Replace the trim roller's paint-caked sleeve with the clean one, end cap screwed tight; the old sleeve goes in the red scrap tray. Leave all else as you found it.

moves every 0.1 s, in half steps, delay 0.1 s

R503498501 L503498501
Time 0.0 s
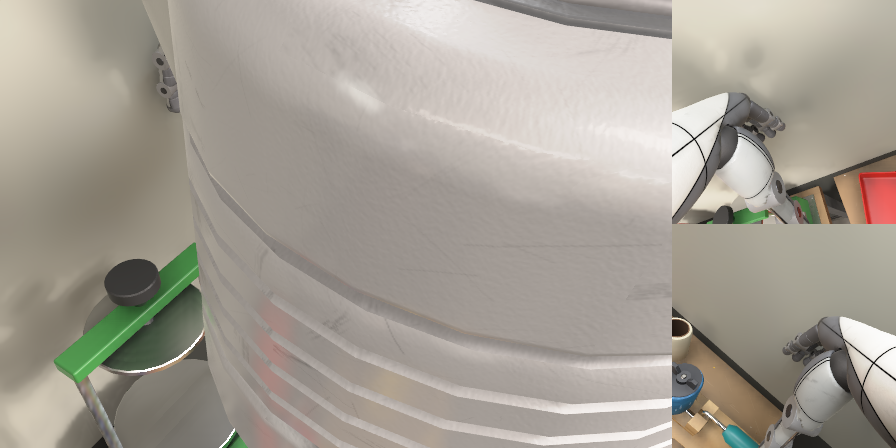C542 R536601452500600500408500540104t509490633i525612635m507613635r489613631e615614465 L480569372500600500592500460104t509510633i525388635m506387635r489387631e508516274

R504496501t501503501i500497501m500496500r500496500 L510496505t501496501i500504501m500504500r500504500
R506494500501500502500t501507501i500493501m500493500r500493500 L520492508t501493501i500507501m500507500r500507500
R510484499501502504500t502510500i500490500m500490500r500490500e495516432 L539488520500498500500t501491500i500509500m500510500r500510500
R516476496502502506500t502510500i500490499m500490500r500490500e488526360 L560486532500494500500t502490500i500509500m500510500r500510500
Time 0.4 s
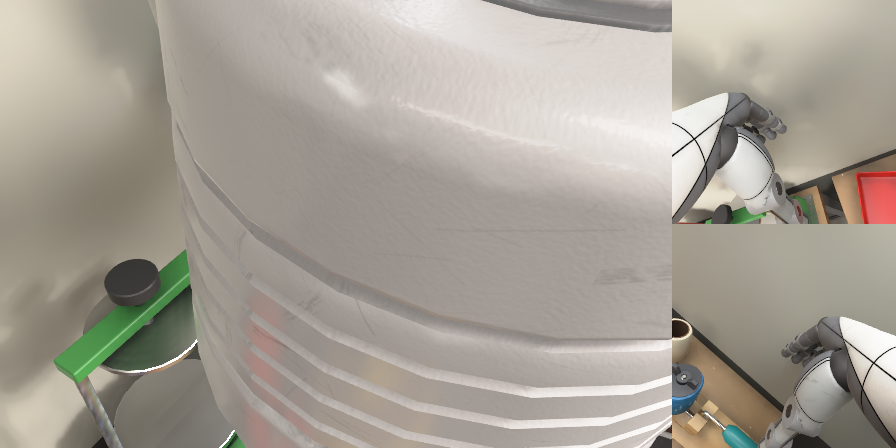C542 R537600452499600501408499540095t510496634i525606636m506607635r489607631e615614465 L482568373500600500592500461095t510504634i525394636m506393635r489392631e507516275

R526474495504504505500t501509500i500491499m500490500r500490500e489518355 L575488543500494500500t502490500i500510500m500511500r500510500
R532474495504506505500t501509500i500491500m500490500r500490500e492506395 L583496555498494501500t502490500i500510500m500511500r500510500
R531480497504504505500t502510500i500491500m500489500r500490500e504504439 L582506568498494501500t502490500i500510500m500511500r500511500
R529492503504504505500t502510500i500490500m500489500r500489500e517504477 L576518577500494500500t502490500i500509500m500510500r500511500
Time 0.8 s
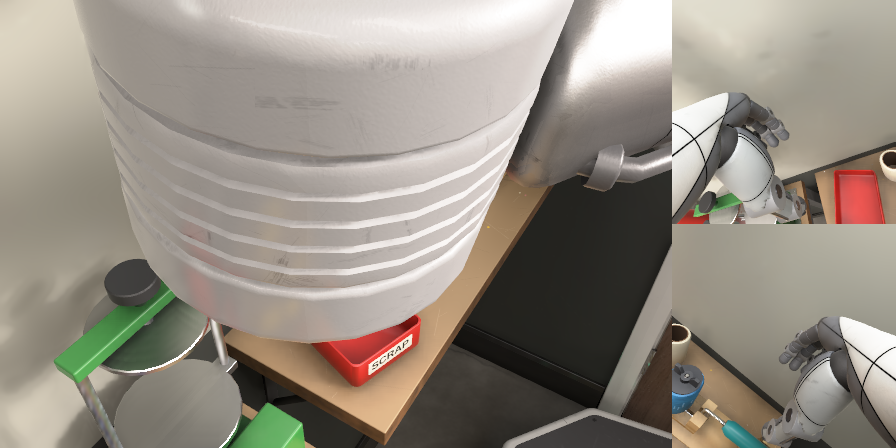C542 R542595450495600502410495543069t512508634i525593635m506594635r489594631e614617438 L498567383500600500594500465068t512491634i525407636m506407635r489406631e500517287

R527508503504504505500t502510500i500490500m500489500r500489500e538508486 L568530578500494500500t502490500i500510500m500506500r500510500
R523524500505504507500t502510500i500489500m500489500r500489500e557512475 L562540578500494500500t500497500i500504500m500505500r500505500e471522627
R522536501505504509500t502509500i500489500m500489500r500490500e579512495 L550550575500494500500t500498500i500504500m500504500r500503500e481496624
R520548501503504509500t501509500i500489500m500490500r500490500e596510525 L542556574500494500500t500498500i500504500m500501500e489492617
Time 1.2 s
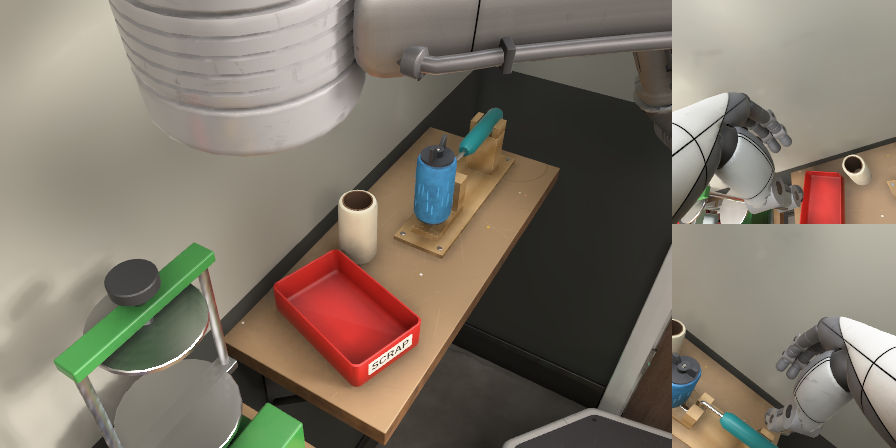C542 R546598451490599506411489545042t514521634i525580635m506579635r489579631e622619433 L511575400500600500595500470050t513482634i525417636m506416635r489417631e491523314

R516558503504506511500t501509500i500495500m500495500r500495500e603506527 L533562573500494500500t501486498i499510498m500503499e497498610
R512564504504508511500t501508500i500495500m500495500r500495500e602500536 L526570572500494500500t500498500i500500499m500501500e505522596
R508560504506506511500t501503500i500496500e588492551 L518572568500494500500
R505556502506506511500i500499500m500499500r500497500e573488555 L510576564500494500500
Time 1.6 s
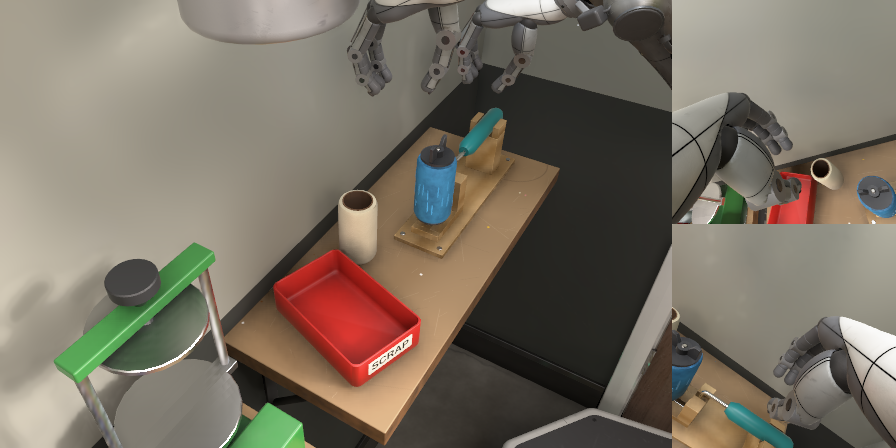C542 R548612452483598511415480549022t515531634i525570635m506570635r489570631e648620441 L518591417500600500597500475042t514477634i525420635m506419635r489418631e491526343

R504548501503504509500t501508498i500495499m500497499e556490537 L504576558500494500500
R504540501503502508500t500501500i500499500m500499500e542492517 L501572551502494499500
R502526499502502506500t500502500i500498500m500499500e529494503 L501556538
R502516499501502504500t499497501i500502500m500501500e516496498 L500536523503498501500
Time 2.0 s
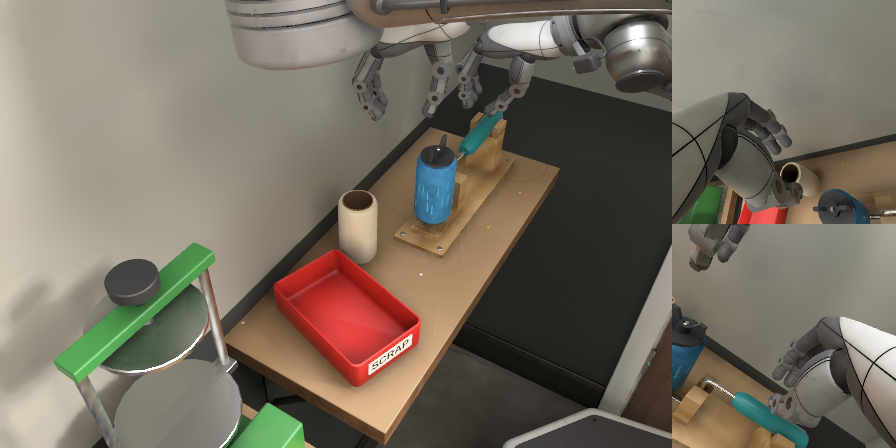C542 R549620453478597514417474550017t516534634i525567635m506568635r489569631e656618446 L518605428500600499598499479045t514479634i525419635m506419635r489418631e494535352

R502508499i500501500e506498500 L499518509
R501502497t500499500e501502502
hold
hold
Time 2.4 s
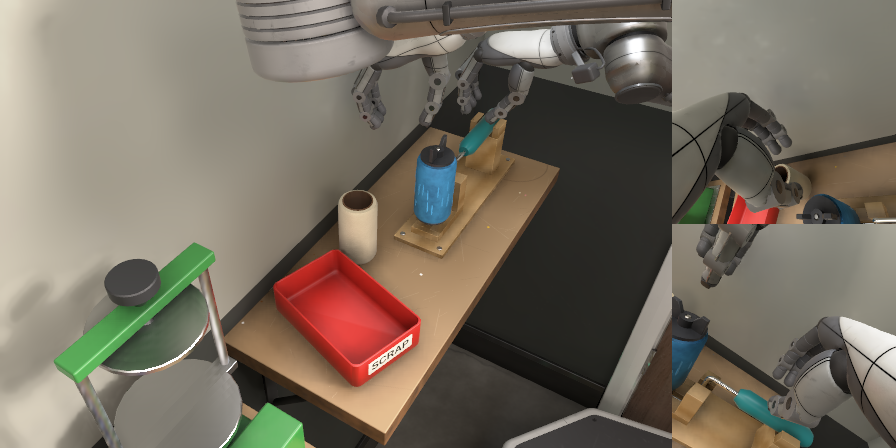C542 R549622453477596514418473551020t516533634i525569635m506569635r489569631e659618446 L518609430500600500598500479045t514479634i525419635m506419635r489418631e495539355

hold
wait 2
R503496497 L503496497
hold
hold
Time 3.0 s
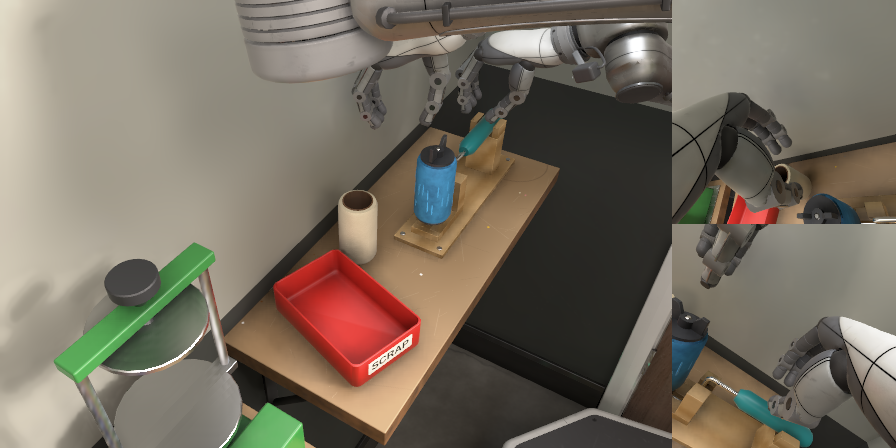C542 R549622453477596514418473551020t516533634i525569635m506569635r489569631e659618446 L518609430500600500598500479045t514479634i525419635m506419635r489418631e495539355

R502502499t500499500 L501500497
R501510497501502502500t500503500i500497500m500497500r500496500 L502506499
R503522497t501504500i500496500m500496500r500495500 L502512499
R505532496500502500500i500496500m500496500r500495500 L501522497
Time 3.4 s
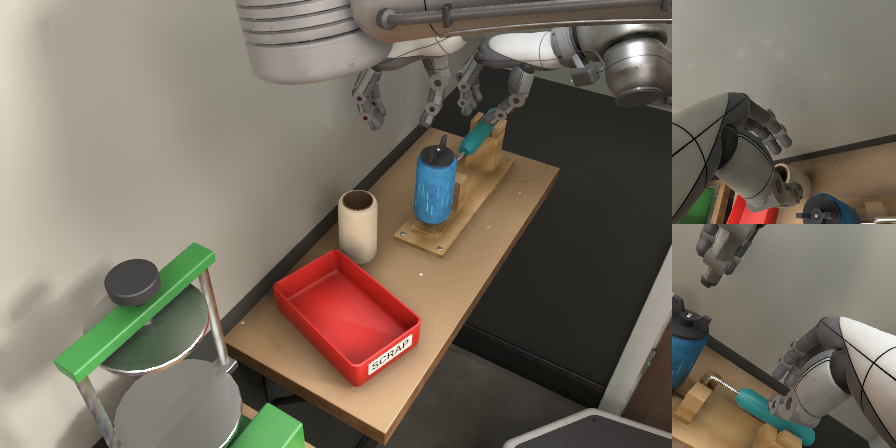C542 R549623452477596515419473551017t516534634i525567635m506567635r489567631e660618445 L518610430500600500598500479045t514479634i525419635m506419635r489418631e495539355

R503536497500504500500t501503500i500497500m500496500 L501528497
R501530496t500507498i499496499m500498499 L499532498
R499522498t500499500i500499500m500499500 L499530498
R500516500t500499500 L500524500
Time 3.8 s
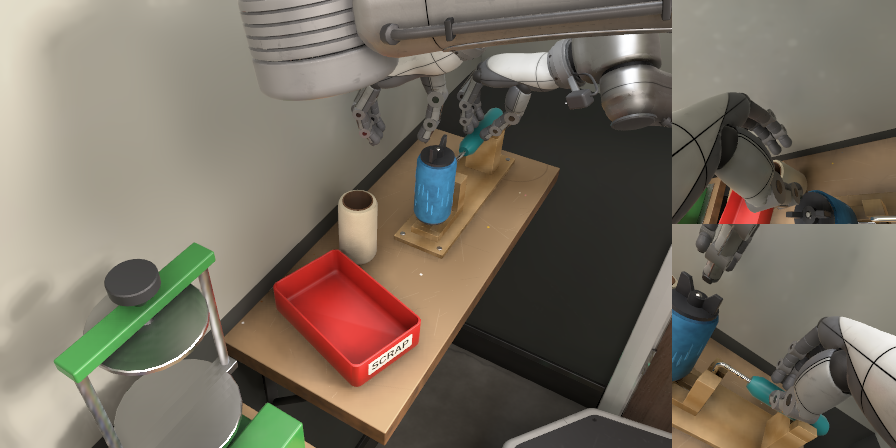C542 R549630452477596515420473553006t517540633i524562635m506563635r489563631e663617443 L518616430500600500598500479045t514479634i525419635m506419635r489418631e496542355

R500510500t500504499i500497499m500498500r500496500 L502516499
R502510499t500505499i500498499 L501508497
Rt500504499
Rt500504499
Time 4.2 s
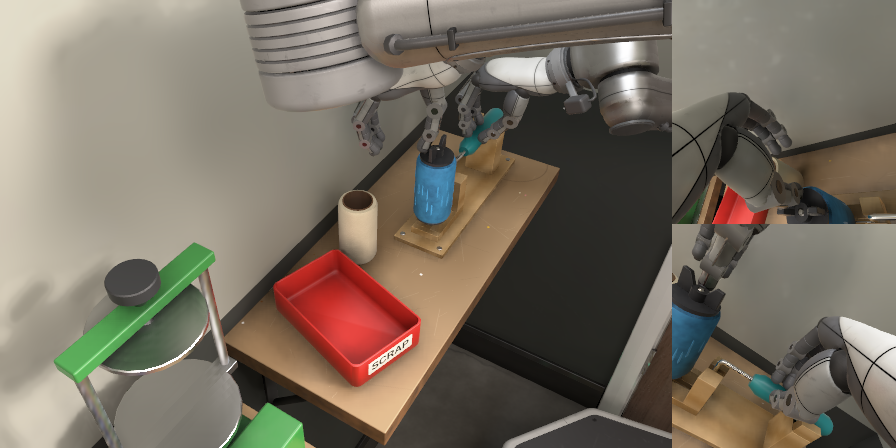C542 R549631452476596515420472553008t517539633i525562635m506564635r489560632e663617443 L518619430500600500598500479045t514479634i525419635m506419635r489418631e497545355

Rt500504499r500498499 L500498500
Rt500504499
Rt500504499
Rt500504499
Rt500504499 L503498501
Rt500504499
Rt500504499 L500498500
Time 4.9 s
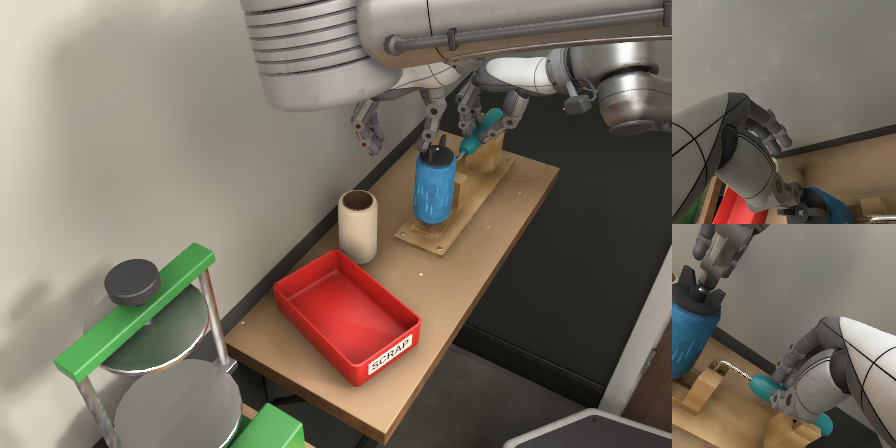C542 R549631452476596515420472552008t517539633i525562634m506564635r489560631e664617443 L518619430500600500598500479045t514479634i525419635m506419635r489418631e497545355

hold
hold
L500498489
Rt500504499 L501498480
Rt500504499 L508498474
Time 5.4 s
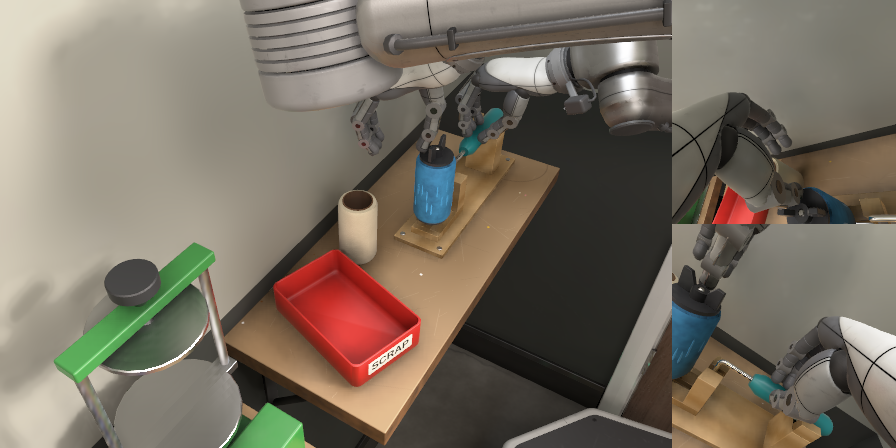C542 R549631452476596515420472552008t517539633i525562634m507564635r489560631e664617443 L518619429500600500598500479045t514479634i525419635m506419635r489418631e497545355

Rt500504499 L517500475
Rt500504499m500498499r500499500 L531500478e499496503
R502508499 L543500484t499503500e502486523
L546500503t499505500e508488540
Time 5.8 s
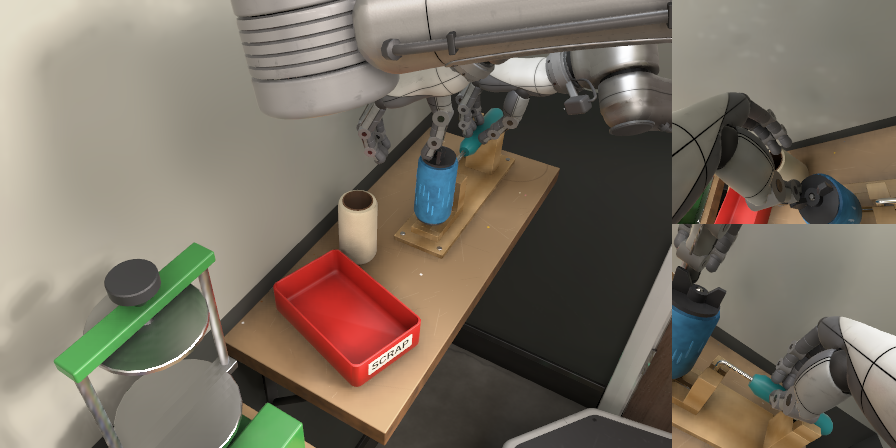C542 R549631452476596516420472552008t517539633i525562634m507564635r489560631e664617443 L520619425500600501598500479041t514476634i525419635m506419635r489418631e496544353

L539500524t499506501e512486551
L517498541t499506501e512478551
L495498546e510480539
L475498537
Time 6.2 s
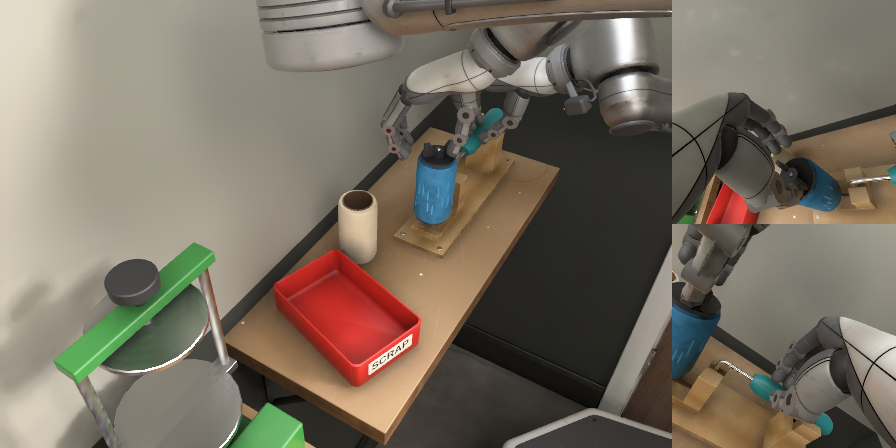C542 R549631452476596516420472552008t517540633i525562635m507565635r489561632e663617443 L527619428500600500598500479047t513481635i525419635m506419635r489418631e498541362

L461498520t500499499
L457498498t501496499
L461498480t501493499
L478498463t501492500
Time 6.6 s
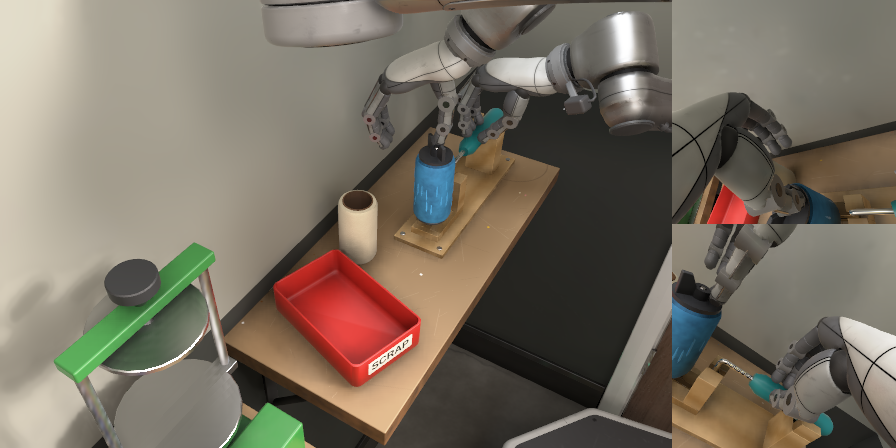C542 R549631452476596515420472552008t517540633i525563635m507565635r489561632e663617443 L519619433500600500598500479051t513486634i525419635m506419635r489418631e497537361

L498498452t501493500
L522498456
L540500469t500499500
L548500491t500502500
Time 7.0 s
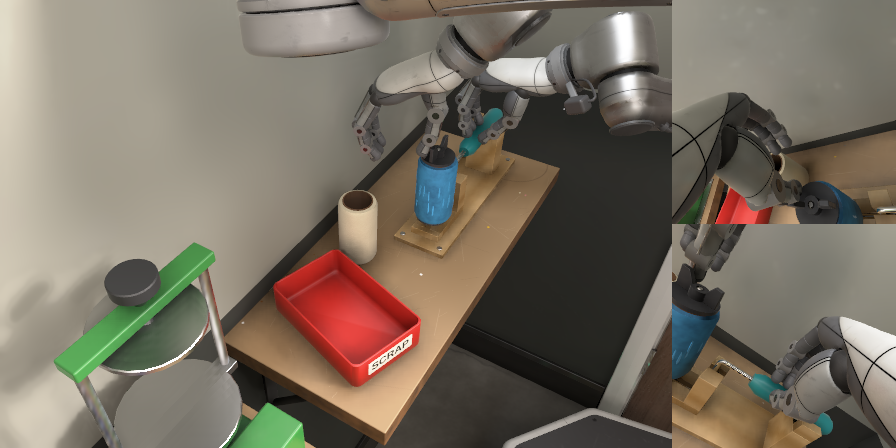C542 R549631452477596515420472552008t517539633i525562634m507565635r489561632e664617443 L520619425500600500598500479040t514475634i525419635m506419635r489418631e495537357

L546500511t499505500
L530500532t499507501
L512500545t499507501
L488500545t499505500
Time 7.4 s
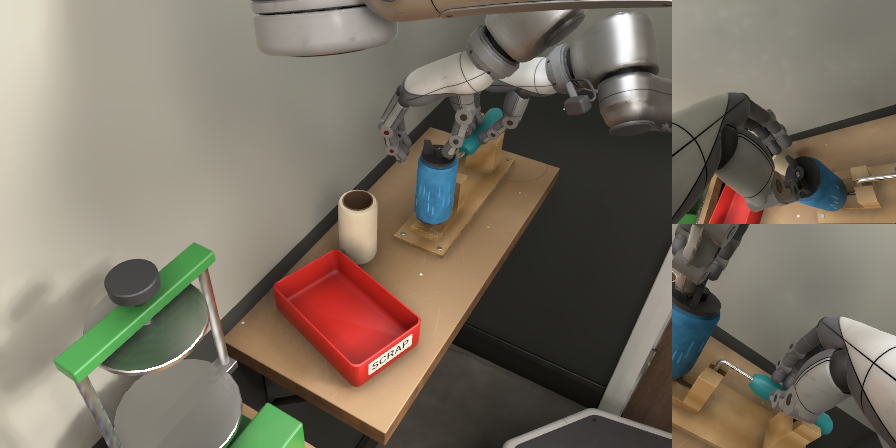C542 R549631452477596516420472552008t517540633i525563635m507565635r489561632e663617443 L527619426500600500598500479043t514477634i525419635m506419635r489418631e497539362

L468498535
L456496514t500499500
L456496495t501496500e487494469
L469498473t501493500
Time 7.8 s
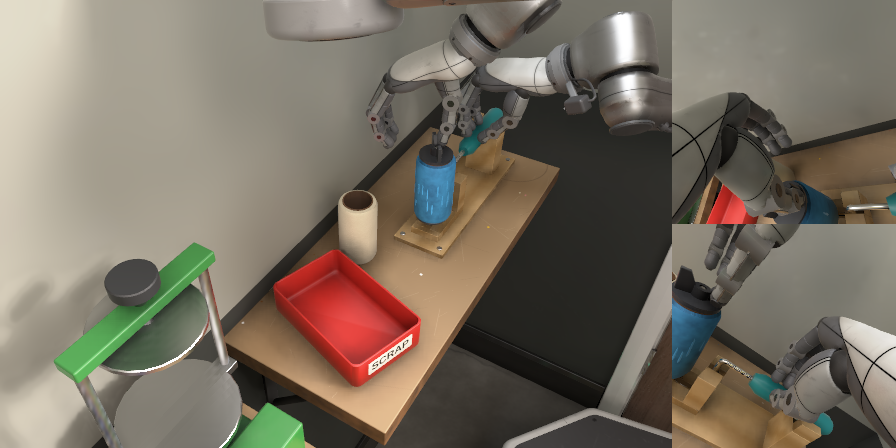C542 R549631452476596515420472552008t517540633i525563635m507565636r489561632e663617443 L522619433500600500598500479052t513486634i525419635m506419635r489418631e498537364

L484500457t501492500
L507500453500500500500t501494500
L528500458
L545500477
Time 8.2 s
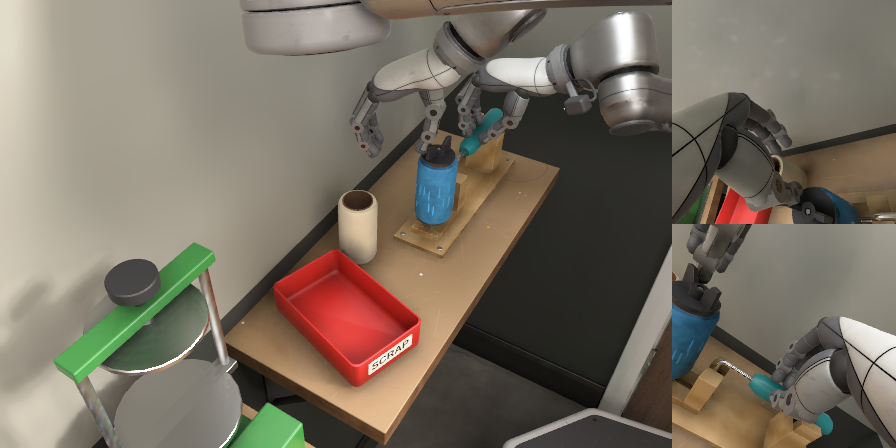C542 R549631452476596515420472552008t517539633i525562634m507565635r489561632e663617443 L518619427500600500598500480042t514477634i525419635m506419635r489418631e495537357

L548500498
L541500519t499505500
L525500535t499507500
Rt500503499m500496498r500497499 L504500545t499506500
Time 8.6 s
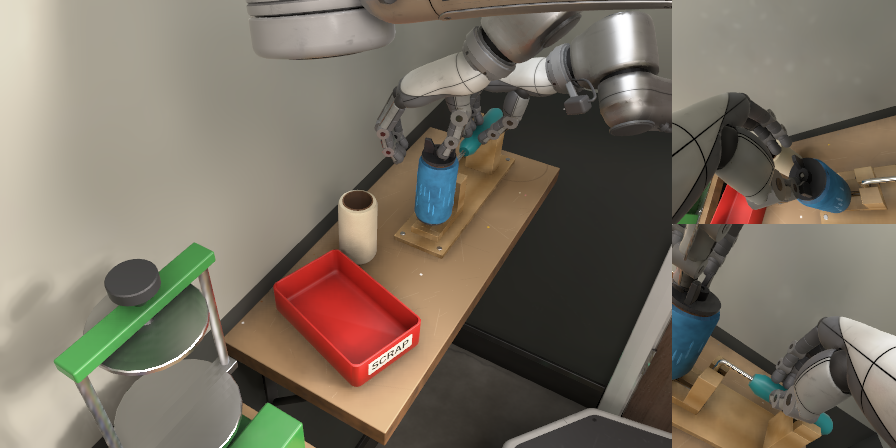C542 R549631452477596516420472552008t517539633i525563635m507565635r489561632e663617443 L526619425500600500598500479041t514475634i525419635m506419635r489418631e497538360

L481498543t499504500
L463496526
L454496508e489494476
Rt500502500m500496499 L460498484t501496500
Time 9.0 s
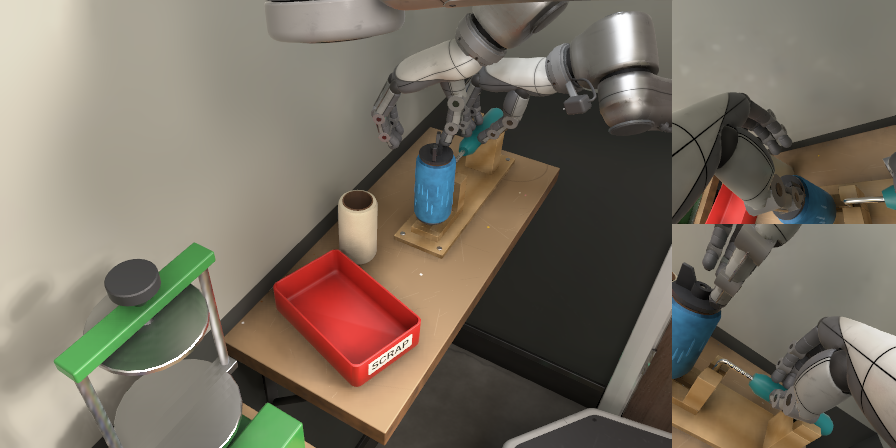C542 R549631452476596515420472552008t517540633i525563635m507565635r489561632e663617443 L523619433500600500598500479051t513485634i525419635m506419635r489418631e498538364

L471500468t501493500
L492500454t501493500
Rt500503499 L515500452t501494500
L534500464
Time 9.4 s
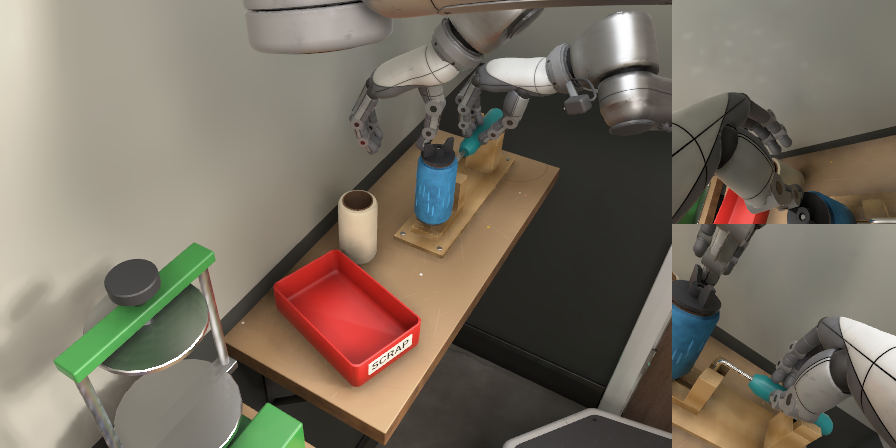C542 R549631452476596515420472552008t517539634i525562634m507564635r489561632e663617443 L517618428500600500598500480045t514479634i525419635m506419635r489418631e496537357

L547500483t500501500
L547500507t499504501
L539500524t499507501
L519498540t499508501
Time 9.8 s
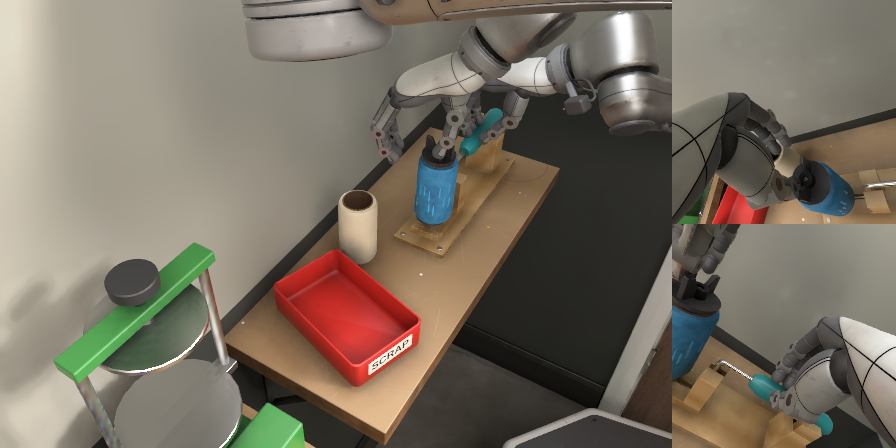C542 R549631452477596515420472552008t517539633i525562634m507564635r489561632e664617443 L525618424500600500598500480039t515473634i525419635m506419635r489418631e496538359

L495498546t499505500
L473498537
L459498521
L457498498e491498474
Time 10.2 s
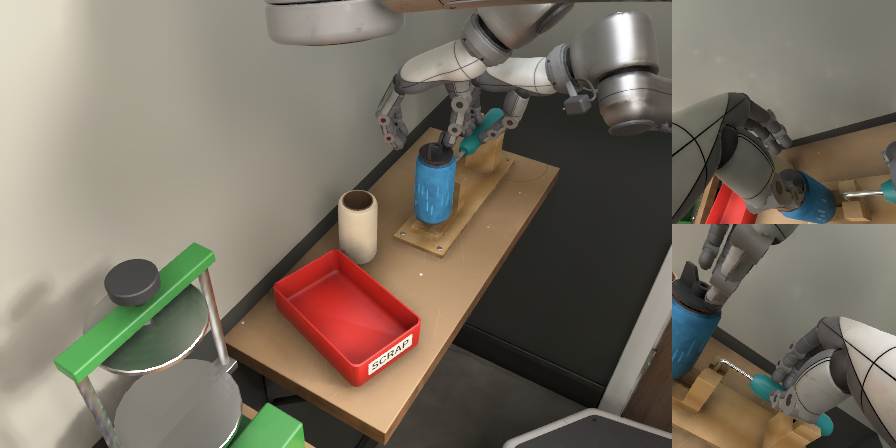C542 R549631452476596515420472552008t517539633i525562635m507565636r489561632e663617443 L524618433500600500598500479050t513485634i525419635m506419635r489418631e498538364

L463498479t501494500
L479500461t501493499
L498500452t501494499
L522498456t501496499
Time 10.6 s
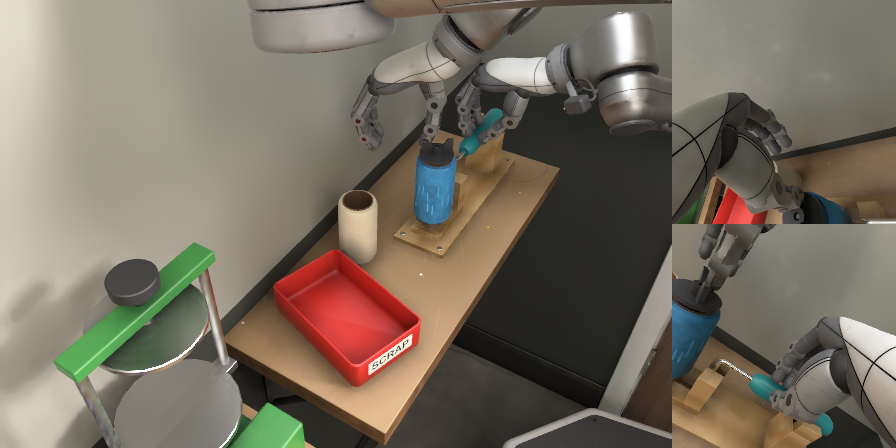C542 R549631452476596515420472552008t517539633i525562634m507564635r489561632e664617443 L517618429500600500598500480045t514479634i525419635m506419635r489418631e495537357

L540500469
L548500491t500502501
L545500514t499505501
L530500532t499507501
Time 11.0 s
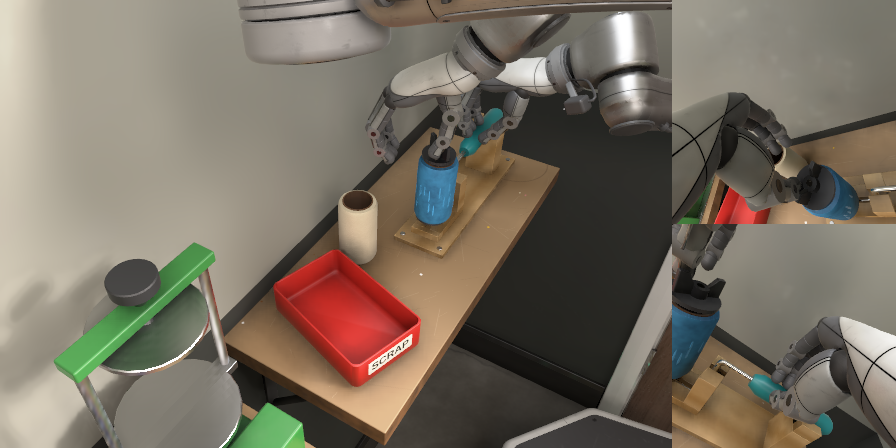C542 R549631452477596515420472552008t517539633i525562634m507564635r489561632e664617443 L525618424500600500598500480039t515473633i525419635m506419635r489418631e497538359

L512500545t499507501
L488498545t499504501
L470498534t500502500
L456498514t500499500
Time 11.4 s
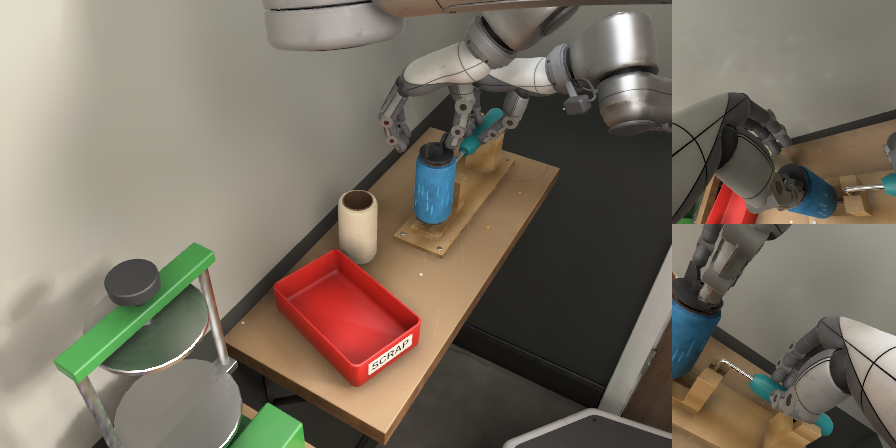C542 R549631452476596515420472552008t517539633i525562635m507565636r489561632e663617443 L526618431500600500598500479048t513482634i525419635m506419635r489418631e498539364

L455498493
L467498474t501494500
L484498457t501493499e487502458
L508498452t501494499e490504467
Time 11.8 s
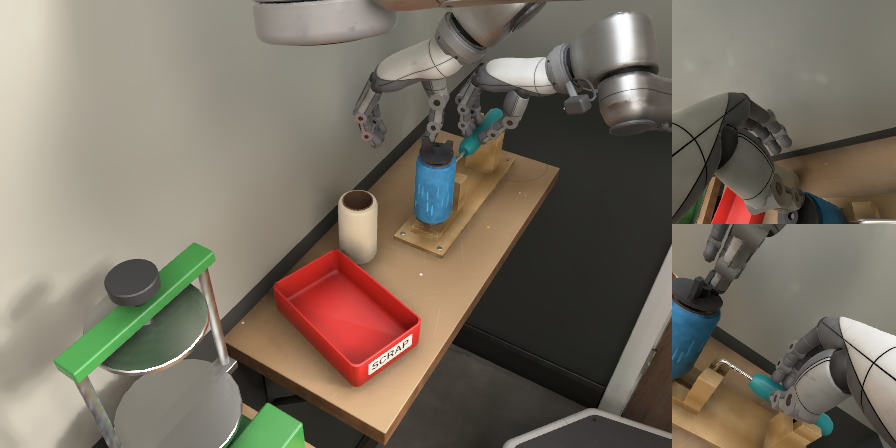C542 R549631452476596515420472552008t517539633i525562635m507565636r489561632e663617443 L518618432500600500598500480049t513484635i525419635m506419635r489418631e496536360

L528500458t501497500
L543502478
L546500498t500501500
L535498515t500502500
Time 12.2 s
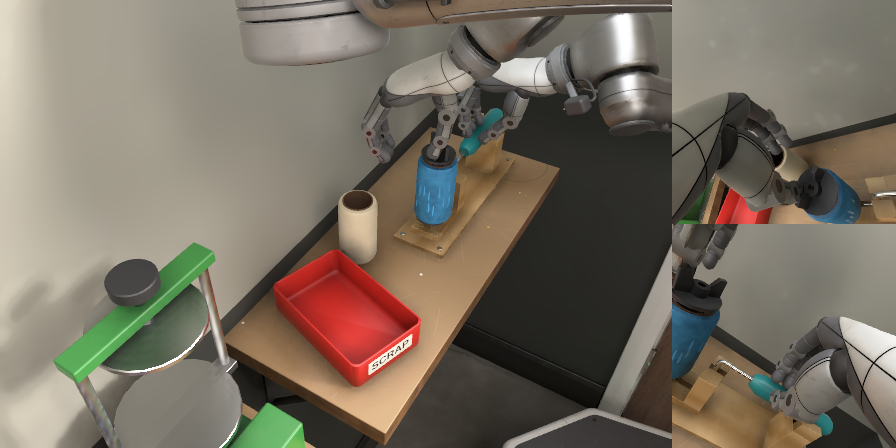C542 R549631452476596515420472552008t517539633i525562634m507564635r489561632e663617443 L522618424500600500598500479043t514477634i525419635m506419635r489418631e495538356

L521498522
L510500516
L504500505t500501500
hold
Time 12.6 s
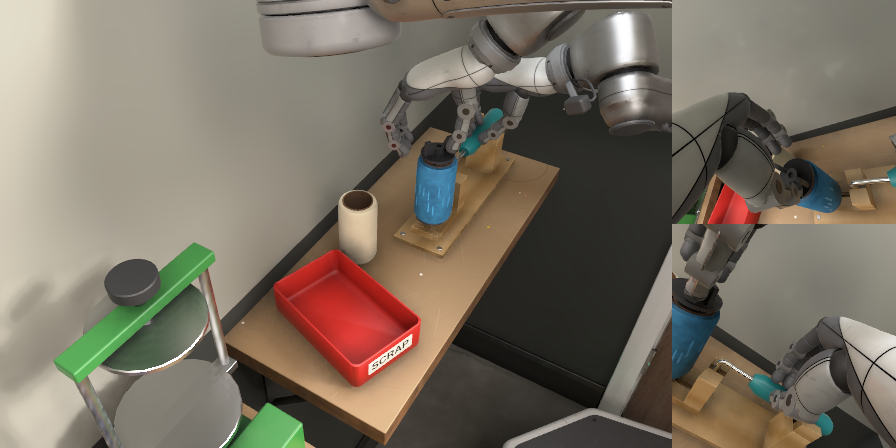C542 R549631452476596515420472552008t517539633i525562634m507564635r489561632e663617443 L527618427500600500598500480044t514479634i525419635m506419635r489418631e498539362

hold
L507498495t500502500i500498501m500498500r500498500
L513498493501500502500t499505500i500495501m500495500r500495500
L517502494i500496500
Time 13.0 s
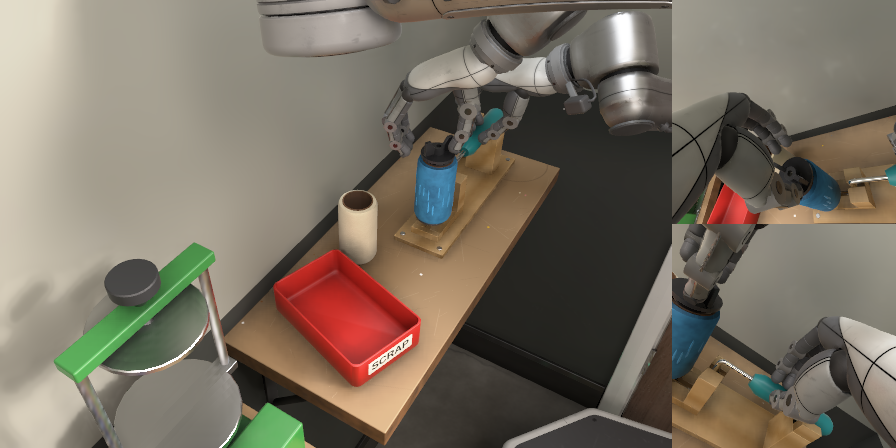C542 R549631452476596515420472552008t517539633i525562634m507564635r489561632e663617443 L528618427500600500598500479047t513481634i525417636m506417635r489417631e498539362

L517508494501500502500e505496515
L511512496501500504500e505488520
L506512498t500497500i500502500m500502500r500502500e506492517
L502508499t501494500i500505500m500506500r500505500e503496508
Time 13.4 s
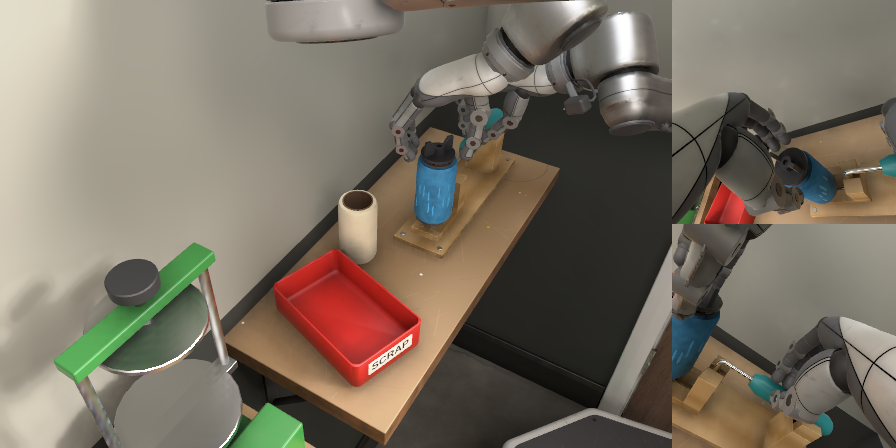C542 R549631452476596515420472552008t517539633i525562634m507564635r489561632e663617443 L531620426498600501598503479054t513484634i525414635m506414635r489413631e499539365

L499504498i500509500m500509500r500509500
Lt501496500i500505500m500505500r500505500
Lt501497500i500505500m500505500r500505500
Lt500499500i500501500m500501500r500505500
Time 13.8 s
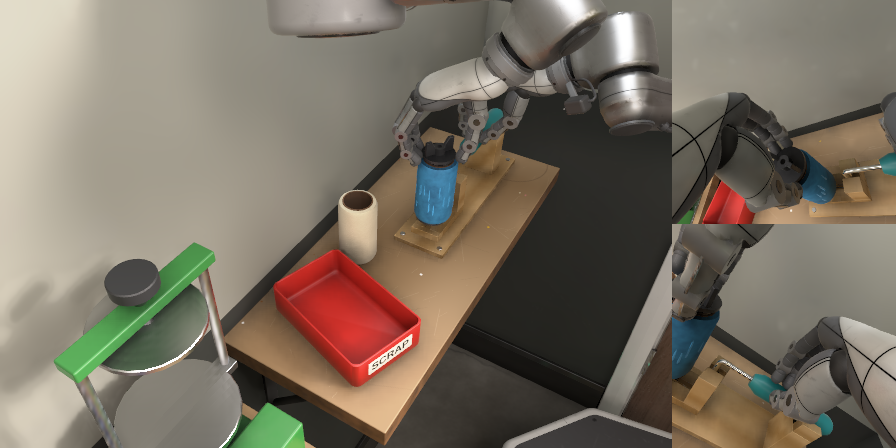C542 R549631452476596515420472552008t517539633i525562634m507564635r489561632e663617443 L530621426498600501598503479042t514479634i525421635m506421635r489421631e499538366

Lt500494499i500503499m500502499r500505500
Lt501489498i499505499m500503499
Lt501488498i499506499m500504499
L502500499t501488498i499508499m500506499r500501500
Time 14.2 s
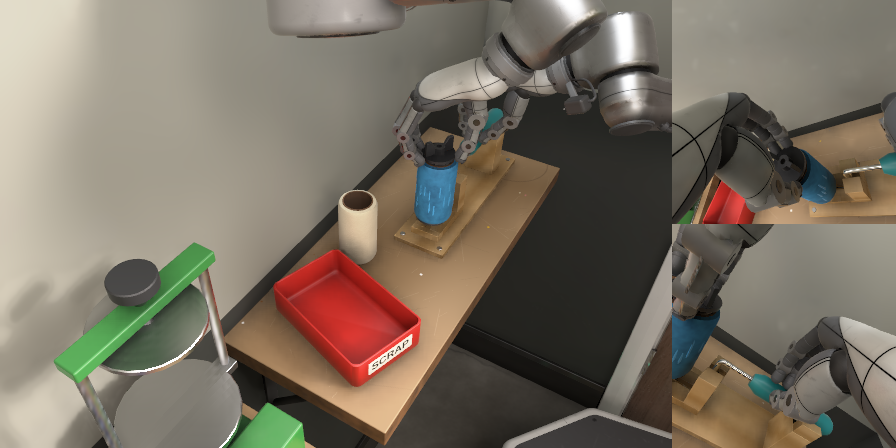C542 R549631452476596515420472552008t517539633i525562634m507564635r489561632e663617443 L530621426498600501598503479040t514477634i525422635m506421636r489426631e499538366

Lt500488498r500502500
Lt500488498
Lt500488498
Lt500488498m500506498
Lt500488498
L502494499t500488498
L504480499t500488498
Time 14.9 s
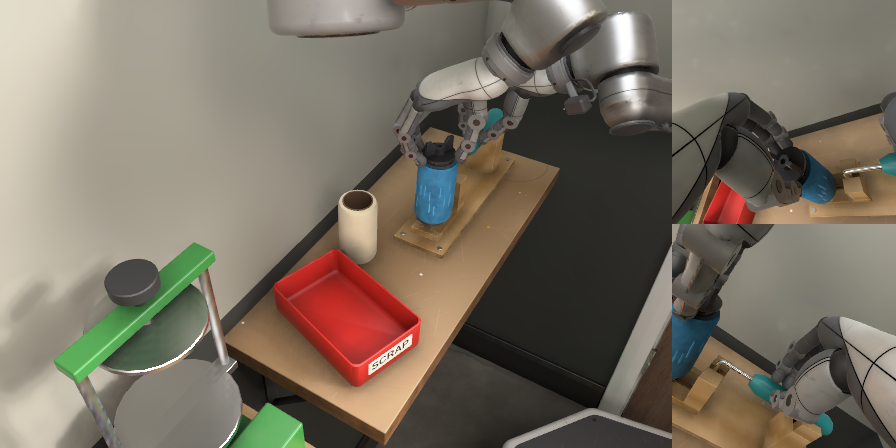C542 R549631452476596515420472552008t517539633i525562634m507564635r489561632e663617443 L530621426497600501598503479039t514477634i525423635m506421636r489428631e499538366

L501462497t500488498
L501448496500502500500t500488498
L498452482498506501500t500488498
L494468460498508501500t500488498
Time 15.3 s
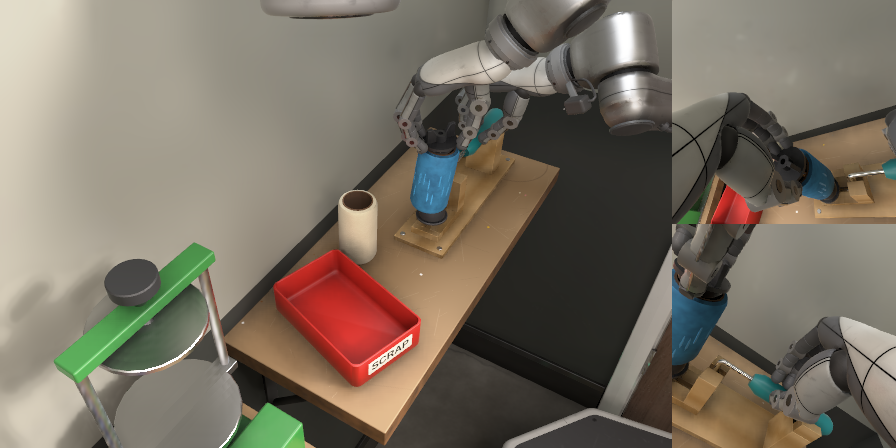C542 R549631452476596515420472552008t517539633i525562634m507564635r489561632e664617443 L531614426497600501598503479039t514477634i525423635m506422636r489428631e498533366

L489500440500510500500t500488498
L486538426500514500500t500488498
L486568426500516500500t500488497m500504499
L488586436500516500500t500488497e493546439
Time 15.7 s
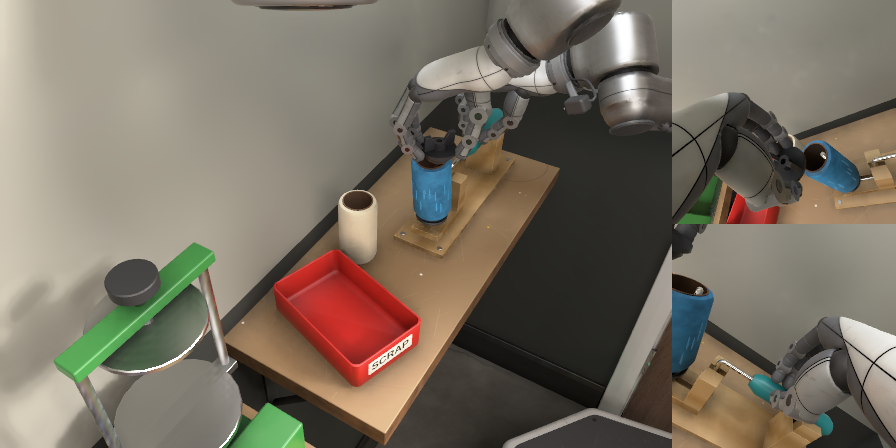C542 R549631452476596515420472552008t517539633i525562634m507564635r489561632e664617443 L528616412497600501595503469039t514477634i525423635m506423635r489428631e493532352

L493598451500516500500t500488497
L496602465500516500500t500488498
L498600477500516500500t500488498
L499594485500514500500t500488498
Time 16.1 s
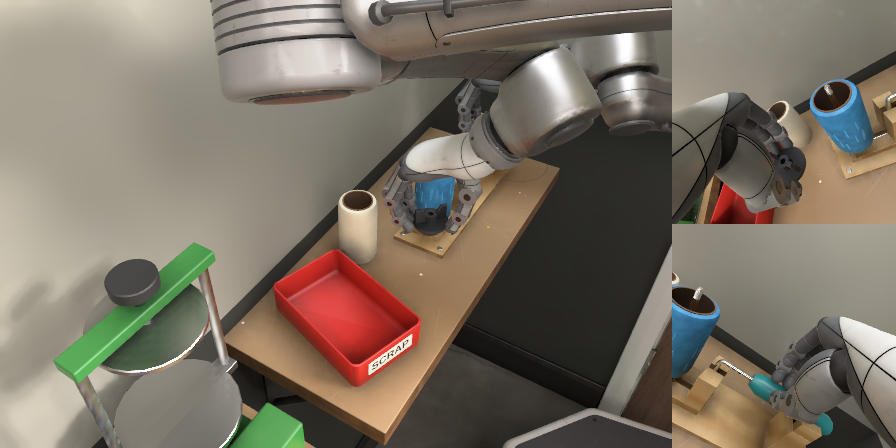C542 R549631452476596515420472552008t517539633i525562634m507564635r489561632e663617443 L526635403498600501591503459039t514477634i525423635m506423635r489428631e493541345

L499574492500512500500t500488498
L501550497500508500500t500488498
L502532499t499488498
L502522499t499488498e505510507
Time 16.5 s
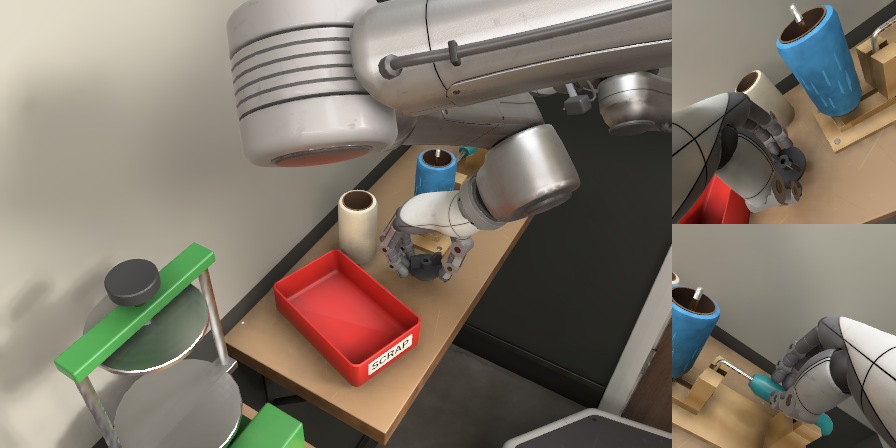C542 R549631452476596515420472552008t517539633i525562634m507564635r489561632e663617443 L526651401498600501587502451039t514477634i525423635m506423635r489428631e496550343

L500512500t500494499i500504499m500502499e502500512
Lt500500499i500500501m500501500e501498508
Lt500501500i500499500m500499500r500499500
Li500499500
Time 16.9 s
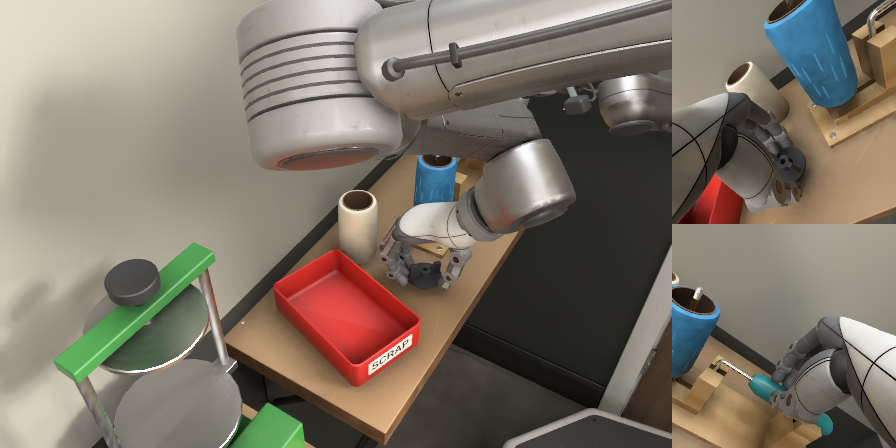C542 R549631452476596515420472552008t517539633i525562634m507564635r489561632e663617443 L526654401498600501587503451041t514479633i525422636m506422635r489428631e496551345

Li500499499m500498500r500498500
Lt500501500i500498500m500498500r500498500
Lt499504500i500496500m500496500r500496500
hold
Lt500502500i500497500m500497500r500494500
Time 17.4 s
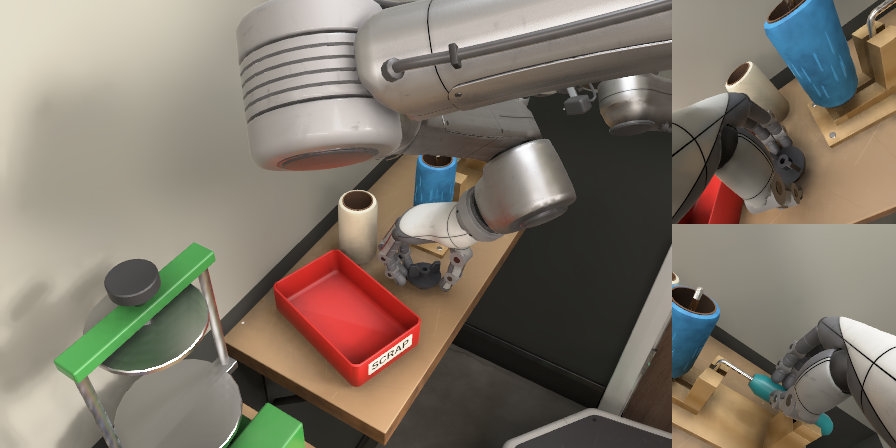C542 R549631452476596515420472552008t517539633i525562634m507564635r489561632e663617443 L526654401498600501587503451045t514480634i525419636m506419635r489425631e496551345

Lr500492500
hold
hold
L502488499t500501500i500498500m500498500r500498500
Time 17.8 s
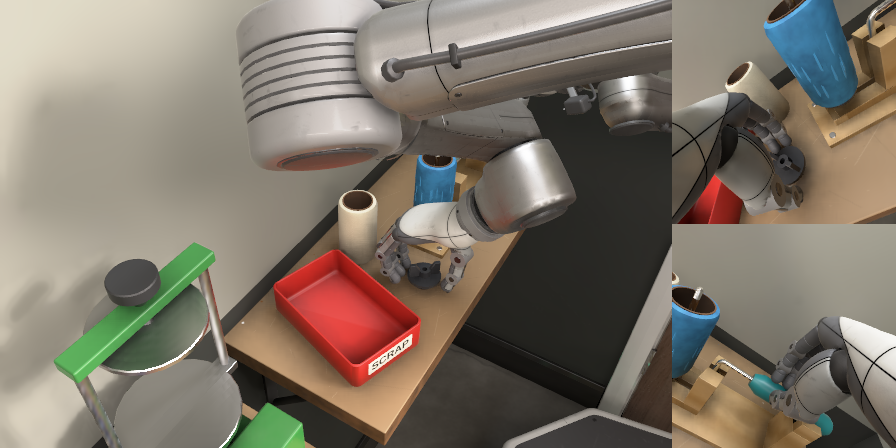C542 R549631452476596515420472552008t517539633i525562634m507564635r489561632e663617443 L526654401498600501587502451050t513482634i525416635m506416635r489417631e496551345

L502474499r500498500
L503454501t499505500i500495500m500495500r500495500
L501436504500496500500t499508500i500493500m500493500r500492500
L502422518500486500500i500494500m500494500
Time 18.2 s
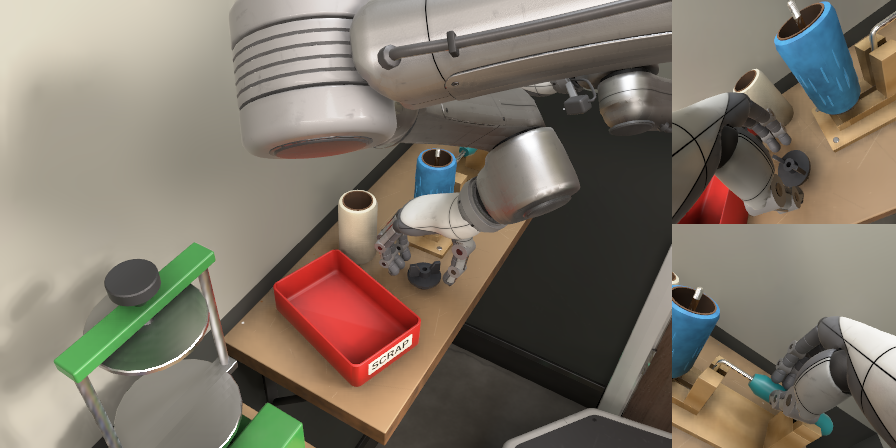C542 R549631452476596515420472552008t517539633i525562634m507564635r489561632e663617443 L526649401498600501587502451055t513484634i525414636m506414635r489413631e495547345

L508416533499478498500
L511418549497476499500
L513420559497474499500i500499500m500499500
L515426567499474498500
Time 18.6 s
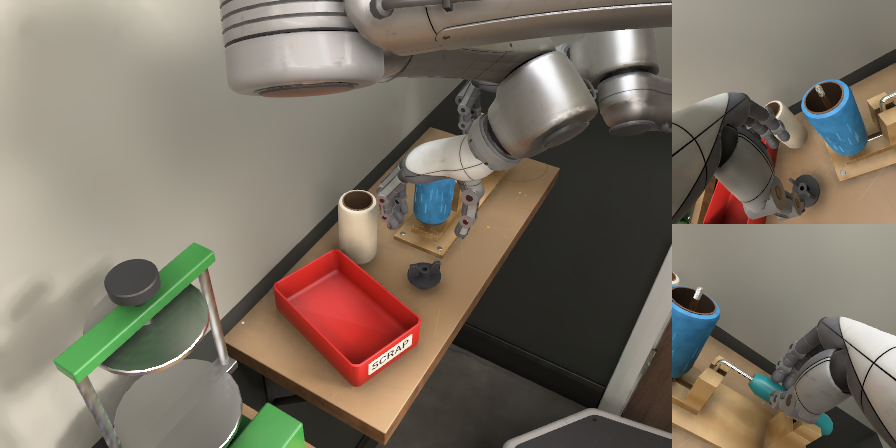C542 R549631452476596515420472552008t517539633i525562634m507564635r489561632e663617443 L527632408498600501593502464067t512491634i525408636m506408635r489407631e494539350

L515434567499474498500
L513450561499478498500
L510470552500484500500
L506500534500488500500
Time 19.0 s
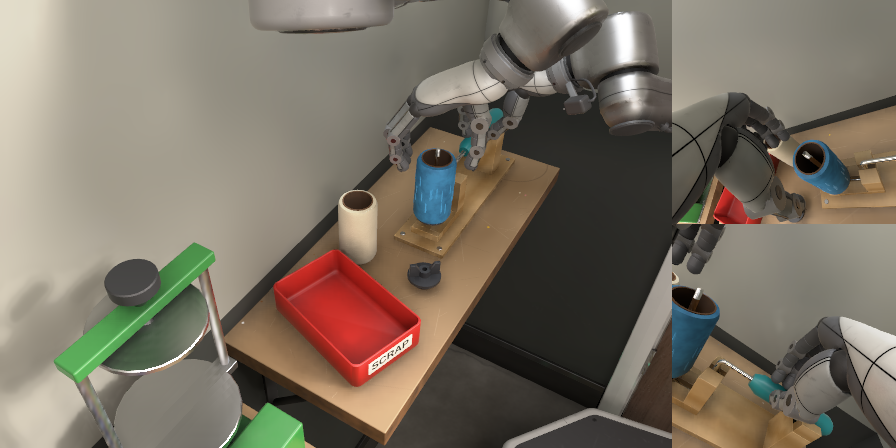C542 R549631452476596515420472552008t517539633i525562634m507564635r489561632e663617443 L530618422500600500598500482068t512491634i525407636m506407635r489407631e497535363

Rt502503499i500499500m499496498r500497498 L504528516t500497500i500501500m500502500r500502500
L504542505500498500500t501494500i500505500m500505500r500505500
L502546499t501491500i500508500m500508500r500508500
Rt502503500r500498499 L502540499t502490500i500510500m500510500r500510500
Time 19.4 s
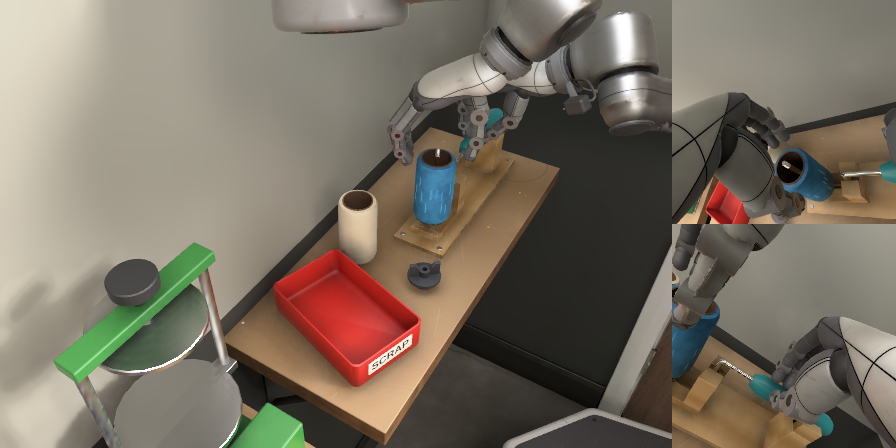C542 R549632452476596515420472552008t517539633i525562635m506564635r489560631e663617443 L531622427500600499599500488063t512488634i525409636m506409635r489409631e500539368

Rt502503500r500499499 L501528497t500499500i500501500m500500501r500505500
Rt502503500 L501512497t500496500i500502500m500501500r500504500
Rt502503499 Lt500491499i499503499m500502499
Rt502503499r501500500 Lt501487498i499507499m500505499r500503500
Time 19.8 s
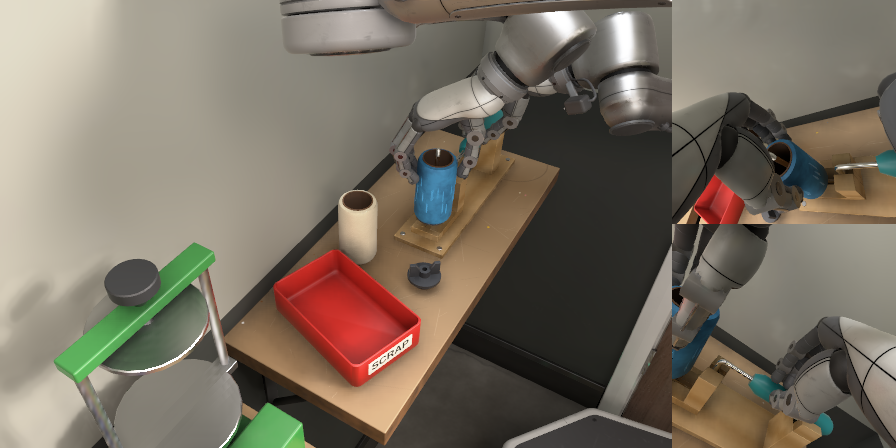C542 R549631452476596515420472552008t517539634i525562635m506565635r489560630e663617443 L531628427500600500599500487051t513482634i525415636m506414636r489418631e501543368

Rt502503500 Lt500489498
Rt502503500 Lt500489498i500507499m500506499r500502500
Rt502503499r499501501 L502488499t500489499i500508499r500502500
Rt502503499i499498500 L502474499t500489499e496492495
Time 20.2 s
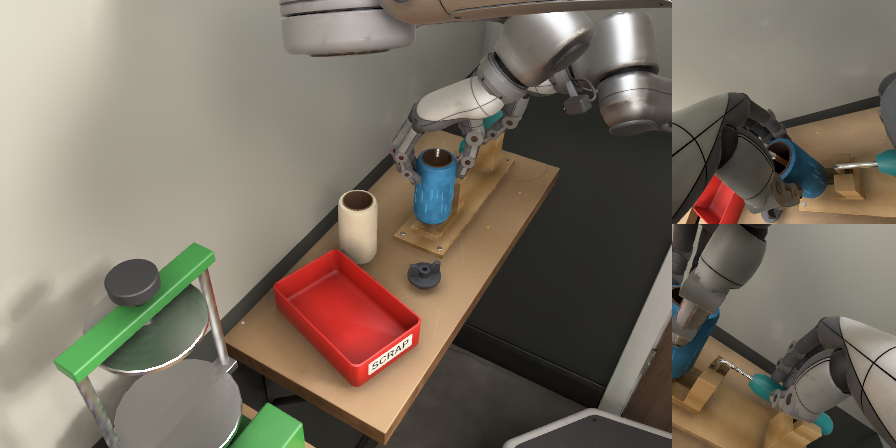C542 R549631452476596515420472553008t517539634i525563635m506565635r490561630e663617443 L531628426500600500599500487047t514479634i525417635m506415635r489421631e501542368

Rt502503499 L500454500t500489498
Rt502502499r500499500 L499438498t500488498i499506499
Rt502502499 L502420499t500488498
Rt502503499 L502408499t500488498e490412508
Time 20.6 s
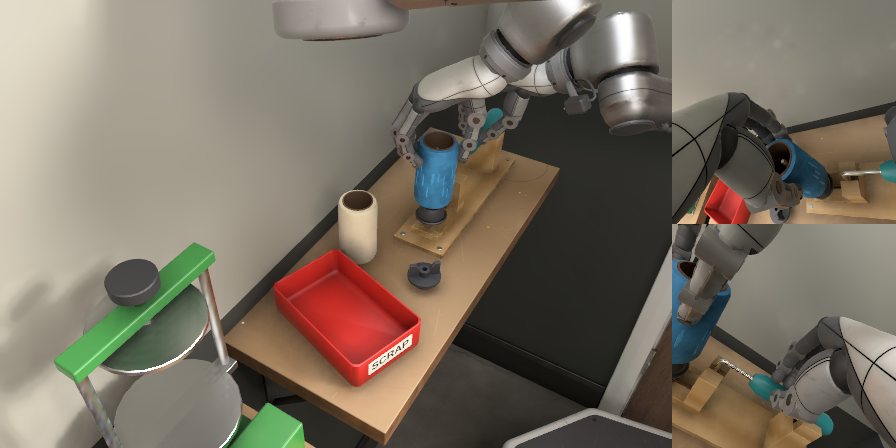C542 R549631452476596515420472553008t517539633i524563635m506565635r488561631e664617443 L530620427500600500599500487047t514480634i525418635m506416635r489422631e499538367

Rt502503499 L502402499500498500500t500488498e495404510
Rt502503500 L499408498t500488498
Rt502503500 L491428486500496500500t500488498e493432486
Rt502503499e496502508 L478456469500494500500t500488498e491438476
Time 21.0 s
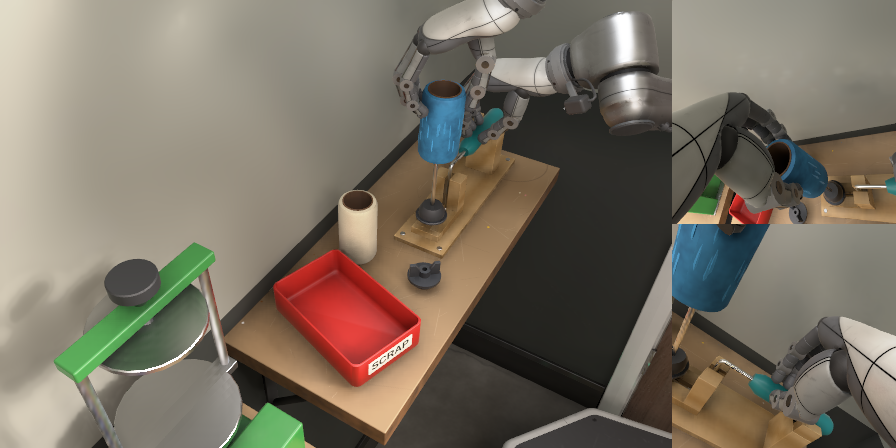C542 R549631452476596515420472553008t517539633i524562635m506565635r489561631e664617443 L530600427500600500599500488047t514480634i525418635m506416635r489422631e498520368

Rt502503499i500498499 L463488450500490500500t500488498e486466454
L449516433499486498500t500488498e476496428
L440532428499486498500t500488498
L441546424498486501500t500488498
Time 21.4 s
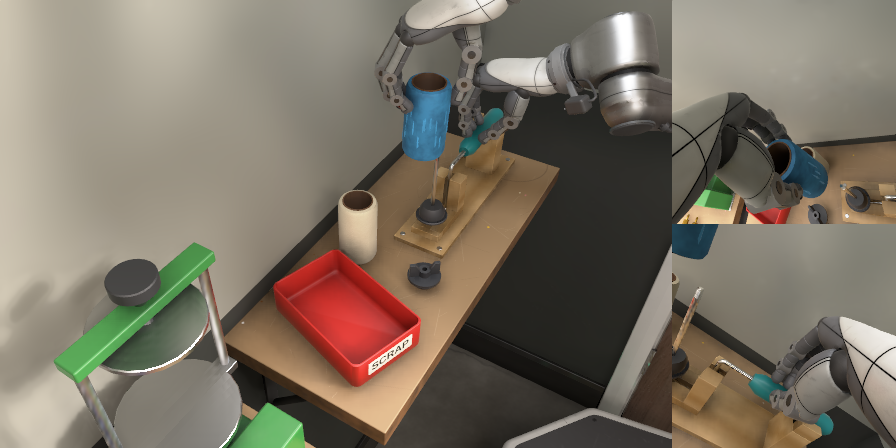C542 R549631452476596515420472552008t517539633i525562635m506565635r489561631e663617444 L523596417500600501600500495047t514480634i525418635m506416635r489422631e495513358

Rt501503500r500499499 L445552424499486503500t500488498
Rt501503500 L446554428500484500500t500488498
Rt501503500 L448558432500484500500t500488498
Rr500501500 L448560432498486501500t500488498
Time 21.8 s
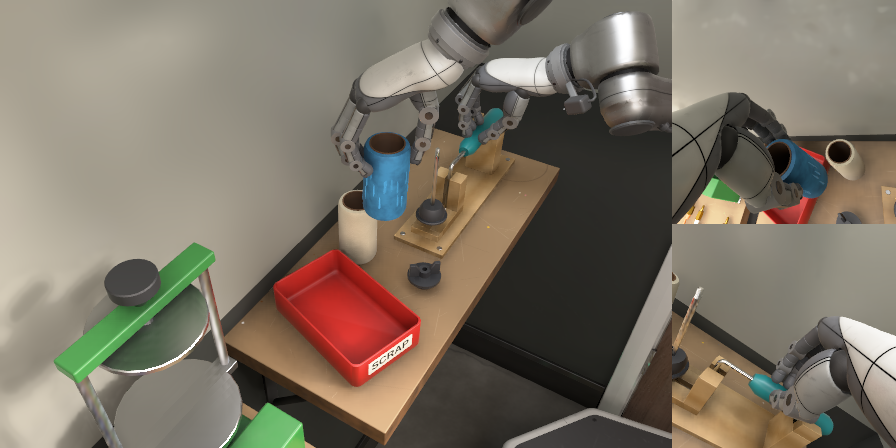C542 R549631452476596515420472553008t517539634i525562635m506565635r489561631e664617444 L509609399501600500600499508047t514480634i525418635m506416635r489422631e490519337

L452558438498488501500t500488498
Rt501503499 L460554447501488502500t500488498
L472540463501490502500t499488498
L484526478t499488498
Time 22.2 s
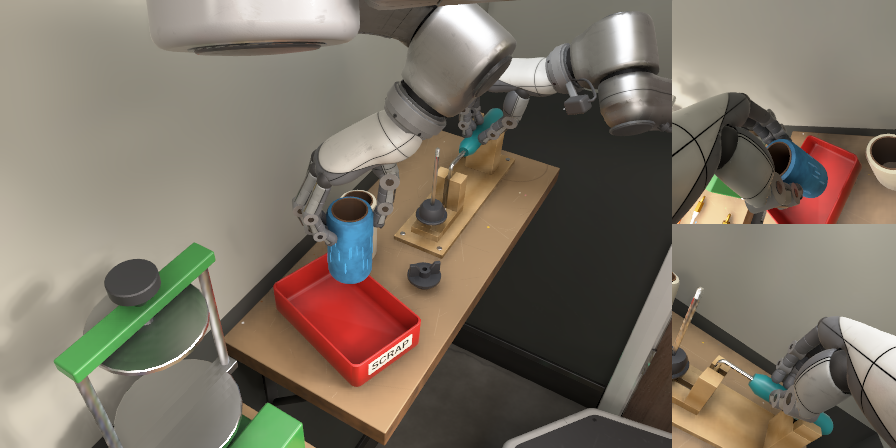C542 R549631452476596515420472553008t517539634i525562635m506565635r489562631e663617444 L500620388500600500599500516047t514480634i525418635m506416635r489422631e490524329

L495512491500498500500t499488498
Lt499488498
Lt499488498
Lt499488498
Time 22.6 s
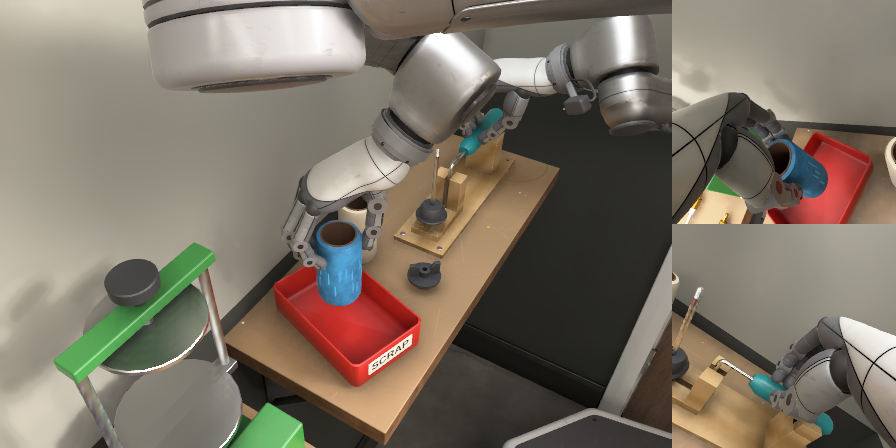C542 R549631452476596515420472553008t517539633i525562635m506565635r489562631e663617444 L497624385500600500598500519047t514480634i525418635m506416635r489422631e490526326

Lt499488498
Lt499488498
Lt499488498
L501498502t499488498
Lt499488498
L503498501t499488498
Lt499488498
Lt499488498
L502504499t499488498
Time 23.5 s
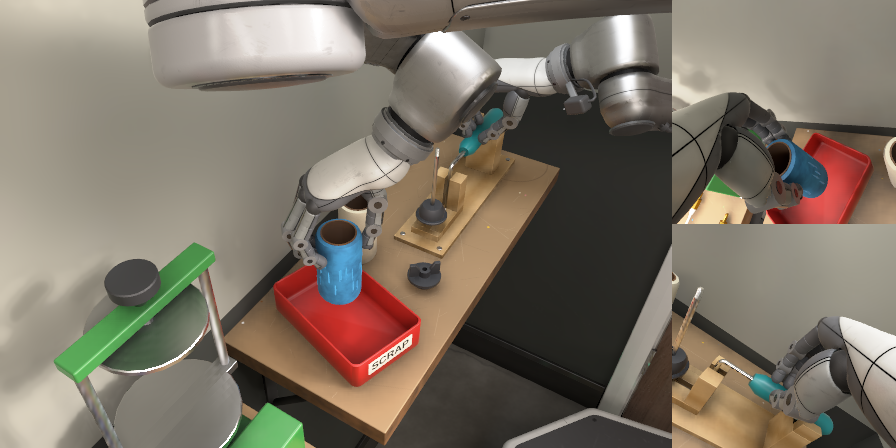C542 R549631452476596515420472553008t517539633i525562635m506565635r489562631e663617444 L497624385500600500598500519047t514480634i525418635m506416635r489422631e490526326

L502514499t499488498
L502528499t499488498
L502542499t499488498
L502546499t499488498
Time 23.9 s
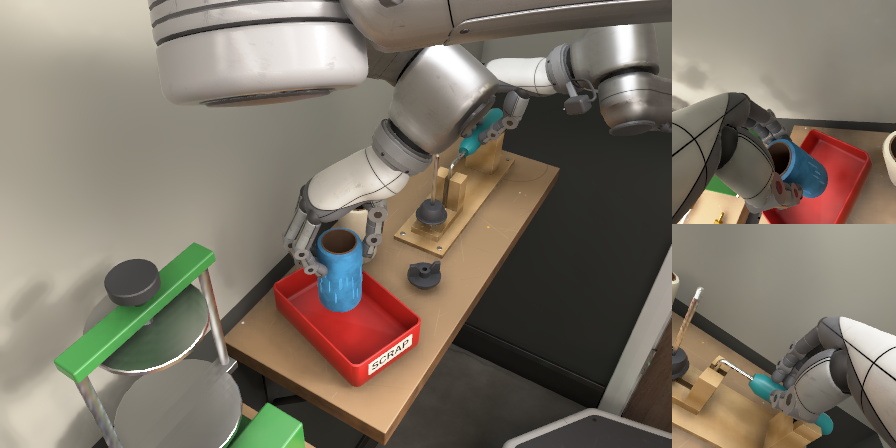C542 R549631452476596515420472553008t517539633i525562635m506565635r489562631e663617444 L497628385500600500598500519047t514480634i525418635m506416635r489422631e490528327

L502540499t499488498
L502528499t499488498
L502520499t499488498
L502510499t499494499i500503500m500503500
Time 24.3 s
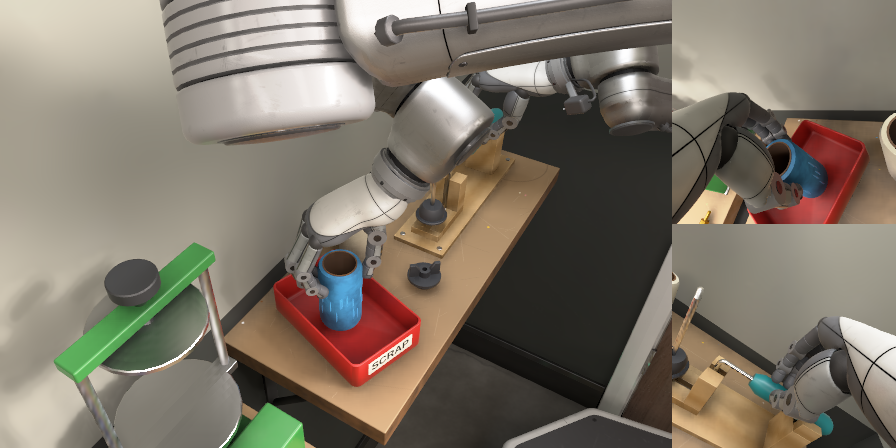C542 R549631452476596515420472553008t517539633i525562635m506565635r489562631e663617444 L497636385500600500598500519047t514480634i525418635m506416635r489422631e491534328

Lt500499500i500501500m500501500
Lt500501500i500499500m500499500r500499500
hold
Lt500501500i500499500m500499500r500498500
Li500499500m500499500r500498500
Lt499505500i500495500m500495500r500495500
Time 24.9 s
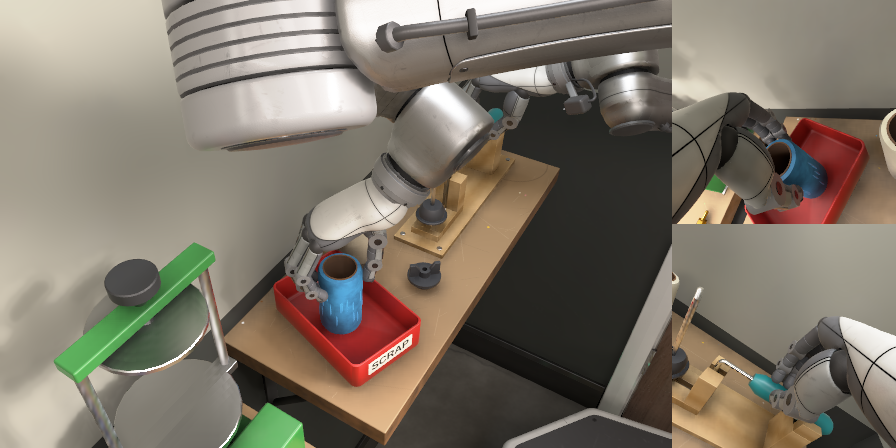C542 R549631452476596515420472553008t517539633i525562635m506565635r489562631e663617444 L497637385500600500598500519051t513482634i525416635m507414636r489421631e491536328

Lt499505500r500492500
Lm500498500r500492500
Lm500501500
hold
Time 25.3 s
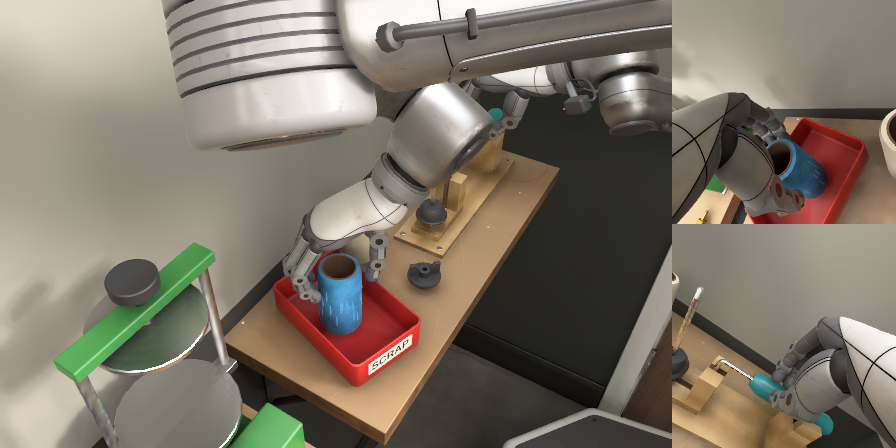C542 R549631452476596515420472553008t517539633i525562635m506565635r489562631e663617444 L497637385500600500598500519060t513486634i525411635m507410636r489412631e491536328

hold
L503490501t499503500i500497500m500497500r500497500
L503476501t499504500i500496500m500496500r500496500
L502460499
L503450501r500498500
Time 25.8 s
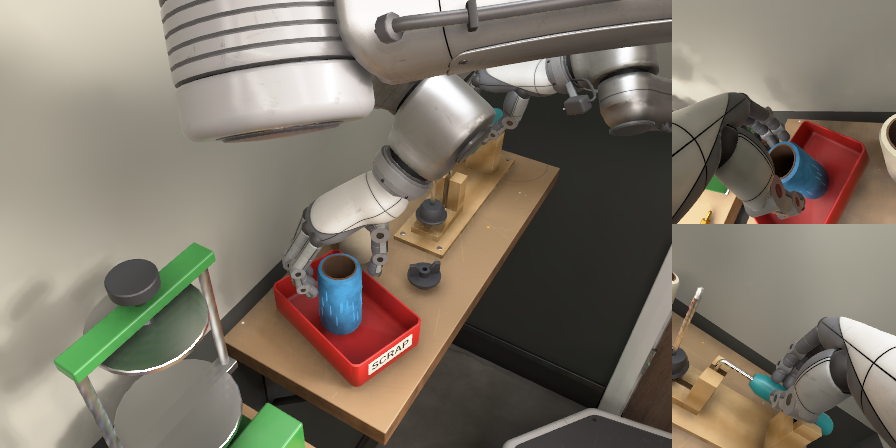C542 R549631452476596515420472553008t517539633i525562635m506565635r489562631e663617444 L498633385500600500598500519066t512490634i525408635m507408636r489408631e491532327

L504456511503498501500
L507468525505496502500
L511478549507494502500
L517486570510492503500
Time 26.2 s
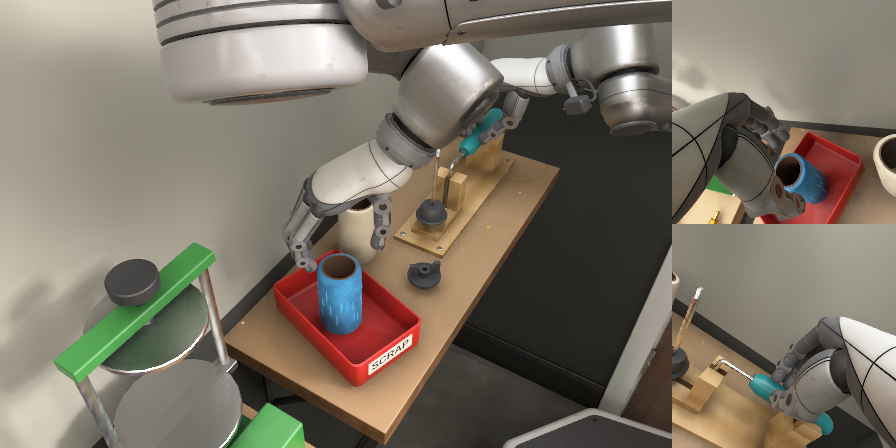C542 R549631452476596515420472553008t517539633i525562635m506565635r489562631e663617444 L498626388499600503598500521067t512491634i525407635m507407636r489407631e491529328

L520492584512490504500
L520496586514490503500
L518498581514490503500
L517500570512490504500
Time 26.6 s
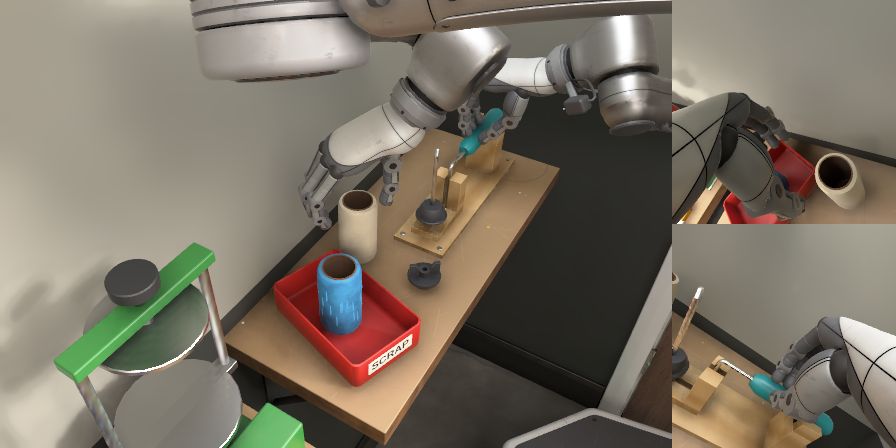C542 R549631452476596515420472553008t517539633i525563635m506565635r489562631e663617444 L502624409496599513596500529067t512491634i525407635m507407636r489407631e492534344

L513500548510494503500
L508500529507498502500
L505500513
hold
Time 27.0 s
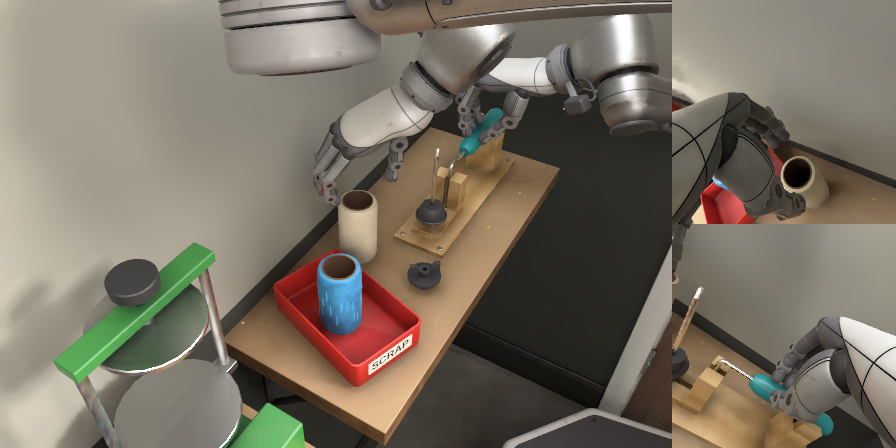C542 R549631452476596515420472553008t517539633i525563635m506565635r489562631e663617444 L504625416494598517595500531067t512491634i525407635m507407636r489407631e494537350

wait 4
Rt500502499i499497499m500496499 L501498497
hold
L501500497
Rt500503500
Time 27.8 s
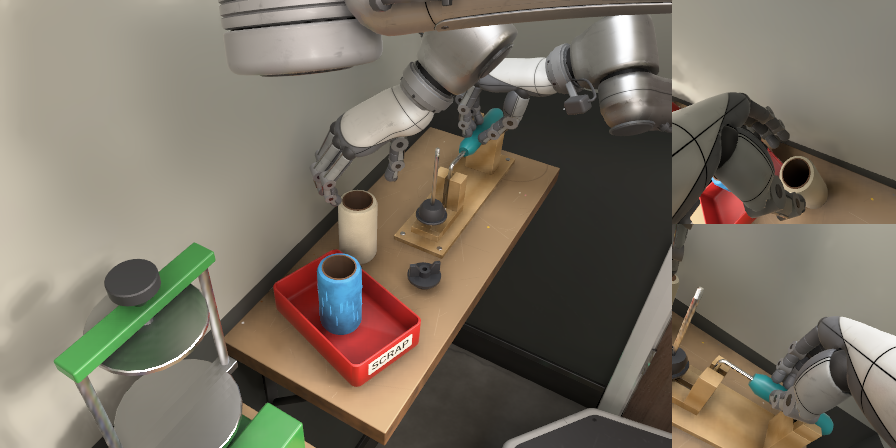C542 R549632452476596515420472553008t517539633i524562635m506565635r489562631e663617444 L504625416494598517595500531067t512491634i525407635m507407636r489407631e494537350

Rt500503500
Rt500503500
Rt499502499 L500506500
Rt499502499 L498516501
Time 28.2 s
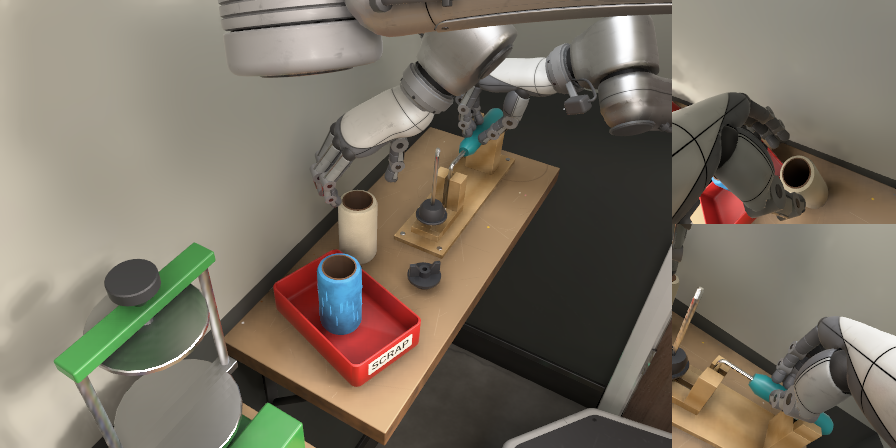C542 R549631452476596515420472553008t517539634i524562635m506565635r489562631e663617444 L504625416494598517595500531067t512491634i525407635m507407636r489407631e494537350

Rt499502499 L498530501
Rt499503500 L501538502t500498500i500502500m500502500r500502500
Rt499503500 L500542500t501495500i500506500m500505500r500505500
Rt499503500 L502542499t501492500i500509500m500509500r500508500
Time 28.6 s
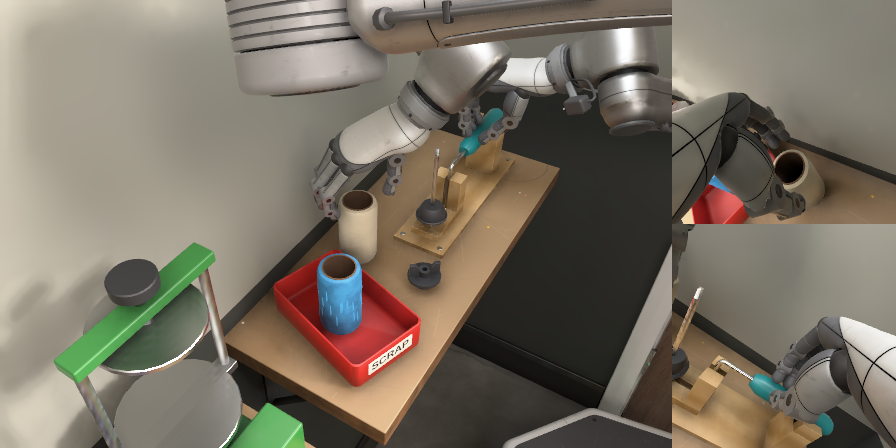C542 R549632452476596515420472553008t517539634i524562635m506565635r489562631e663617444 L503632417494598517595500531065t512490634i525409635m507408636r489408631e495541351

Rt499502499 L502532499t502490500i500510500m500510500r500510500
Rt499502499 L502520499t501491500i500505500m500505500r500505500
Rt499502499 L502510499t500502500i500505500r500505500
Rt499503499 L502504499t500498500i499502500m500502500r500505500
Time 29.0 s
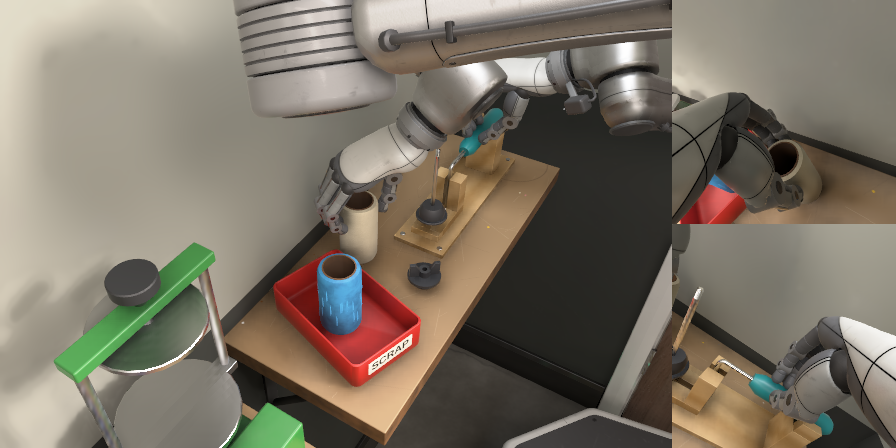C542 R549631452476596515420472553008t517539633i524562635m506565636r489562631e663617444 L503638416494598517595500531049t513482634i525417635m507417636r489417631e496545351

Rt499503499 Lt500492499i499505500m500504499
Rt499503499 Lt501485498i499507499m500504499
Rt499502500 L502498499t501486498m500504499
Rt499502500 L500490500t501485498i499509499m500506499r500502500
Rt499503500 L500476500t501485498
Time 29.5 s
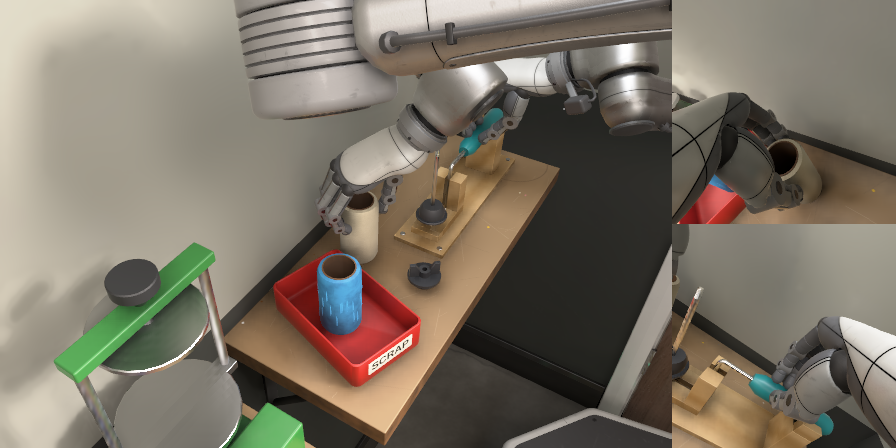C542 R549632452476596515420472553008t517539633i524562635m506565635r489562631e663617444 L504638416494598517595500531047t513481634i525418635m506417635r489422631e496546351

Rt499503499 L502454499500502500500t501485498r500502500
Rt499503499 L506436500500506500500t501485497
Rt499502499 L512420504500510500500t501485497
Rt499502499 L520410508499514498500t501486497
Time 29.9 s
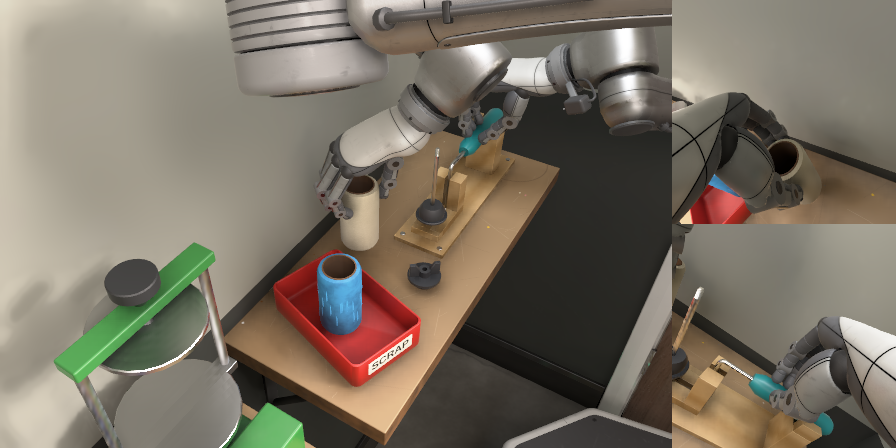C542 R549632452476596515420472553008t517539634i524562635m506565636r489562631e663617444 L504629417494598518596500529047t513481634i525418636m506418636r489424631e494539350

Rt499503499 L529408511500516500500t500486498
Rt499503500 L539412514500516500500t500486498
Rt499503500 L551418518498518501500t500486498
Rt499503499 L556422520498516501500t500485498
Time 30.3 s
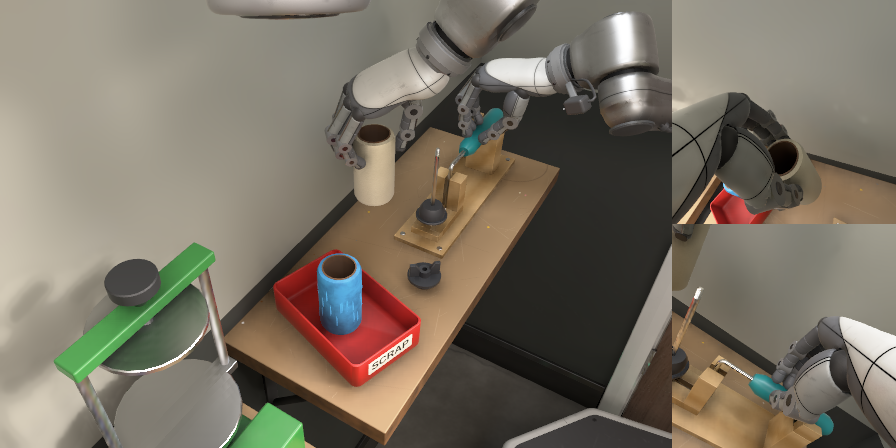C542 R549632452476596515420472553008t517539633i524562635m506565635r489562631e663617444 L510610419496598518598500519047t513481634i525419636m506418636r489425631e493526351

Rt499503499 L564430524499516498500t500485498
Rt498502499 L566440525499516498500t500485498
Rt498502499 L561464523500512500500t500485497
Rt498503499 L553486517500510500500t500485497
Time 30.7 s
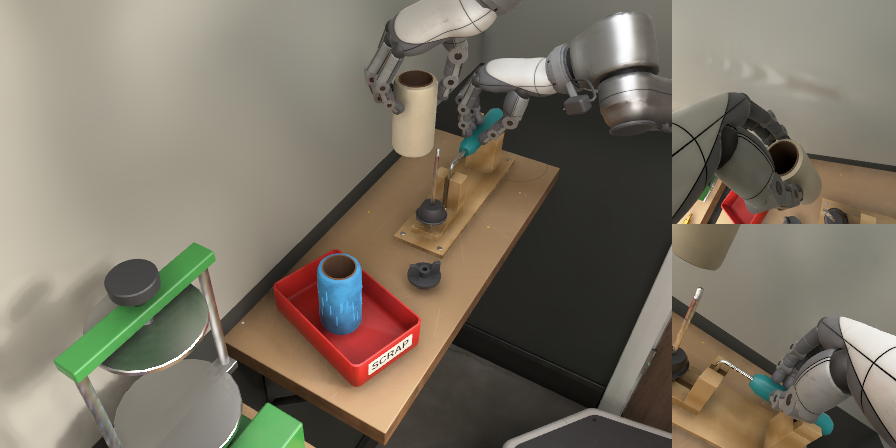C542 R549632452476596515420472553008t517539633i524562635m506565636r489562631e663617444 L523595424499598518600500506047t513481634i525419636m506418636r489425631e494516358

Rt498503500i500498500 L534502511500508500500t500485497
Rt498503500 L517512505t500486498
Rt498503499 L506512500499502498500t500486498
Rt498502499 Lt500486498
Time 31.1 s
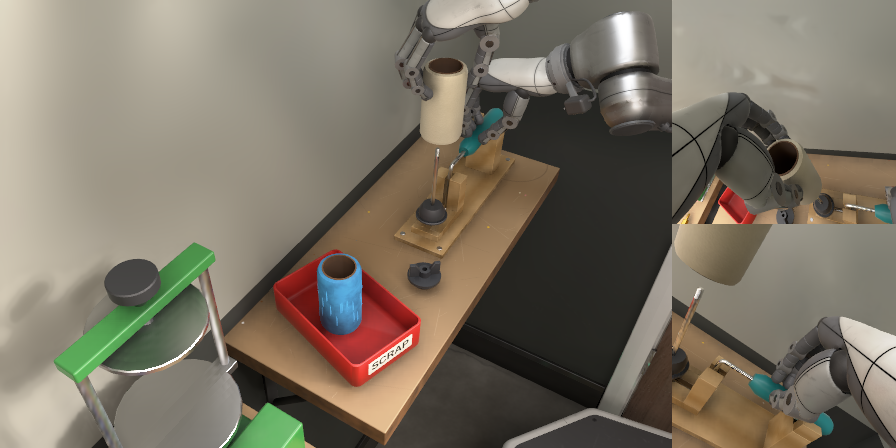C542 R549631452476596515420472553008t517539634i524563635m506565636r489562631e663617444 L530595426499598518600501501047t513481634i525419636m506418636r489425631e497517365

Rt498502499 Lt500485498
Rt498503499 Lt500485498
Rt498503499 L500500500t500485498
Rt498503499 L499510498t500486497i500509498
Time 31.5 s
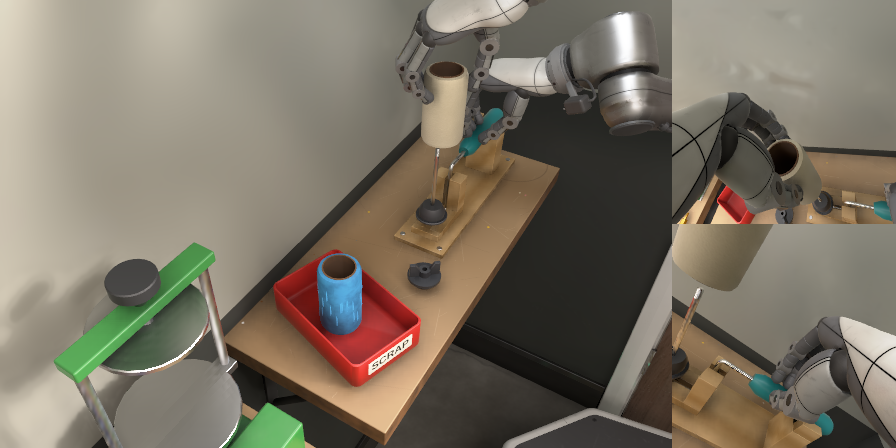C542 R549631452476596515420472553008t517539633i524562635m506565636r489562631e663617444 L531596426500598518600500500047t513481634i525419636m506418636r489425631e497517365

Rt498503499 L499522498t500486497
Rt498503499 L499540498503500501500t500485498e499534498
Rt498503499 L499556498t500485498e502548499
Rt498503499 L501566497t500485498
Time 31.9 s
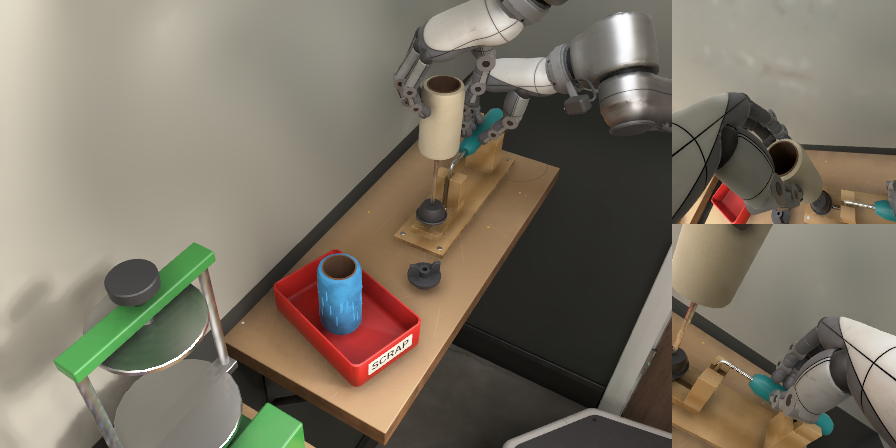C542 R549631452476596515420472553008t517539633i524562635m506565636r489562631e663617444 L530602426500598518600500501047t513481634i526419635m507418636r489425631e497521365

Rt498503499 L503568497t500485498
Rt498503499 L501566497502500499500t500485498
Rt498503499 L502564499t500485498
Rt498503499 L502550499t500485498
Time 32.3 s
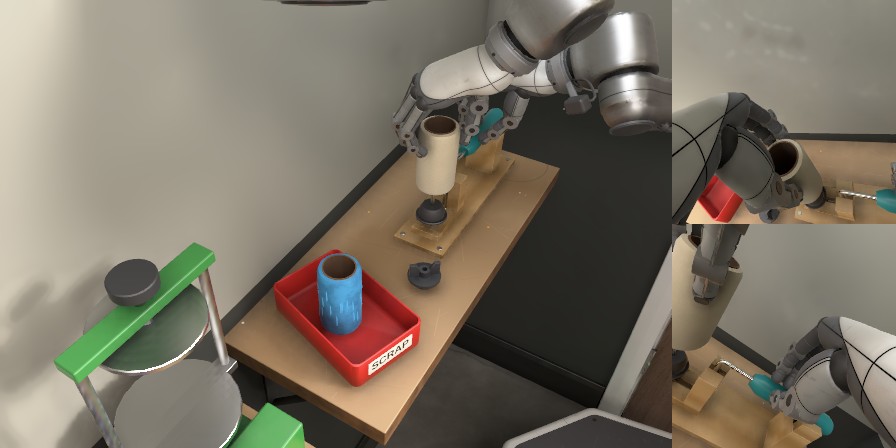C542 R549631452476596515420472553009t517539633i524562635m506565636r489562631e663617444 L530617426500598519600500500047t513481634i526419635m507418636r489425631e498532365

Rt498503499 L501536497t500485498
Rt498503499 L501528497t500485498
Rt498503499 L502524499t500485498
Rt498503499 L502520499t500485498
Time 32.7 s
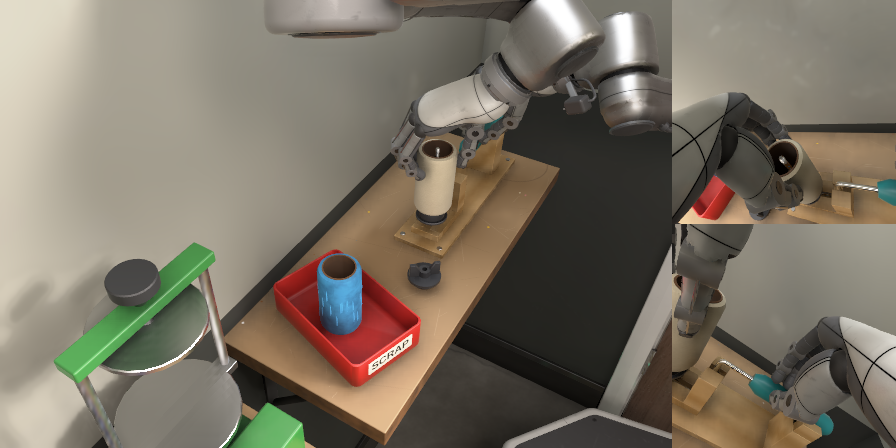C542 R549632452476596515420472553009t517539633i524562635m506565636r489562631e663617444 L530625426500598519600500500047t513481634i526419635m507418636r489425631e499538366

Rt498503499 L502516499t500489498i499506499m500504499
Rt499503500 L502508499t500496500i500502500m500501500
Rt499503500i500497499 Lt500501500i500499500m500499500
Rt499503499 Lr500499500
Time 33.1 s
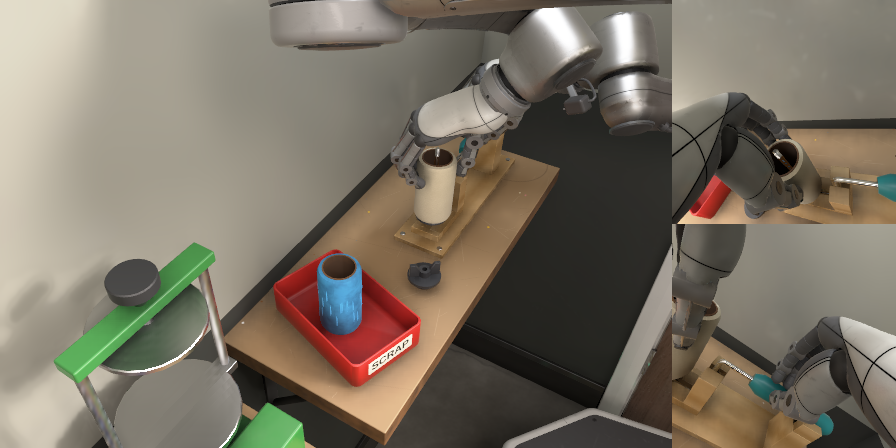C542 R549631452476596515420472553008t517539634i525562635m506565636r489562631e663617444 L530628426500598519600500500049t513483634i526418635m507417636r489425631e499541366

Rt499503499 Li500499500m500499500r500498500
Rt499503499 Lt500501500i500499500m500499500r500498500
Rt499503499 Lt500503500i500497500m500497500r500496500
Rt499503499 Lt499506500i500494500m500494500r500492500
Rt499503499 Lt499504500m500495500r500490500
Rt499503499 Lt500501500i499497500m500498500r500492500
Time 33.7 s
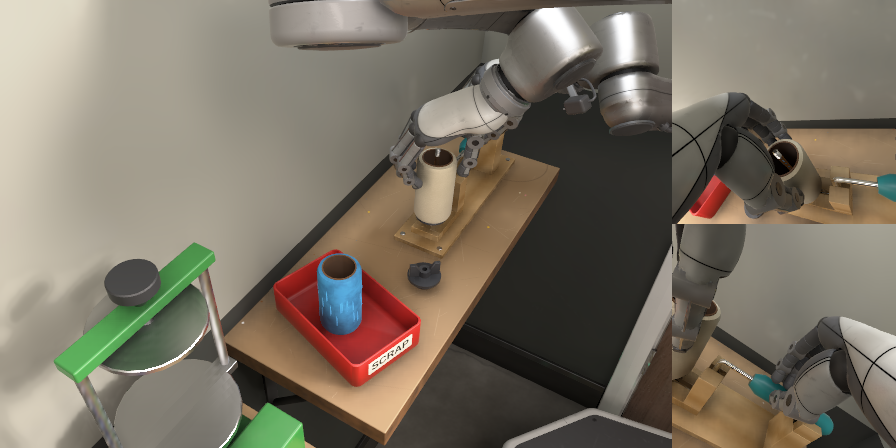C542 R549632452476596515420472553008t517539633i525562635m506565635r489562631e663617444 L530628426500598519600500500056t513486634i526414635m507413636r489419632e499541366

Rt499503499 Lr500495500
Rt499503499
Rt499503499
Rt499503499
Rt499503499
Rt499503499 L499496498t500502500i500498500m500498500r500498500
Rt499503499 L499486498t500503500i500497500m500497500r500497500
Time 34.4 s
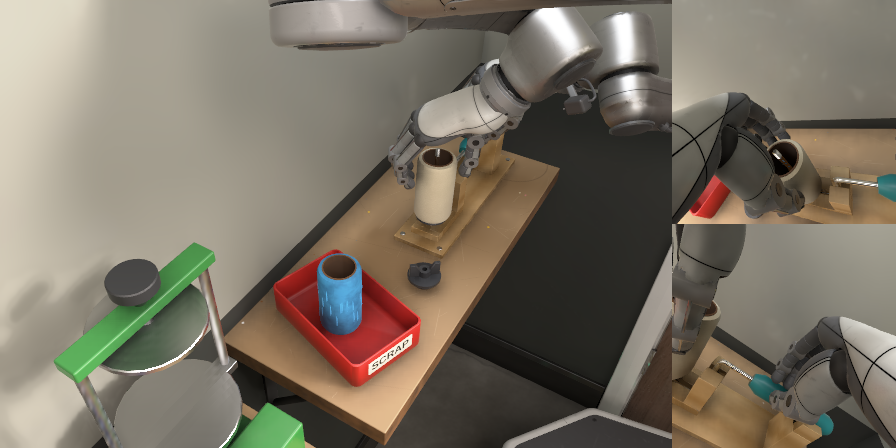C542 R549632452476596515420472553009t517538633i525562635m506564635r489562631e663617444 L530628426500598519600500500060t512487634i525411635m507411636r489411631e499541366

Rt499503499 L502474499
Rt499503499 L502458499
Rt499503499 L501450497t500499500i500502500m500502500r500502500
Rt499503499 L500462487498502501500i500501500m500501500r500504500
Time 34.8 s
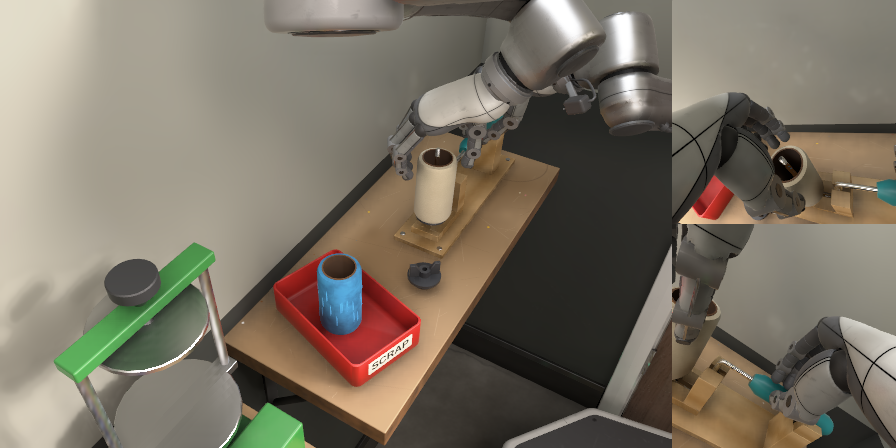C542 R549632452476596515420472553009t517538633i525562635m506564635r489562631e663617444 L530623426500598519600500500065t512490634i525408635m507408636r489408631e499537366

Rt499503500 L497486474496504501500t500494499i500503500m500502499
Rt499503500 L492514454492506501500t500500499i500501500m500502500r500501500
Rt499503499 L490538438487510500500t500501500m500501500r500501500
Rt499503499 L488556430485512501500t500495500i500504500m500502500
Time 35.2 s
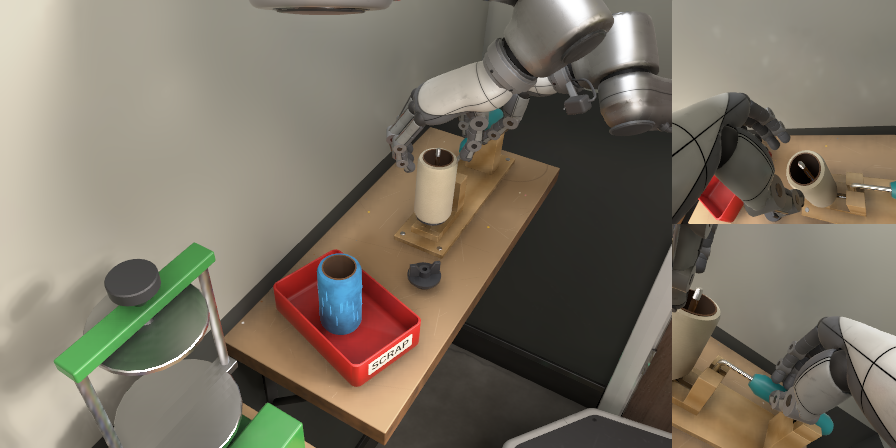C542 R549632452476596515420472553009t517538633i525562635m506564635r489562631e663617444 L529621419500599515600500497060t512487634i525411635m507411635r489411631e496533360

Rt499503499 L488566430484512502500t500498500i500501500m500501500
Rt499503499 L490568438485510501500t500495500i500502500m500502500
Rt499503499 L494564449485508501500t500502500i500499500m499500500
Rt499503499 L497550469490506501500m500499500
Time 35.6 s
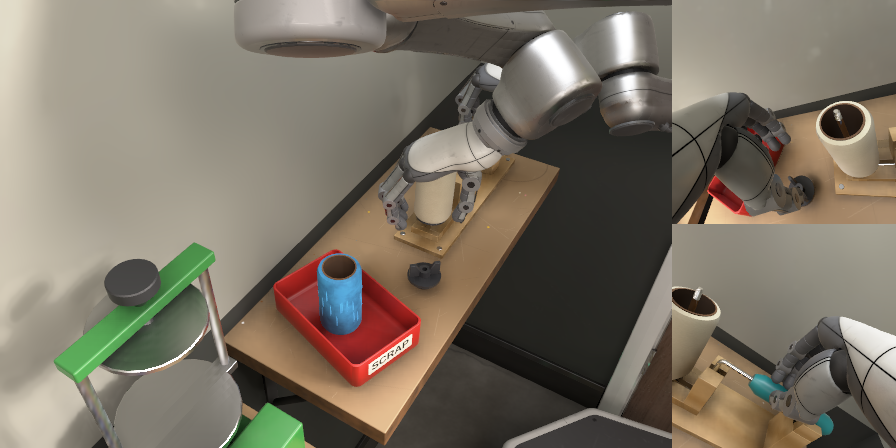C542 R549632452476596515420472553009t517538633i525562635m506564635r489562631e663617444 L526633406500600506599500489056t513484634i525413635m507413635r489412632e495537356

Rt499503499 L499532485494504502500m500499500
Rt499503499 L501516496
Rt499503500 L502504499
Rt499503500
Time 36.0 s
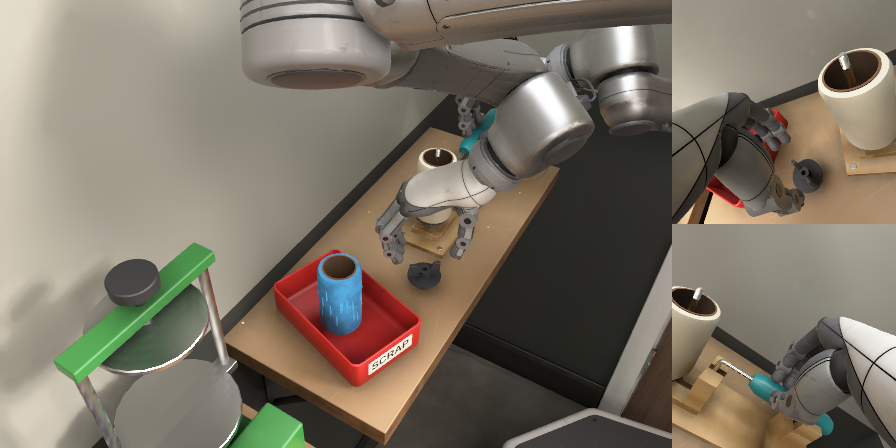C542 R549632452476596515420472553009t517538633i525562635m506564635r489562631e663617444 L526641401500600500599500486058t513486634i525412635m506412635r489412632e496542355

Rt499503499
Rt499503499m500496498 L500500500t500499500i500501500m500501500r500501500
Rt499503499 L500506500
Rt499503499 L503516501e502518493
Rt499503499 L503526501m500501500e505524496
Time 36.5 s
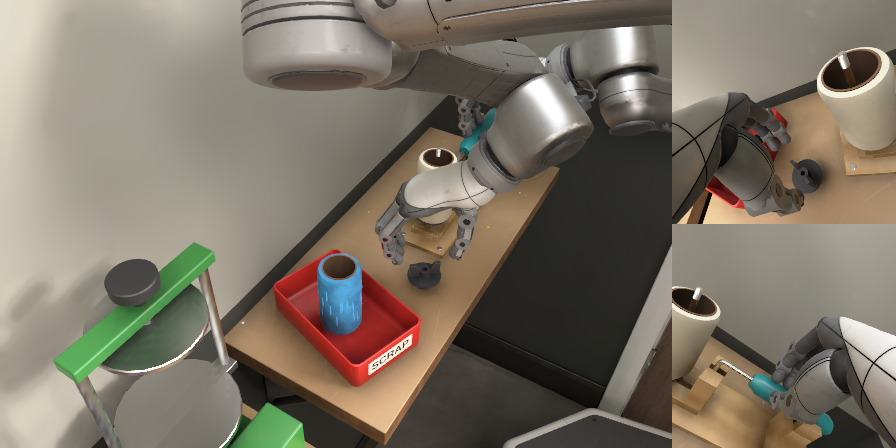C542 R549632452476596515420472553009t517538633i525562635m506564635r489562631e663617444 L526642401500600500599500486057t513485634i525413635m506413635r489413632e496542355

Rt499503499 L502534499
Rt499503499 L502536499500502500500
Rt499503499 L499536498
Rt499503500 L501530497500500500500
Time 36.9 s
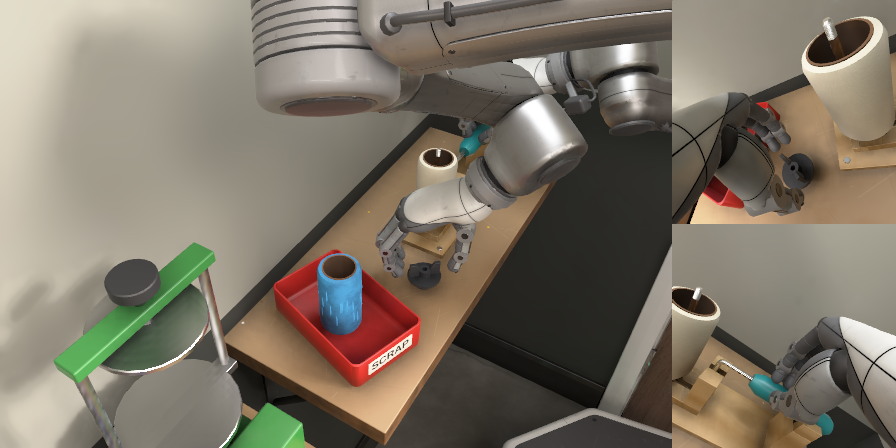C542 R549632452476596515420472553009t517538633i525562635m506564635r489562631e663617444 L526649402500600500599500485056t513485634i525413635m506413635r489413632e498548355

Rt499503500 L502520499t500498500i500502500m500502500r500502500
Rt499504499 L502510499t501495500i500505500m500505500r500505500
Rt499503499 L502504499t501492500i500508500m500508500r500508500
Rt499503499 Lt502490500m500505500r500505500
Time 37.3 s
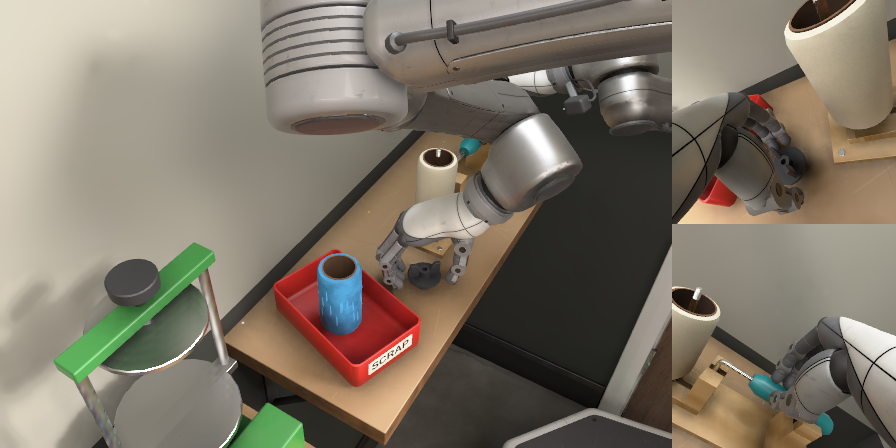C542 R549632452476596515420472553009t517539633i525562635m506565635r489562631e663617444 L526654401500600500599500485049t513482634i525417635m506417635r489416632e499551355

Rt499503499 Lt501497500i500505500m500505500r500505500
Rt499503499 Lt500501500i500501500m500501500r500505500
Rt499503499 Lt500496499i500504499m500502499r500505500
Rt499503500 L500498500t501489498i500505499m500502499
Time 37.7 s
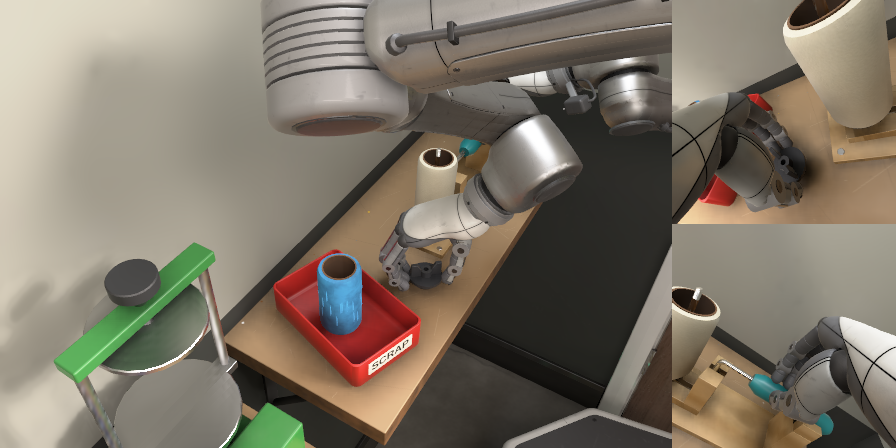C542 R549632452476596515420472553009t517538633i525562635m506564635r489562631e663617444 L526654402500600500599500485042t514479634i525421636m506421636r489423632e499551355

Rt499503500 L500488500t501486498i499507499m500503499
Rt499503499 L502472499t501487498m500504499
Rt499503499 L502448499t501487498i499509499m500506499r500502500
L501426504500502500500t501487498i499510498
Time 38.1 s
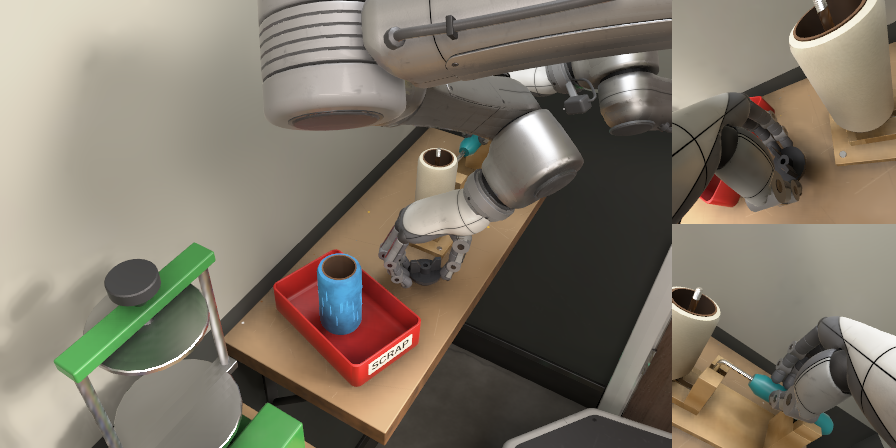C542 R549631452476596515420472553009t517538634i525562635m506564635r489562631e663617444 L526651401500600500599500485039t514476634i525421636m506421635r489426632e498549355

L503410509500504500500t501487497
L503402514t501486497i499509498
L506400523499504498500t501486497
L508404533t501486497
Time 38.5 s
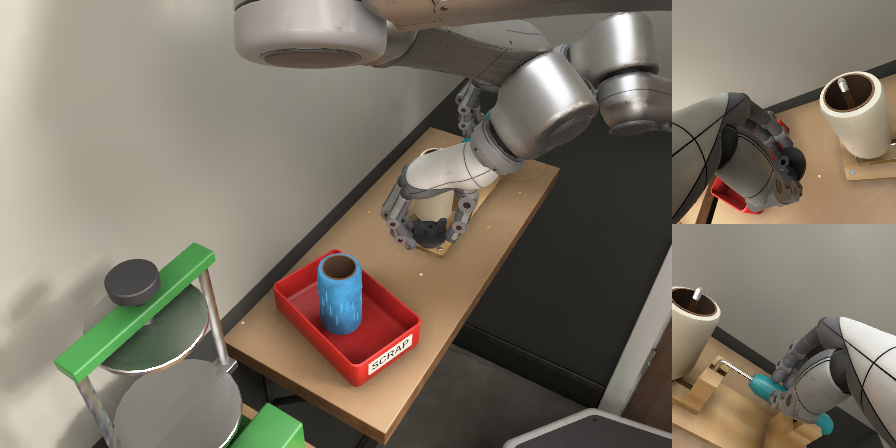C542 R549632452476596515420472553009t517538634i525562635m506564635r489562631e663617444 L526633403500600501599501484039t514477634i525422635m506422635r489428632e495536356

L511414549500504500500t501486497
L514426563t501486497
L516444573500502500500t501486497
L516464573500504500500t501486497
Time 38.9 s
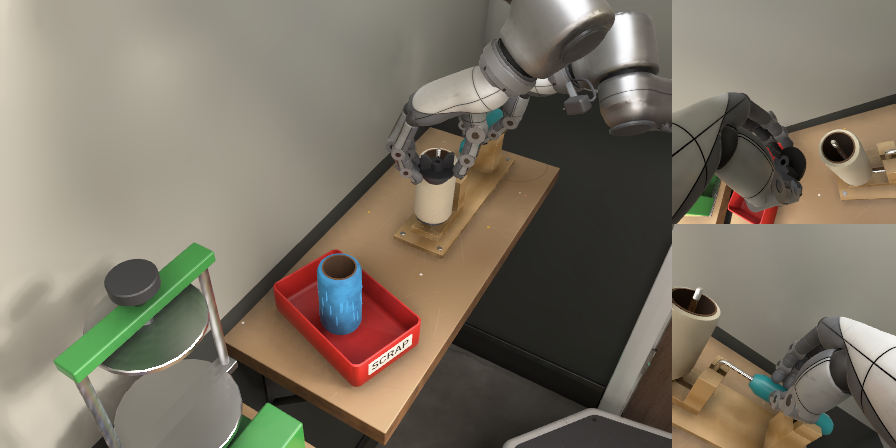C542 R549632452476596515420472553009t517538634i525562635m506564635r489562631e663617444 L528613415500600500598500481039t514477634i525422635m506422635r489428632e496521364

L511484555t501486497
L506494534t501486497
L504498516t501486497
Lt501486497
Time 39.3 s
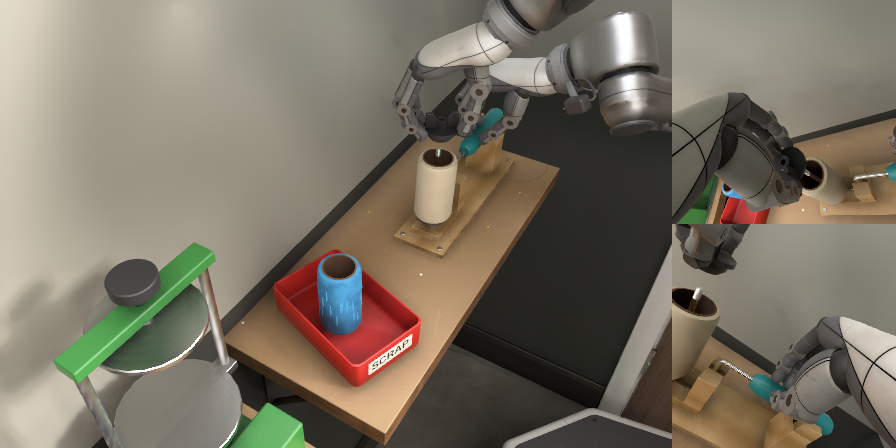C542 R549632452476596515420472553009t517538634i525562635m506564635r489562631e663617444 L530610426500600500598500479039t514477634i525422635m506422635r489428632e499520370

Lt501486497
Lt501486497
L501500497t501486497
L501504497t501486497
L499510496t501486497
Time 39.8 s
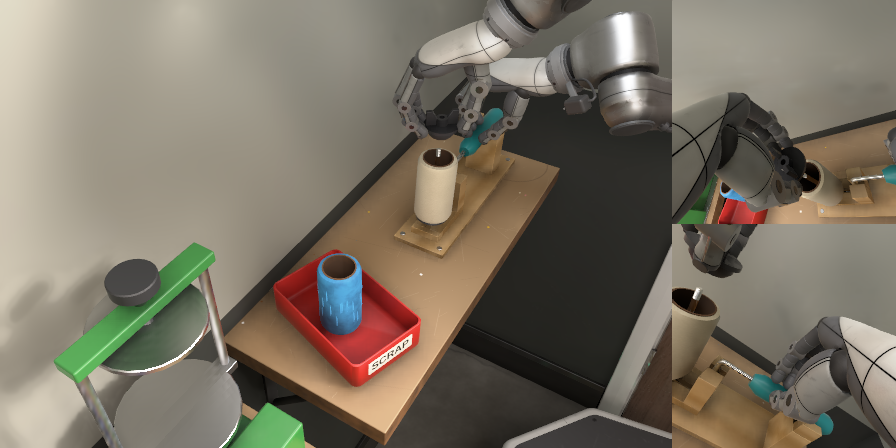C542 R549632452476596515420472553009t517538634i525562635m506564635r489562631e663617444 L530610426500600500598500479039t514477634i525422635m506422635r489428632e499520370

L499514498t501486497
L501516497t501486497
L502516499t500486497
L502516499t500486497
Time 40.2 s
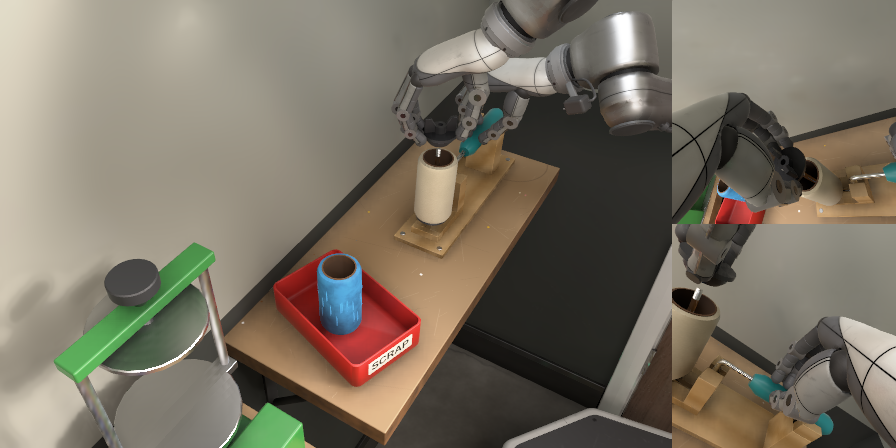C542 R549632452476596515420472553009t517538634i525562635m506564635r489562631e663617444 L530613426500600500598500479039t514477634i525422635m506422635r489428632e499522370

L502514499t500486497
L501512497t500486497
Lt500486497
Lt500486497
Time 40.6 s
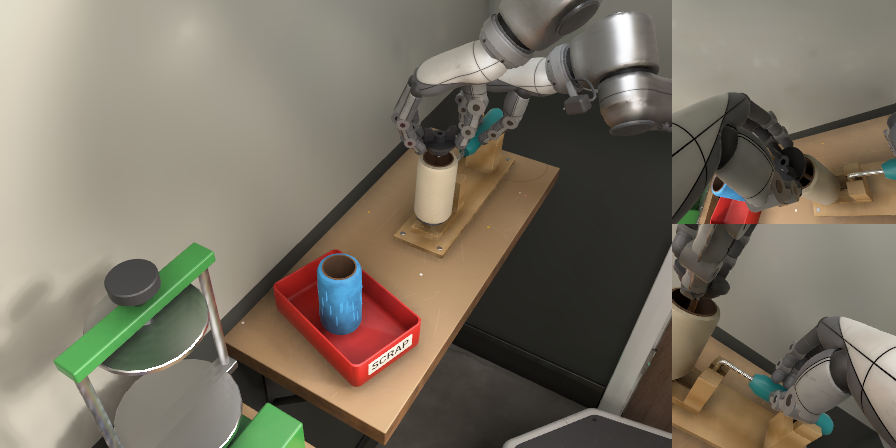C542 R549632452476596515420472553009t517538634i525562635m506564635r489562631e663617444 L530616426500600500598500479039t514477634i525422635m506422635r489428632e499524371

Lt500486497
Lt500486497
L500500500t500486497
L502508499t500486497
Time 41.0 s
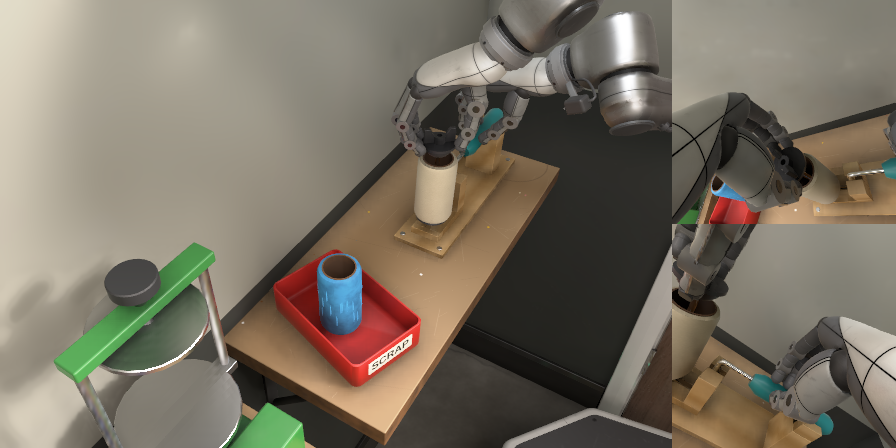C542 R549632452476596515420472553009t517538634i525562635m506564635r489562631e663617444 L530616426500600500598500479039t514477634i525422635m506422635r489428632e499525371

L501516497t500486497
L501520497t500486497
L500518500t500489498i499506499m500504499
L502512499t500496500i500502500m500501500
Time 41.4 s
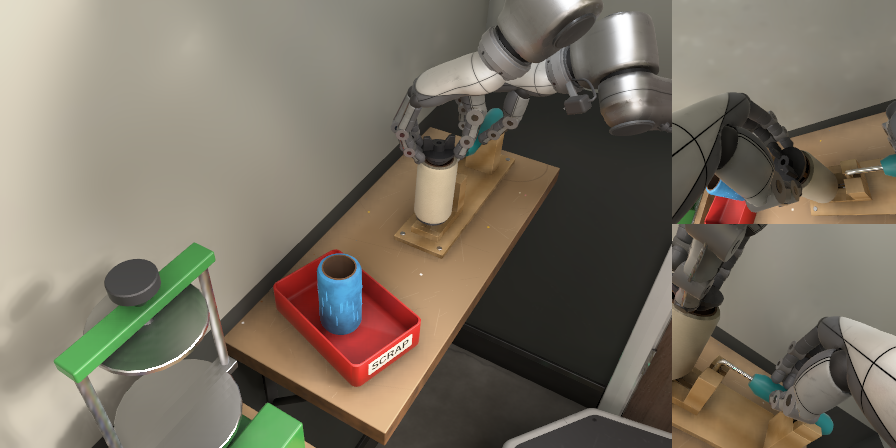C542 R549632452476596515420472553009t517538634i525562635m506564635r489562631e663617444 L530620426500600500598500479039t514477634i525422635m506422635r489428632e500527371

Lt500501500i500499500m500499500
Rt500503499i499496499m500497499 L501498497r500499500
Li500499500m500499500r500498500
Lt500501500i500499500m500499500r500498500
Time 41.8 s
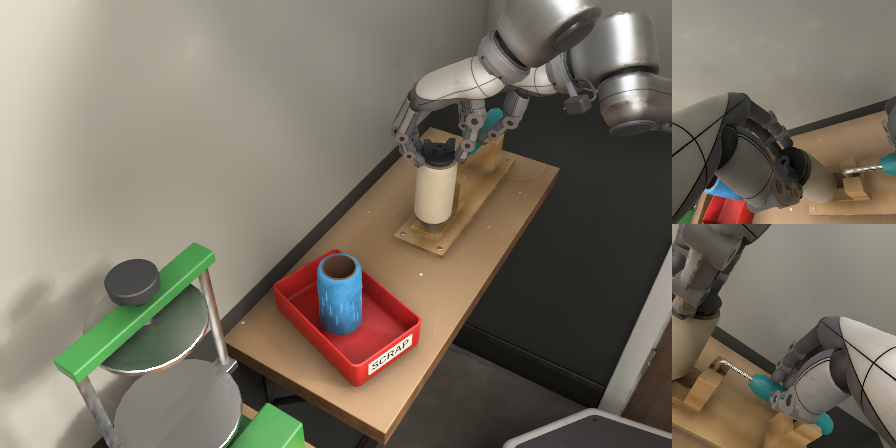C542 R549632452476596515420472553009t517538633i525562635m506565635r489562631e663617444 L530621426500600500598500479042t514479634i525421636m506421635r489426632e500528371

Lt500503500i500497500m500497500r500496500
Lt499504500i500496500m500496500r500496500
Lt500502500r500496500
Lm500498500r500494500
Lr500494500
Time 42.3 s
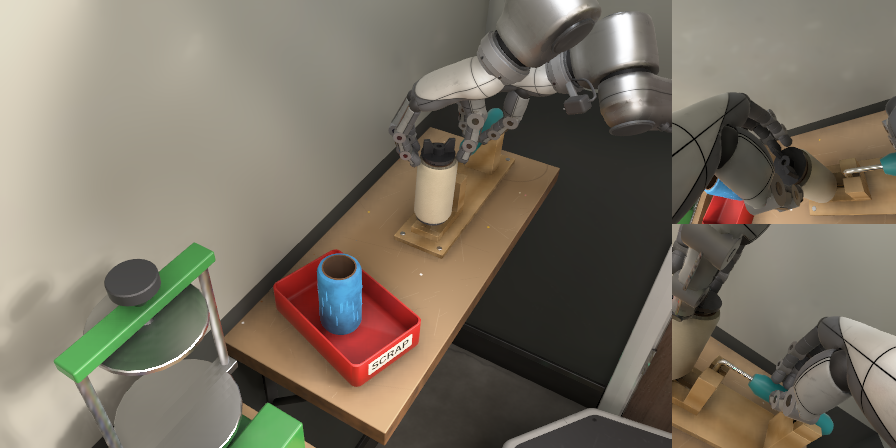C542 R549632452476596515420472553009t517538633i524562635m506564635r489562631e663617444 L530621426500600500598500479049t513482634i525417636m506417636r489422632e500528371

hold
Lt500498500i500502500m500502500r500501500
L501490497t500496500m500501500
L501482497t501491499i499505499m500503499e495494491
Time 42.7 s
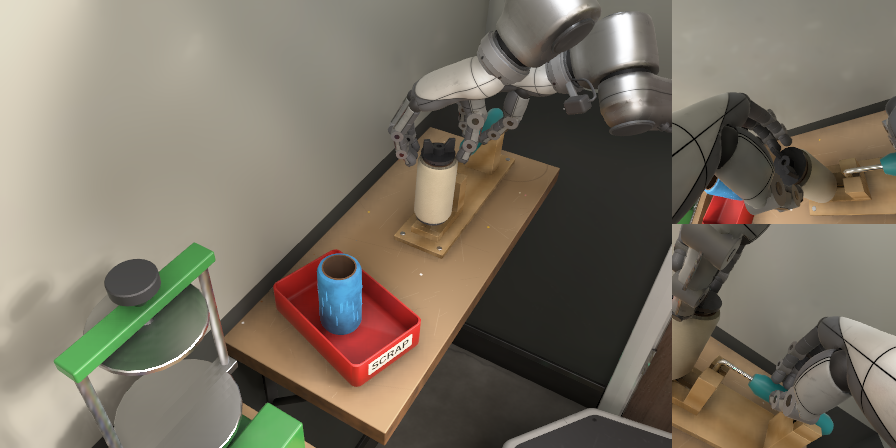C542 R549632452476596515420472553009t517538633i524562635m506564635r489562631e663617444 L530621426500600500598500479048t513481634i525418636m506417636r489417632e500527371

L496484495t500499500i500502500m500501500
L488492491i500499500m500501500
L481496494i500498500
L478498497i500499500
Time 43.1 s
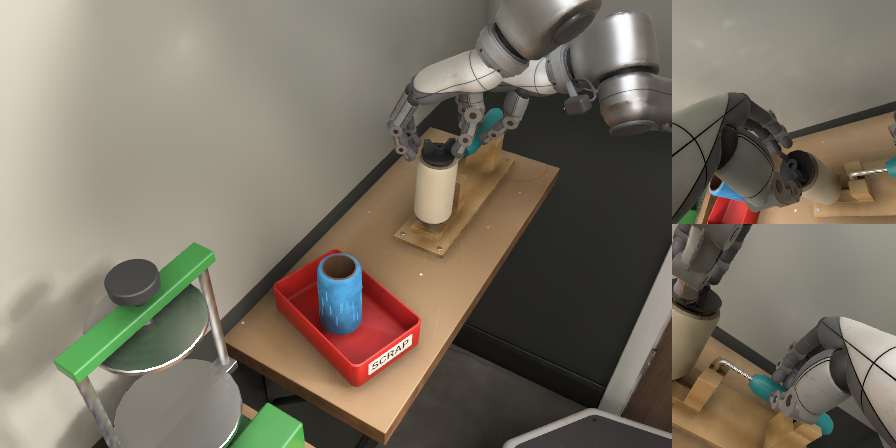C542 R549632452476596515420472553009t517538633i524562635m506564635r489562631e663617444 L529618425500600500598500479043t514478634i525420635m506419635r489419632e499526369

L485500499t500501500
L496500499
hold
hold
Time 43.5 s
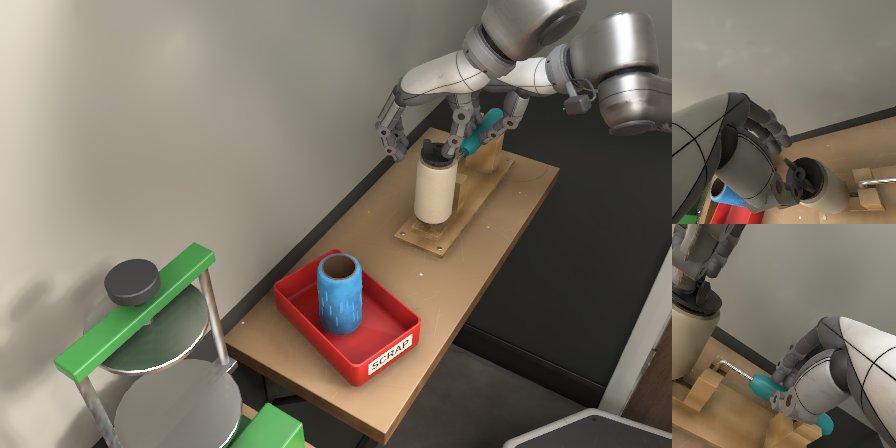C542 R549632452476596515420472553009t517538633i524562635m506564635r489562631e663617444 L525618425500600500598500479045t514479634i525419635m506419635r489419632e498525367

L494498494
L485498493
L470498498
L461498510
L467498527
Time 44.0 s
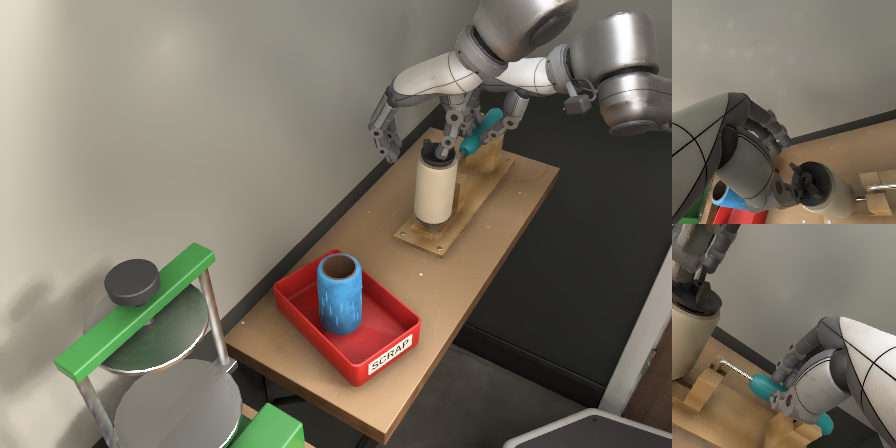C542 R549632452476596515420472553009t517538633i524562635m506564635r489562631e663617444 L521618425500600500598500479045t514480634i525419635m506419635r489419632e496524364

L483498542
L509498543
L529498534
L545500514t500498500
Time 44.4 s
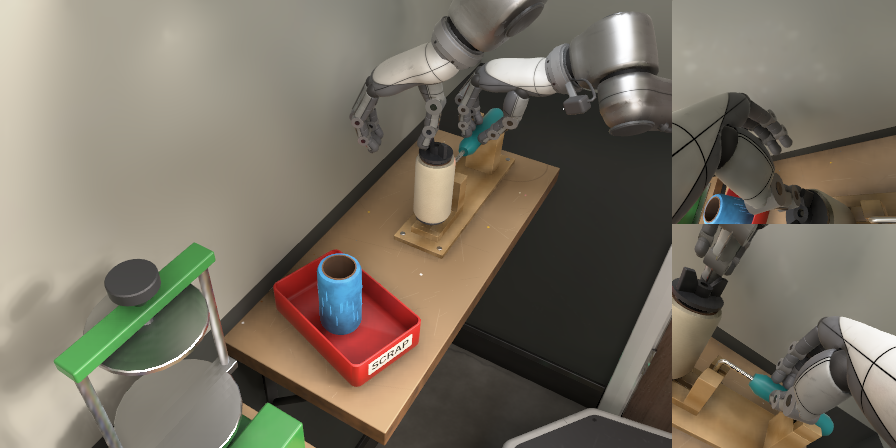C542 R548632452476596515420472553009t517539633i524562635m506565635r489562631e663617444 L518618431500600500598500479046t513481634i525419635m506419635r489419632e498524367

L550500491
L540500469
L522500456t499503501
L498500454t499504501
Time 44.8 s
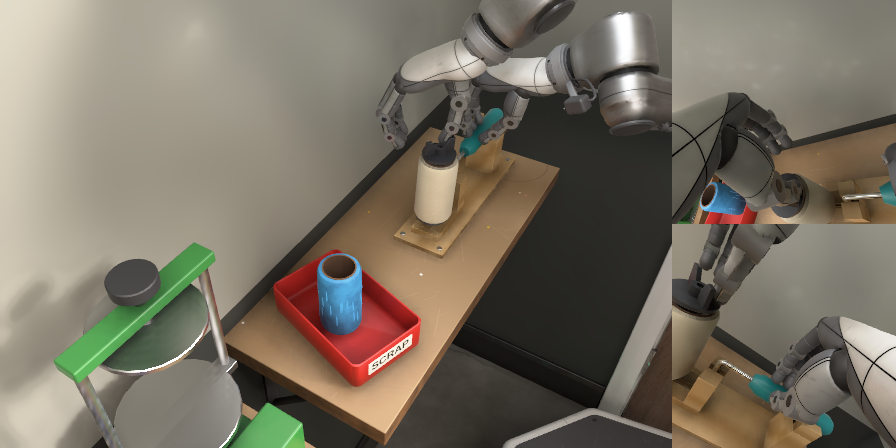C542 R549632452476596515420472553009t517538633i524562635m507564635r489562631e663617444 L527618430500600501598500479042t514476634i525419635m506419635r489419632e499525371

L476500462
L457500481t500503500
L450500503
L461500527t500498499
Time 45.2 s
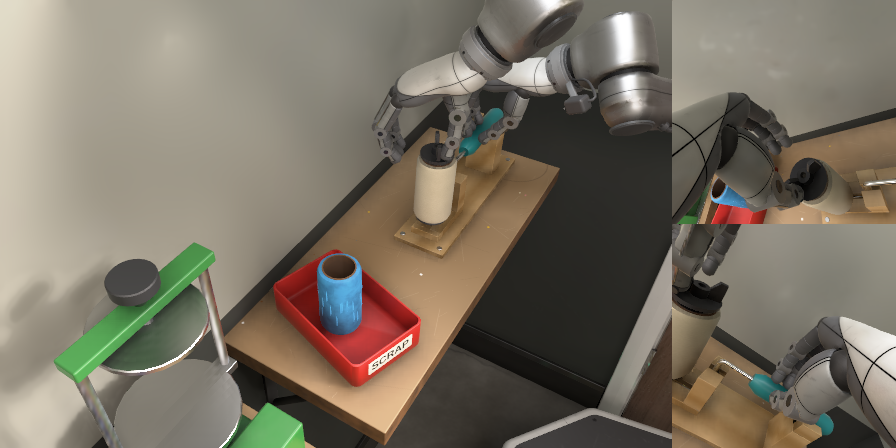C542 R549632452476596515420472553009t517539633i524562635m507565635r489562631e663617444 L523618424500600501598500479048t513483635i525419635m506419635r489419632e497524365

L476498540t501495499
L501498544t501493499
L526498544t501493500
L544498522t501495500
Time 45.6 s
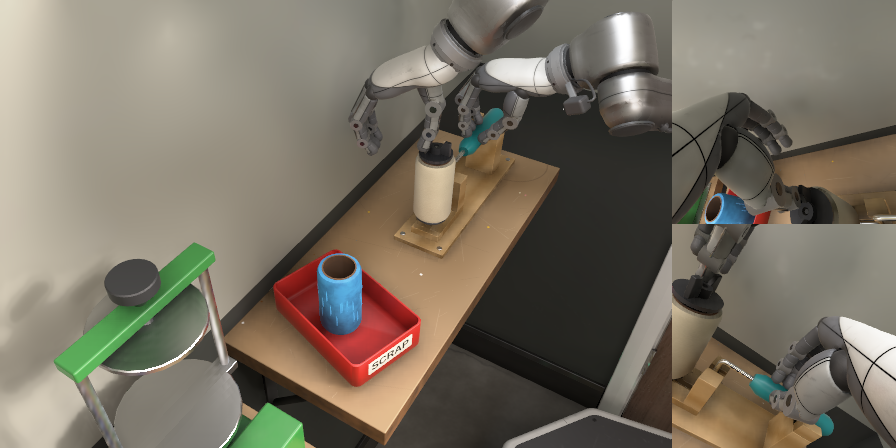C542 R548632452476596515420472553009t517539633i524562635m506565635r489562631e663617444 L518618430500600500598500479047t513482634i525419635m506419635r489419632e498523367

L552500496
L543500472
L525500457t499503500
L501500455t499505500
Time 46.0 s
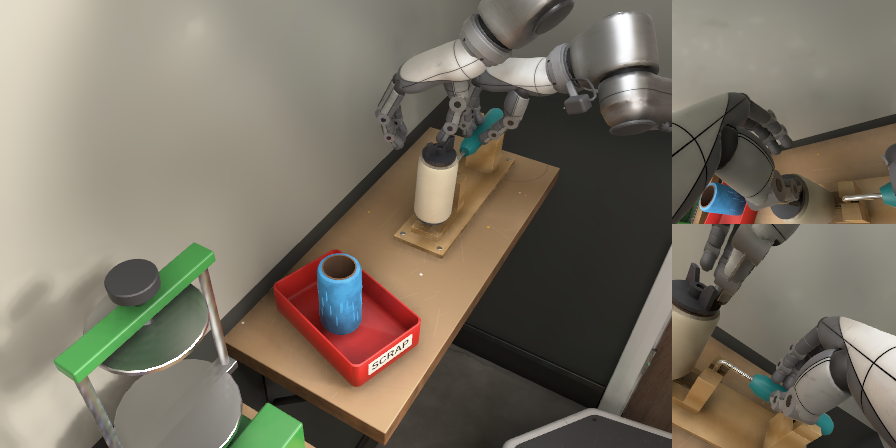C542 R549632452476596515420472553009t517538633i524562635m507564635r489562631e663617444 L527618431500600500598500479039t515474633i525419635m506419635r489419632e500525372

L479500459t499505501
L460500476t499504501
L451500499
L457500522
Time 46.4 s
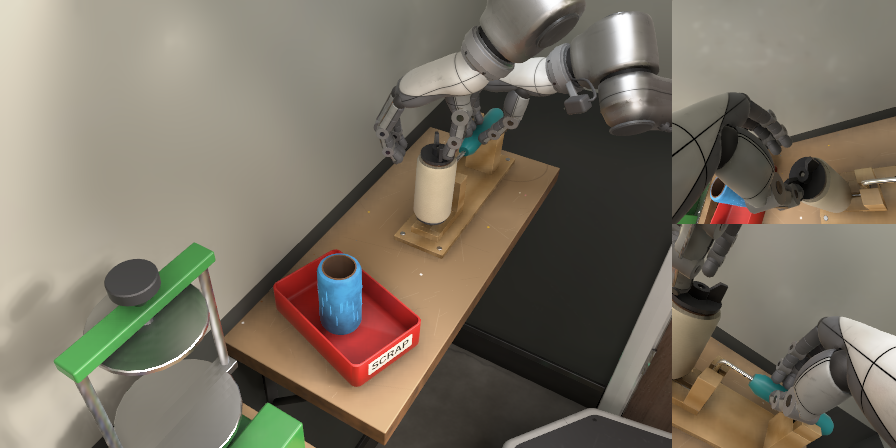C542 R549632452476596515420472553009t517539633i524562635m507565635r489562631e663617444 L524619424500600501598500479047t513482634i525419635m506419635r489419632e497524366

L469498539t501496500
L495498544t501494499
L522498543t501494499
L541500526t501495499
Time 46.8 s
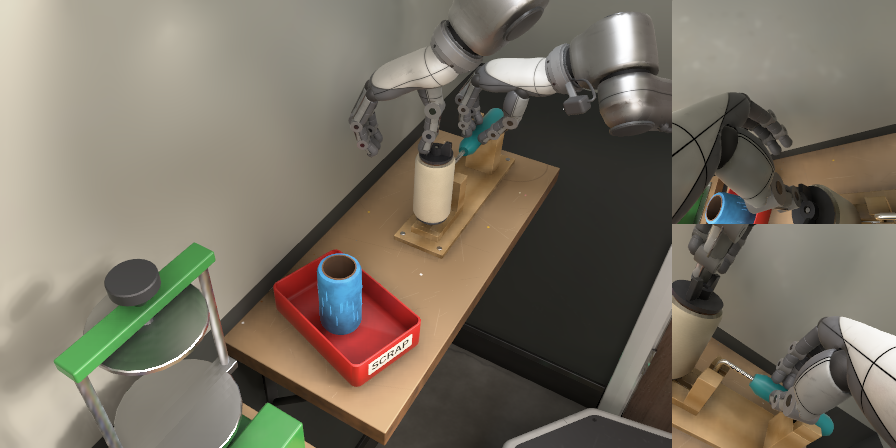C542 R548632452476596515420472553009t517539633i524562635m506565635r489562631e663617444 L517619430500600500598500479047t513482634i525419635m506419635r489419632e498523367

L550500503
L544500476t500501500e505514507
L529500458t499503501e496512489
L507500453t499505501
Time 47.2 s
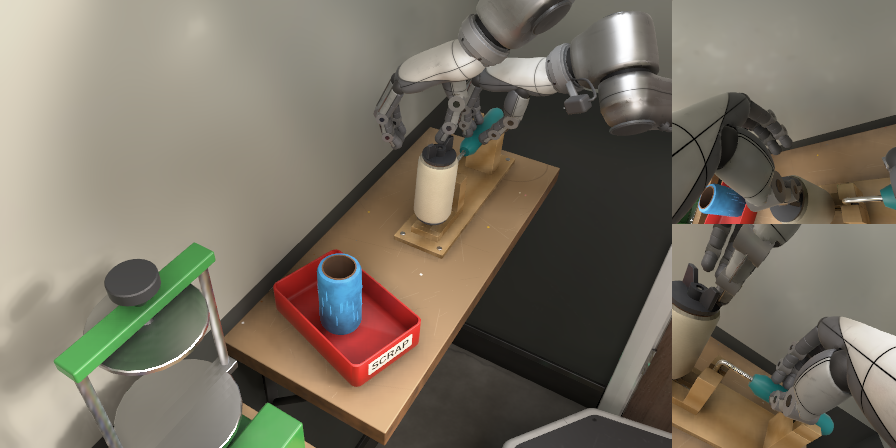C542 R549632452476596515420472553009t517538633i524562635m507564635r489562631e663617444 L526619432500600500598500479040t515474633i525419635m506419635r489419632e500525372

L481500458t499505501
L461500476t499504500
L451500494
L455498518
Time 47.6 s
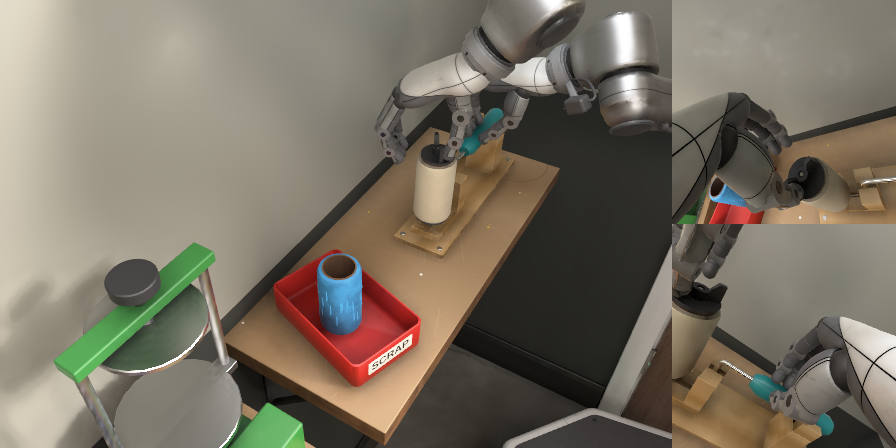C542 R549632452476596515420472553009t517539633i524562635m507565635r489562631e663617444 L524619424500600501598500479047t513482634i525419635m506419635r489419632e497525366

L467498537
L491498546t501495500
L517498543t501494500
L539500526t501495500
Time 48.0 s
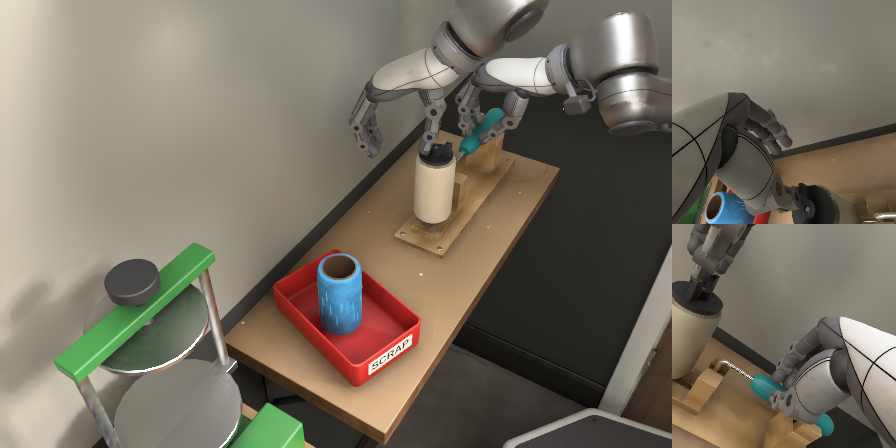C542 R548632452476596515420472553009t517539633i524562635m507565635r489562631e663617444 L518619431500600500598500479047t513482634i525419635m506419635r489419632e498524368

L549500506
L546500479
L533500463t499503500
L511500454t499505500
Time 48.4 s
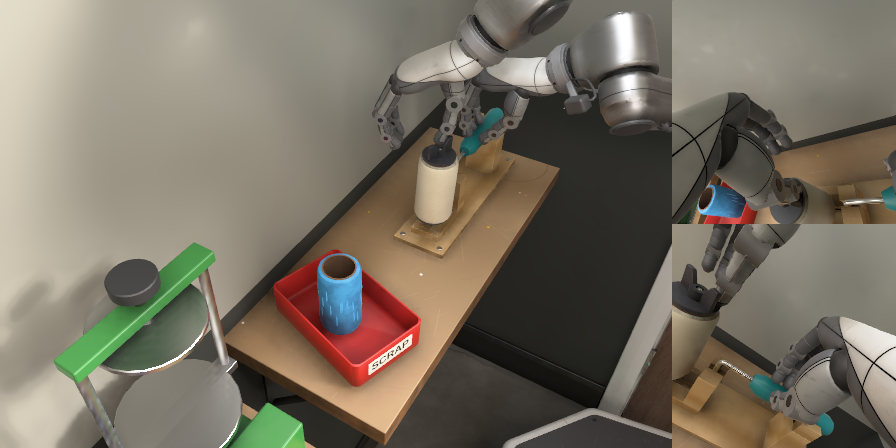C542 R549632452476596515420472553009t517538633i524562635m507564635r489562631e663617444 L526619432500600500598500479040t514475634i525419635m506419635r489419632e500525372

L486500456t499506501
L464500470
L452500490t500502500
L454498514
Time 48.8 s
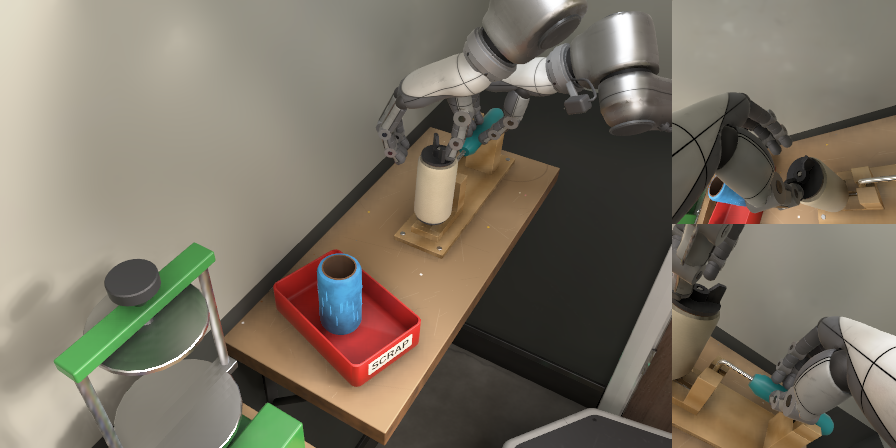C542 R549632452476596515420472553009t517538633i524562635m507565635r489562631e663617444 L524619424500600501598500479047t513482635i525419635m506419635r489419632e497524367

L465498534t501497500
L488498545t501494500
L514498544t501493500
L536500530
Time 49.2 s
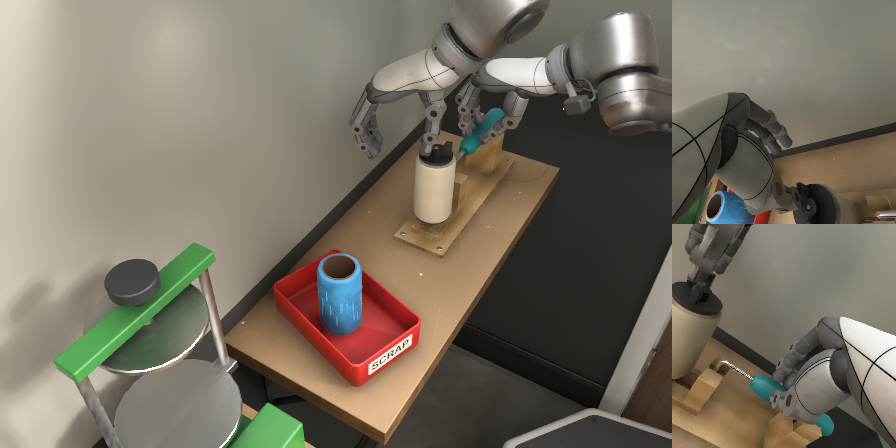C542 R548632452476596515420472553009t517539633i524562635m507565635r489562631e663617444 L517619429500600500598500479048t513483634i525419635m506419635r489419632e497523367

L548500510t501497499
L547500483
L536500464t500503500
L515500454t499505501
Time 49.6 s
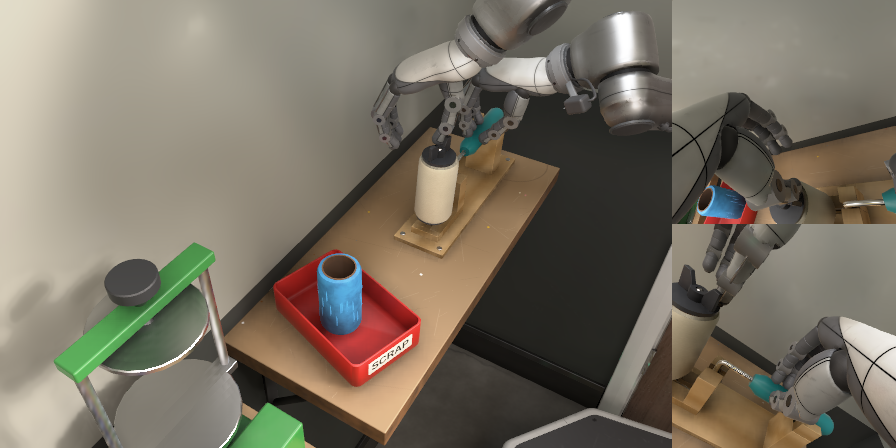C542 R549632452476596515420472553009t517538633i524562635m507564635r489562631e663617444 L526619431500600500598500479039t515474633i525419635m506419635r489419632e500525372

L492502454t499507501
L467502467t499506501
L455500486
L458498507
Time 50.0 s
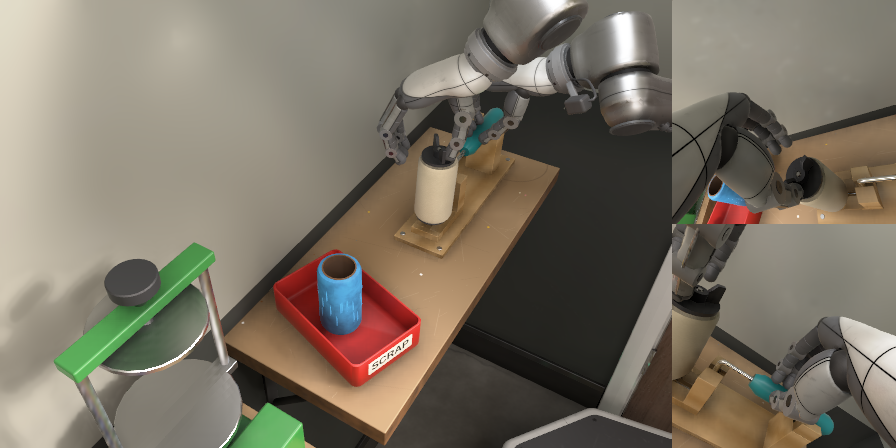C542 R549632452476596515420472553009t517538633i524562635m507565635r489562631e663617444 L525619425500600501598500479047t513482634i525419635m506419635r489419632e498524368

L469498520t501497500
L481498524t501495499
L492498524t501493499
L499498522t501493499
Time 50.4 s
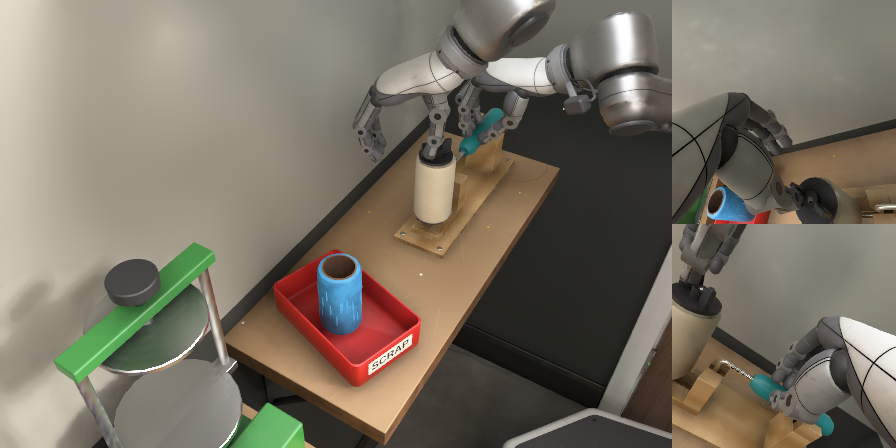C542 R549632452476596515420472553009t517539633i524562635m507565635r489562631e663617444 L518619427500600500598500479050t513485634i525419635m506419635r489419632e497523366

L506498521t501493499
L508498523t501492499
L510498522t501492500
Lt501493500
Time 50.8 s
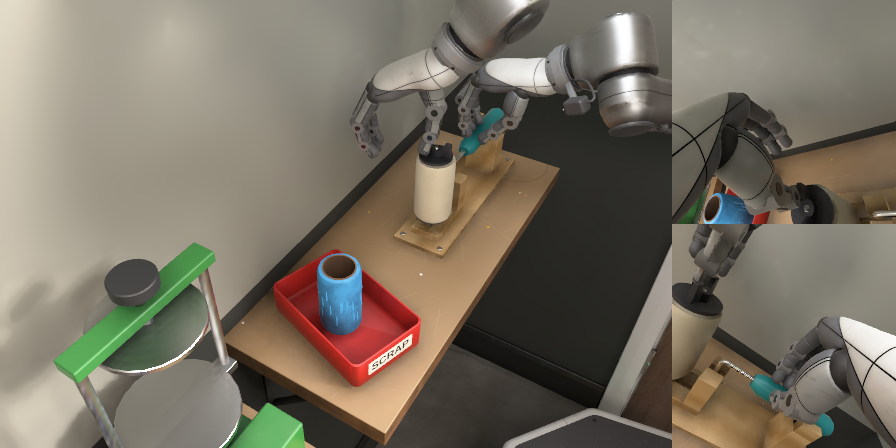C542 R548631452476596516420472553009t517539633i524562635m507565635r489562631e663617444 L518619429500600500598500478047t513482634i525419635m506419635r489419632e498523367

Lt501493500
hold
hold
L506496504t501493499
R502504499t500502500i500497499m500498499 L506492494t501495499i500498500m500498500r500498500
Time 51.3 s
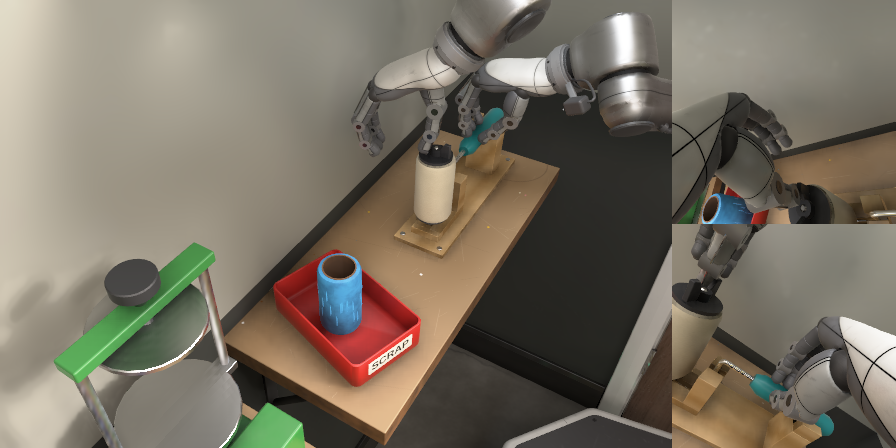C542 R549631452476596516420472553009t517539633i524562635m507565635r489562631e663617444 L518619430500600500597500478046t513481634i525419635m506419635r489419632e498523367

R502494499t500501500i500499500m500499500 L505488485t500500499i500495500m500494500r500494500
R503478497t500499500i500501500m500501500 L504480482t499507500i500492500m500491500r500491500
R499450492r500501500 L507462478t498514501i500490500m500490500r500490500
R496426484t499496500i500505500m500504500r500506500e450508514 L511444477t498514501i500490500m500491500r500491500
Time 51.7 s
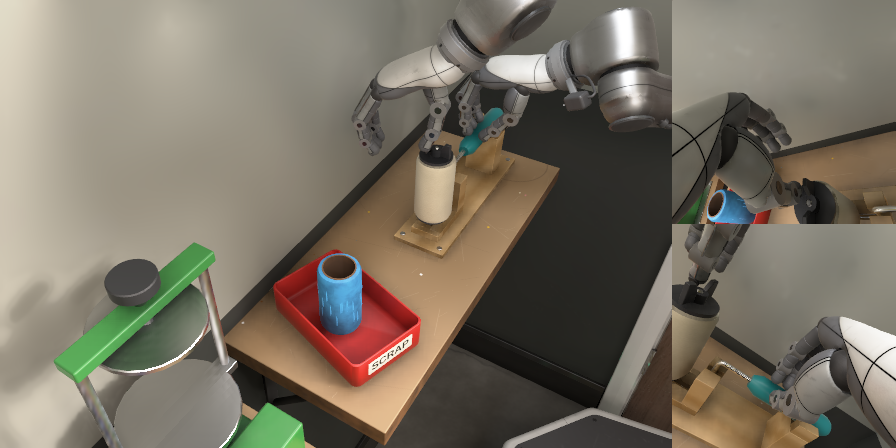C542 R549630453477596515420472553008t517539633i524562635m507564635r489562631e662618444 L519617427500600500598500479050t514480633i525414635m506413635r489413632e497521366

R493418479t499492500i500508500m500507500r500510500e431508531 L516434467t498510500e493458475
R493422481t498489500i500511500m500509500r500511500e422506537 L521432457e491456469
R495438485t498488500i500512500m500510500r500512500e430502536 L523434451e493454469
R497460491t498488500i501511500m500510500r500511500e451500522 L524440453
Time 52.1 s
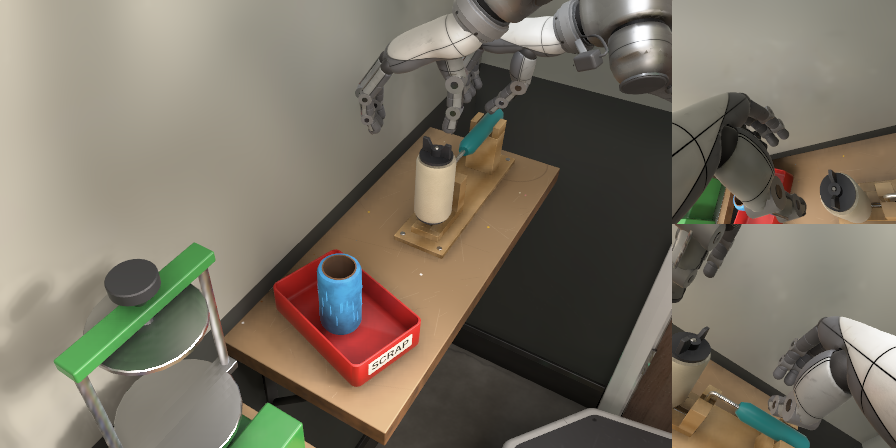C542 R547614449477596515420472553024t515531633i524571635m507572635r489571631e650619448 L521604421500600501598500479074t511494634i525404635m506404635r489404632e495512360

R501480496t498491500i501509500m500509500r500509500e473500508 L518454468
L510468481
R502498499 L506484492
hold
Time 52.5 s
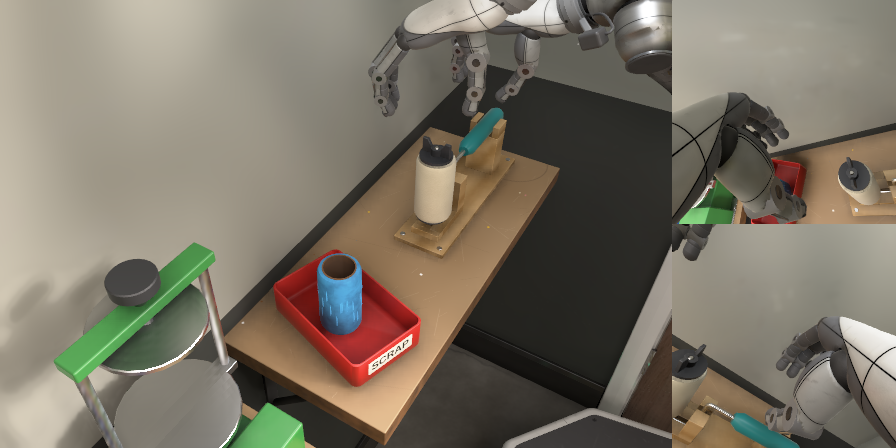C542 R547609448477596515420472553048t513519633i525583635m507583635r489583631e644619451 L525594414500600501598500479074t511494634i525404635m506404635r489404632e495504356

hold
hold
hold
L504498499
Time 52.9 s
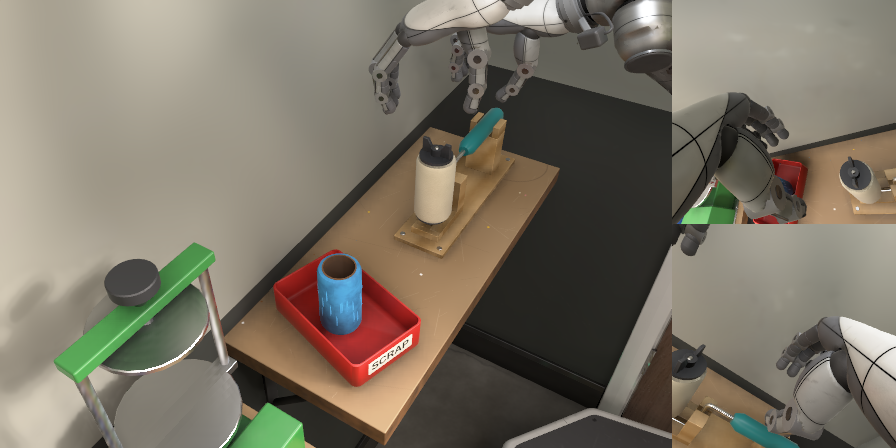C542 R546609448477596515420473553050t513518633i525584635m507584635r489584631e644619451 L525593413500600500598500479074t511494634i525404635m506404635r489404632e495504356

hold
hold
hold
hold
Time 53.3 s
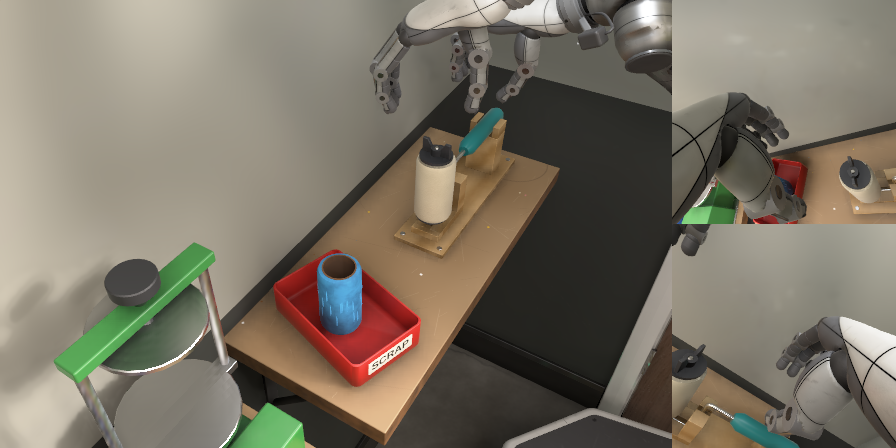C542 R547609448477596515420473553050t513518633i525584635m507584635r489584631e644619451 L525593413500600500598500479074t511494634i525404635m506404635r489404632e495504356

hold
hold
hold
hold
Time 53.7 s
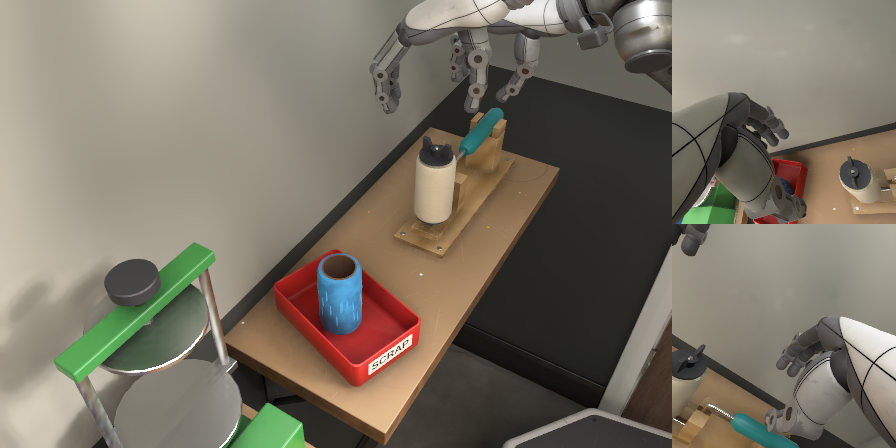C542 R547609448477596515420473553050t513518633i525584635m507584635r489584631e644619451 L525593413500600500598500479074t511494634i525404635m506404635r489404632e495504356

done
